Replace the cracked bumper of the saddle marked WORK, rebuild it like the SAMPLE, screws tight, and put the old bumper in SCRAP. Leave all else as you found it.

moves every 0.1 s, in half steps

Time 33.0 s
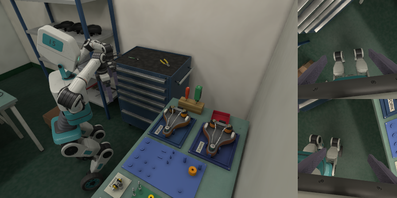C537 R424668484500600500546500411128e400619415 L421682552500600500546500411128e372627608

hold
R500496500 L500496500
R500486500e500484500 L500484500e500484500
R500470500e500468500 L500470500e500468500
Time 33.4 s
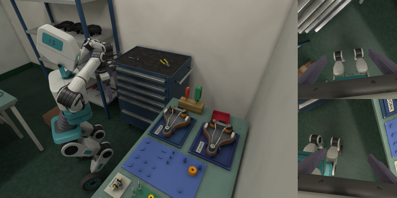C537 R424666484500600500546500411128e400618415 L421679552500600500546500411128e372626608

R500458500e500460500 L500460500e500460500
R500450500e499458503 L500452500e499458498
R500452500e499458503 L500450500e499458498
R500458500e500460500 L500456500e500460500
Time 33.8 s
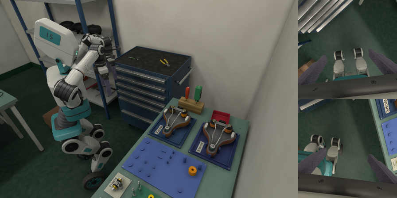C537 R424655483500600500546500411128e400609415 L421669552500600500546500411128e372616607

R500462500e500460500 L500462500e500460500
R500464500e500460500 L500464500e500460500
R500462500e500460500 L500462500e500460500
R500460500e500460500 L500460500e500460500
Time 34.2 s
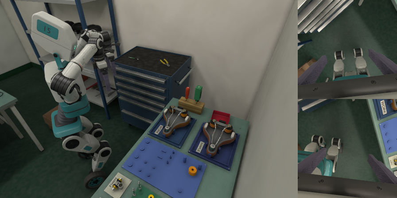C537 R424647484500600500546500411128e400600415 L421660552500600500546500411128e372607607

R500460500e500460500 L500460500e500460500
R500460500e500460500 L500460500e500460500
R500466500e501462497 L500466500e501462502
R500480500e503470497 L500480500e501470504
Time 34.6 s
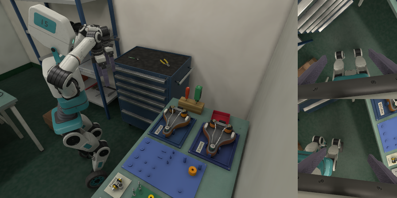C537 R424639483500600500546500411128e400591415 L421652552500600500546500411128e372598608

R500494500
hold
hold
L500496500
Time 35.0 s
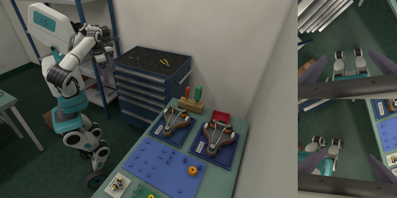C537 R424638484500600500546500411128e400589415 L421652552500600500546500411128e372597608

hold
hold
hold
R500498496502502499500
R502496493502506499500
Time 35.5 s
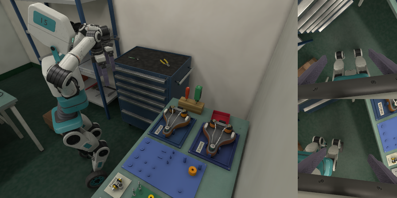C537 R424638483500600500546500411128e400590414 L421652552500600500546500411128e372597608

R505496490504508500500e491508488
R506496487506508500500e487512483
R504496483506510500500e488516479
R503496480507512502500e487518477
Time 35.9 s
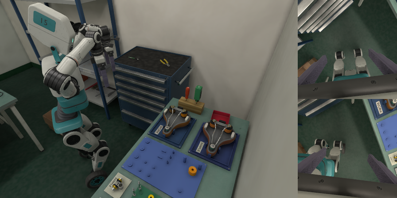C537 R425637480500600505539504408128e398592411 L421652552500600500546500411128e372597608

R503496480510512503500e486522473
R505498479511514502500e485528472
R504500477511516502500e485532472
R503500475511516502500e487536471
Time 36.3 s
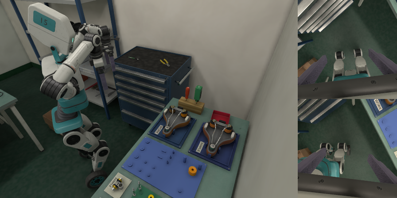C537 R426637475500599514529513405128e394599404 L421652552500600500546500411128e372597608

R501500476514514503500e487540471
R502504478515514505500e489542472
R502506482515514507500e494546474
R502508484515512507500e497550475
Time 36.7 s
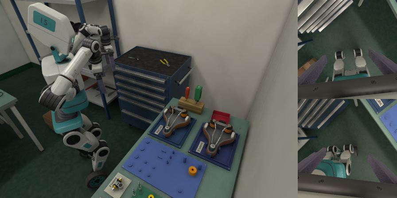C537 R426638471498597526517526405128e392609398 L421652552500600500546500411128e372597608

R501508487515510507500e502552478
R500510489516508509500e505552481
R500512496516506509500e511554485
R500512500514504510500e520554490
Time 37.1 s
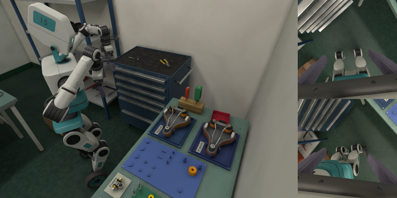C537 R427640468494592539509539408128e394621394 L421652552500600500546500411128e372597608

R500512504512502510500e526550496
R499512509511498511500e530546499
R497512514510496509500e536544505
R496510519507494508500e542540510
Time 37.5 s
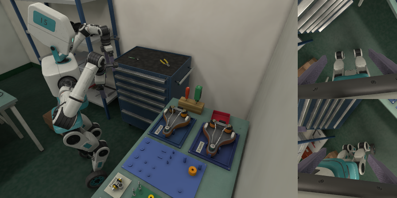C537 R426642470487587547506548413128e400632393 L421652552500600500546500411128e372597608

R498508522505492507500e546532514
R497506525503492507500e547522516
R495504526498492507500e549518522
R495502526495490504500e550508526
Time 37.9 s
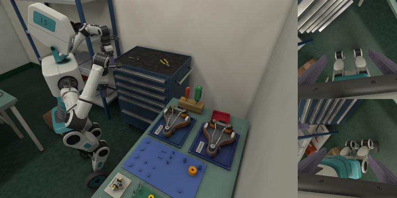C537 R425644476479585548509550414128e411638397 L421652552500600500546500411128e372597608

R495502526494490500500e547502529
R494500524491490499500e540492525 Le500498500
R493498522489492498500e536484527
R493494522486492497500e537472531
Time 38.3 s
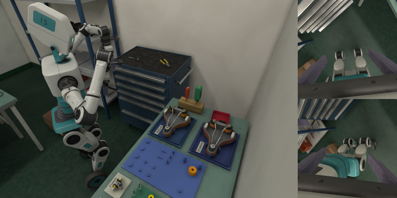C537 R424644481476588541515545412128e420636403 L421652552500600500546500411128e372597608

R495494521485494495500e532470528
R498496516485496493500e525466527
R497496510484498491500e517462523
R497494508484500491500e512460521
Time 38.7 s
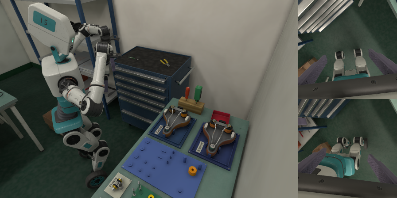C537 R423643484479594528520532408128e426628409 L421652552500600500546500411128e372597608

R498494507484500491500e507458519
R500494504484502491500
R500492500486504490500e499462515
R502492499486504490500e495462510
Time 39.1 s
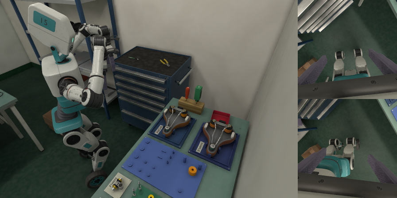C537 R423642485486598516521519404128e428619414 L421652552500600500546500411128e372597608

R501492497488506490500e494462511
R501494497488506490500e491464510
R502494495488506492500
R502492495491506493500e490472508
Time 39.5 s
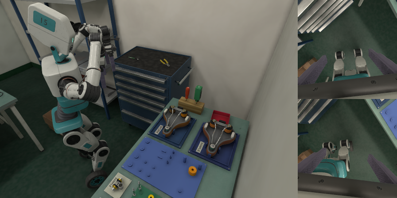C537 R424640485494600507517508402128e426612416 L421652552500600500546500411128e372597608

R503494497491504493500e489474504
R500496496493504494500
R500496496494504496500e493486503
R501496497497502497500
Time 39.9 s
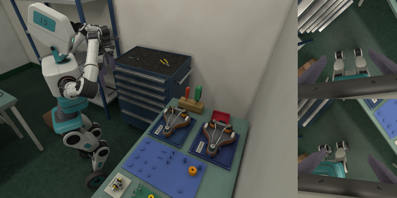C537 R424639484499600501514501401128e424607417 L421652552500600500546500411128e372597608

R502496499499502496500
hold
hold
hold
B502500497
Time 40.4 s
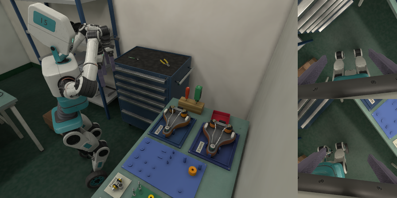C537 R424638484500600500513500401128e424607417 L421652552500600500546500411128e372597608

B508500491
B517500481
R503502501 B526499472
R502502499 L504502500 B533499463
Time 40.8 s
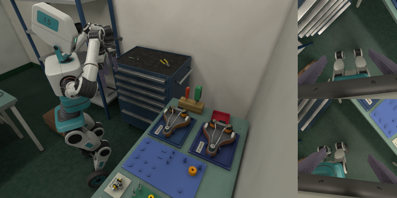C537 R428638482501600500507500400128e425607416 L429651551500600500541500409128e383597609

B540498455
B546498447
B552497441
B557497435
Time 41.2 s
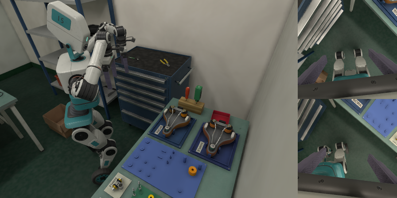C537 R440638475501600500492500400128e426607410 L452652543500600500526500403128e416597608

L501500497 B561496430
B565496426
B567495424
B568495423
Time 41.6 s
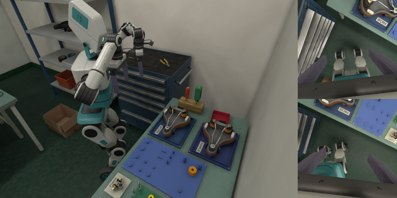C537 R456638463501600500469500405128e427607403 L483652526500600500504500400128e462597597

R499500498 B568495422
B567495423
B566495425
B563496428
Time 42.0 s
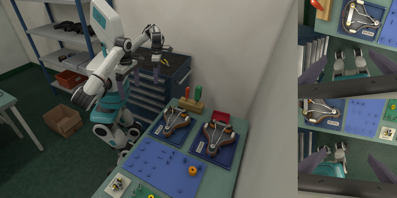C537 R469638446500600500447500415128e427607395 L510652502500600500480500402128e507597575

B560496432
B555496437
B550497443
B543498450
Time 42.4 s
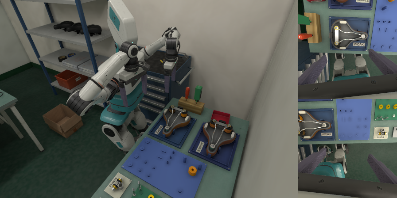C537 R476638430500600500432500427128e425607389 L527652476500600500461500408128e539597550

B537499458
L499500503 B529499466
R500500500 B522500475
B514500485
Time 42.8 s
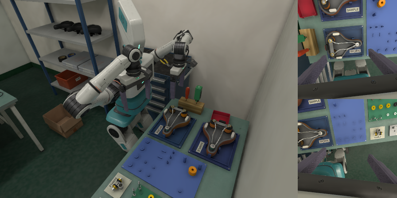C537 R479639421500600500424500435128e423607385 L535652461500600500451500413128e554597533

R501500502 L499498503 B506500494
hold
hold
L500500500
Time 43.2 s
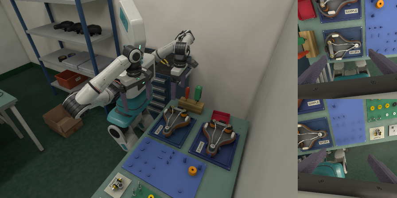C537 R479638420500600500423500436128e423607385 L535651460500600500450500413128e556597531

R500500500
hold
hold
L509506512500500500460
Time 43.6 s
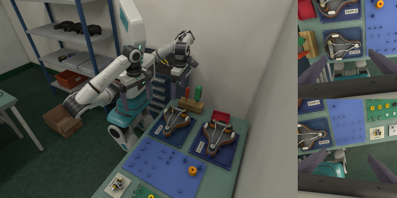C537 R479638421500600500423500436128e423607385 L535652460500600500450500413128e556597531

L523512527500500500460
L545522549500500500460
L561530571500502500500
L571538586e538530593
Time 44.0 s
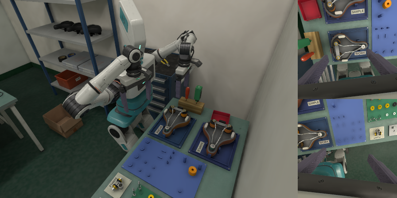C537 R479638420501600500423500436128e423607385 L544656471500600499449500414107e562601543

L575540591502502499460e529530598
L578540592e525538598
L578540592e517544596
L579540594e508544593
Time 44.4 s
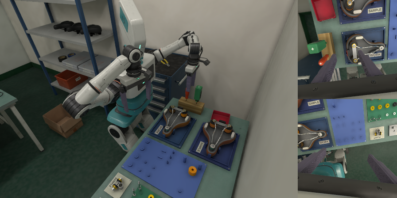C537 R479638420501600500423500436128e423607385 L562665491500600499449500414067e568609565

L578540592502502499500e500544590
L573538585e494540579
L565534576e491534566
L547524557
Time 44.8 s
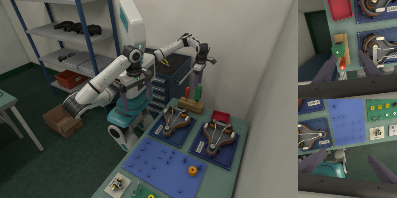C537 R479638421500600500423500436128e423607385 L578674510500600500448500415067e567619584

L530514534
L515506516
L504502505500500500500
hold
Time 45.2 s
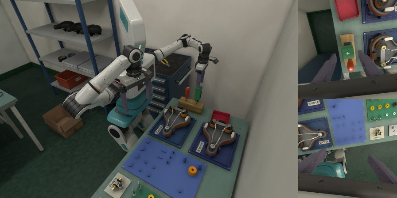C537 R479638420500600500423500436128e423607385 L582676515500600500448500415067e566621587

hold
L499512498500502500500
L499530496
L499554498
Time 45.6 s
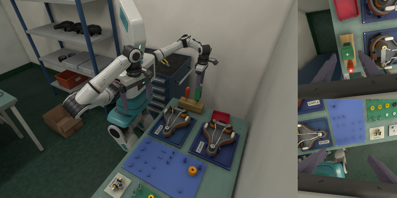C537 R479638420500600500423500436128e423607385 L582679515500600500447500415067e567622588

L500574500
L500582500e503526507
L499578498e503522503
L499558498e503518503
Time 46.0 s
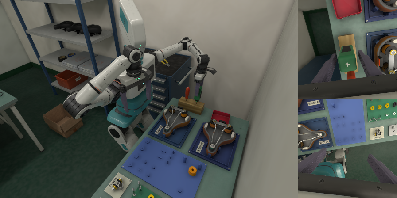C537 R479638420500600500423500436128e423607385 L582696514500600500447500415067e568628588

L500538500
L500518500
hold
hold
L500500500500500500463
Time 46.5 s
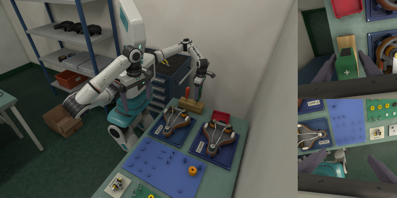C537 R479638420500600500423500436128e423607385 L582701514500600500447500415067e568630588

hold
hold
hold
hold
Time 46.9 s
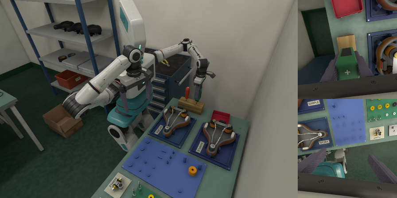C537 R479638420500600500423500436128e423607385 L582701514500600500447500415042e568630588

hold
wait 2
R510506509502498499460 L500488500
R526516522505496496460 L500474500
R548528542508490493460 L500454500
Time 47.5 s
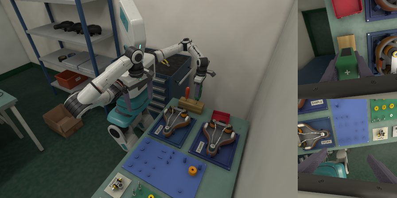C537 R483641424502600502425503434113e425606385 L582698514500600500447500415042e568629588

R565538559513486489460 L500436500
R578546571517486487460e543490501 L500428500
R587552576516484485460e551488504 L499430498500502500500
R589552577518482485460e561494502 L493444492499514498500
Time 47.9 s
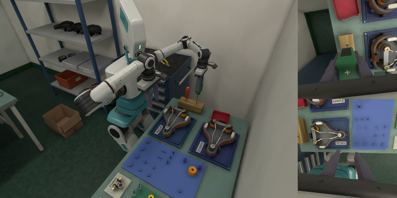C537 R501652440510598514434517426033e435604385 L582683514500600499445499416042e567624588

R589552577518482485460e567500502 L484458485496530495500
R588552580518484485477e572504504 L477470479495550491500e497484499
R588550580518484485500e575508506 L471476475494566490500e497488499
R584546573518484485500e571512507 L470478471494574490500e499494498
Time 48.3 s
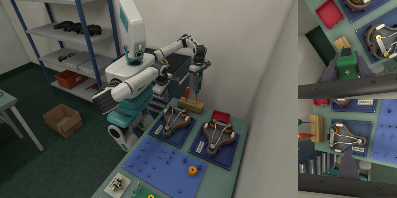C537 R520663457517594528447533422000e452604386 L576677509506600494416502446042e567621587

R574542566516486485500e565516507 L467480470494574490500e501498497
R553530548511490489500e548516507 L464480469494574490500e501498497
R532518528508494493500e527512505 L464480469492574490500e501498497
R516508513 L464478469491574488500e500498496
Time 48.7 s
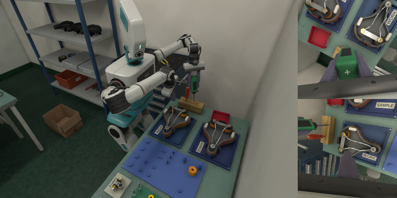C537 R531669466520591536455542421000e463607388 L569672502508598485400508500042e567621586

L464480469493574488500e502498495
L464480469493576488500e503500490
L462480467494576490500e505500490
L463482469494574490500e506502487
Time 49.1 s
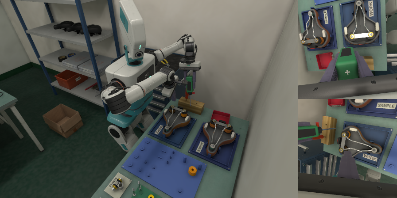C537 R531669466521591537455542421000e463607388 L560668495505597476418518554042e568621584

L463484469493574488500e506502489
L461486470491574488500e507506485
L461488472494574490500e509506484
L463490471494574490500e510506475
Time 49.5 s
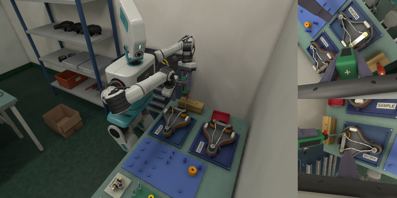C537 R531669466521591537455542421000e463607388 L552666489498595470462527589042e569621581

L463490469491576488500e509506473
L461490472491576488500e509506469
R500498500 L460490475493574488500e511506466
L463492476494568490500e511506466
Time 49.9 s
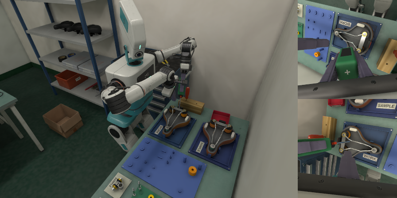C537 R531669466521591536455542421000e463607388 L543664483488594469519533592042e572623573

L468494478495562491500e510508464
L476494483495546493500e506504472
L486496490496526495500e502500484
L494496496497512499500
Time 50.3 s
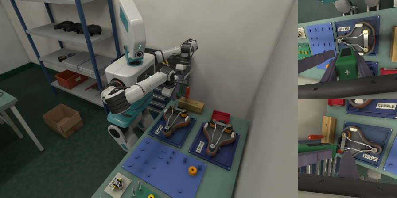C537 R531669466521591537455542421000e463607388 L539663479483594470546534582042e573624567

hold
hold
R505504509
R511508517
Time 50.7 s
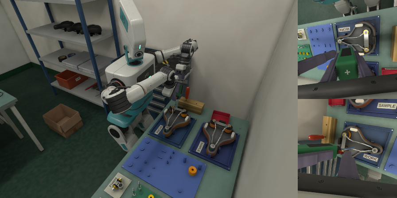C537 R532669467521591537455542422000e464607389 L539663479482594470547535581042e573624567

R512508521
R512508519
R507504512
hold
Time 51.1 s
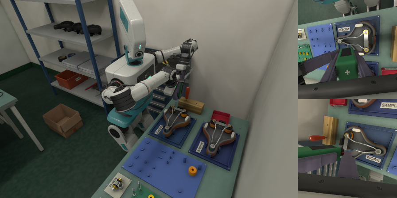C537 R534671470521591536455542421000e468606391 L539663479482594470547535581042e573624567

hold
R493494488
R486492469500500500540 L499498503500498500500
R485500439496500501540 L498500505504492499500
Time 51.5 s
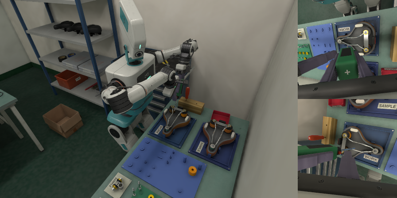C537 R532670465521591536455542421000e465607389 L539663480483594470546534582042e573624567

R491514414493500505540e458520473 L495502510507484497500
R506538399490502506540e471524479 L493508520514470497500
R519558394486502508533e490528485 L490510530521456498500
R528568393485502510500e505528490 L486512537527444498500
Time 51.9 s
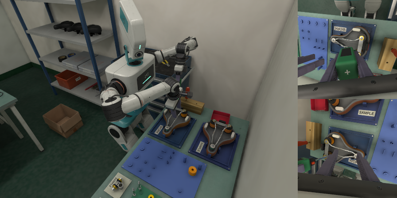C537 R534679443516594529452533419056e459613384 L537666485492597479522522595042e572619566

R530568392485502510500e510526492 L483514541528438496500
R527568391484502508500e513524495 L483512539526442496500
R527568391483502506500 L484510536525450497500
R529568390484502508500 L488506526516462498500
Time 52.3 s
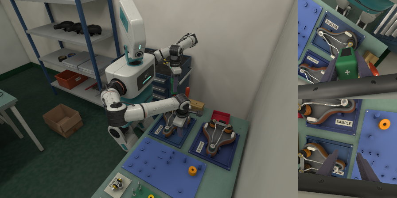C537 R540695419510598518449520416056e462619382 L533669493500600497481503598042e569611561

R530568392484502508500 L493502515510478498500
R530566392484502508500 L498500507504490500500
R530566392483500506500
R528562399483500506500e539524513 L500498500
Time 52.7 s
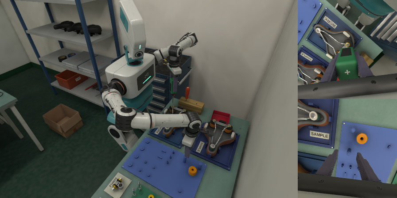C537 R545710395503600507448508415056e469626383 L533669494500600500474500597042e569610560

R523556410485502506500e540522515
R520538435489502504500
R515524460
R508510482496500500500
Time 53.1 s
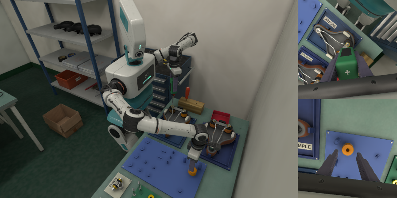C537 R549718382499600501447501415056e476631386 L533669494500600500474500597042e569610560

hold
hold
hold
R500504500 L500504500
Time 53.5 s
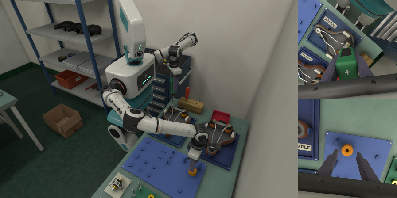C537 R549717382500600500447500415056e476631386 L533669494500600500474500597042e569610560

R500510500 L501510502
R499518503 L501514502
R499526503 L500518500
R500532500 L500518500
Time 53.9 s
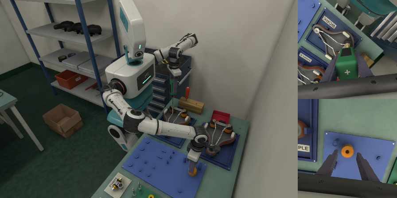C537 R549722382500600500447500415056e477633386 L533672495500600500474500597042e569611560

R500536500 L500520500e500502500
R500538500
R502536499
R503528501 L502518499
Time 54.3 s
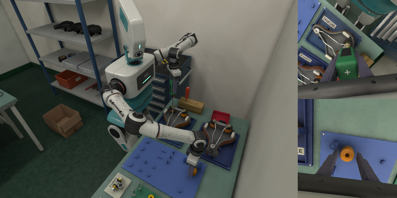C537 R549730382500600500447500415056e478637386 L533672495501600500475500597042e569610560

R503518501500500500481
R502508499
hold
hold
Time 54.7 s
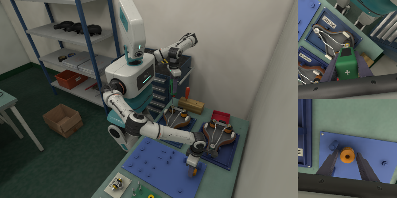C537 R549732382500600500447500415048e479638386 L533672495501600500474500597042e569610560

hold
hold
hold
R502500499500500500493
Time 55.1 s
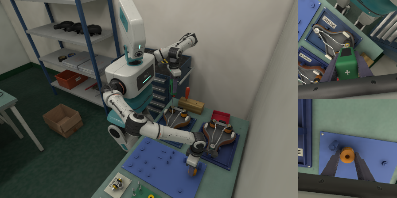C537 R549732382500600500447500415043e478638386 L533672495501600500474500597042e569610560

R502500499500500500504
L502520499
hold
hold
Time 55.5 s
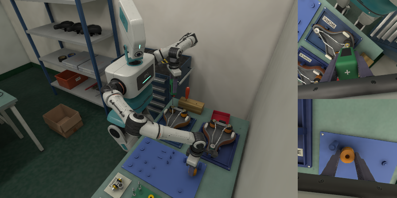C537 R549731382500600500447500415043e478638386 L533672495500600500474500597042e569610560

L500520500
hold
L502520499
hold
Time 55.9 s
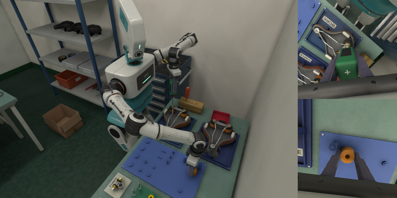C537 R549731382500600500447500415043e478638386 L533671495501600500474500597042e569610560

L503520501
hold
L500520500
hold
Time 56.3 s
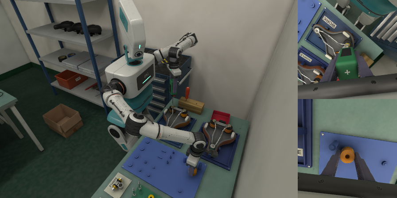C537 R549731382500600500447500415043e478638386 L533671495501600500474500597042e569610560

L502520499
hold
hold
hold
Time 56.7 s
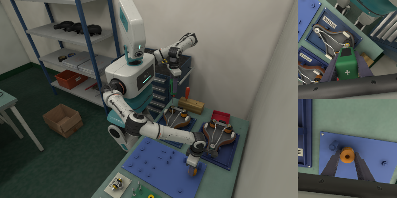C537 R549731382500600500447500415043e478638386 L533671495501600500474500597042e569610560

hold
hold
hold
hold
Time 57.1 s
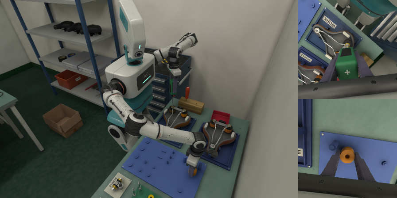C537 R549731382500600500447500415043e478638386 L533671495501600500474500597042e569610560

hold
hold
hold
hold
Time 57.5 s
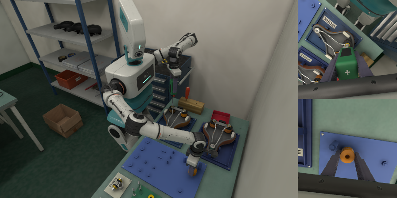C537 R549731382500600500447500415043e478638386 L533671495501600500474500597042e569610560

hold
hold
hold
hold
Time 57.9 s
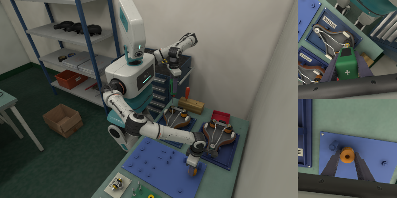C537 R549731382500600500447500415043e478638386 L533671495501600500474500597042e569610560

hold
hold
L501504502
L504488499
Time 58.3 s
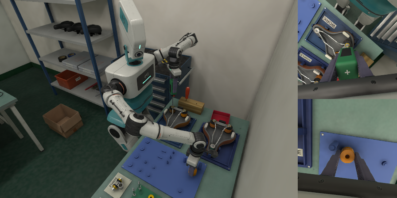C537 R549732382500600500447500415043e478638386 L533671495500600500474500597042e569610560

L522474485
L545470472
L567488457e502504482
R500502500 L581504450e505512474
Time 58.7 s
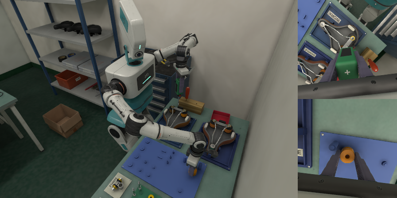C537 R549731382500600500447500415043e478638386 L544667487500600500474500597042e569611558

L566508460e505512481
L541508474
L518504487
hold
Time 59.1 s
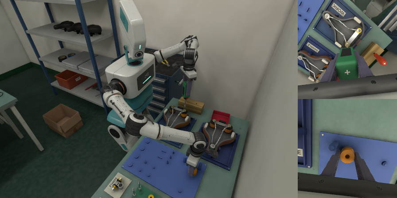C537 R549732382500600500447500415043e478638386 L552669482500600500474500597042e570613554

hold
hold
hold
hold
R500490500 L500504500
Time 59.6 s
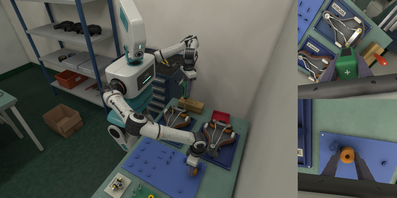C537 R549731382500600500447500415043e478638386 L552669482500600500474500597042e570613554

R498480501 L500508500
R493466498500504500500 L500514500
R483456496500508500500 L500518500
R469444491500514500500 L498520501
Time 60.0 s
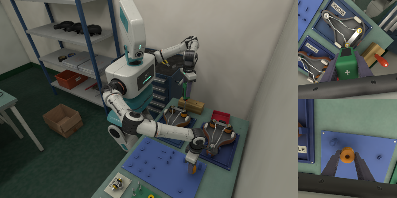C537 R546723382500600500443500418043e475634385 L552672482500600500474500597042e571614554

R455442487500522500500e450460481 L500518500
R445446485501526502500e443462481 L500520500
R443454485503526501500e437472481 L502520499
R445468485503526501500
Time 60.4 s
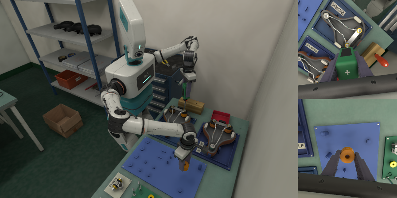C537 R534711378501600500428501430043e462626380 L552672482501600500475500597042e571614554

R449482485501528502500
R447492486501528502500
R445500485501528502500
R447506484501528502500 L502516499
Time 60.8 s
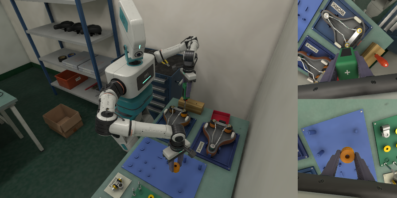C537 R522710375500600500415500448043e450626378 L552672482501600500474500597042e571615554

R449514485501528502500
R445530485500528500500
R442544484500526500500e441530492
R445554485501526502500e453532494
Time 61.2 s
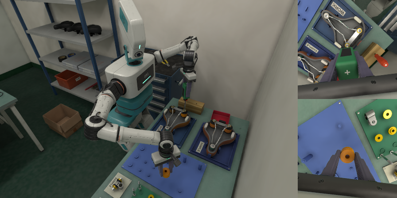C537 R509717372501600500406501467043e438630376 L552672482500600500474500597042e571615554

R454560486501524502500 L502516499
R467556491500516500500
R480548493498510501500
R490538497e493522498
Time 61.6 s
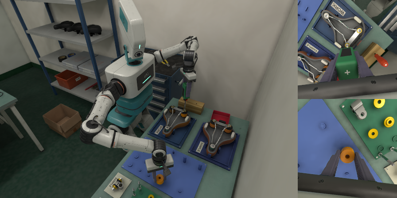C537 R502729370500600500402500478043e432635375 L552672482500600500474500597042e571614554

R499526498 L502516499
R502512499
R502502499502500499513
hold
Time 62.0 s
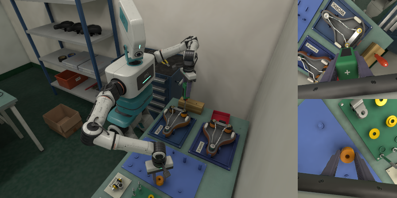C537 R502731370500600500402500478043e432637375 L552672482500600500474500597042e571614554

R502500499500500500500
hold
hold
hold
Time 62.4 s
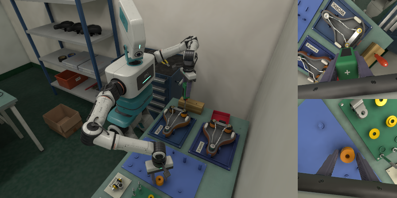C537 R502731370500600500402500478056e432637375 L552671482500600500474500597042e571614554

L502518499
hold
hold
hold
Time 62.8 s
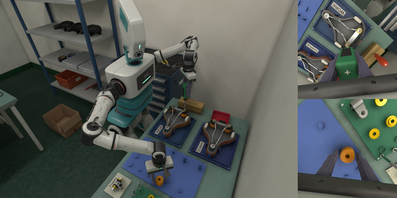C537 R502731370500600500402500478056e432637375 L552671482501600500474500597042e571614554

hold
hold
hold
hold
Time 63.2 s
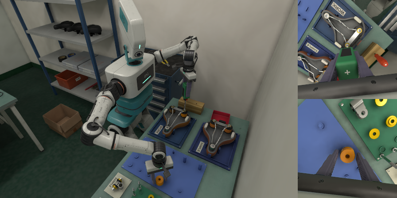C537 R502731370500600500402500478056e432637375 L552671482501600500474500597042e571614554

hold
hold
hold
hold
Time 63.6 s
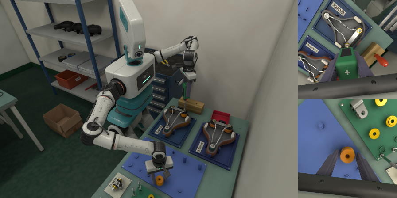C537 R502731370500600500402500478056e432637375 L552671482501600500474500597042e571614554

hold
hold
hold
hold
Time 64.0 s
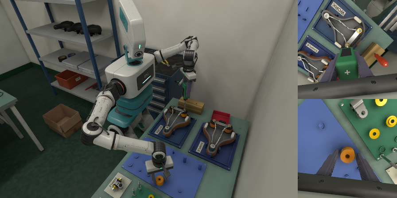C537 R502731370500600500402500478056e432637375 L552671482501600500474500597042e571614554

hold
hold
L500502500
L499488498
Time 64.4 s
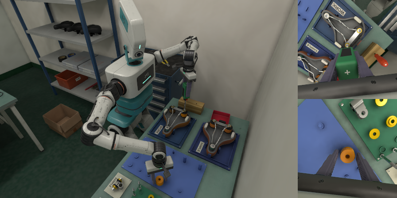C537 R502731370500600500402500478056e432637375 L552671482500600500474500597042e571614554

L484474485
L464468467
L441482446e479470435
L425498428e474474416
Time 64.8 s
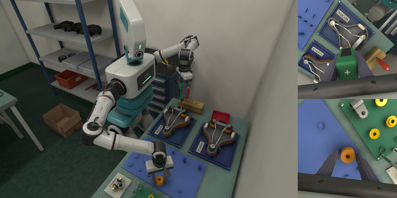C537 R502731370500600500402500478056e432637375 L542667473500600500474500597042e568610546

L417514423e471486406
L415528423e466498406
L424542430e468508416
L437548441e473514429
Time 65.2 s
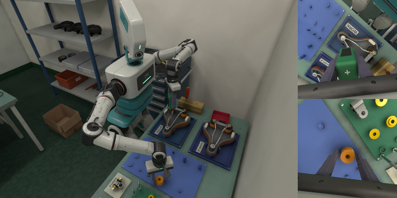C537 R502731370500600500402500478056e432638375 L525674457501600500474500597042e561609525

L456538459e479512450
L474524476
L489510489
hold
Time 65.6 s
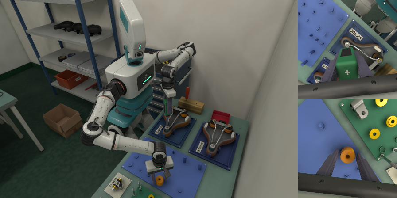C537 R502731370500600500402500478056e432637375 L520679452501600500474500597042e557611517

hold
hold
R500496500 L498504501
R500488500 L497510499
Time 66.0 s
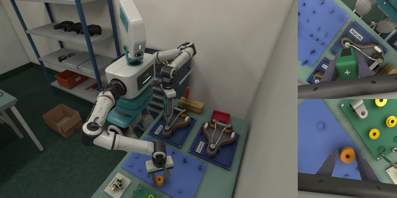C537 R502731370500600500402500478056e432637375 L519680452500600500474500597042e557611517

R500478500 L500516500
R498468501 L500518500
R497462508500504500500 L500518500
R495460515500510500500 L500520500
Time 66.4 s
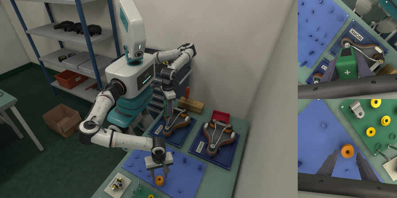C537 R502724371500600500402500479056e430636376 L519682452500600500474500597042e558612517

R493464520500518500500 L502522499
R490468523500524500500 L502522499
R487468528500528500500
R484466532501530502500
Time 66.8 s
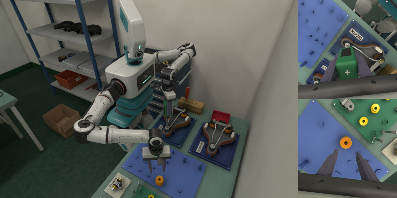C537 R499715377501600499400501500056e425635376 L519682452500600500474500597042e558613517

R485466534501528502500
R485466534502528499500 L500518500
R487464533502530499500
R487466533501530502500
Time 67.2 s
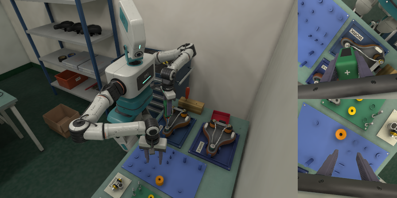C537 R496707385501600499402501522056e421635377 L519682452501600500474500597042e558613517

R486466535501530502500
R485466534501530502500 L502518499
R486468531503528501500
R490470530502524499500
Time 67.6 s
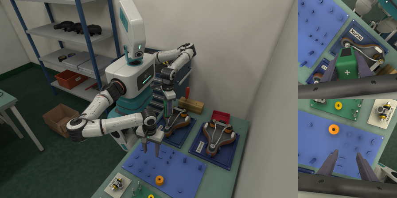C537 R492699392500600500410500543056e419634378 L519682452500600500474500597042e558613517

R490476523500520500500e493490503 L500518500
R492482518501516502500 L500518500500500500500
R496488512501512502500
R498494507
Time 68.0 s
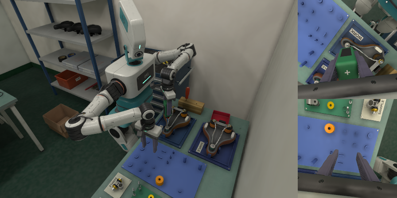C537 R491696396500600499415500553056e418632378 L519682452501600500474500597042e557612516

R501496502502502499500
hold
L502518499
hold
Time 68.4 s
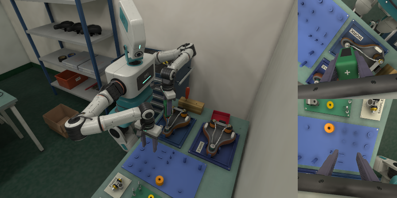C537 R491695397500600500415500553056e418632378 L519681452501600500474500597042e557612516

hold
hold
hold
hold
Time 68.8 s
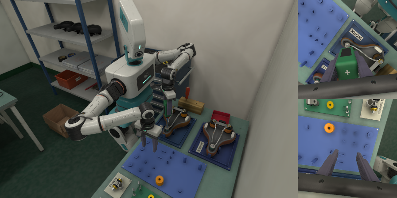C537 R491695397500600500415500553056e418632378 L519681452501600500474500597042e557612517

hold
hold
hold
hold
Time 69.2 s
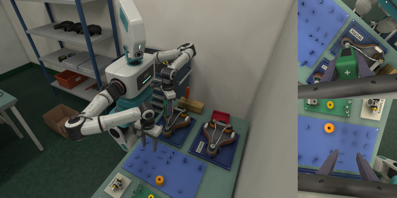C537 R491695397500600500415500553056e418632378 L519681452501600500474500597042e557612517

hold
hold
hold
hold
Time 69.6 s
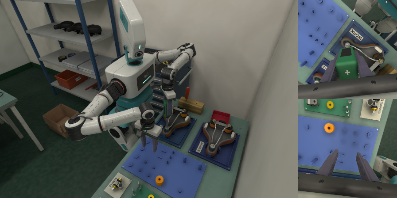C537 R491695397500600500415500553056e418632378 L519681452501600500474500597042e557612517

hold
hold
hold
hold
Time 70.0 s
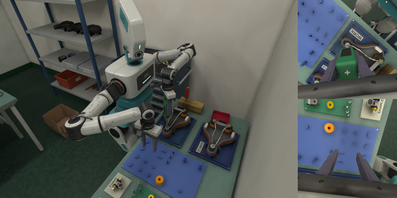C537 R491695397500600500415500553056e418632378 L519681452501600500474500597042e557612517

hold
hold
hold
R501502497
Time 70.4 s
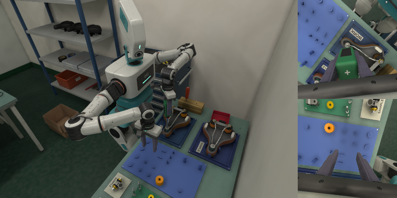C537 R491695397500600500415500553056e418632378 L519681452501600500474500597042e557612517

hold
hold
R502502499
L501518502
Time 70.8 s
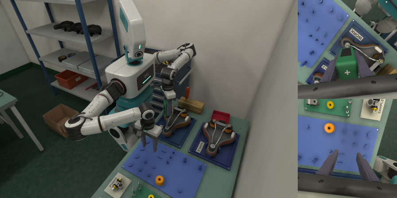C537 R491695396500600500415500553056e418632378 L519681452501600500474500597042e557612517

L501506502
R502502499500500500470 L503488501
R504500511 L516468513500494500500
R510500526 L534450532500486500500e513472544
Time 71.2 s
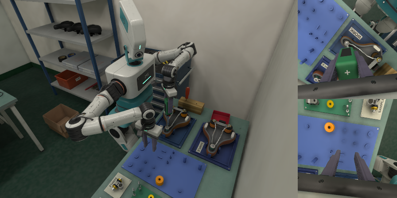C537 R492695398500600500415500553032e419632378 L522677454501600500471500596042e558611518

R523502553 L556448556500480500500e525472570
R532504578 L575454572500472500500e532482589
R540506594 L585460581501468502500e532490599
R544506603 L585466583500468500500e526494601
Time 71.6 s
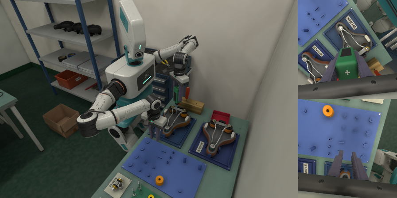C537 R499696416500600500415500553026e432626377 L539667470500600499451500587042e565607538

R546506609 L586474585502468499500e521502599
R546506609 L589480586502468499500e514508599
R546506609 L591484587502468499500e507512598
R546504609 L591486587502466499500e503514591
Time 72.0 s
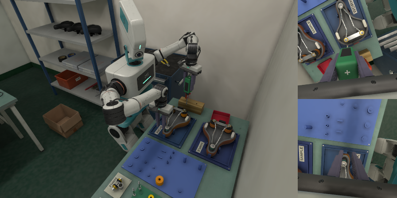C537 R509698440500600499415500553026e459617382 L559663489500600500431500572042e568609560

R547504611 L590486585502466499500e498516584
R548506610 L588484584500468500500e493516576
R548506608 L588484584500468500500e489518571
R548504608 L588484584501466497500e489518560
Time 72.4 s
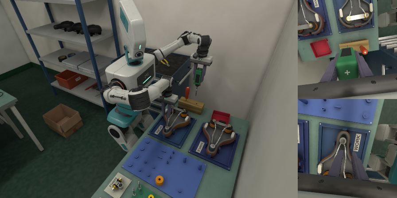C537 R520699464500600499415500553026e484612398 L578660508499600500415500552042e567613578

R548504608 L584486579502468499500e489514549
R546506609 L577488571502472499500e490510536
R542510599 L557490553501480497500e492506524
R539512586 L534492532501488497500
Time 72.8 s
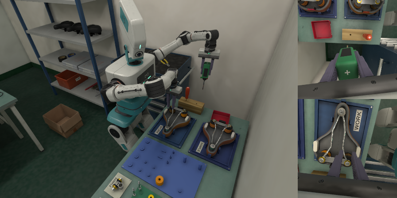C537 R529701487499600499415500553026e501613418 L593658523500600500406500535042e565616587

R528508562 L516494513
R518506536 L505498502500498500500
R510504515 L499498498
hold
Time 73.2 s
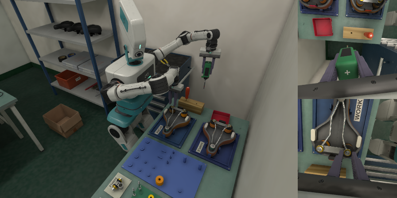C537 R533702494500600500415500553026e506615427 L594658524500600500406500534042e565616588

hold
hold
R500500500
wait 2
R498498501
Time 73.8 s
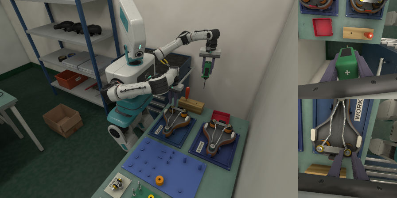C537 R533702494500600500415500553026e506615427 L594658523500600500406500534042e565616588

hold
R500500500
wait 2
R500506500
R501514502
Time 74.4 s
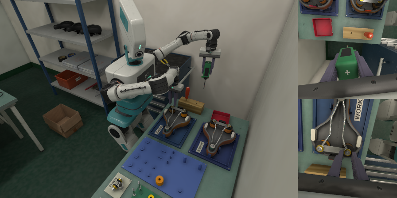C537 R533702494500600500415500553026e506615427 L594658523500600500406500534042e565616588

R501516502
R500514500
R498508501
hold
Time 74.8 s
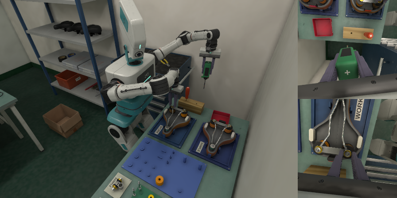C537 R533705495500600500415500553026e507616427 L594658523500600500406500534042e565616588

hold
R500500500500500500474
hold
hold
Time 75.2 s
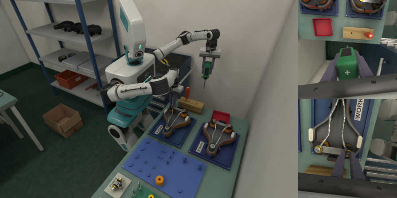C537 R533705495500600500415500553008e507616427 L594658523500600500406500534042e565616588

hold
hold
hold
R500496500
R500492500
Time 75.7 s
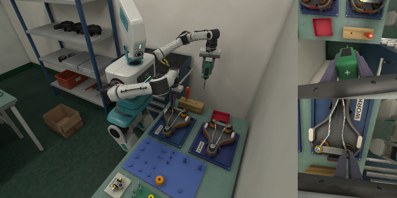C537 R533705495500600500415500553007e507616427 L594658523500600500406500534042e565616588

hold
hold
hold
R500490500
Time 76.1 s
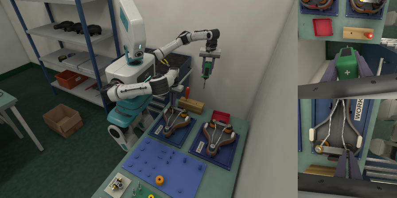C537 R533704495500600500415500553007e507616427 L594658523500600500406500534042e565616588

R499478496
R494472474
R491472448
R485480416
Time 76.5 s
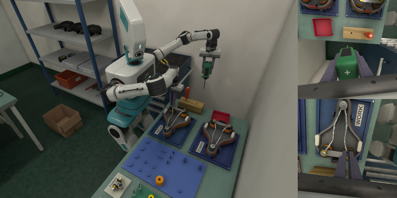C537 R531698487501600500415500553007e503613421 L594658523500600500406500534042e565616588

R480490392
R477496378e429496405
R477496374
R478494376
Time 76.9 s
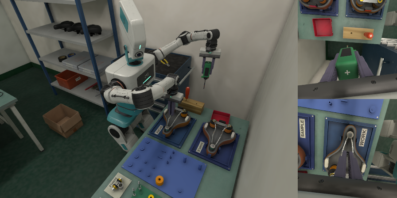C537 R527697460501600501415500553007e488613400 L594658523500600500406500534042e565616588

R477496374
R477502374
R476512376e413520446
R479534384
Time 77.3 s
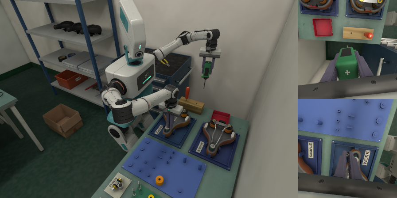C537 R521698432500600501415500553007e467618385 L594658523500600500406500534042e565616588

R481556389
R482572396
R484576401
R484572408
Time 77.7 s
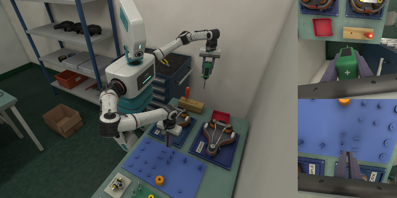C537 R517714409500600501415499553007e453628378 L594658523500600500406500534042e565616588

R486564418e464524490
R490548440e479514495
R495528464e490512497
R496512484
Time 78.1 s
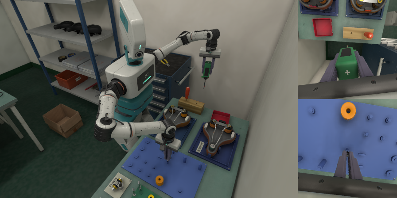C537 R515723398500600500415500553007e447632376 L594658523500600500406500534042e565616587

R499502496
hold
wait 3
R501502502
hold
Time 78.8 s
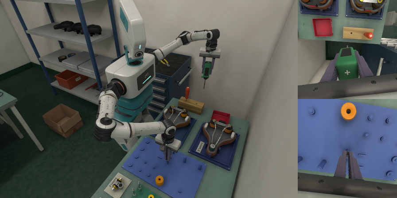C537 R515724398500600500415500553007e447633376 L594658523500600500406500534042e565616588

R501506502
R500510500
R500512500
R500510500
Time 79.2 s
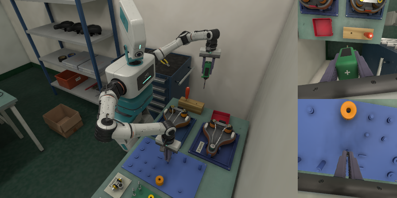C537 R515726398500600500415500553007e448633376 L594658523500600500406500534042e565616588

R500510500
R500512500
R500512500
R499510498
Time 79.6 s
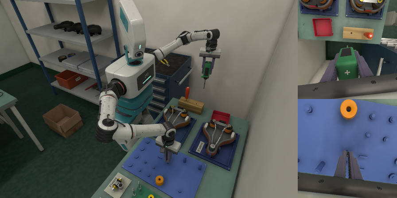C537 R515728398500600500415500553007e448634376 L594658523500600500406500534042e565616588

hold
hold
R500500500500500500519
hold
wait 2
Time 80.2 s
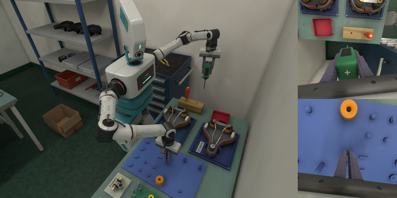C537 R515729398500600500415500553007e448635376 L594658523500600500406500534042e565616588

hold
hold
hold
hold
R500492500
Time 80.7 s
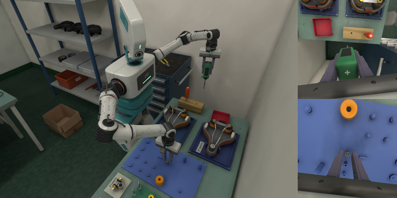C537 R515729398500600500415500553026e448635376 L594658523500600500406500534042e565616588

R501482504
R507470519
R514462537
R527462565
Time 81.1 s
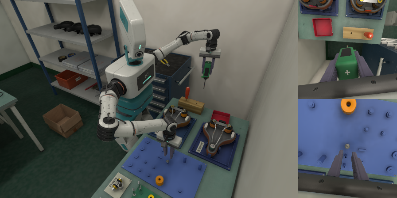C537 R518722404500600500415500553026e450632376 L594658523500600500406500534042e565616587

R538466588
R544468599e581474527
R543468601e584470534
R543466601
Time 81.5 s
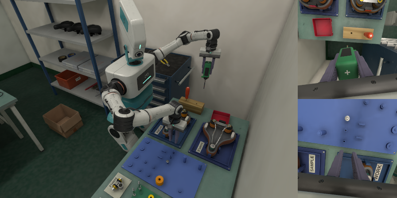C537 R528714426500600500415500553026e467627382 L594658523500600500406500534042e565616587

R543466601
R543466601
R545466601
R545466601e573478568
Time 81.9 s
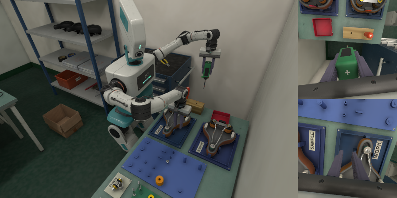C537 R537707448500600500415500553026e485623394 L594658523500600500406500534042e565616588

R543466601
R543470601
R543474601
R540488594
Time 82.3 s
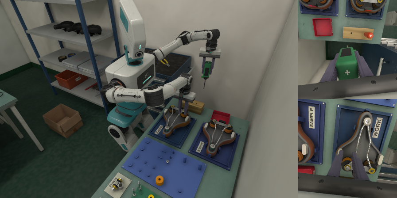C537 R547700471499600500415500553026e500620411 L594658523500600500406500534042e565616587

R536500583
R527506558
R515506535
R508504514
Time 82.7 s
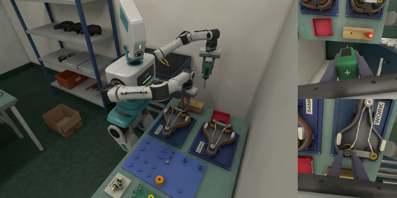C537 R552701482499600500415500553026e507621424 L594658523500600500406500534042e565616587

hold
hold
hold
hold
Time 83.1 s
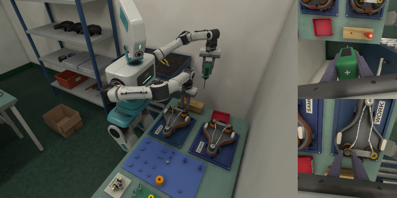C537 R552702482500600500415500553026e507622424 L594658523500600500406500534042e565616588

R499508498
R497516499
R498516501
R500512500
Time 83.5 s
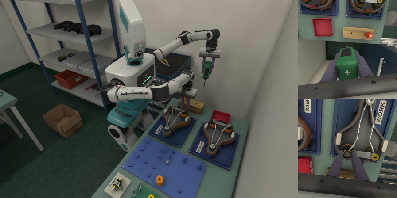C537 R552704482500600500415500553026e507623423 L594658523500600500406500534042e565616588

hold
R500502500
R500500500500502500474
hold
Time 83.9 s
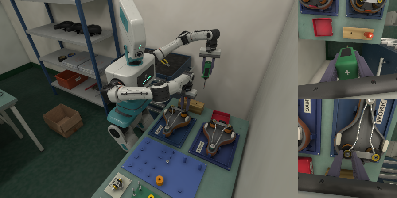C537 R552705482500600500416500554026e507623423 L594658523500600500406500534042e565616588

hold
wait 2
R500500500
hold
hold
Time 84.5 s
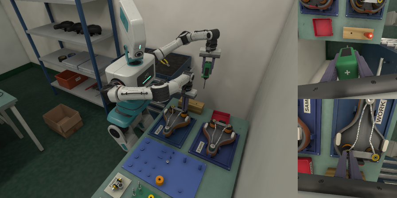C537 R552705482500600500416500554007e507623424 L594658523500600500406500534042e565616588

R500496500
R500494500
R500494500
hold
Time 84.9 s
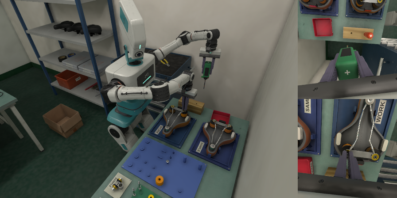C537 R552704482500600500416500554007e507623424 L594658523500600500406500534042e565616588

hold
hold
R500490500
R499478496
R491472478
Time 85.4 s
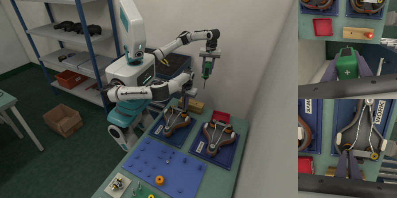C537 R552702482500600500416500554007e507622423 L594658523500600500406500534042e565616588

R480474454
R469484424e458480435
R460496400
R453500387
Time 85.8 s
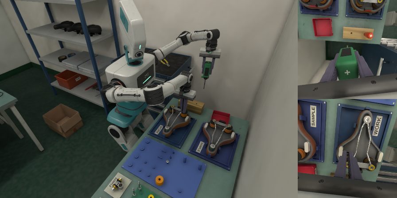C537 R546698466501600500416500554007e498618409 L594658523500600500406500534042e565616588

R451500384
R451502384
R452506386
R453522389e420514441
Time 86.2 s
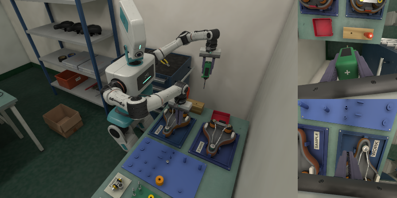C537 R535699441501600501416500554007e479620391 L594658523500600500406500534042e565616588

R456542395e422522448
R460560402e433532459
R463574409
R467576419
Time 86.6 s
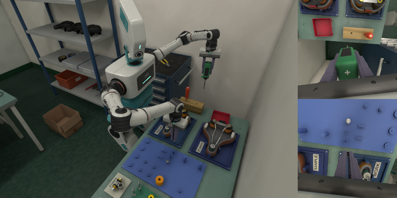C537 R526711419500600501416500554007e463627381 L594658523500600500406500534042e565616588

R471568430
R478550448
R488530468
R494512485498498501500
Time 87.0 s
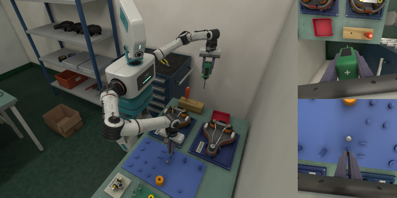C537 R521723407500600500416500554007e455633377 L594658523500600500406500534042e565616588

R499502496
hold
hold
hold
R500502500
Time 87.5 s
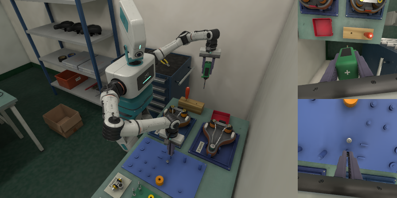C537 R521723406500600500415500553007e455633377 L594658523500600500406500534042e565616587

R500504500
R500506500
R500510500
R500512500
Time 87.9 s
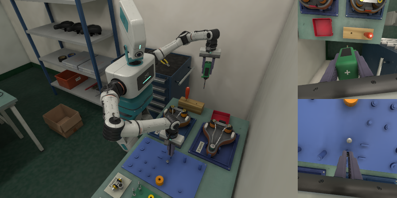C537 R521725406500600500415500553007e456634377 L594658523500600500406500534042e565616587

R500512500
R498510501
R498510501
R500512500
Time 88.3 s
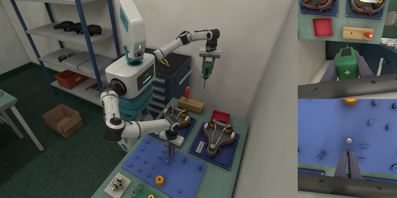C537 R520727406500600500415500553007e456635377 L594658523500600500406500534042e565616587

R502510499
hold
hold
R498500501502500499519
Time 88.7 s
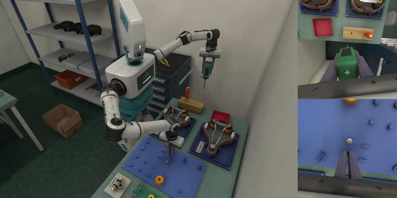C537 R521729406500600500415500553007e457635377 L594658523500600500406500534042e565616587

hold
hold
R500500500
hold
hold
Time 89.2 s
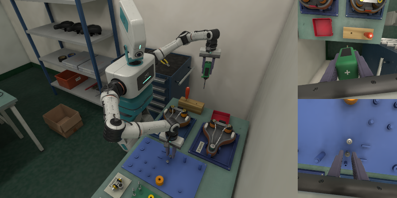C537 R521729406500600500415500553026e456636377 L594658523500600500406500534042e565616587

R500492500
R499482503
R500468522
R498456546
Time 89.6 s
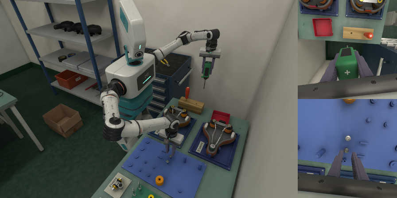C537 R521723410500600501415500553026e456634377 L594658523500600500406500534042e565616587

R498450578e531466514
R499452603
R498454612
R496458613500502500500
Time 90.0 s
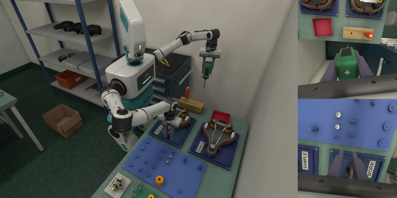C537 R520713432500600500416500554026e465627381 L594658523500600500406500534042e565616587

R497476610
R497494600
R498502574
R497506544
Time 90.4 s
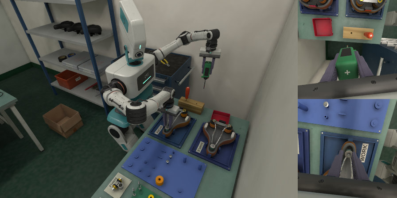C537 R520711451500600499416500554026e480624390 L594658523500600500406500534042e565616587

R499504520
R500502506
hold
hold
R499506498
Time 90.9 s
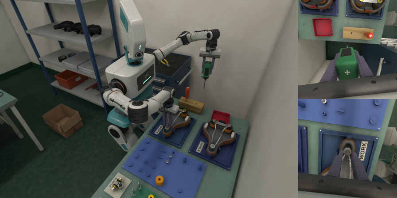C537 R520712453500600500416500554026e482625391 L594658523500600500406500534042e565616587

R499514498
R499516498
R500514500e506500504
hold
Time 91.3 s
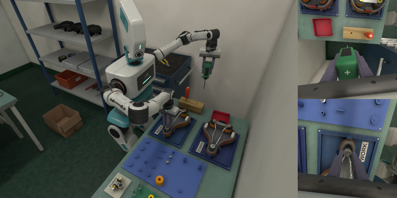C537 R520715452500600500416500554026e482626391 L594658523500600500406500534042e565616587

hold
hold
R500500500500500500474
hold
hold
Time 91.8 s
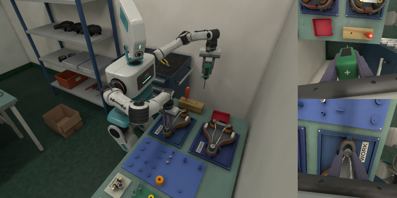C537 R520715452500600500416500554017e482625391 L594658523500600500406500534042e565616588

hold
hold
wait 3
R500496500
R500492500
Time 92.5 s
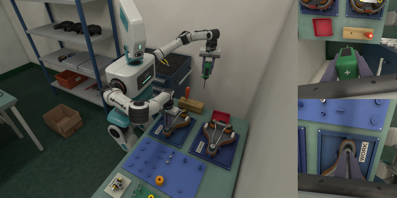C537 R520715452500600500416500554007e482625391 L594658523500600500406500534042e565616588

hold
hold
hold
R498490501
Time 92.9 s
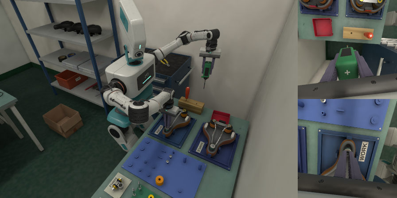C537 R520714452500600500416500554007e482625391 L594658523500600500406500534042e565616588

R499478496
R502472478
R509472456
R513482427
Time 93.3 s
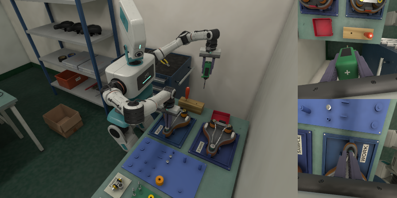C537 R521708446500600500416500554007e478623388 L594658523500600500406500534042e565616588

R517496404
R518520397
R517540399
R514558413
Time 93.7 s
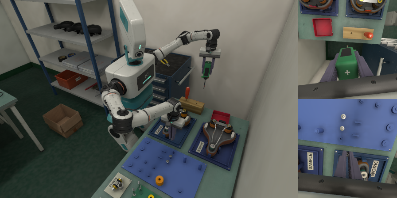C537 R525714423500600501416499554007e466628381 L594658523500600500406500534042e565616588

R511562434497498499500e486526490
R507550457e494514496
R504530477e497512497
R503514490
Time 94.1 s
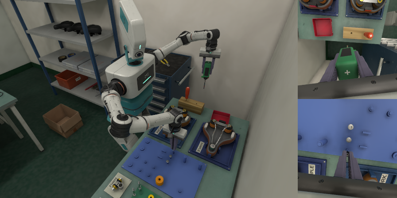C537 R526723415500600500415500553007e464633380 L594658523500600500406500534042e565616587

hold
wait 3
R498500501
R498504501
R500510500
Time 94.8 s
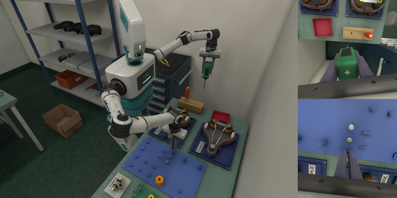C537 R526724415500600500415500553007e464633380 L594658523500600500406500534042e565616587

R500512500
R500510500
R500510500
R500512500
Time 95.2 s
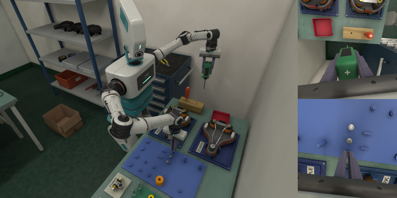C537 R526726415500600500415500553007e464634380 L594658523500600500406500534042e565616587

R500512500
R500510500
R500506500
hold
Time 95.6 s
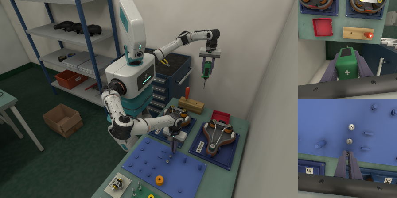C537 R526729415500600500415500553007e465635380 L594658523500600500406500534042e565616587

hold
R500500500500500500519
hold
hold
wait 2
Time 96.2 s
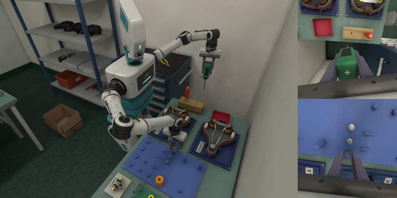C537 R526729415500600500415500553026e465635380 L594658523500600500406500534042e565616587

hold
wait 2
R500492500
R500482504500500500538
R502466521
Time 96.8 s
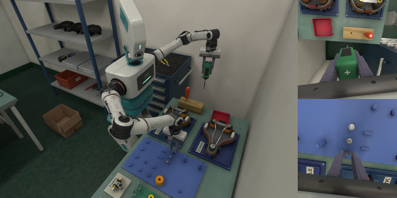C537 R526727415500600500415500553026e465635380 L594658523500600500406500534042e565616587

R504452544
R507446574
R510446599e555464531
R511446607e562462538
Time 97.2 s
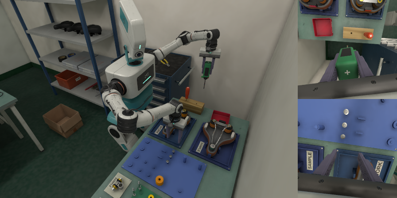C537 R528715431500600499415500553064e472628384 L594658523500600500406500534042e565616587

R510446610e565468546
R509452612e565468552
R511460612e566470560
R511484607
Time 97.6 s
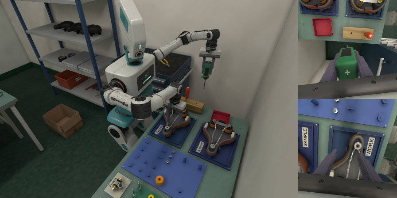C537 R530705455500600499415500553064e487621396 L594658523500600500406500534042e565616587

R509506597
R507516570
R504516539
R502512516
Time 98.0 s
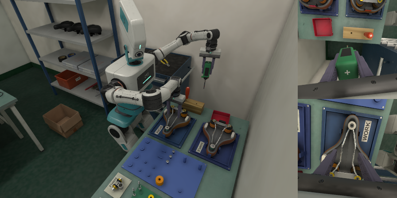C537 R532707471500600499416500553064e498622407 L594658523500600500406500534042e565616587

R500504504
hold
hold
hold
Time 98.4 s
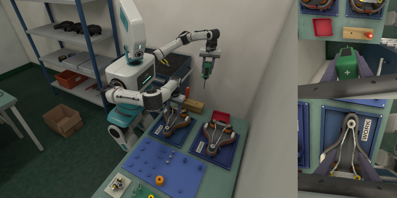C537 R532707472500600500415500553064e498622407 L594658523500600500406500534042e565616587

hold
R500510500
R500520500
R500530500
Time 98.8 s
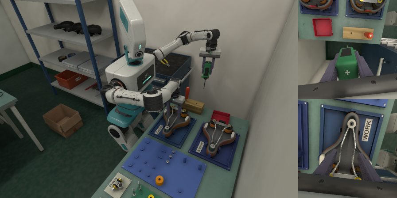C537 R532710472500600500415500553064e498623408 L594658523500600500406500534042e565616588

R500534500
R500522500
R500506500
hold
R500500500500500500478
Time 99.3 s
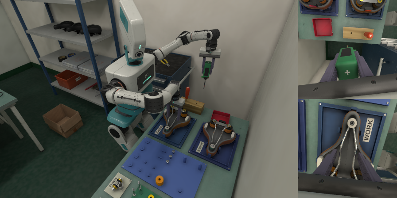C537 R532714472500600500415500553064e499626408 L594658523500600500406500534042e565616587

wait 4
R498500501500500500492
hold
hold
hold
R500496500
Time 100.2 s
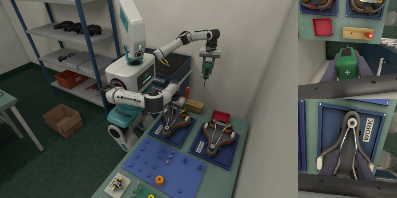C537 R532714472500600500415500553049e499626408 L594658523500600500406500534042e565616587

R500490500
R502480499
R500472496
R500468483
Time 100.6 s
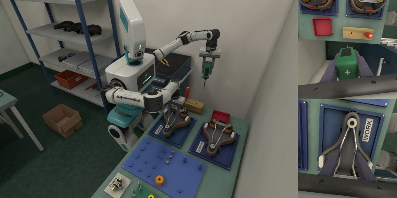C537 R532711471500600500415500553049e498624407 L594658523500600500406500534042e565616587

R499470468
R500478451
R502488437
R501496429e458498458
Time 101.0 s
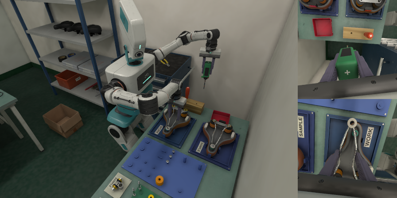C537 R532706461500600500415500553049e492622400 L594658523500600500406500534042e565616588

R501498425e454496458
R500498423
R500500423
R503500424
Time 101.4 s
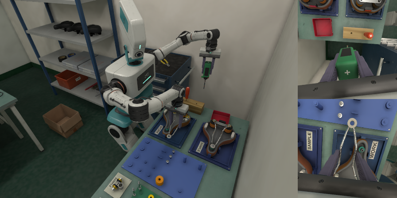C537 R532706444500600500415500553049e481623391 L594658523500600500406500534042e565616588

R503500424
R501500425
R500500423
R500498423
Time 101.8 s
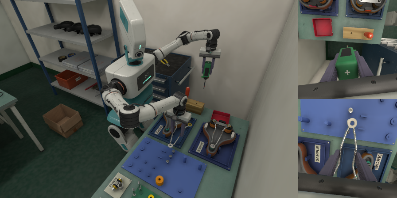C537 R533706427500600500415500553049e472625385 L594658523500600500406500534042e565616588

R501498425
R501498425
R502498422e470500488
R502498422
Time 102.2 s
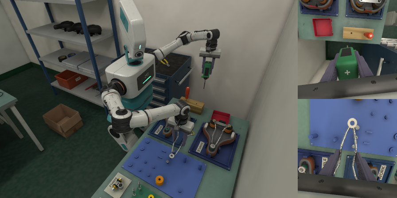C537 R533706410500600500415500553049e464627381 L594658523500600500406500534042e565616588

R501498425
R501500425
R501502425
R503510428
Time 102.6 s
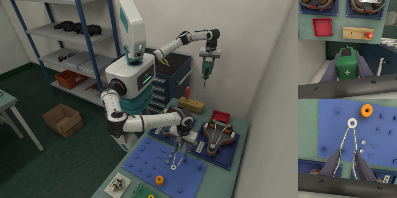C537 R533706393500600500415500553049e460629379 L594658523500600500406500534042e565616587

R502524433
R500544451
R500558468
R501556485
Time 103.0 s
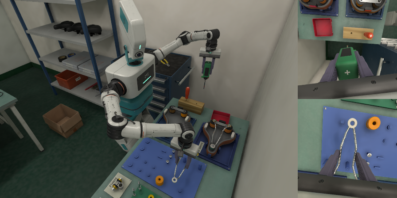C537 R533715381500600500416500553049e460634378 L594658523500600500406500534042e565616587

R500548496e509514501
R500534500
R501518502
hold
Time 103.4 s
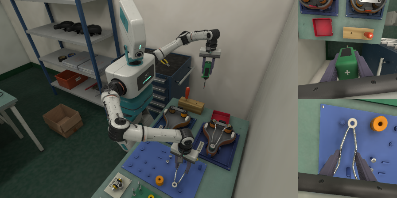C537 R533723381500600500415500553049e461636379 L594658523500600500406500534042e565616587

R498502501
hold
hold
R505498496
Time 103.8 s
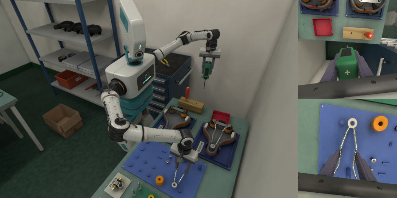C537 R533724381500600500415500553049e461637379 L594658523500600500406500534042e565616587

R510500494
R517504489
R524508484
R525506486
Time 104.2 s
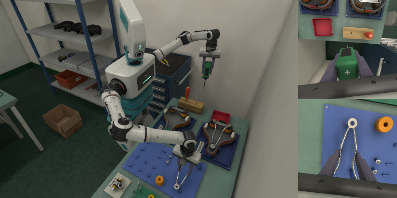C537 R537725378500600500415500553049e465638380 L594658523500600500406500534042e565616587

R519504488
R510506492
R503508497
R502508499
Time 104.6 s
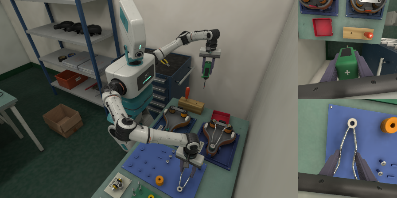C537 R540727377500600500416500554049e467639381 L594658523500600500406500534042e565616587

R500506500
hold
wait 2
R500500500500500500513
hold
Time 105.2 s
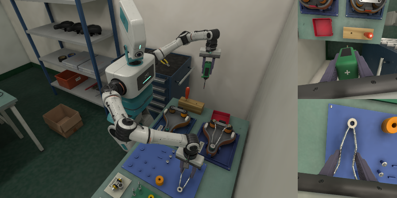C537 R540728377500600500415500553049e468640381 L594658523500600500406500534042e565616587

hold
hold
hold
hold
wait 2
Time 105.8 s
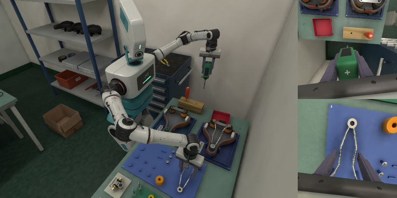C537 R540728377500600500415500553062e468640381 L594658523500600500406500534042e565616587

R500476500
R500452504500498500471
R499438526500490500500
R500438551500480500500
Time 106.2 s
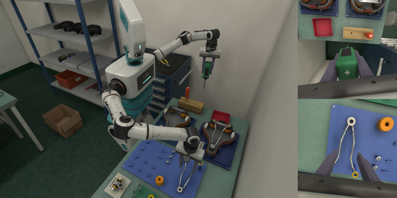C537 R540717381500600499413500549049e466636381 L594658523500600500406500534042e565616587

R501438577500470500500
R502440595503462501500e510464509
R502444606503458501500
R501452609500456500500
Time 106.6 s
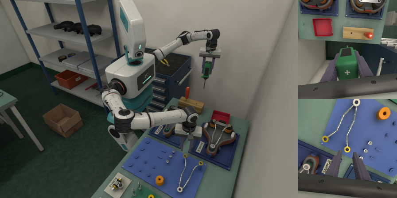C537 R540704402500600500402500521033e468628382 L594658523500600500406500534042e565616587

R500468613500454500500
R503484619501452502500
R503494621501452502500
R503498621503452501500e555488537
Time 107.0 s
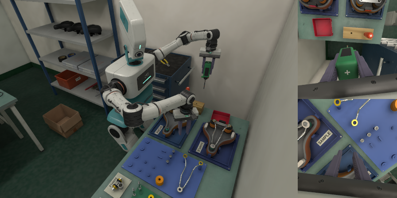C537 R541701428500600499401500484033e477625387 L594658523500600500406500534042e565616587

R503500619502452499500
R501500620502452499500
R501500621502452499500
R503500621500452500500
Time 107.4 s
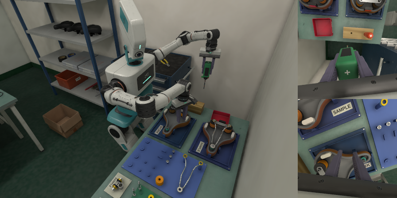C537 R542701455500600499414500449033e490624398 L594658523500600500406500534042e565616587

R503502619501452502500
R503504619503452501500
R502510611502456499500e549504573
R500514596502462499500e542506570
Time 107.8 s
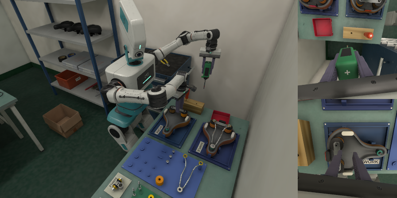C537 R542703481500600499437499422033e504625415 L594658523500600500406500534042e565616587

R500514566502472499500e527508549
R502512540502484499500
R502506516
R500502504
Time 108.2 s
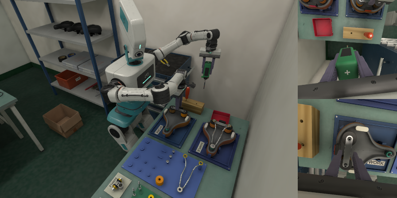C537 R543705488499600500446500416033e508626423 L594658523500600500406500534042e565616588

R500500500499500498500
hold
hold
R499508498
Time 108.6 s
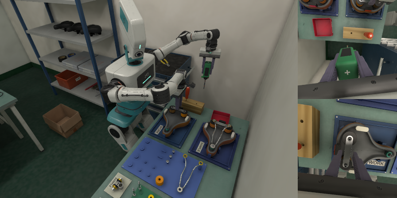C537 R543705489500600499446500416033e508626423 L594658523500600500406500534042e565616588

R499518498
R500524500
R499524503
R498516501
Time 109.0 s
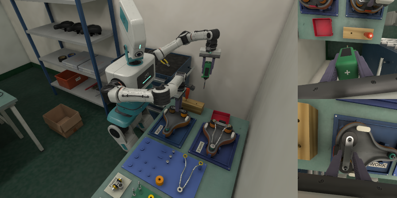C537 R542710489500600499446500416033e509628423 L594658523500600500406500534042e565616588

hold
hold
R500498500500500500480
hold
hold
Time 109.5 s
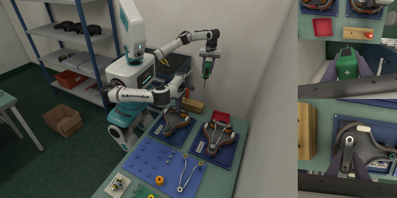C537 R542710488500600500446500416027e509629423 L594658523500600500406500534042e565616588

hold
hold
R500500500
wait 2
R500484500
R499468496
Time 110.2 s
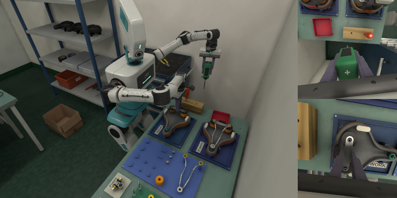C537 R542709488500600500446500416021e508628423 L594658523500600500406500534042e565616588

R490464480500510500500
R480466458502524499500
R468474429502542499500
R457484403501556502500
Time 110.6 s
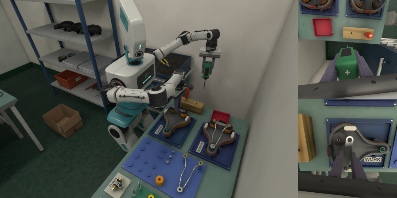C537 R538702479501600500431501427021e502623413 L594658523500600500406500534042e565616588

R450492391499564503500
R449498389499568503500e418484414
R449500389499568503500
R449502389499566503500
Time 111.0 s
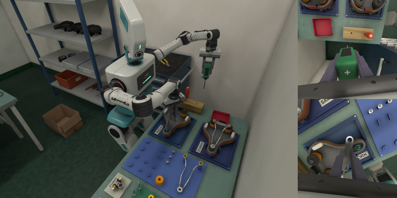C537 R527701455500600500405501470021e484621394 L594658523500600500406500534042e565616588

R449514389498566501500
R451530395500564500500
R457554405500556500500e415526457
R461576414499550503500
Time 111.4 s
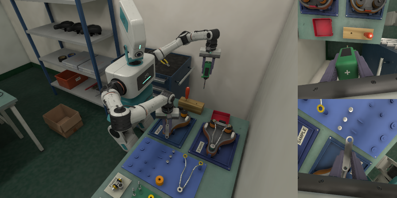C537 R516708432501600501402500518021e462625381 L594658523500600500406500534042e565616588

R465584419498546501500
R467584425498544501500
R473578440498536501500
R479568457497526499500
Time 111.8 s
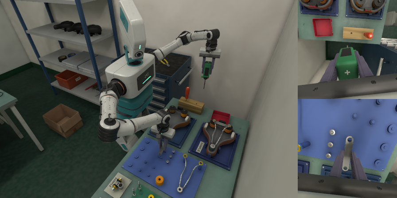C537 R509726416499600500413499549021e450635376 L594658523500600500406500534042e565616588

R490546478499512498500
R497524493
R500508500500500500500
R501502502
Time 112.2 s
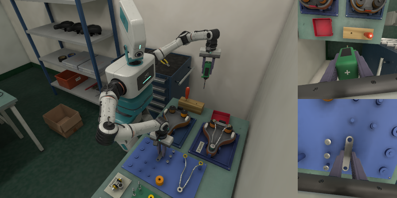C537 R508733413500600500416500554021e448638376 L594658523500600500406500534042e565616587

hold
hold
R500500500500500500512
hold
hold
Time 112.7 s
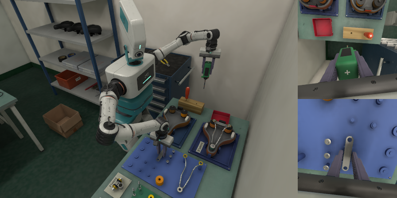C537 R508733413500600500416500554033e448638376 L594658523500600500406500534042e565616587

hold
hold
hold
R500492500
R501480504500500500527
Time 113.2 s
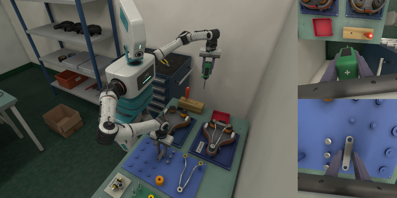C537 R508732413500600500416500554033e448638376 L594658523500600500406500534042e565616587

R506456521e507476502
R511434541e524466508
R520422563e544460513
R525416582e561456520
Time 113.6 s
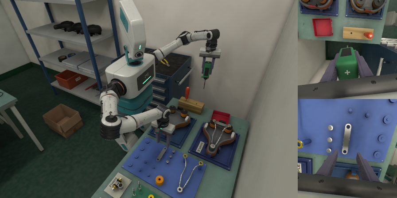C537 R511717424500600500416500554060e453631377 L594658523500600500406500534042e565616587

R527414593e573450530
R528420594
R531440604
R535462615
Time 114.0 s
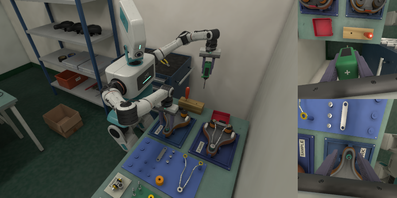C537 R518702446500600499416500554060e471621386 L594658523500600500406500534042e565616587

R536482621e601474575
R536494623e599482584
R536500623e591492594
R536506623e582500597
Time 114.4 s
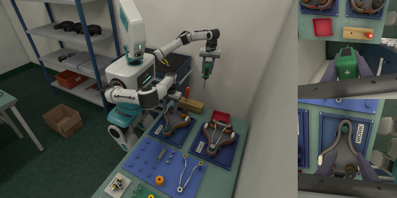C537 R526700474499600499416500554060e494617405 L594658523500600500406500534042e565616587

R535514615e569508598
R532520601
R523520572
R515516544
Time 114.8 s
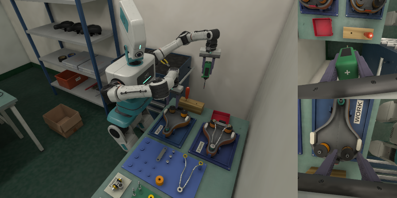C537 R532704493499600499416500554060e506619424 L594658524500600500406500534042e565616587

R507510519
hold
R502500499
hold
R500502500
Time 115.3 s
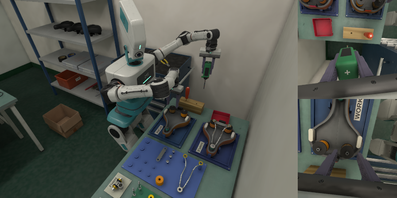C537 R533705495500600500416500554060e507620426 L594658523500600500406500534042e565616587

R500512500
R500522500
R500524500
R500522500
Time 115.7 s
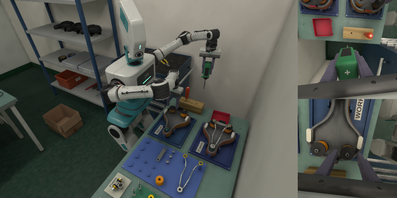C537 R533709495500600500416500554060e508622426 L594658523500600500406500534042e565616587

R500512500
hold
hold
R500500500500500500480
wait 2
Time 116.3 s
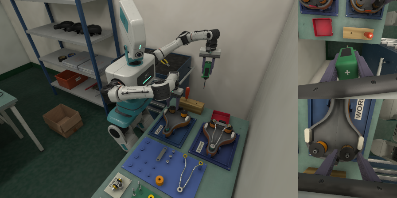C537 R533710495500600500416500554060e508623427 L594658523500600500406500534042e565616587

hold
hold
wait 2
R499500498500500500495
hold
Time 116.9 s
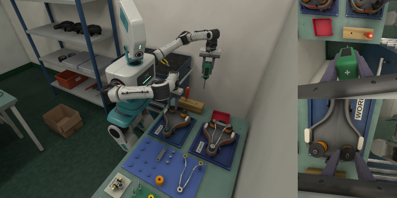C537 R533710495500600500416500554044e508623426 L594658523500600500406500534042e565616587

R500500500
hold
R500488500
R500470500
R493460488
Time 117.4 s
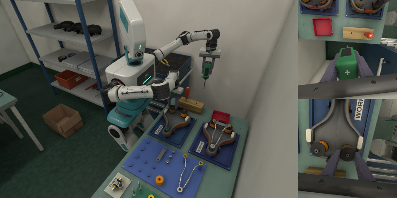C537 R533707495500600500416500554044e508621426 L594658523500600500406500534042e565616587

R483462466
R469470437
R455482410
R447490394
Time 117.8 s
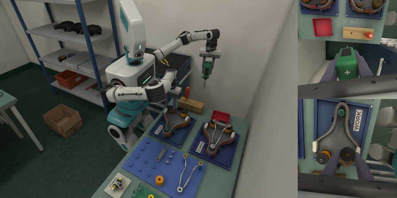C537 R526701482501600500416500554044e500617413 L594658523500600500406500534042e565616587

R443492389e421492406
R443504389e412498410
R446522392
R448546398
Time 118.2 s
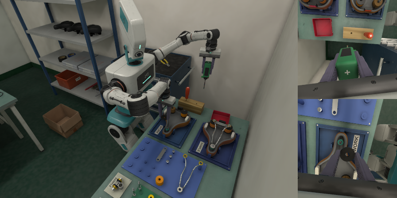C537 R514702457501600501416500554044e480618392 L594658523500600500406500534042e565616588

R454572408
R457584416
R459586420
R462584429e433542470
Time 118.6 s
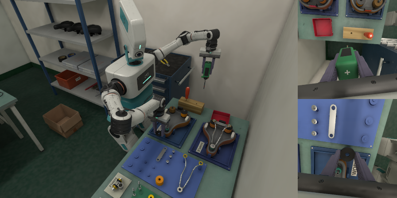C537 R504719438500600501416500554044e462630380 L594658523500600500406500534042e565616588

R470578443
R482562464
R492542484
R499522496
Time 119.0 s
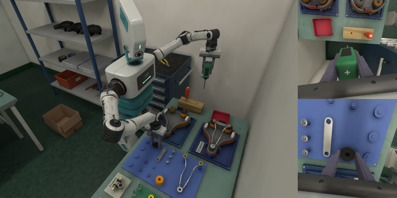C537 R500733430500600500416500554044e454637377 L594658523500600500406500534042e565616588

R500508500
hold
R501500502
hold
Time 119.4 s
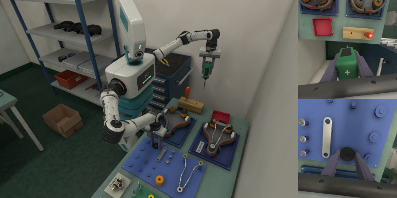C537 R500734430500600500416500554044e455637377 L594658523500600500406500534042e565616588

R500500500500500500514
hold
hold
hold
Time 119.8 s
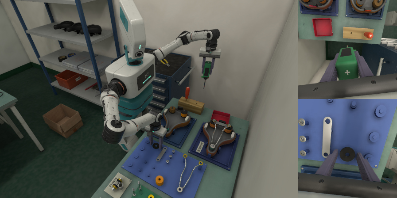C537 R500734430500600500416500554058e455637377 L594658523500600500406500534042e565616588

hold
hold
R500492500
R503480501
R508460514502500499497
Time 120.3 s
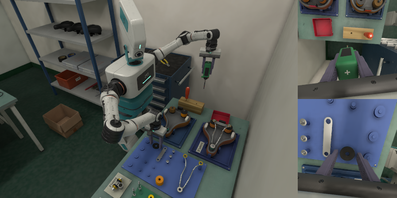C537 R500732430500600500416500554058e455636377 L594658523500600500406500534042e565616588

R516442530505500496500
R526428550509500495500e518464508
R534420566512500493500e528460513
R537416574514500492500e529458515
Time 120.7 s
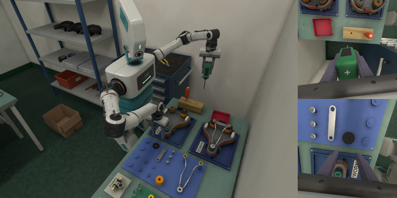C537 R505717440504600506416500554055e458629379 L594658523500600500406500534042e565616588

R536418576514500492500
R540428583515500490500
R546444592517500489500
R551468600519500488500
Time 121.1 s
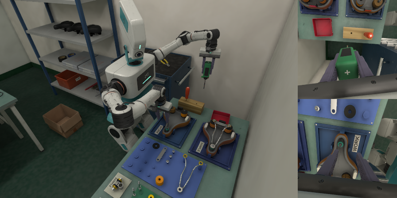C537 R515701459511598517416501554055e468622384 L594658523500600500406500534042e565616587

R553488606521500488500e567500534
R557496609521500488500e571508539
R556502607521500488500e567512541
R550514597519500488500
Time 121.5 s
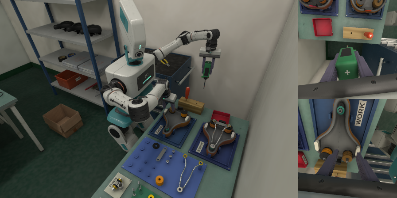C537 R527699482519593531416500554055e485623393 L594658523500600500406500534042e565616587

R541524580517500489500
R527524554512500491500
R516518530506500493500
R507510512
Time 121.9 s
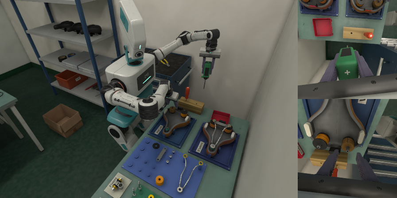C537 R533704496525589539416500554055e493628400 L594658523500600500406500534042e565616587

R503504501
hold
hold
hold
hold
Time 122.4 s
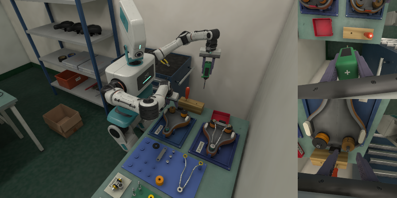C537 R534704496525588539416500554055e493629400 L594658523500600500406500534042e565616587

R500514500
R500528500
R500532500
R500530500
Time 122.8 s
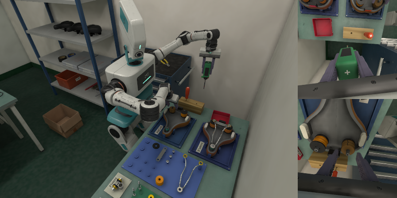C537 R534709496525588539416500554055e494632400 L594658523500600500406500534042e565616587

R500526500
R500518500
R497510499
hold
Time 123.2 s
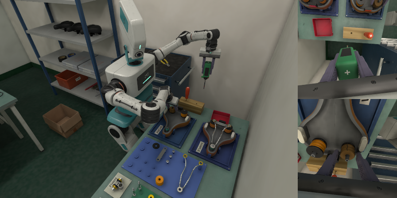C537 R534713496525588539416500554055e495634400 L594658523500600500406500534042e565616587

R500500500
R500500500500500500482
hold
R500498500
hold
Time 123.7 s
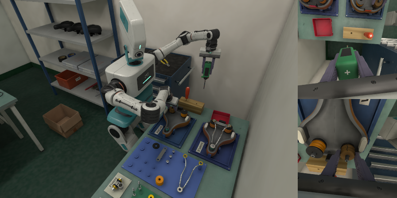C537 R533713496525589539416500554043e495635400 L594658523500600500406500534042e565616587

hold
hold
R500500500502500499493
hold
R500500500500500500500
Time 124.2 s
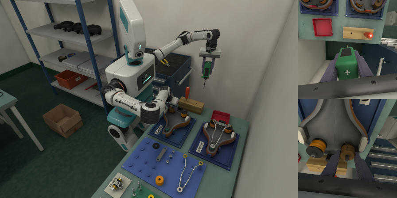C537 R534713496525588540416500554043e494635400 L594658523500600500406500534042e565616587

hold
hold
R500484500
R500466500e496474500
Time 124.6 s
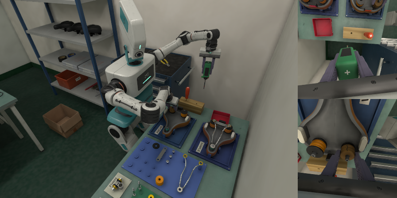C537 R534712496525588540416500554043e494634400 L594658523500600500406500534042e565616587

R500446500e491458499
R504434499e489460498
R522442490500506500500
R545458478500512500500
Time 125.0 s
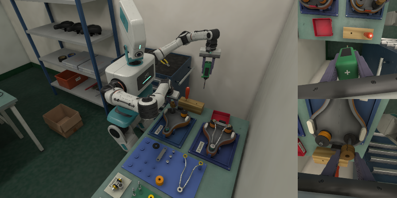C537 R536700495526588539417500555043e492626399 L594658523500600500406500534042e565616587

R570476465500518500500
R592486454500524500500
R605490449500528500500
R609490448499528498500e511498511
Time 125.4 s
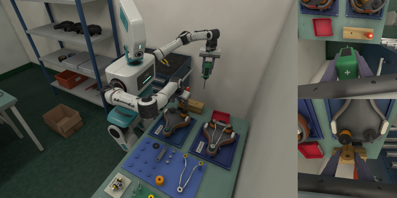C537 R555696485531589534427499569043e493626400 L594658523500600500406500534042e565616587

R608490446499528498500
R608490446499528498500
R608496446499528498500
R608498446499530498500
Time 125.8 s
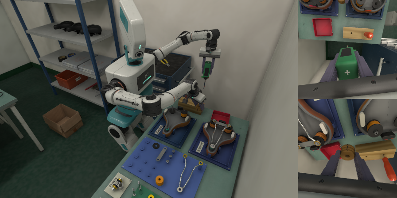C537 R579694473538589527443499582043e498628405 L594658523500600500406500534042e565616588

R608504446499530498500
R606506447499528496500
R598506450499526496500
R586506456499524498500
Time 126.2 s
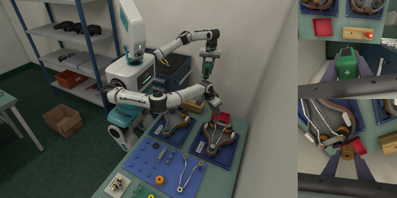C537 R602695461542589518462499592043e506632416 L594658523500600500406500534042e565616587

R563504469499516498500
R539502483499510496500
R516500492
hold
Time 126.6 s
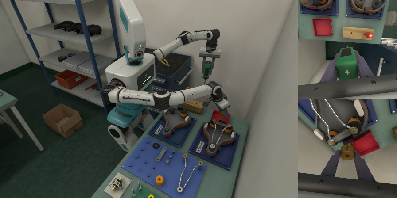C537 R611696457545588514470500595043e509634423 L594658523500600500406500534042e565616587

R500500500
hold
B500500501
B501500511
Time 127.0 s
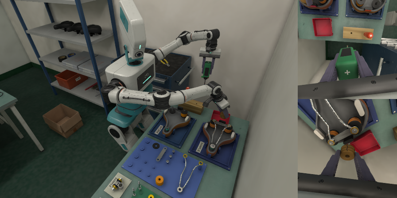C537 R611696457545588514470500595043e509634423 L594658524500600500406500533042e565616588

B502500528
R501500504 L501498504 B504500544
B505500550
L499498503 B504500546
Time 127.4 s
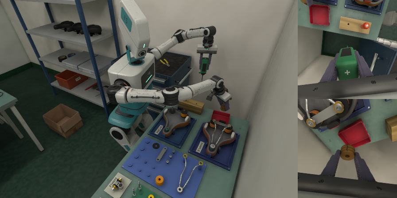C537 R619696478542588520457500590043e521635430 L593658542500600500402500521042e556616599

B503500533
B501500515
R499498496 L500498496
L500498496
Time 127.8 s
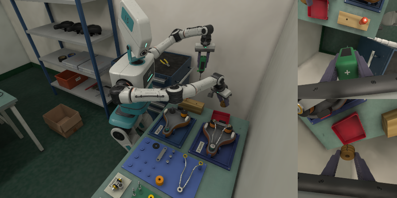C537 R620696484542588522454500589043e526634433 L592658547500600500401500517042e551616605

hold
hold
hold
R500500500
hold
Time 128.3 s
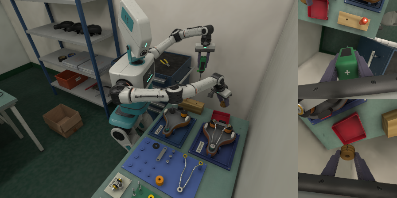C537 R620696484542588522454500589043e526634433 L592658547500600500401500517042e551616604

hold
R500512500
R500528500
R500544500
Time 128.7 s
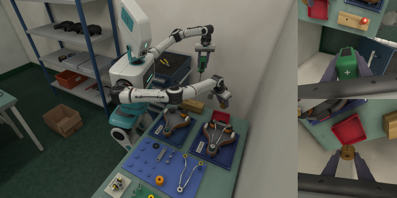C537 R620700484542588522454500589043e526636433 L592658547500600500401500517042e551616604

R500556500
R500560500
R500560500
R500560500
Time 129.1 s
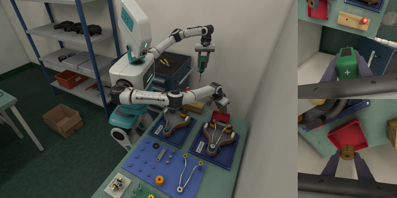C537 R620714484542588522454500589043e527643434 L592658547500600500401500517042e551616604

R500560500
R500560500
R500558500
R500550500
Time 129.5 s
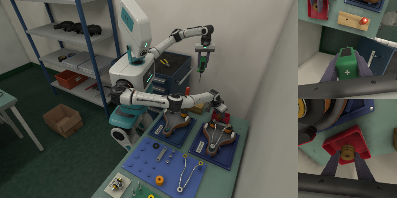C537 R620727484542588522454500589043e527651436 L592658547500600500401500517042e551616604

R499538498
R500520500
hold
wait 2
R500500500500500500511
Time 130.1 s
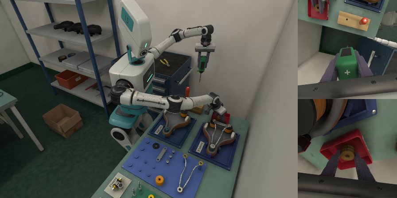C537 R621731484542588522454500589043e526654437 L592658547500600500401500517042e551616604

hold
hold
R498498501
hold
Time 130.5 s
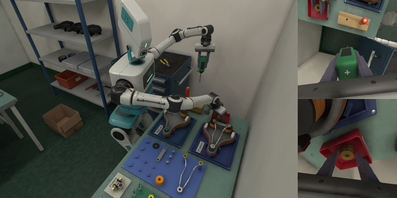C537 R620731484542588522454500589054e526654437 L592658547500600500401500517042e551616604

hold
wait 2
R500476500
R497450497498498501503
R485432482496490501500
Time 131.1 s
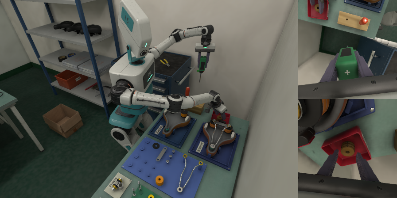C537 R620725484542588522453500588054e527650436 L592658547500600500401500517042e551616604

R468426467496482500500
R454420451494472500500
R441420441490466502500
R435424435490462502500
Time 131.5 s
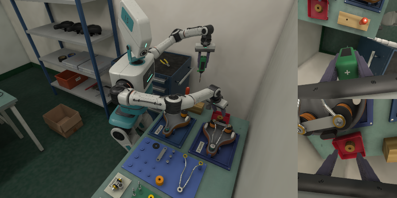C537 R611708474537590524437505578057e522639418 L592658547500600500401500517042e551616604

R430436430490460502500
R423458422487454501500
R415482417485450501500
R413498413486448503500
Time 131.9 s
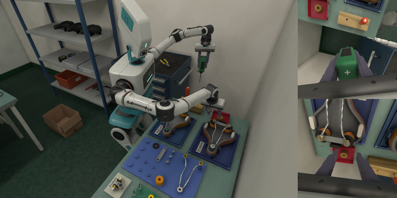C537 R594698457529592527415512552057e510634400 L592658547500600500401500517042e551616605

R413504411486448503500e439498436
R413506411485448501500e434498440
R413506411485448501500e432502445
R412508410486450503500e433500453
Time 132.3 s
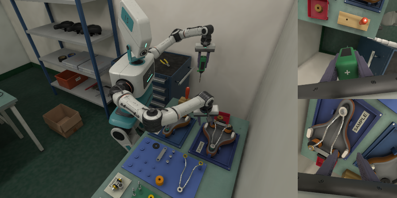C537 R575699438519595526402516514057e495634386 L592658547500600500401500517042e551616605

R414508409486450503500e432504457
R414506409485448501500e432508462
R414506409485448501500e430502467
R414508409484450502500
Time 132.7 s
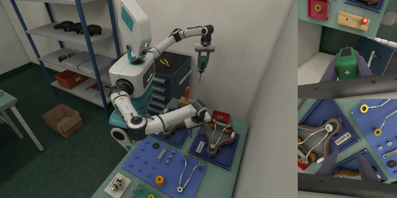C537 R556700418510597521405515474057e479635377 L592658547500600500401500517042e551616605

R416506408484450502500
R416504408485450501500
R416506408485450501500
R416506408485450501500
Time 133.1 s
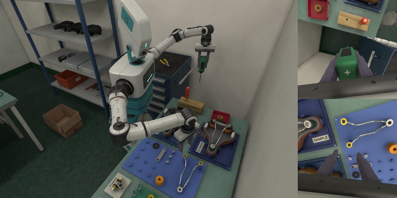C537 R537701398504599512422510439057e461637372 L592658547500600500401500517042e551616605

R418504409485450501500
R425504415485454501500
R434504427488460502500
R452502448490470502500
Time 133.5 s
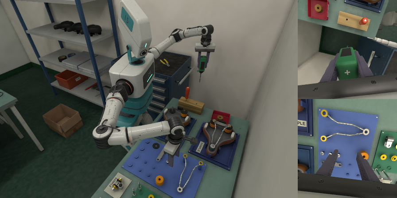C537 R520702380501600503448503415057e445639372 L592658547500600500401500517042e551616605

R473502468494482500500
R486500486496492501500
R496500495
hold
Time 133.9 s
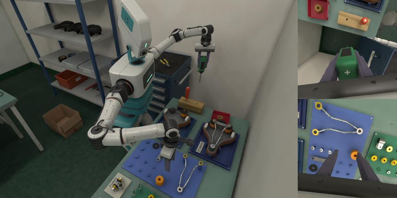C537 R516702375500600500455500411057e441640372 L592658547500600500401500517042e551616605

hold
B500500499
B500500489
B500500474
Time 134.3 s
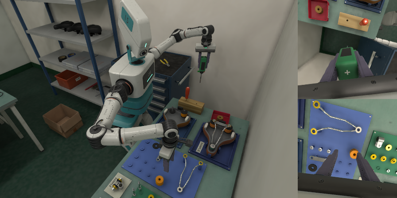C537 R513702374500600500453500412057e439640372 L593658544500600500402500519042e552616603

R497500499 B499500464
L499498496 B499500467
B500500482
R503500501 L501498504
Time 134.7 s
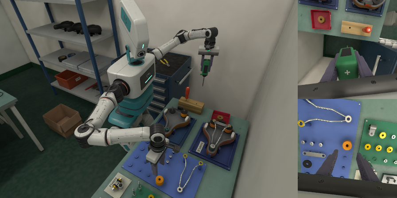C537 R502702370500600500446500416057e427640375 L595658533500600500404500527042e560616594

hold
hold
hold
hold
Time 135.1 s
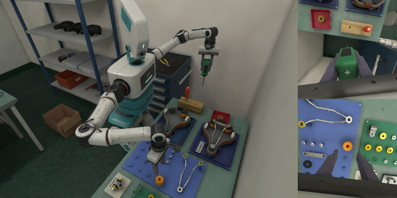C537 R502702370500600500446500416057e427640375 L595658534500600500403500526042e560616595

hold
R499514498
R499528496
R499536498
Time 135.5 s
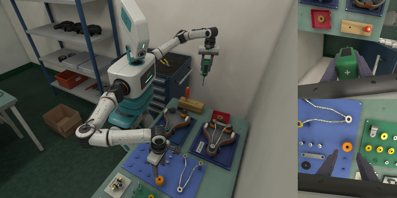C537 R502706370500600500446500416057e427640375 L595658534500600500404500526042e560616595

R500538500
R500540500
R498540501
R498540501
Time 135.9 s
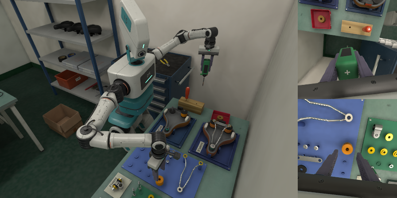C537 R502714370500600500446500416057e427642375 L595658534500600500404500526042e560616595

R500540500
R500540500
R500540500
R500540500
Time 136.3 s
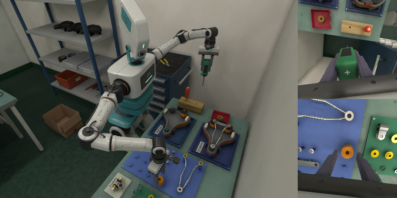C537 R502724370500600500446500416057e428643374 L595658534500600500404500526042e560616595

R500538500
R500534500
R499528498
R499514498
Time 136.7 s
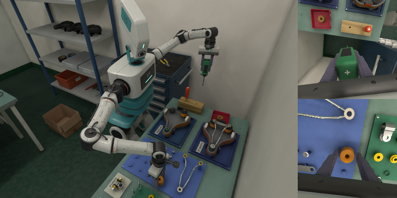C537 R502731370500600500446500416057e430644374 L595658533500600500404500526042e560616595

R500504500
hold
R501500502500500500480
hold
hold
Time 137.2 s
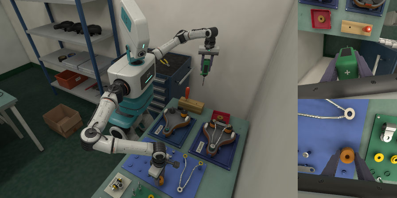C537 R502732370500600500446500416043e430645374 L595658534500600500404500526042e560616595

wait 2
R498500501500500500493
R498500501500500500504
R499500498
hold
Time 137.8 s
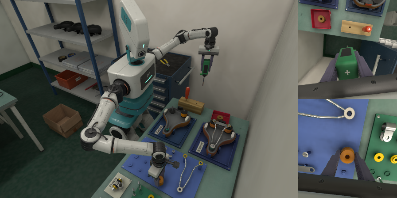C537 R502732370500600500446500416042e430645374 L595658534500600500404500526042e560616595

hold
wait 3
R500482500
R500462500
R500440500
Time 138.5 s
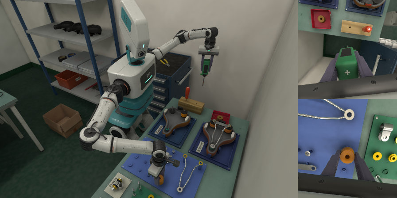C537 R502728370500600500446500416043e429644374 L595658533500600500404500526042e560616595

R501426504
R507436523
R514456548
R523472577e526488494 Le500500500
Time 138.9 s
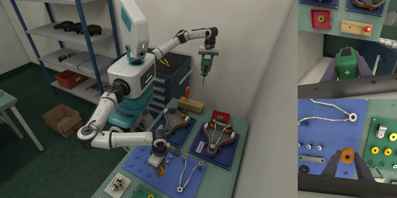C537 R504714375500600499446500416043e429642374 L595658533500600500404500526042e560616595

R528480601
R531482610
R533484614
R533484614
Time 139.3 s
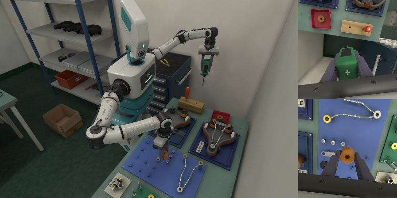C537 R511710399500600499446499416043e441640373 L595658534500600500404500526042e560616595

R534484616e589488502
R534482616e599482512
R533482614e601480519
R533482614
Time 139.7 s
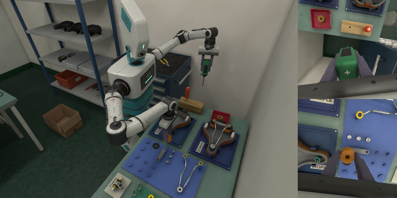C537 R518706424500600499446499416043e463637375 L595658534500600500403500526042e560617595

R535482613
R535484613
R533482614
R534482616
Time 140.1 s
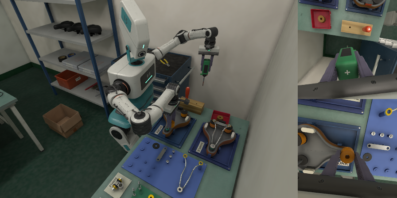C537 R526702450499600499446499416043e487633386 L595658533500600500404500526042e560616595

R533482614e593480580
R533486614e582478584
R533490614
R532498606
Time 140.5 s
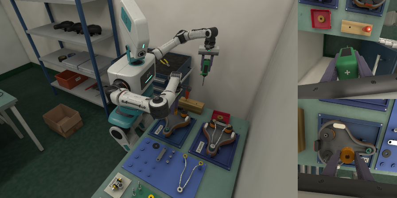C537 R533699475499600499446499416043e507630406 L595658534500600500404500526042e560616595

R527504593
R519508566
R512506538
R506504517
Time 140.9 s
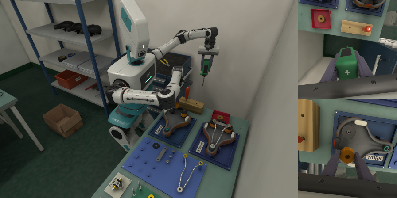C537 R538700491500600499446499416043e515630420 L595658534500600500404500526042e560616595

hold
hold
hold
hold
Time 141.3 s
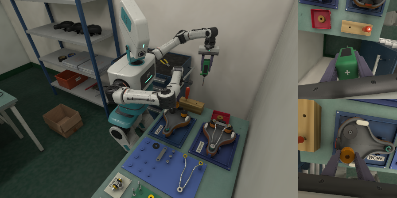C537 R538701491500600500446500416043e515630420 L595658534500600500404500526042e560616595

R491500505
R481502512
R474504516
R474506516
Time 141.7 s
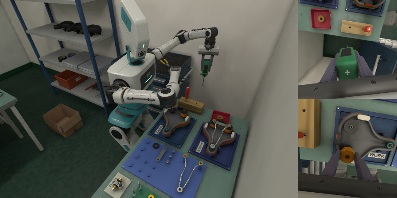C537 R534701494500600500446500416043e516630421 L595658534500600500404500526042e560616595

R484512508
R494518502
R498526501
R500532500
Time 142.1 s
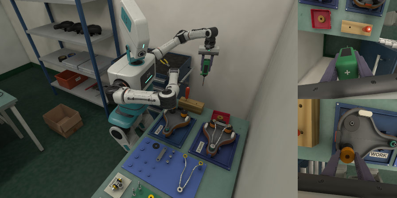C537 R533706495500600500446500416043e516632422 L595658534500600500404500526042e560616595

R500536500
R500536500502500499500
R500532500
R500524500
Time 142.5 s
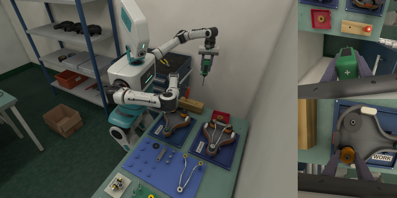C537 R533714495500600500446500416043e516637422 L595658533500600500404500526042e560616595

R500512500
hold
hold
R500500500500500500514
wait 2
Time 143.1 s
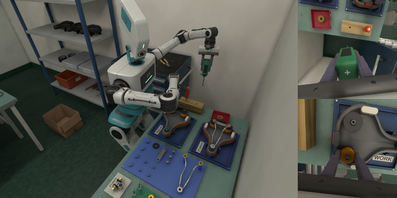C537 R533715495500600500446500416051e517638422 L595658534500600500404500526042e560616595

hold
hold
hold
R498480501
R497460497500502500504
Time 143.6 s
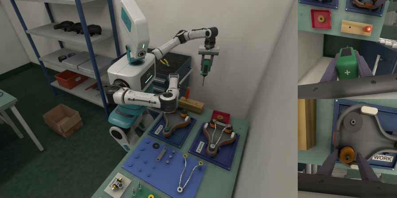C537 R533713495500600500446500416057e516637422 L595658533500600500404500526042e560616595

R490442478500512500500
R479436457500526500500
R468454433500544500500
R457478416498560501500
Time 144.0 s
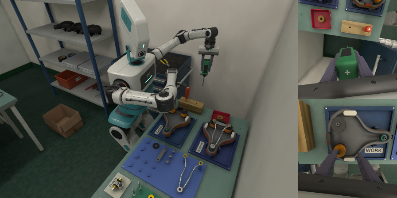C537 R528701486501600501431501428061e511630412 L595658534500600500404500526042e560616595

R450492403499568503500
R447498396501572502500e419488407
R447502394500574500500
R447508396498574501500
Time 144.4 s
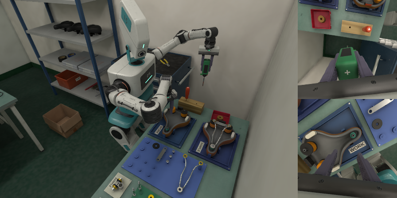C537 R517700463501600501403501475061e493628391 L595658533500600500404500526042e560616595

R450526402499568503500
R454548408499562503500
R459572420499556503500
R464584428498550501500
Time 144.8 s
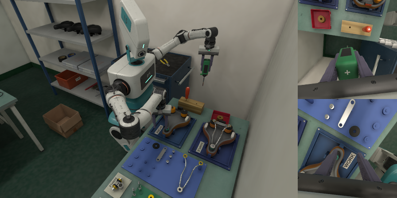C537 R507710443500600501403500524061e470635377 L595658533500600500404500526042e560616595

R467584436498544501500
R470574443498538501500e431530481
R480552458500528500500
R489532476499516498500
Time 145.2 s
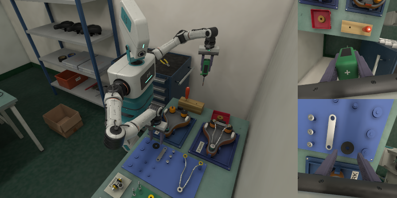C537 R500726431500600501414500551061e455643373 L595658533500600500404500526042e560616595

R494514490498508501500
R499504496
hold
hold
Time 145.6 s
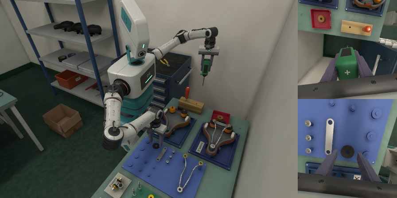C537 R500728429500600500416500554061e453644373 L595658534500600500404500526042e560616595

R498514501
R498528501
R500528500
R500522500
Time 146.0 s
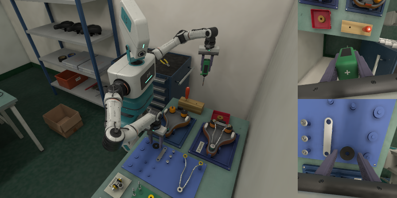C537 R500733430499600500416500554061e454646373 L595658533500600500404500526042e560616595

R500512500501500497500
hold
hold
R500500500500498500479
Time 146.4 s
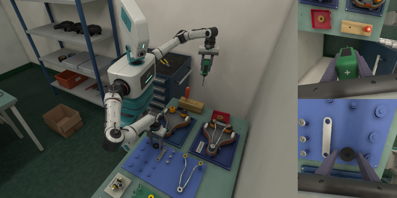C537 R500734430500600500416500554061e454646373 L595658533500600500404500526042e560616595

hold
hold
hold
hold
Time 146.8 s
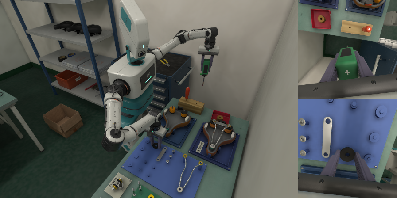C537 R500734430500600500415500553044e454646373 L595658534500600500404500526042e560616595

hold
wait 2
R500492500
R501480502
R506458515
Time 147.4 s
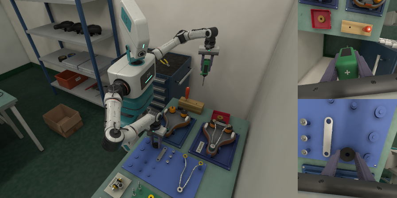C537 R500732430501600500415500553044e453646373 L595658534500600500404500526042e560616595

R515436533
R526418552e571460513 Le500500500
R534410566e591450525
R537412576e600448537
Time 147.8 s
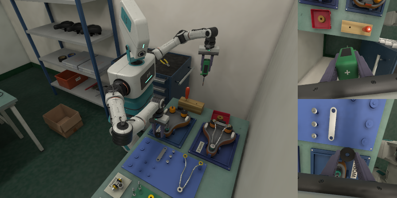C537 R505715440501600500415501553044e467637376 L595658534500600500404500526042e560616595

R540420583
R546442594
R550468603
R553488610
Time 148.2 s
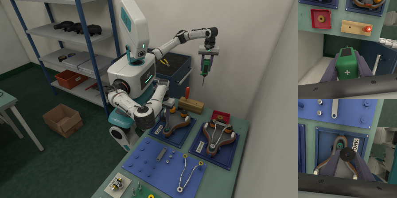C537 R515702461500600499415500553044e492629390 L595658533500600500404500526042e560616595

R553498610502502499500e595490597
R551504605
R546508594
R534510566
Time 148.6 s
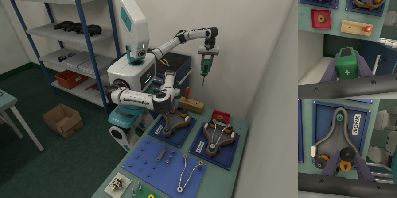C537 R526702484499600499416500554044e510628411 L595658534500600500404500526042e560616595

R521508539
R511504517
hold
hold
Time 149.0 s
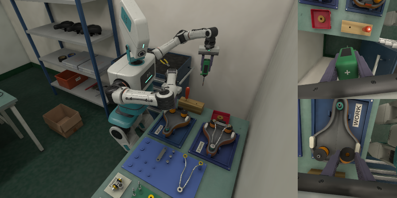C537 R529703489500600500416500554044e513629416 L595658533500600500404500526042e560616595

hold
hold
R505502509
R513504518
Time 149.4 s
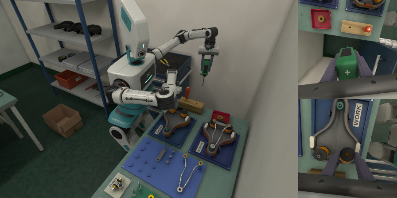C537 R530703490500600500416500554044e513629417 L595658533500600500404500526042e560616595

R516506526
R516508526
R510512515
R504518505
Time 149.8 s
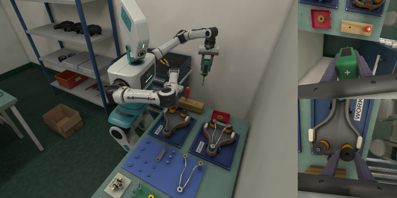C537 R533705495500600500416500554044e516630422 L595658534500600500404500526042e560616595

R500524500
R500526500
R498516501
hold
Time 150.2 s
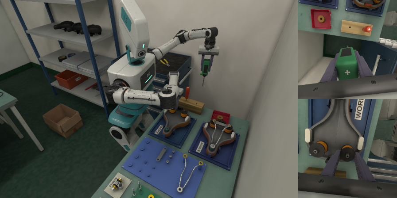C537 R533710495500600500416500554044e516633422 L595658534500600500404500526042e560616595

hold
hold
R500500500500500500513
hold
hold
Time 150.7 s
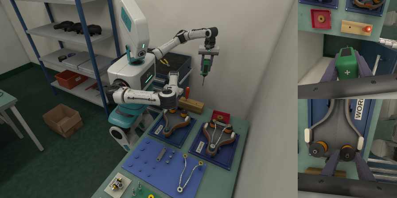C537 R533710495500600500416500554056e516633422 L595658534500600500404500526042e560616595

hold
hold
hold
R500488500
R499476496500500500476
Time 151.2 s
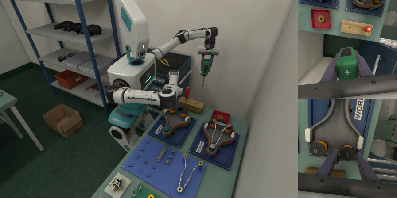C537 R533708495500600500416500554057e516632422 L595658534500600500404500526042e560616595

R492464473
R484460446
R476468415
R467480391
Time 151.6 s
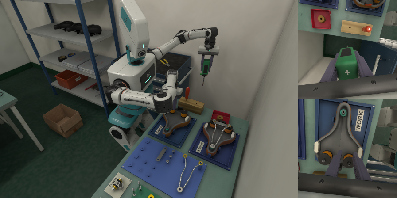C537 R529701480501600501416500554033e510628411 L595658534500600500404500526042e560616595

R462490379
R461498376e406500401
R460502374
R461506376
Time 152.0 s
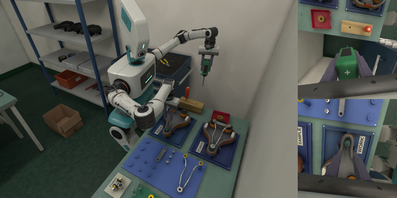C537 R520700453501600501416500554033e489629388 L595658534500600500404500526042e560616595

R463526381
R465550387
R468570394
R472580404e406534474
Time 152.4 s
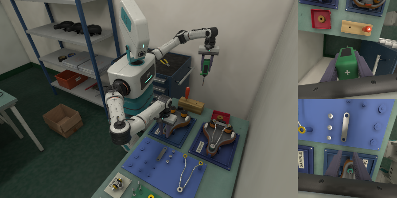C537 R513713429500600501416500554033e463637375 L595658533500600500404500526042e560616595

R473582414
R477574423
R482554443
R489532466
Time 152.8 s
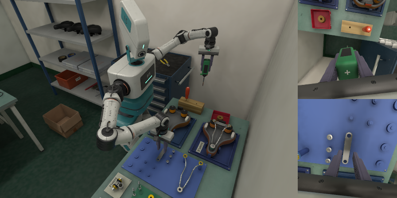C537 R508727414500600501416500554033e448643373 L595658533500600500404500526042e560616595

R496514484
hold
hold
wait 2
R500508500
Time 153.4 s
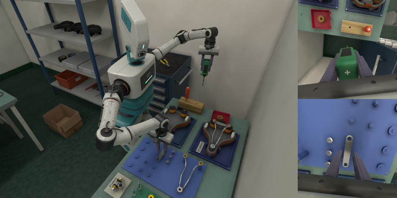C537 R508728413500600500416500554033e446644373 L595658534500600500404500526042e560616595

R499518498500498500500
R497524499
R498524501
R500516500
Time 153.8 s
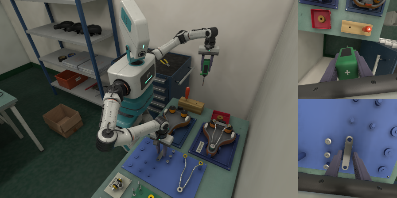C537 R508733413500600500415500553033e447645373 L595658533500600500404500526042e560616595

hold
hold
R498500501500500500480
hold
R500500500
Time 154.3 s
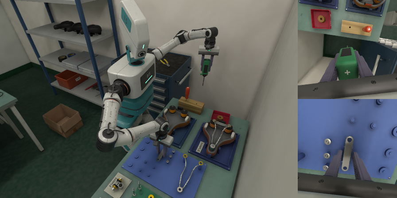C537 R507733413500600500415500553025e447646373 L595658534500600500404500526042e560616595

hold
hold
hold
R500478500
R501456504499498498490
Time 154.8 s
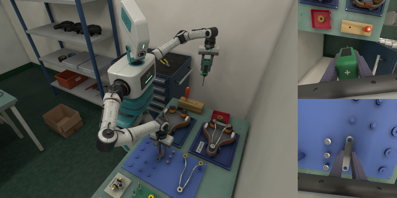C537 R508732413500600500415500553021e447645373 L595658533500600500404500526042e560616595

R510442520500488500500
R518436542500474500500e542472503 Le502500499
R529434566498460501500
R535434581500450500500
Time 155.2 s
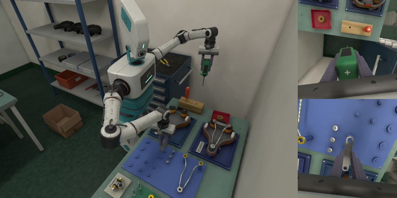C537 R512718422501600499407501536021e455639373 L595658533500600500404500526042e560617595

R538436588501446502500
R541438589500444500500
R542448593502442499500e601466545
R544462599502438499500
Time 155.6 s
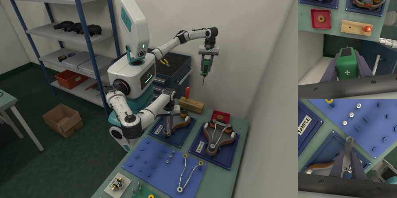C537 R521704442500600499400500493021e477632381 L595658534500600500404500526042e560617595

R546480604502436499500
R547494606502434499500
R547500606502434499500
R546502604502434499500
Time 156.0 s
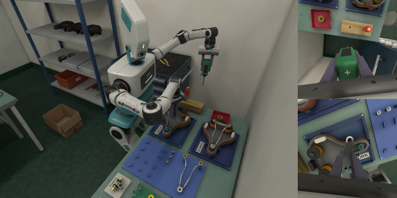C537 R531702465500600500416500445021e500631397 L595658533500600500404500526042e560617595

R543508595501440497500e566500582
R538514582501450497500e551506572
R527514558501464497500e532508550
R515512533502480499500e518510531
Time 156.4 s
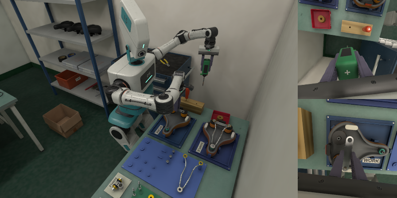C537 R539704483500600500443500418021e512632413 L595658534500600500404500526042e560617595

R507506512502492499500
R503502503
hold
hold
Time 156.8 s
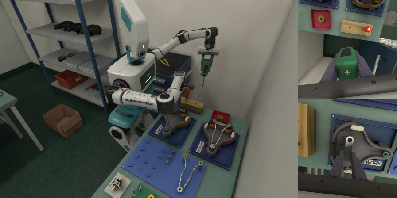C537 R540705485500600501447501415021e513633414 L595658533500600500404500526042e560617595

R501500504
R506500510
R511502517
R511504517
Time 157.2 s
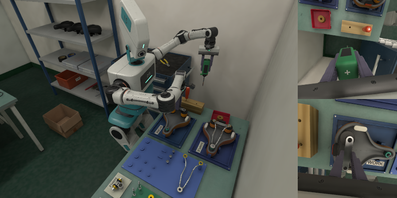C537 R542705488500600501446500416021e514634417 L595658534500600500404500526042e560617595

R506510510
R501516504
R500518500
R500518500
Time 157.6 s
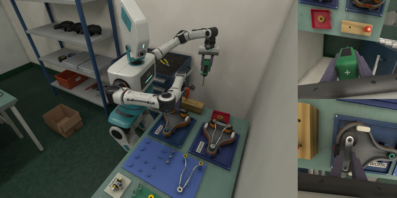C537 R542709488500600501446501416021e515635418 L595658533500600500404500526042e560617595

hold
R500502500
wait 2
R500500500498500501512
hold
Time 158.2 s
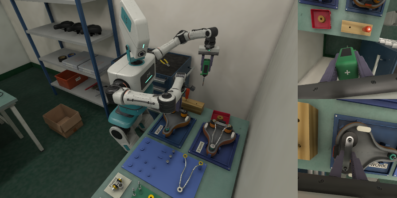C537 R543710488500600500446500416021e515636419 L595658533500600500404500526042e560617595

hold
hold
hold
hold
R500488500
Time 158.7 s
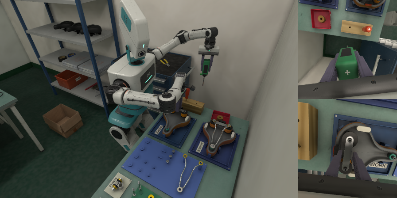C537 R543710488500600500446500416033e515636419 L595658534500600500404500526042e560617595

R499476496500502500531
R499466475500510500500
R499464447500520500500
R498470415500534500500
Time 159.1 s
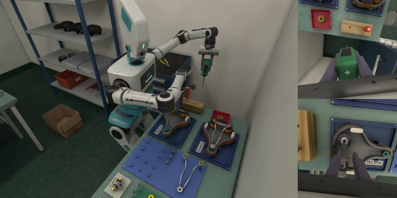C537 R542703483500600500440500420041e512632414 L595658534500600500404500526042e560617595

R496480390500544500500
R497490379500548500500
R497496375500550500500
R497498375498550501500
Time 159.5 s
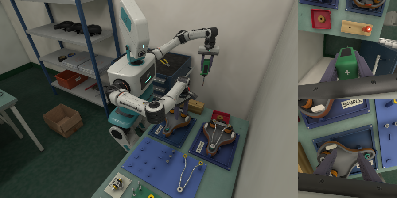C537 R542700457501600501415501447064e498632395 L595658533500600500404500526042e560617595

R497500375498550501500e424498437
R497500375500550500500e426500447
R497500375500550500500e430500456
R497500375498550501500e432504462
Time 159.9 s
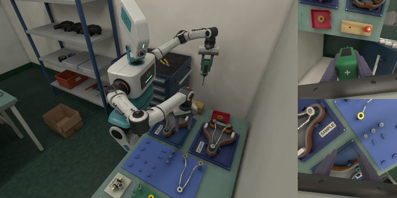C537 R541700429500600501401501483064e481632382 L595658533500600500404500526042e560617595

R497500375498550501500e442508471
R497504375498552501500e448510477
R498512377498550501500e452508482
R497534386498546501500
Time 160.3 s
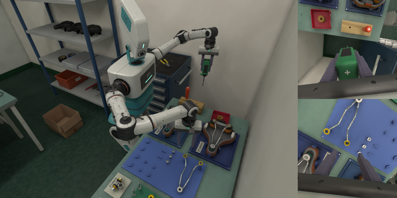C537 R540701401500600500403500522064e469634377 L595658534500600500403500526042e560617595

R497558396498540501500
R498574411499534498500
R500574427499530498500
R500556451497520499500
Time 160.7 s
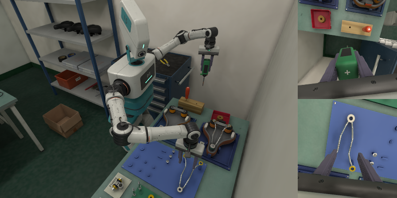C537 R540716381500600501413499549064e465640375 L595658533500600500404500526042e560617595

R499534470497512499500
R499514487
R500504496
hold
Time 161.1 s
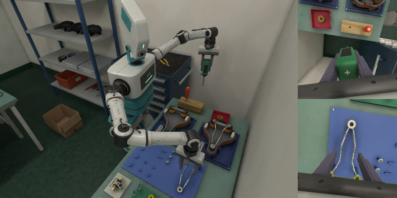C537 R540721376500600500415500553064e465642375 L595658534500600500404500526042e560617595

hold
R501508502
R501520502
R500530500
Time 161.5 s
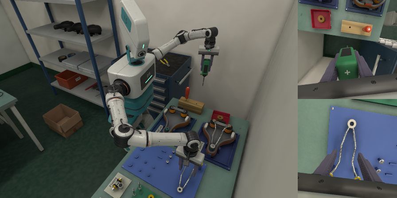C537 R540724377500600500415500553064e465643375 L595658534500600500404500526042e560617595

R500534500
R500522500500500500500
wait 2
R500500500500500500478
R500500500
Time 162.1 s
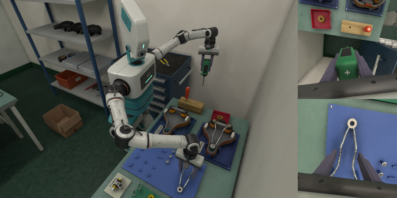C537 R540728377500600500415500553064e466645376 L595658534500600500404500526042e560617595

hold
hold
hold
hold
R500498500500500500492
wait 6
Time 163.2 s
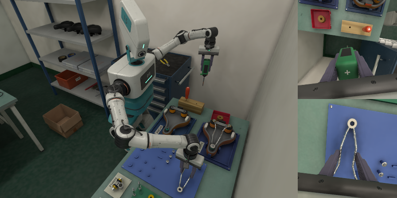C537 R540728377500600500415500553049e466645376 L595658533500600500404500526042e560617595

R500494500
R500488500
R500480500
R500472500
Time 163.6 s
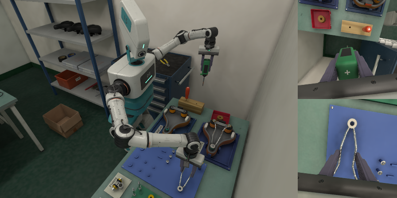C537 R540724377500600500415500553049e466644376 L595658533500600500404500526042e560617595

R500454500
R499440503
R498432516e496468500
R497432531
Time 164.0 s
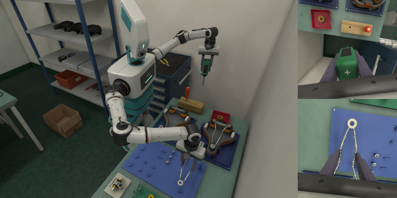C537 R540711379500600500415500553049e465639375 L595658533500600500404500526042e560617595

R493450550
R490472568
R491486578
R490494581
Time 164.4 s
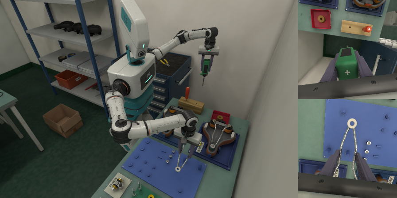C537 R538705394500600499415501553049e465636376 L595658534500600500404500526042e560617595

R488500582
R490500581
R490500581
R490498581e528488511
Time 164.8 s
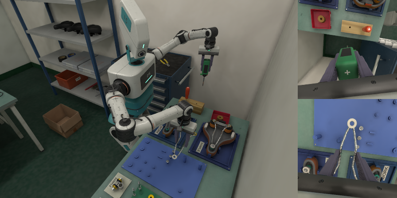C537 R536706412500600499415500553049e469636377 L595658533500600500404500526042e560617595

R491498583
R490498581
R490500581
R490500581
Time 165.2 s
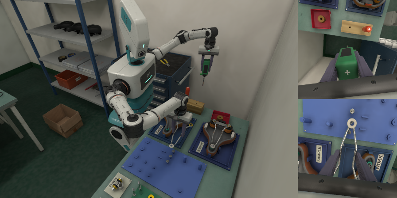C537 R534706430500600499415500553049e477634380 L595658533500600500404500526042e560617595

R490498581
R492498580
R490500581
R490500581
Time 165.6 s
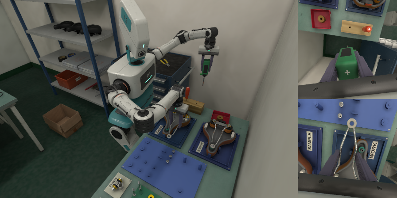C537 R532706449500600499415500553049e488633386 L595658533500600500404500526042e560617595

R490500579
R491500576e548490542
R491502566
R494506552
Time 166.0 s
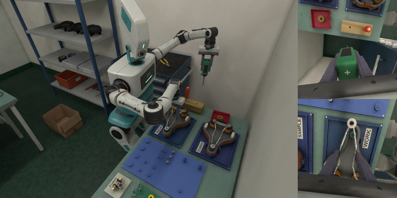C537 R530706464500600499415500553049e499632395 L595658534500600500404500526042e560617595

R496510534
R498510518
hold
R500502500
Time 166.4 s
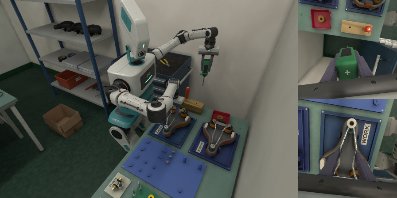C537 R530708468500600500415500553049e502633399 L595658533500600500404500526042e560617595

R500500500
hold
hold
R502500506
R506504510
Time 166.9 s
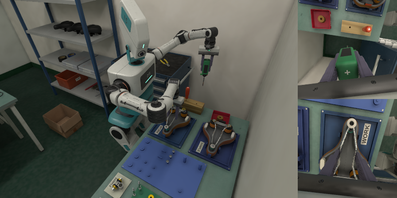C537 R530708468500600500415500553049e502633399 L595658533500600500404500526042e560617595

R511506517500502500500
R510506520
R507510512
R501512504
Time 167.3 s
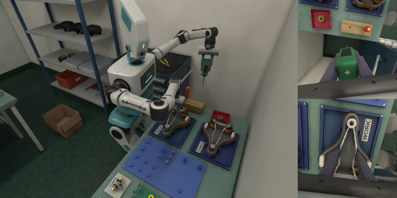C537 R532710472500600500416500554049e505634402 L595658534500600500404500526042e560617595

R500512500
R500512500
R500512500
R498512501
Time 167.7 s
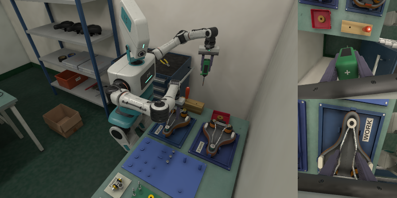C537 R532713472500600500416500554049e505636402 L595658534500600500404500526042e560617595

hold
R500500500
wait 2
R500500500500500500513
hold
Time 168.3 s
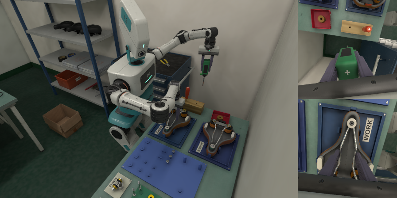C537 R532714472500600500416500554049e505636402 L595658534500600500404500526042e560617595

hold
hold
hold
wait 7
R499476498
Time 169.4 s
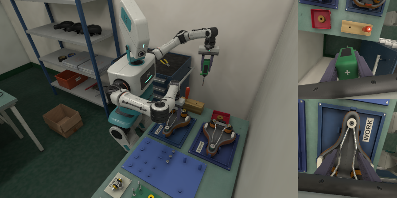C537 R532714472500600500416500554062e505636402 L595658534500600500404500526042e560617595

R498454494500500500464
R495456476
R494470451
R493490419
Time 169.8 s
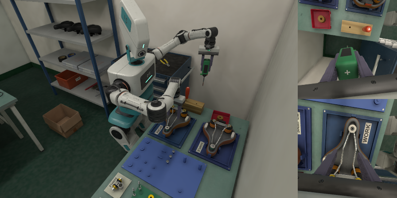C537 R531706466500600500416500554056e501632398 L595658534500600500404500526042e560617595

R490506395
R489526387
R487542387e415520440
R488552389e417522450
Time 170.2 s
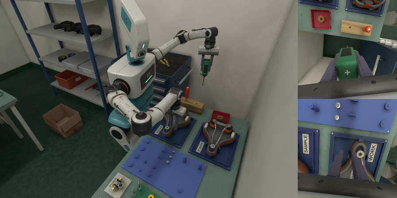C537 R529711442500600500416500554026e483636383 L595658533500600500404500526042e560617595

R489556393e423524461
R489554399
R492546411499498498500
R495534436
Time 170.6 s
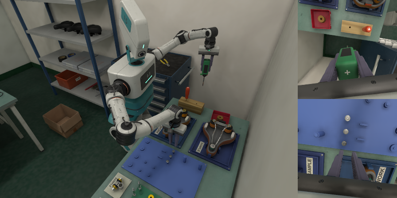C537 R526722420500600501415500553026e466641376 L595658533500600500404500526042e560617595

R496522461498500501500
R497510482
hold
hold
hold
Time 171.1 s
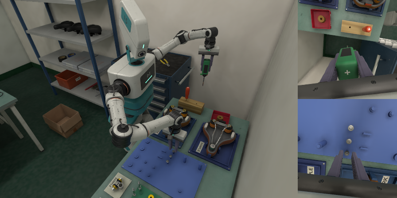C537 R526725414500600500415500553026e464642375 L595658534500600500404500526042e560617595

hold
hold
R503498501
hold
R500500500
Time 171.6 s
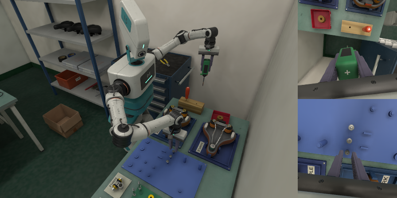C537 R526725415500600500415500553026e464642375 L595658534500600500404500526042e560617595

hold
hold
R500508500
R500514500
R501516502
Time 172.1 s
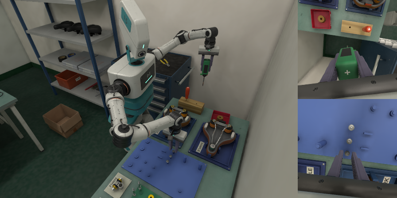C537 R526727415500600500415500553026e464643375 L595658533500600500404500526042e560617595

R501514502
R500508500
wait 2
R499500498500500500474
hold
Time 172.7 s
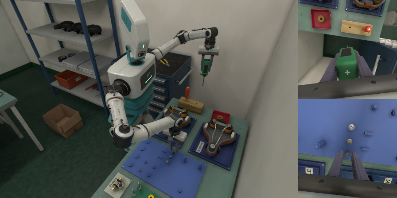C537 R526729415500600500415500553026e465644375 L595658534500600500404500526042e560617595

hold
hold
hold
hold
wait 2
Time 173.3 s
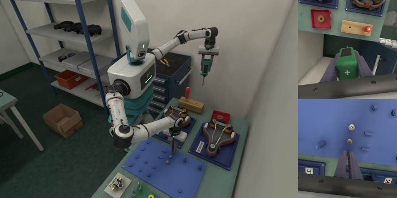C537 R526729415500600500415500553007e465644375 L595658534500600500404500526042e560617595

R500482500
R501464504
R502452523
R503448546
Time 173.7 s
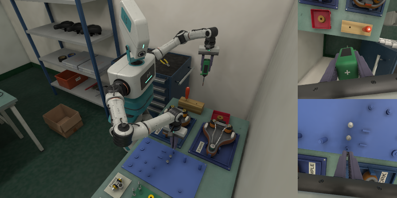C537 R526720418500600500415500553007e465641375 L595658533500600500404500526042e560617595

R505448575e547472516
R506450594e562472523
R506452600e570472531
R506452605
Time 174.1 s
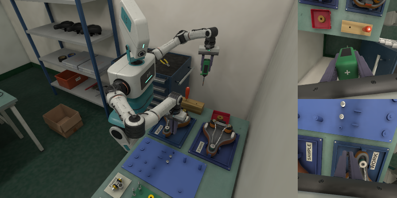C537 R528709439500600499415500553007e478635381 L595658534500600500403500526042e560617595

R506452605
R508452604502500499500
R506458605
R507464607
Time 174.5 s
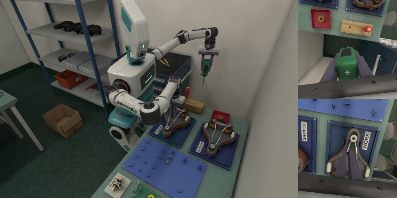C537 R529699462500600499415500553007e495629393 L595658533500600500404500526042e560617595

R508478610
R509494612e565482586
R508504604
R506510590
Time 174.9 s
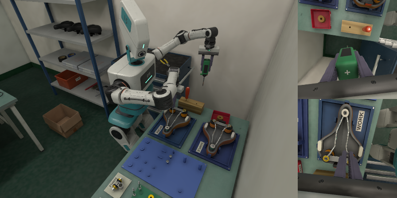C537 R531698486500600499415500553007e510625412 L595658534500600500404500526042e560617595

R503510563
R501508536
R502504516
R501502504
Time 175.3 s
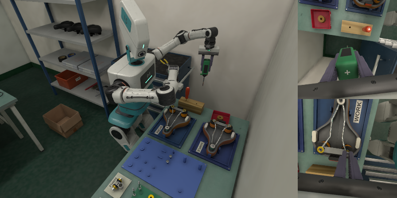C537 R532699493500600500415500553007e514626420 L595658533500600500404500526042e560617595

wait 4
R499500498
hold
hold
hold
R501502502
R502504506
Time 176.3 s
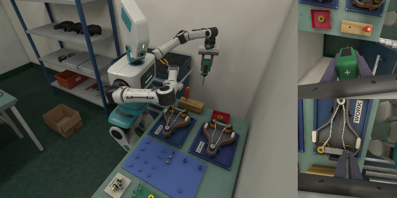C537 R532700493500600500415500553007e514626420 L595658534500600500404500526042e560617595

R503504507
R505504507
R504508505
R501510502
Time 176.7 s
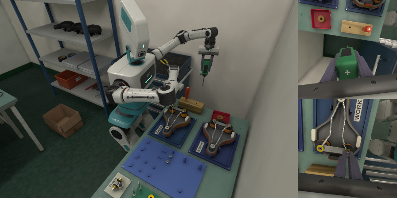C537 R533701494500600500415500553007e515627422 L595658534500600500404500526042e560617595

R500510500
R500510500
R500512500
R500512500
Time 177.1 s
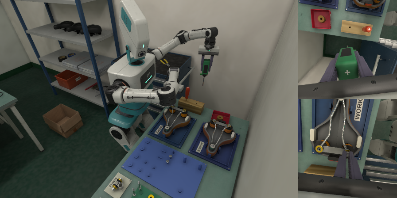C537 R533704494500600500415500553007e515628422 L595658534500600500404500526042e560617595

R500510500
hold
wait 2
R500498500500500500519
hold
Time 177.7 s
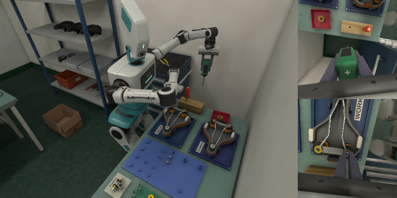C537 R533705495500600500415500553007e516629422 L595658534500600500404500526042e560617595

hold
hold
hold
hold
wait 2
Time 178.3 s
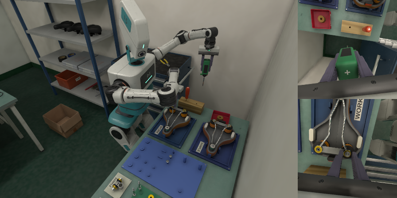C537 R533705495500600500415500553026e516629422 L595658534500600500404500526042e560617595

R500492500
R499484496
R495476476
R491472450
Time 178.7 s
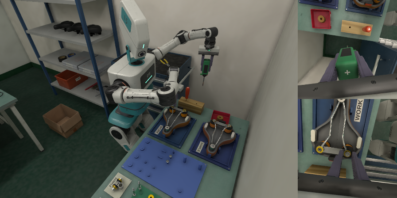C537 R532701492500600500415500553026e514627420 L595658534500600500404500526042e560617595

R489480414
R485494388
R483512378
R483528378
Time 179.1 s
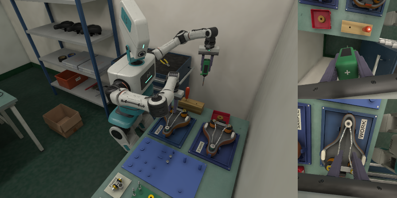C537 R529700470500600501415500553026e502628400 L595658533500600500404500526042e560617595

R484540380
R482546380
R482548380e407524435
R485550382e410522449
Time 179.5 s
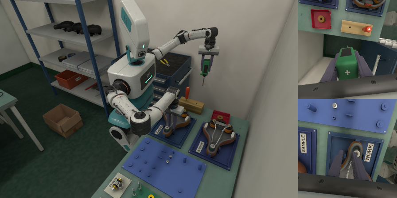C537 R526710443500600501415500553026e481634382 L595658533500600500404500526042e560617595

R485550382e409524458
R483548382
R484544391
R487540400
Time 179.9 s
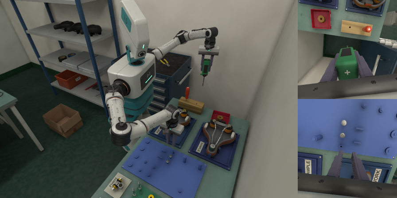C537 R522720417500600501415500553026e461640375 L595658533500600500404500526042e560617595

R491530426
R494518455
R497508480
hold
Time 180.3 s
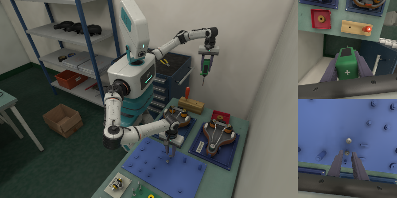C537 R520725406500600500415500553026e454642373 L595658534500600500404500526042e560617595

hold
hold
hold
hold
R501500502
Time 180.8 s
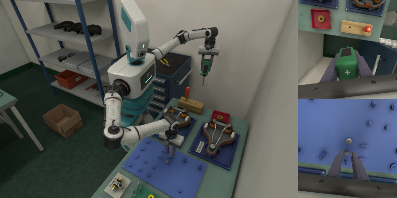C537 R520725406500600500415500553026e454642373 L595658534500600500404500526042e560617595

hold
hold
R500500500
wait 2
R500506500
R503514501
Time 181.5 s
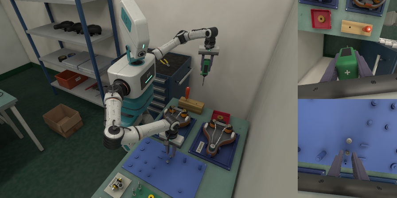C537 R521726406500600500415500553026e455642373 L595658534500600500404500526042e560617595

R501516502
R500514500
hold
hold
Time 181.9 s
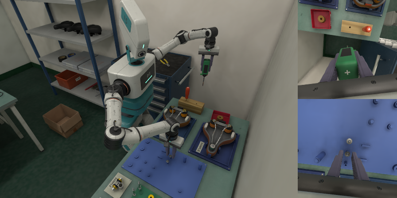C537 R521729406500600500415500553026e456643373 L595658534500600500404500526042e560617595

R500500500500500500474
hold
hold
hold
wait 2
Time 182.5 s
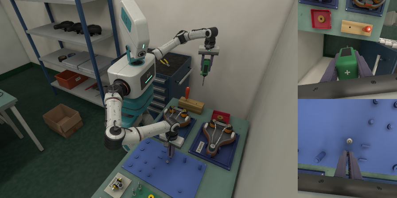C537 R521729406500600500416500553007e456643373 L595658534500600500404500526042e560617595

hold
hold
R500482500
R501464504
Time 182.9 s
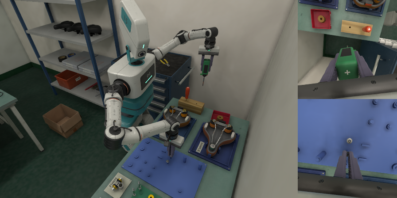C537 R521727406500600500415500553007e455643373 L595658533500600500404500526042e560617595

R506456521e514480503
R516454543e535476508
R529458570 Le498498501
R537462591
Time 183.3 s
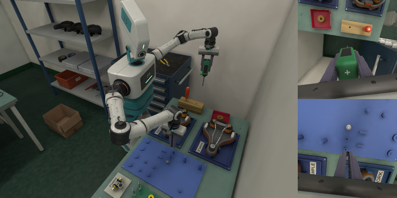C537 R526716418500600500415500553007e463638375 L595658533500600500404500526042e560617595

R540462600
R540464600
R542462599
R541464602
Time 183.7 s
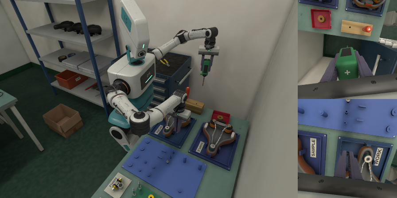C537 R535708441499600500416500553007e483634383 L595658533500600500404500526042e560616595

R539464603
R541462602
R541464602
R540470600
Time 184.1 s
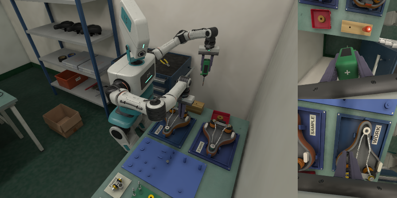C537 R544700464499600500416500553007e501629399 L595658534500600500404500526042e560616595

R538482595
R534496583
R525504559
R515506535
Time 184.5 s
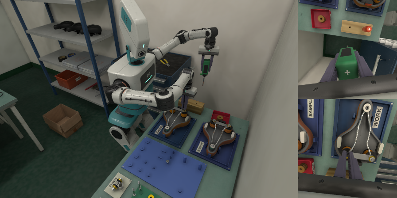C537 R551699480499600500415500553007e512629415 L595658534500600500404500526042e560616595

R508504514
hold
hold
hold
hold
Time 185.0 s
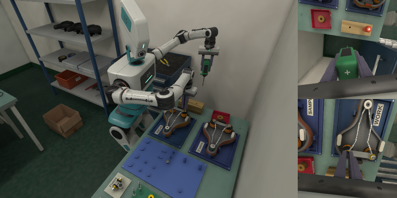C537 R551700481500600500416500553007e513629416 L595658534500600500404500526042e560616595

hold
R497500499
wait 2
R500500500
hold
R501502502
R502504506
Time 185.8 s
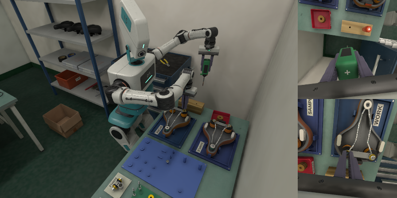C537 R551700481500600500416500553007e513629416 L595658534500600500404500526042e560616595

R505506509502500499500
R505506509
R502506506
R501508502
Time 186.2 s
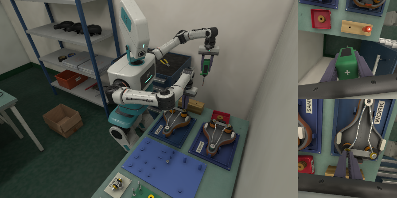C537 R552701482500600501415500553007e514630417 L595658534500600500404500526042e560616595

R500512500
R500512500
R500510500
R500510500
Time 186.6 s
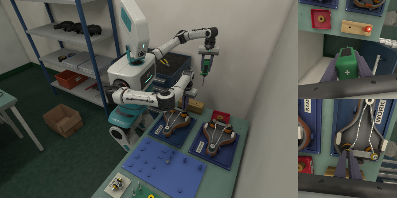C537 R552704482500600501416500554007e514631417 L595658534500600500404500526042e560616595

R500508500
hold
hold
R500500500499500498519
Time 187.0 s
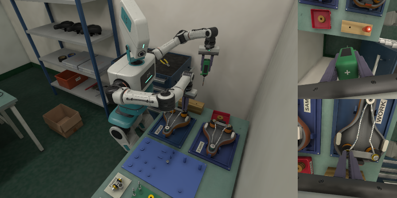C537 R552705482500600501415500553007e514632417 L595658534500600500404500526042e560616595

hold
hold
hold
hold
hold
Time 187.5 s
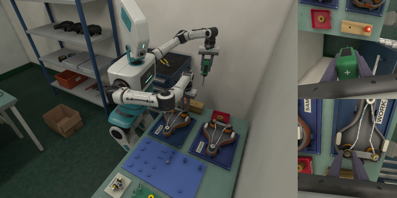C537 R552705482501600500416501553026e514632417 L595658534500600500404500526042e560616595

R497492499
R497484497
R491476482
R483474461e478480465
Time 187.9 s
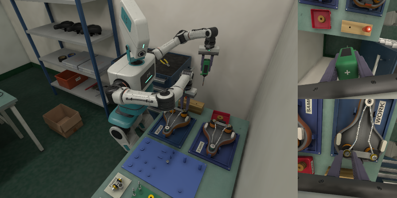C537 R551702481501600500415501553026e513630415 L595658534500600500404500526042e560616595

R472486433e462484440
R462506412501500502500
R458522401
R454532398
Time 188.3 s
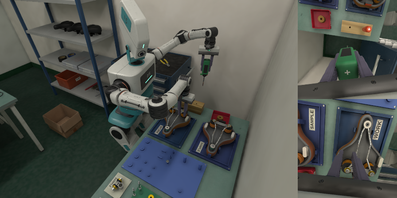C537 R544702463501600501415500553026e502630399 L595658533500600500404500526042e560616595

R454536398
R454538398
R456536397
R457536399
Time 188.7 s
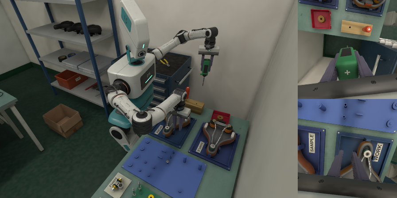C537 R534710440501600501416500554026e483635383 L595658534500600500404500526042e560616595

R455536399e411510457
R454536398496500501500e412510465
R456536397e407516469
R455536399
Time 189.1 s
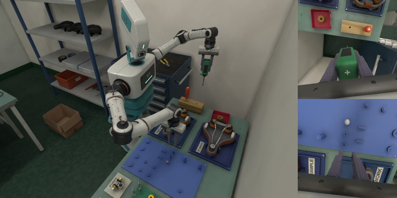C537 R525717420501600500415500553026e462639375 L595658534500600500404500526042e560616595

R458534407
R467528419
R476520443
R485512465
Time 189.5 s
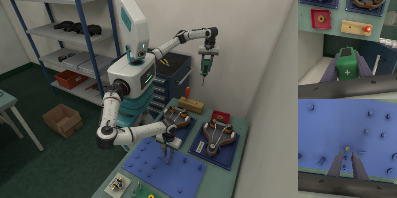C537 R516725400500600500415500553026e447641373 L595658533500600500404500526042e560616595

R494506483
hold
hold
hold
hold
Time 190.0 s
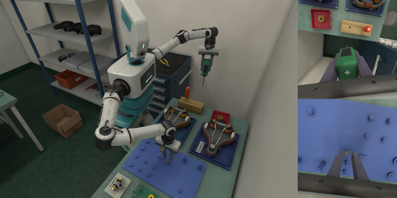C537 R515725398500600500415500553026e446642373 L595658534500600500404500526042e560616595

hold
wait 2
R501506502
R503514501
R500516500
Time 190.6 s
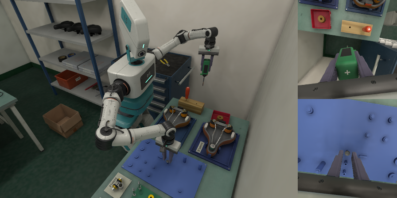C537 R515727398500600500416500554026e446642373 L595658534500600500404500526042e560616595

R499512498
R500508500
hold
R500500500
R500498500500500500474
hold
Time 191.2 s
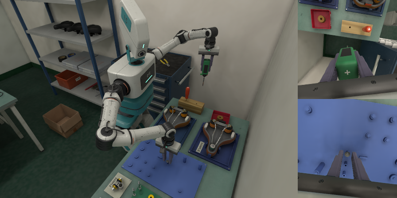C537 R515729398500600500416500553026e447643373 L595658534500600500404500526042e560616595

R500500500
hold
hold
hold
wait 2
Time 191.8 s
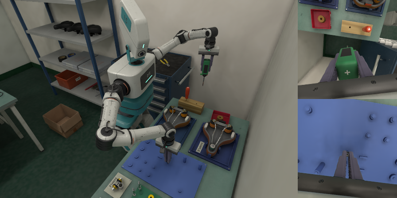C537 R515729398500600500416500553007e447643373 L595658534500600500404500526042e560616595

R500482500
R500466504
R502458521
R501458542
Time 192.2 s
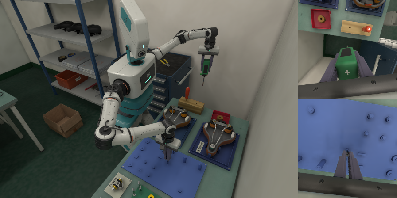C537 R515723400500600500416501554007e446641373 L595658534500600500404500526042e560616595

R504462571e533480502
R506468594
R505470603
R507470607
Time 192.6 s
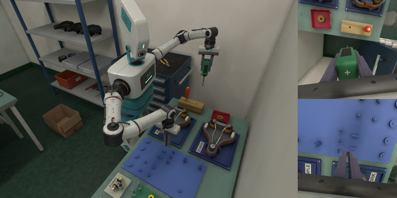C537 R517715419500600499416501553007e457637374 L595658534500600500404500526042e560616595

R507472607
R507474607e585478527
R506482599e584480534
R504492584e574488536
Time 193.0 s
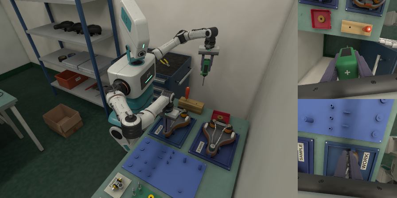C537 R518709442500600499415501553007e477633380 L595658534500600500404500526042e560616595

R501500559
R501502536
R502504516
R501502504
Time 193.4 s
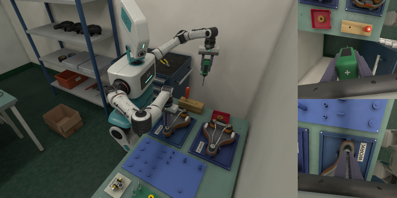C537 R519710451500600499416500554007e485633385 L595658534500600500404500526042e560616595

R500500500
hold
hold
R503502503
R505506507
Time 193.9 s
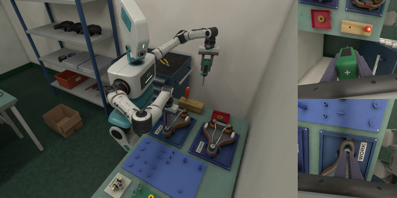C537 R519710452500600500416500553007e485633385 L595658533500600500404500526042e560616595

R505506507
R502508506
R501510502
R500510500
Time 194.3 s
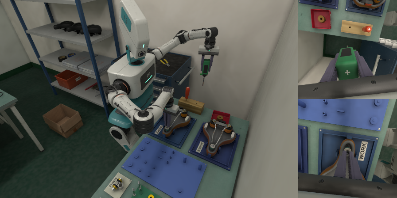C537 R520712453500600500415500553007e487634386 L595658534500600500404500526042e560616595

R500510500
R500512500
R500512500
R498508501
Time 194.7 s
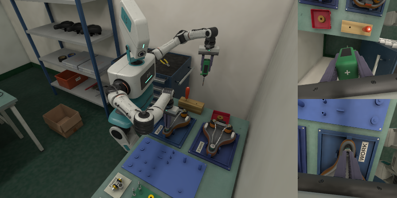C537 R520714453500600500416500554008e487636386 L595658534500600500404500526042e560616595

hold
hold
R500500500502500499519
hold
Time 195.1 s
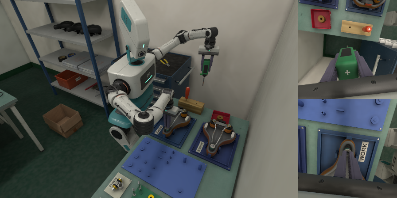C537 R520715453500600500416500554007e487636386 L595658534500600500404500526042e560616595

hold
hold
hold
hold
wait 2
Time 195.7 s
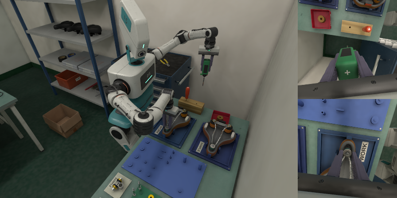C537 R520715453501600500416500554026e487636385 L595658534500600500404500526042e560616595

R500492500 L489498489499494503500
R500482500500500500474 L475500475497484503500
R502468499499490498500 L454502451497470508500
R506454500502478495500 L435504431495458510500e506484476
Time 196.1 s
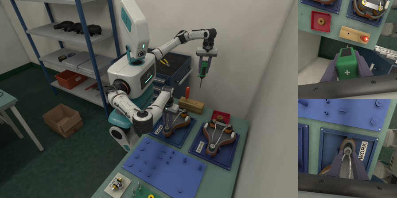C537 R520709453502600500413501549024e486634385 L587659526496600497401496509042e561616593

R509448501504458488500 L421506417494450513500e506480472
R511448500504440483500 L414506411493444515500e508482469
R514446503505434481500 L413506407493442515500e508482465
R516444502505434481500 L413506407493442515500e505478462
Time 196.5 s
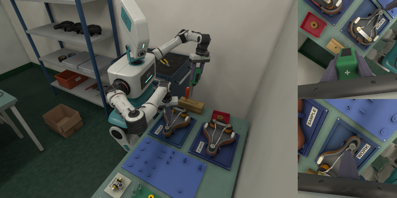C537 R523697453513599508401513507000e480630382 L569661506488599490406486468042e563611586

R514444503505432481500 L412504405492442514500e504478460
R513442506505432481500 L414504404490442514500e501476459
R512442504505432481500 L414504404491444516500e499472453
R512444504504432483500 L417506407491444516500e497470448
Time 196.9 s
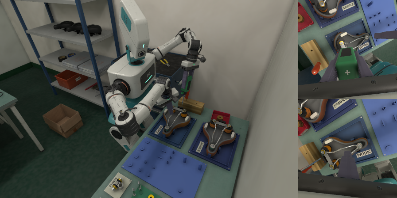C537 R526684454520596521414528458000e471629378 L549662485484596479431474433042e563606576

R510444505504432483500 L421504412492446514500e493470449
R511446506505434481500 L431502421492452512500e490470450
R508450505505440481500 L450500442495466508500e489476461
R508456503505446485500 L472500466496480506500e491484478
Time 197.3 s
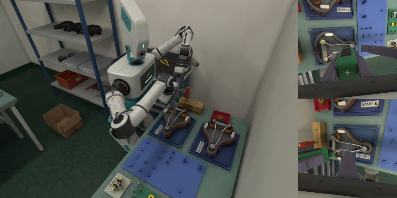C537 R528672455520592534447540425000e467630377 L536663471486595471457467416042e561599565

R505468502503460490500 L487498483497490503500
R503480503502476493500
hold
hold
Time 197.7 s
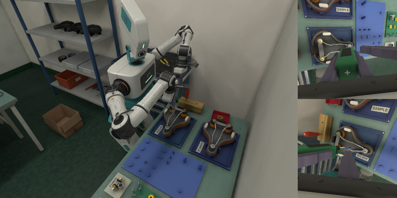C537 R529669455518591538461543418000e468631377 L535663469485594469459466415042e560598564

hold
hold
R502502506
R505504513
R506506517
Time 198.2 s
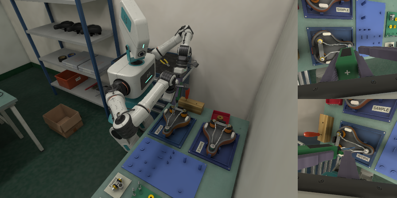C537 R529669457518591538461542418000e469631377 L535663469486594469459466415042e560598564

R507506519
R506506517
R506506515 L500498500
hold
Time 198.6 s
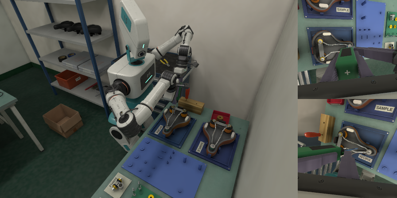C537 R531671460518591538461542418000e472630379 L535663469486594469459466415042e560598564

hold
hold
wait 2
R495494487
R487490471498500501540 L499500498
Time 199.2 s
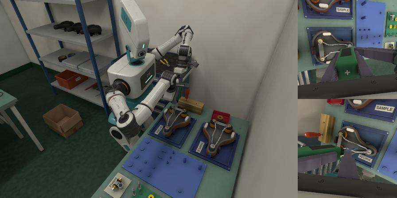C537 R530670459518591538461542418000e471631378 L535664469485594469459466415042e560598564

R474496444496498501500 L492506490504500499500
R462506418493500503500e430506480 L482514481509500496500
R454528402486500508500 L467528463520502490500
R450546397478500510500 L453542450527504486500
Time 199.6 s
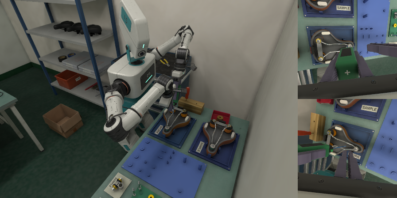C537 R523672443516593533460536416017e458633374 L531667465489597477458474413042e558595552

R450556393476500511500 L448548443528504485500
R450558393476500511500 L451544446527502487500
R449556395476500511500 L462532461520502490500e450502403
R452554396476500511500 L476518477512502493500e463502443
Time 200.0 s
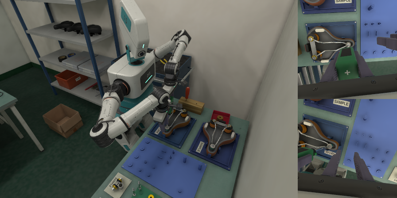C537 R511685419508598516458518411040e443637373 L521677454498600498454497411042e547594524

R455550404476500511500 L490506491e484502476
R461542414480500510500 Le496500495
R473530440485500506500
R484518463491500504500
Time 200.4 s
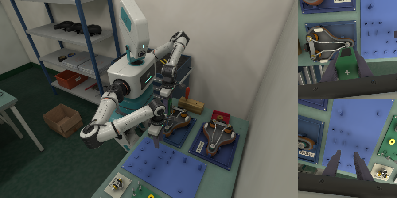C537 R503694401501600502457503410040e433640374 L520678452500600500454500411042e545595522

R491508482494500502500
hold
hold
R501500502
hold
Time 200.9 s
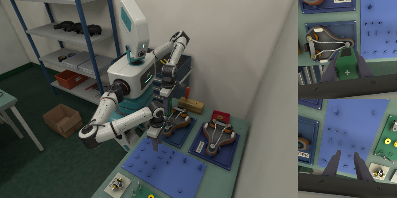C537 R501695398500600500457500410040e432640374 L520678452500600500454500411042e545595522

L500504500
L500508500
L500514500
L500518500
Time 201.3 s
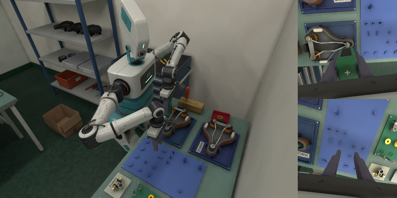C537 R502695399500600500457500410040e432640374 L520680452500600500454500411042e545595521

L498518501
L500520500
L500522500
hold
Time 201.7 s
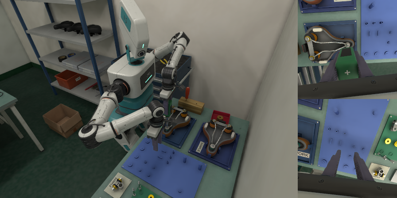C537 R501695399500600500457500410040e432640374 L519681453500600500454500411042e546596521

hold
L500522500
hold
L500524500
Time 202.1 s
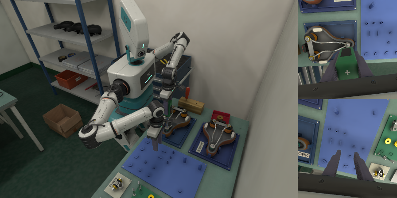C537 R501695399500600500457500410040e432640374 L520681452500600500454500411042e546596521

hold
hold
L500524500
hold
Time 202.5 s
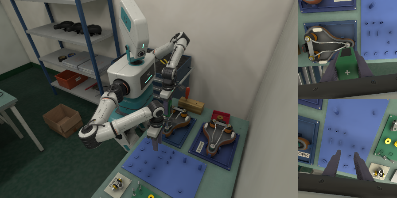C537 R501695399500600500457500410040e432640374 L520681452500600500454500411042e546596521

L500524500
hold
L500524500
L500524500
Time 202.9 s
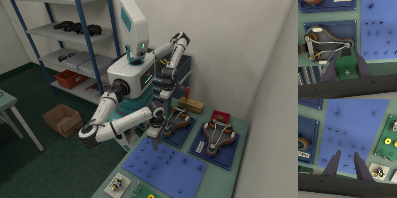C537 R501695399500600500457500410040e432640374 L520682452500600500454500411042e546596520

hold
L500524500
L500524500
L500526500
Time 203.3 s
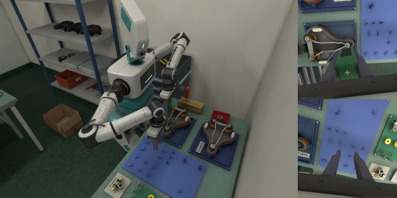C537 R501695399500600500457500410040e432640374 L520682452500600500454500411042e546596520

hold
hold
hold
hold
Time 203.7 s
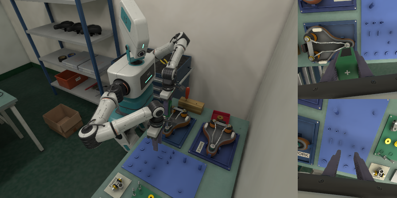C537 R501695399500600500457500410040e432640374 L520682452499600500454500411042e546597520

hold
hold
hold
hold
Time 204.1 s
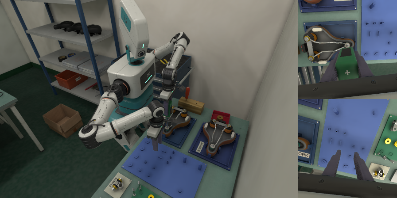C537 R501695399500600500457500410040e432640374 L520682452499600500456500410042e546597520

hold
hold
hold
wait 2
L500504500500498500500
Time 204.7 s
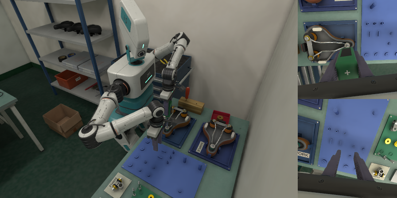C537 R501695399500600500457500410040e432640374 L520682452499600500456500410042e546597520

L501486504500494500500
L506462521
L513442544e504466550
L520440569e513464574
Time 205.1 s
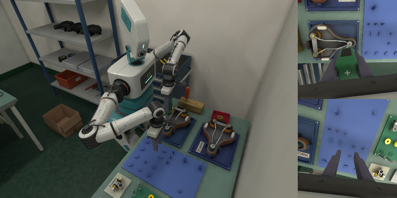C537 R502695399500600500457500410040e432640374 L521675457500600500459500409042e547593527

L528444590500502500500e521472595
L531456604503504501500e524482607
L533468607503506501500e522494609
L530490602e522506603
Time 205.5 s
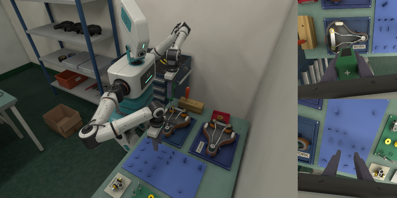C537 R502695399500600500457500410040e432640374 L528666479499600500456499410042e552588550

L529508592502504499500e519514589
L521514567e512514564
L513510540e505510536
L505504518e501504515
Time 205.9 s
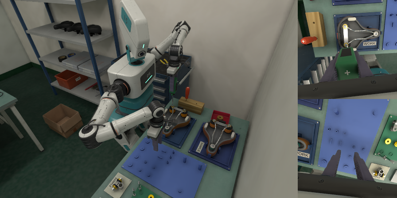C537 R502695399500600500457500410040e432640374 L533668494499600500454500411042e555591565

Le501500502
hold
hold
L502504499
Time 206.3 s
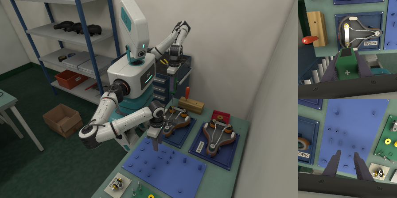C537 R502695399500600500457500410040e432640374 L533668495500600500454500411042e555591566

L502510499
L501516502
L500518500
L500518500
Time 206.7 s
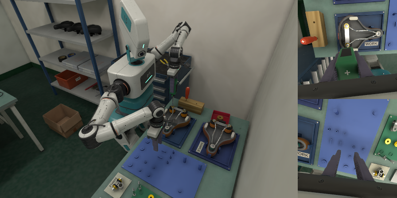C537 R502695399500600500457500410040e432640374 L533671495499600500454500411042e556593565

L500520500
hold
L500520500
hold
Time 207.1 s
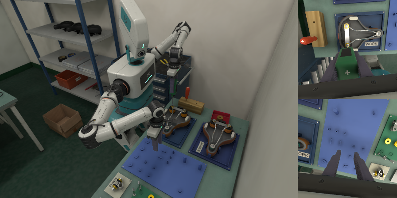C537 R501695399500600500457500410040e432640374 L533671494500600501455500411042e556593565

L501520502
hold
L501522502
hold
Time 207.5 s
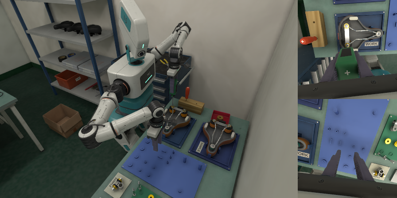C537 R501695399500600500457500410040e432640374 L533672495500600500455500411042e556593565

hold
hold
L501522502
hold
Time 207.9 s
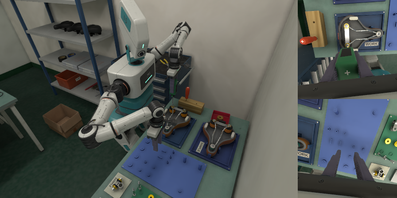C537 R501695399500600500457500410040e432640374 L533672495500600500455500411042e556593565

L501522502
hold
L502524499
hold
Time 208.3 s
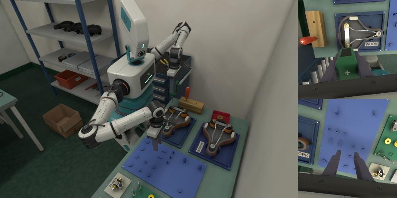C537 R501695399500600500457500410040e432640374 L533672494500600501455500411042e556593565

hold
L501524502
hold
hold
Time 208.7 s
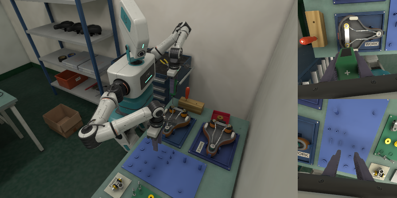C537 R501695399500600500457500410040e432640374 L533672494500600501455501411042e556593564

hold
hold
hold
hold
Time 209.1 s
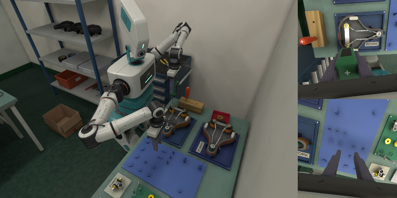C537 R501695399500600500457500410040e432640374 L533672494500600501455500411042e556593564

L501522502
hold
hold
hold
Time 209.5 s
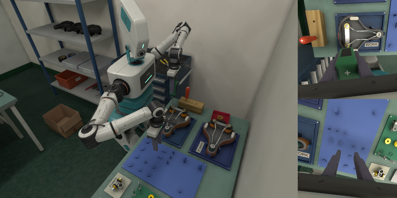C537 R501695399500600500457500410040e432640374 L533672495500600500456500410042e556593565

hold
hold
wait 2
L500504500500500500500
L504488499500494500500
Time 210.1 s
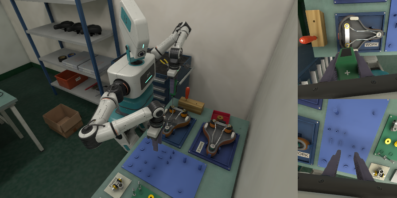C537 R502695399500600500457500410040e432640374 L533672494500600501457500410042e556593565

L523474487e493492498
L545466472499500498500e498494488
L567478457500506500500e511508472
L581494448500508500500e516518464
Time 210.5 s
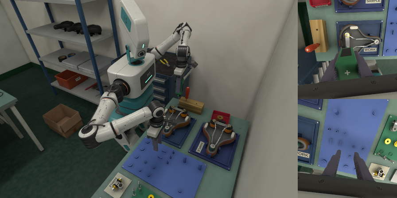C537 R502695399500600500457500410040e432640374 L544667487499600501456500410042e557593562

L565504458
L539504474499502498500
L519500488
hold
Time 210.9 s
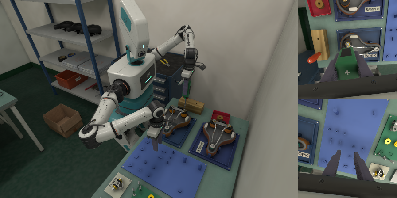C537 R502695399500600500457500410040e432640374 L552668482500600501454500411042e559596557

L500500500
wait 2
L499504498
L499508498
L498514501
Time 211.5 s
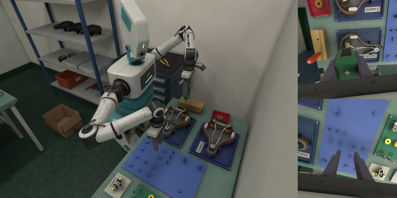C537 R502695399500600500457500410040e432640374 L552669482500600501454500411042e559596556

L498518501
L500520500
L500518500
L500520500
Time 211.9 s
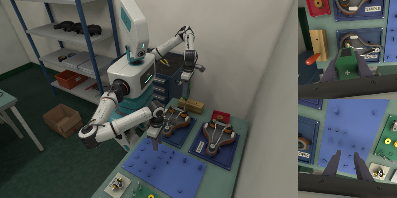C537 R501695399500600500457500410040e432640374 L552671482500600500454501411042e560597556

hold
L501522502
hold
hold
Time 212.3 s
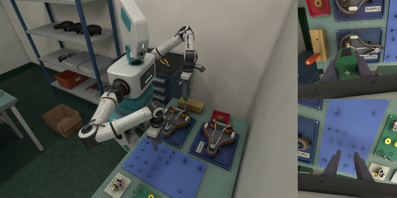C537 R501695399500600500457500410040e432640374 L552671482500600500454500411042e560597556

hold
L502522499
hold
L501522502
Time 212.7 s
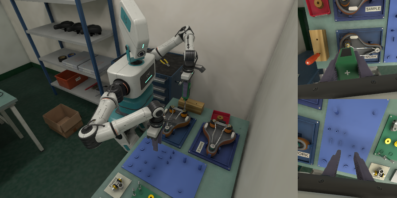C537 R501695399500600500457500410040e432640374 L552672482500600501454501411042e560598556

L501522502498502501500
hold
L502524499
hold
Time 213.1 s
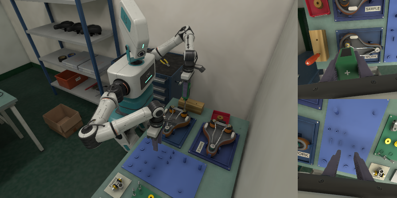C537 R501695399500600500457500410040e432640374 L552672482500600500454500411042e560598557

hold
hold
L500524500
hold
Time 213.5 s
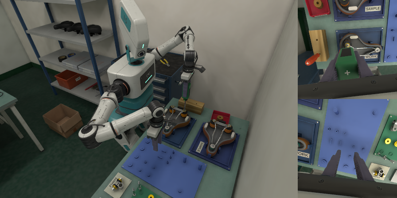C537 R501695399500600500457500410040e432640374 L552672482500600500454500411042e560598556

hold
L502524499
hold
hold
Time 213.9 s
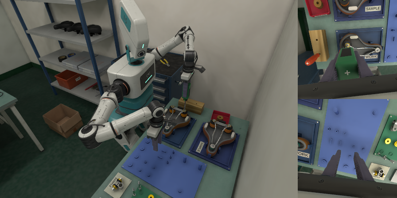C537 R501695399500600500457500410040e432640374 L552672482500600500454500411042e560598556

hold
hold
hold
hold
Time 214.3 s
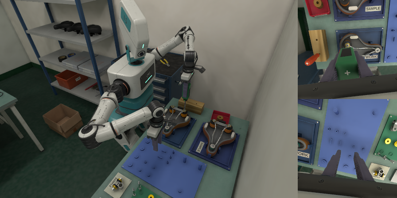C537 R501695399500600500457500410040e432640374 L552673482500600500454500411042e560598556

hold
hold
hold
L500520500
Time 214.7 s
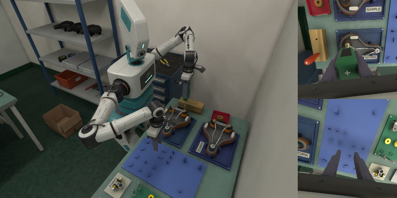C537 R501695399500600500457500410040e432640374 L552673482500600500456500410042e560598557

hold
hold
L500504500500498500500
L503488501500494500500e493490505
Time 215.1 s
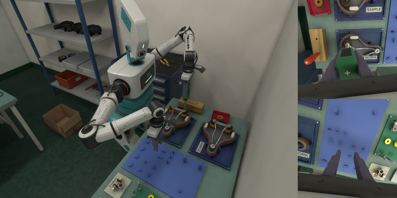C537 R502695399500600500457500410040e432640374 L552673482500600500457500410042e560598557

L513474512e494488517
L526466529500500500500e498494533
L545488551500506500500e505510554
L566516571500508500500e512528570
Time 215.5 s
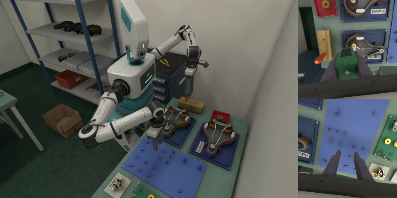C537 R501695399500600500457500410040e432640374 L560669491500600500455500410042e560598564

L574532581500510500500e512538577
L577536584502510499500e509540574
L571534580502510499500e503538565
L563532570502508499500e500534556
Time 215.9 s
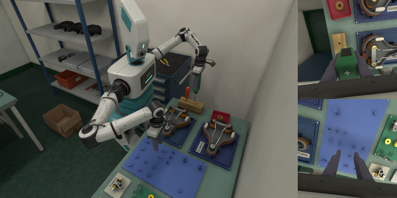C537 R502695399500600500457500410040e432640374 L577677509499600500449499414042e562607581

L546522549502506499500e499524537
L528512528e499512520
L513504512
L503500503
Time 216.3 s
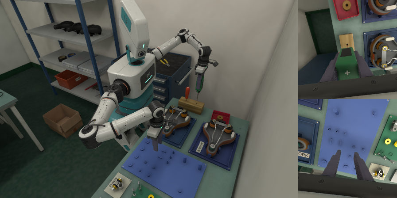C537 R502695399500600500457500410040e432640374 L582680514499600500447500415042e562610586

hold
hold
L499512498
L500528500
L500532500
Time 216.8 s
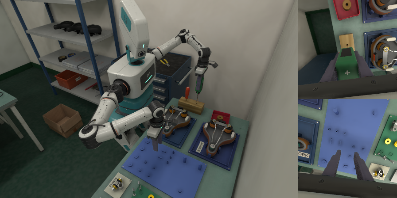C537 R502695399500600500457500410040e432640374 L582683514500600501447500415042e562612586

L500530500
L498534501
L498542501
L500548500e506514500
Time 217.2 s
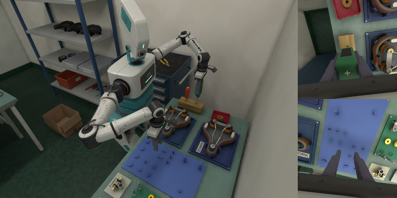C537 R502695399500600500457500410040e432640374 L582692514500600500447500415042e564615586

L500550500e506512498
L500540500
L500528500
L500512500
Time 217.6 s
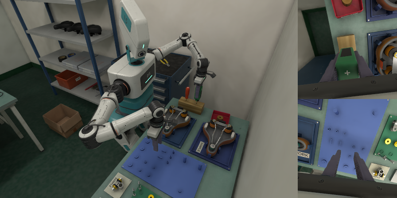C537 R502695399500600500457500410040e432640374 L582700514499600501447500415042e565618585

L500502500
hold
hold
L500500500500500500524
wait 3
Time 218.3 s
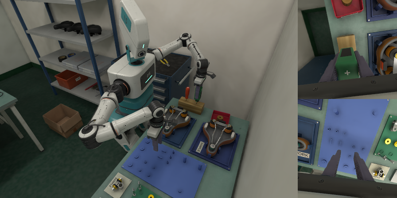C537 R502695399500600500457500410040e432640374 L582702514500600500447500415055e565618585

hold
L498500501
L498492501
L500476500
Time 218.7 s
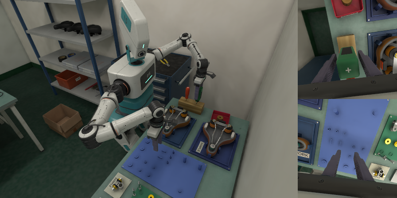C537 R502695399500600500457500410040e432640374 L582701514500600500447500415066e565618586

L500448500
L500414500e485466506
R500500500 L498400501e482460505
L493404503e482466505
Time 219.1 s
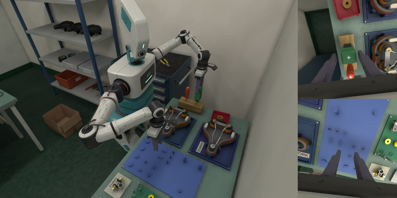C537 R502695399500600500457500410040e432640374 L582684514500600500447500415066e562612587

L476426516e480476516
L450450532e476486537
L441470537e476494543
L453482529
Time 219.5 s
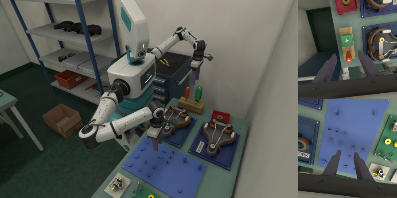C537 R502695399500600500457500410040e432640374 L573672520500600500447500415066e557608593

L472490517
hold
hold
hold
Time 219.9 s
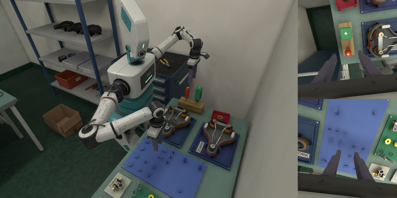C537 R502695399500600500457500410040e432640374 L569670522500600500447500415066e556608596

hold
hold
hold
hold
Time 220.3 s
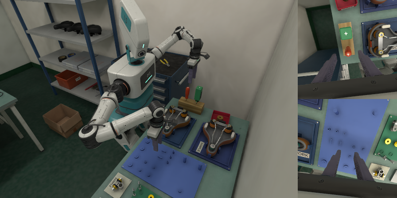C537 R502695399500600500457500410040e432640374 L569670522500600500447500415066e556608596

hold
hold
hold
hold
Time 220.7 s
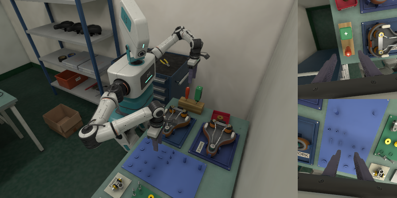C537 R502695399500600500457500410040e432640374 L569670522500600500447500415066e556608596

done
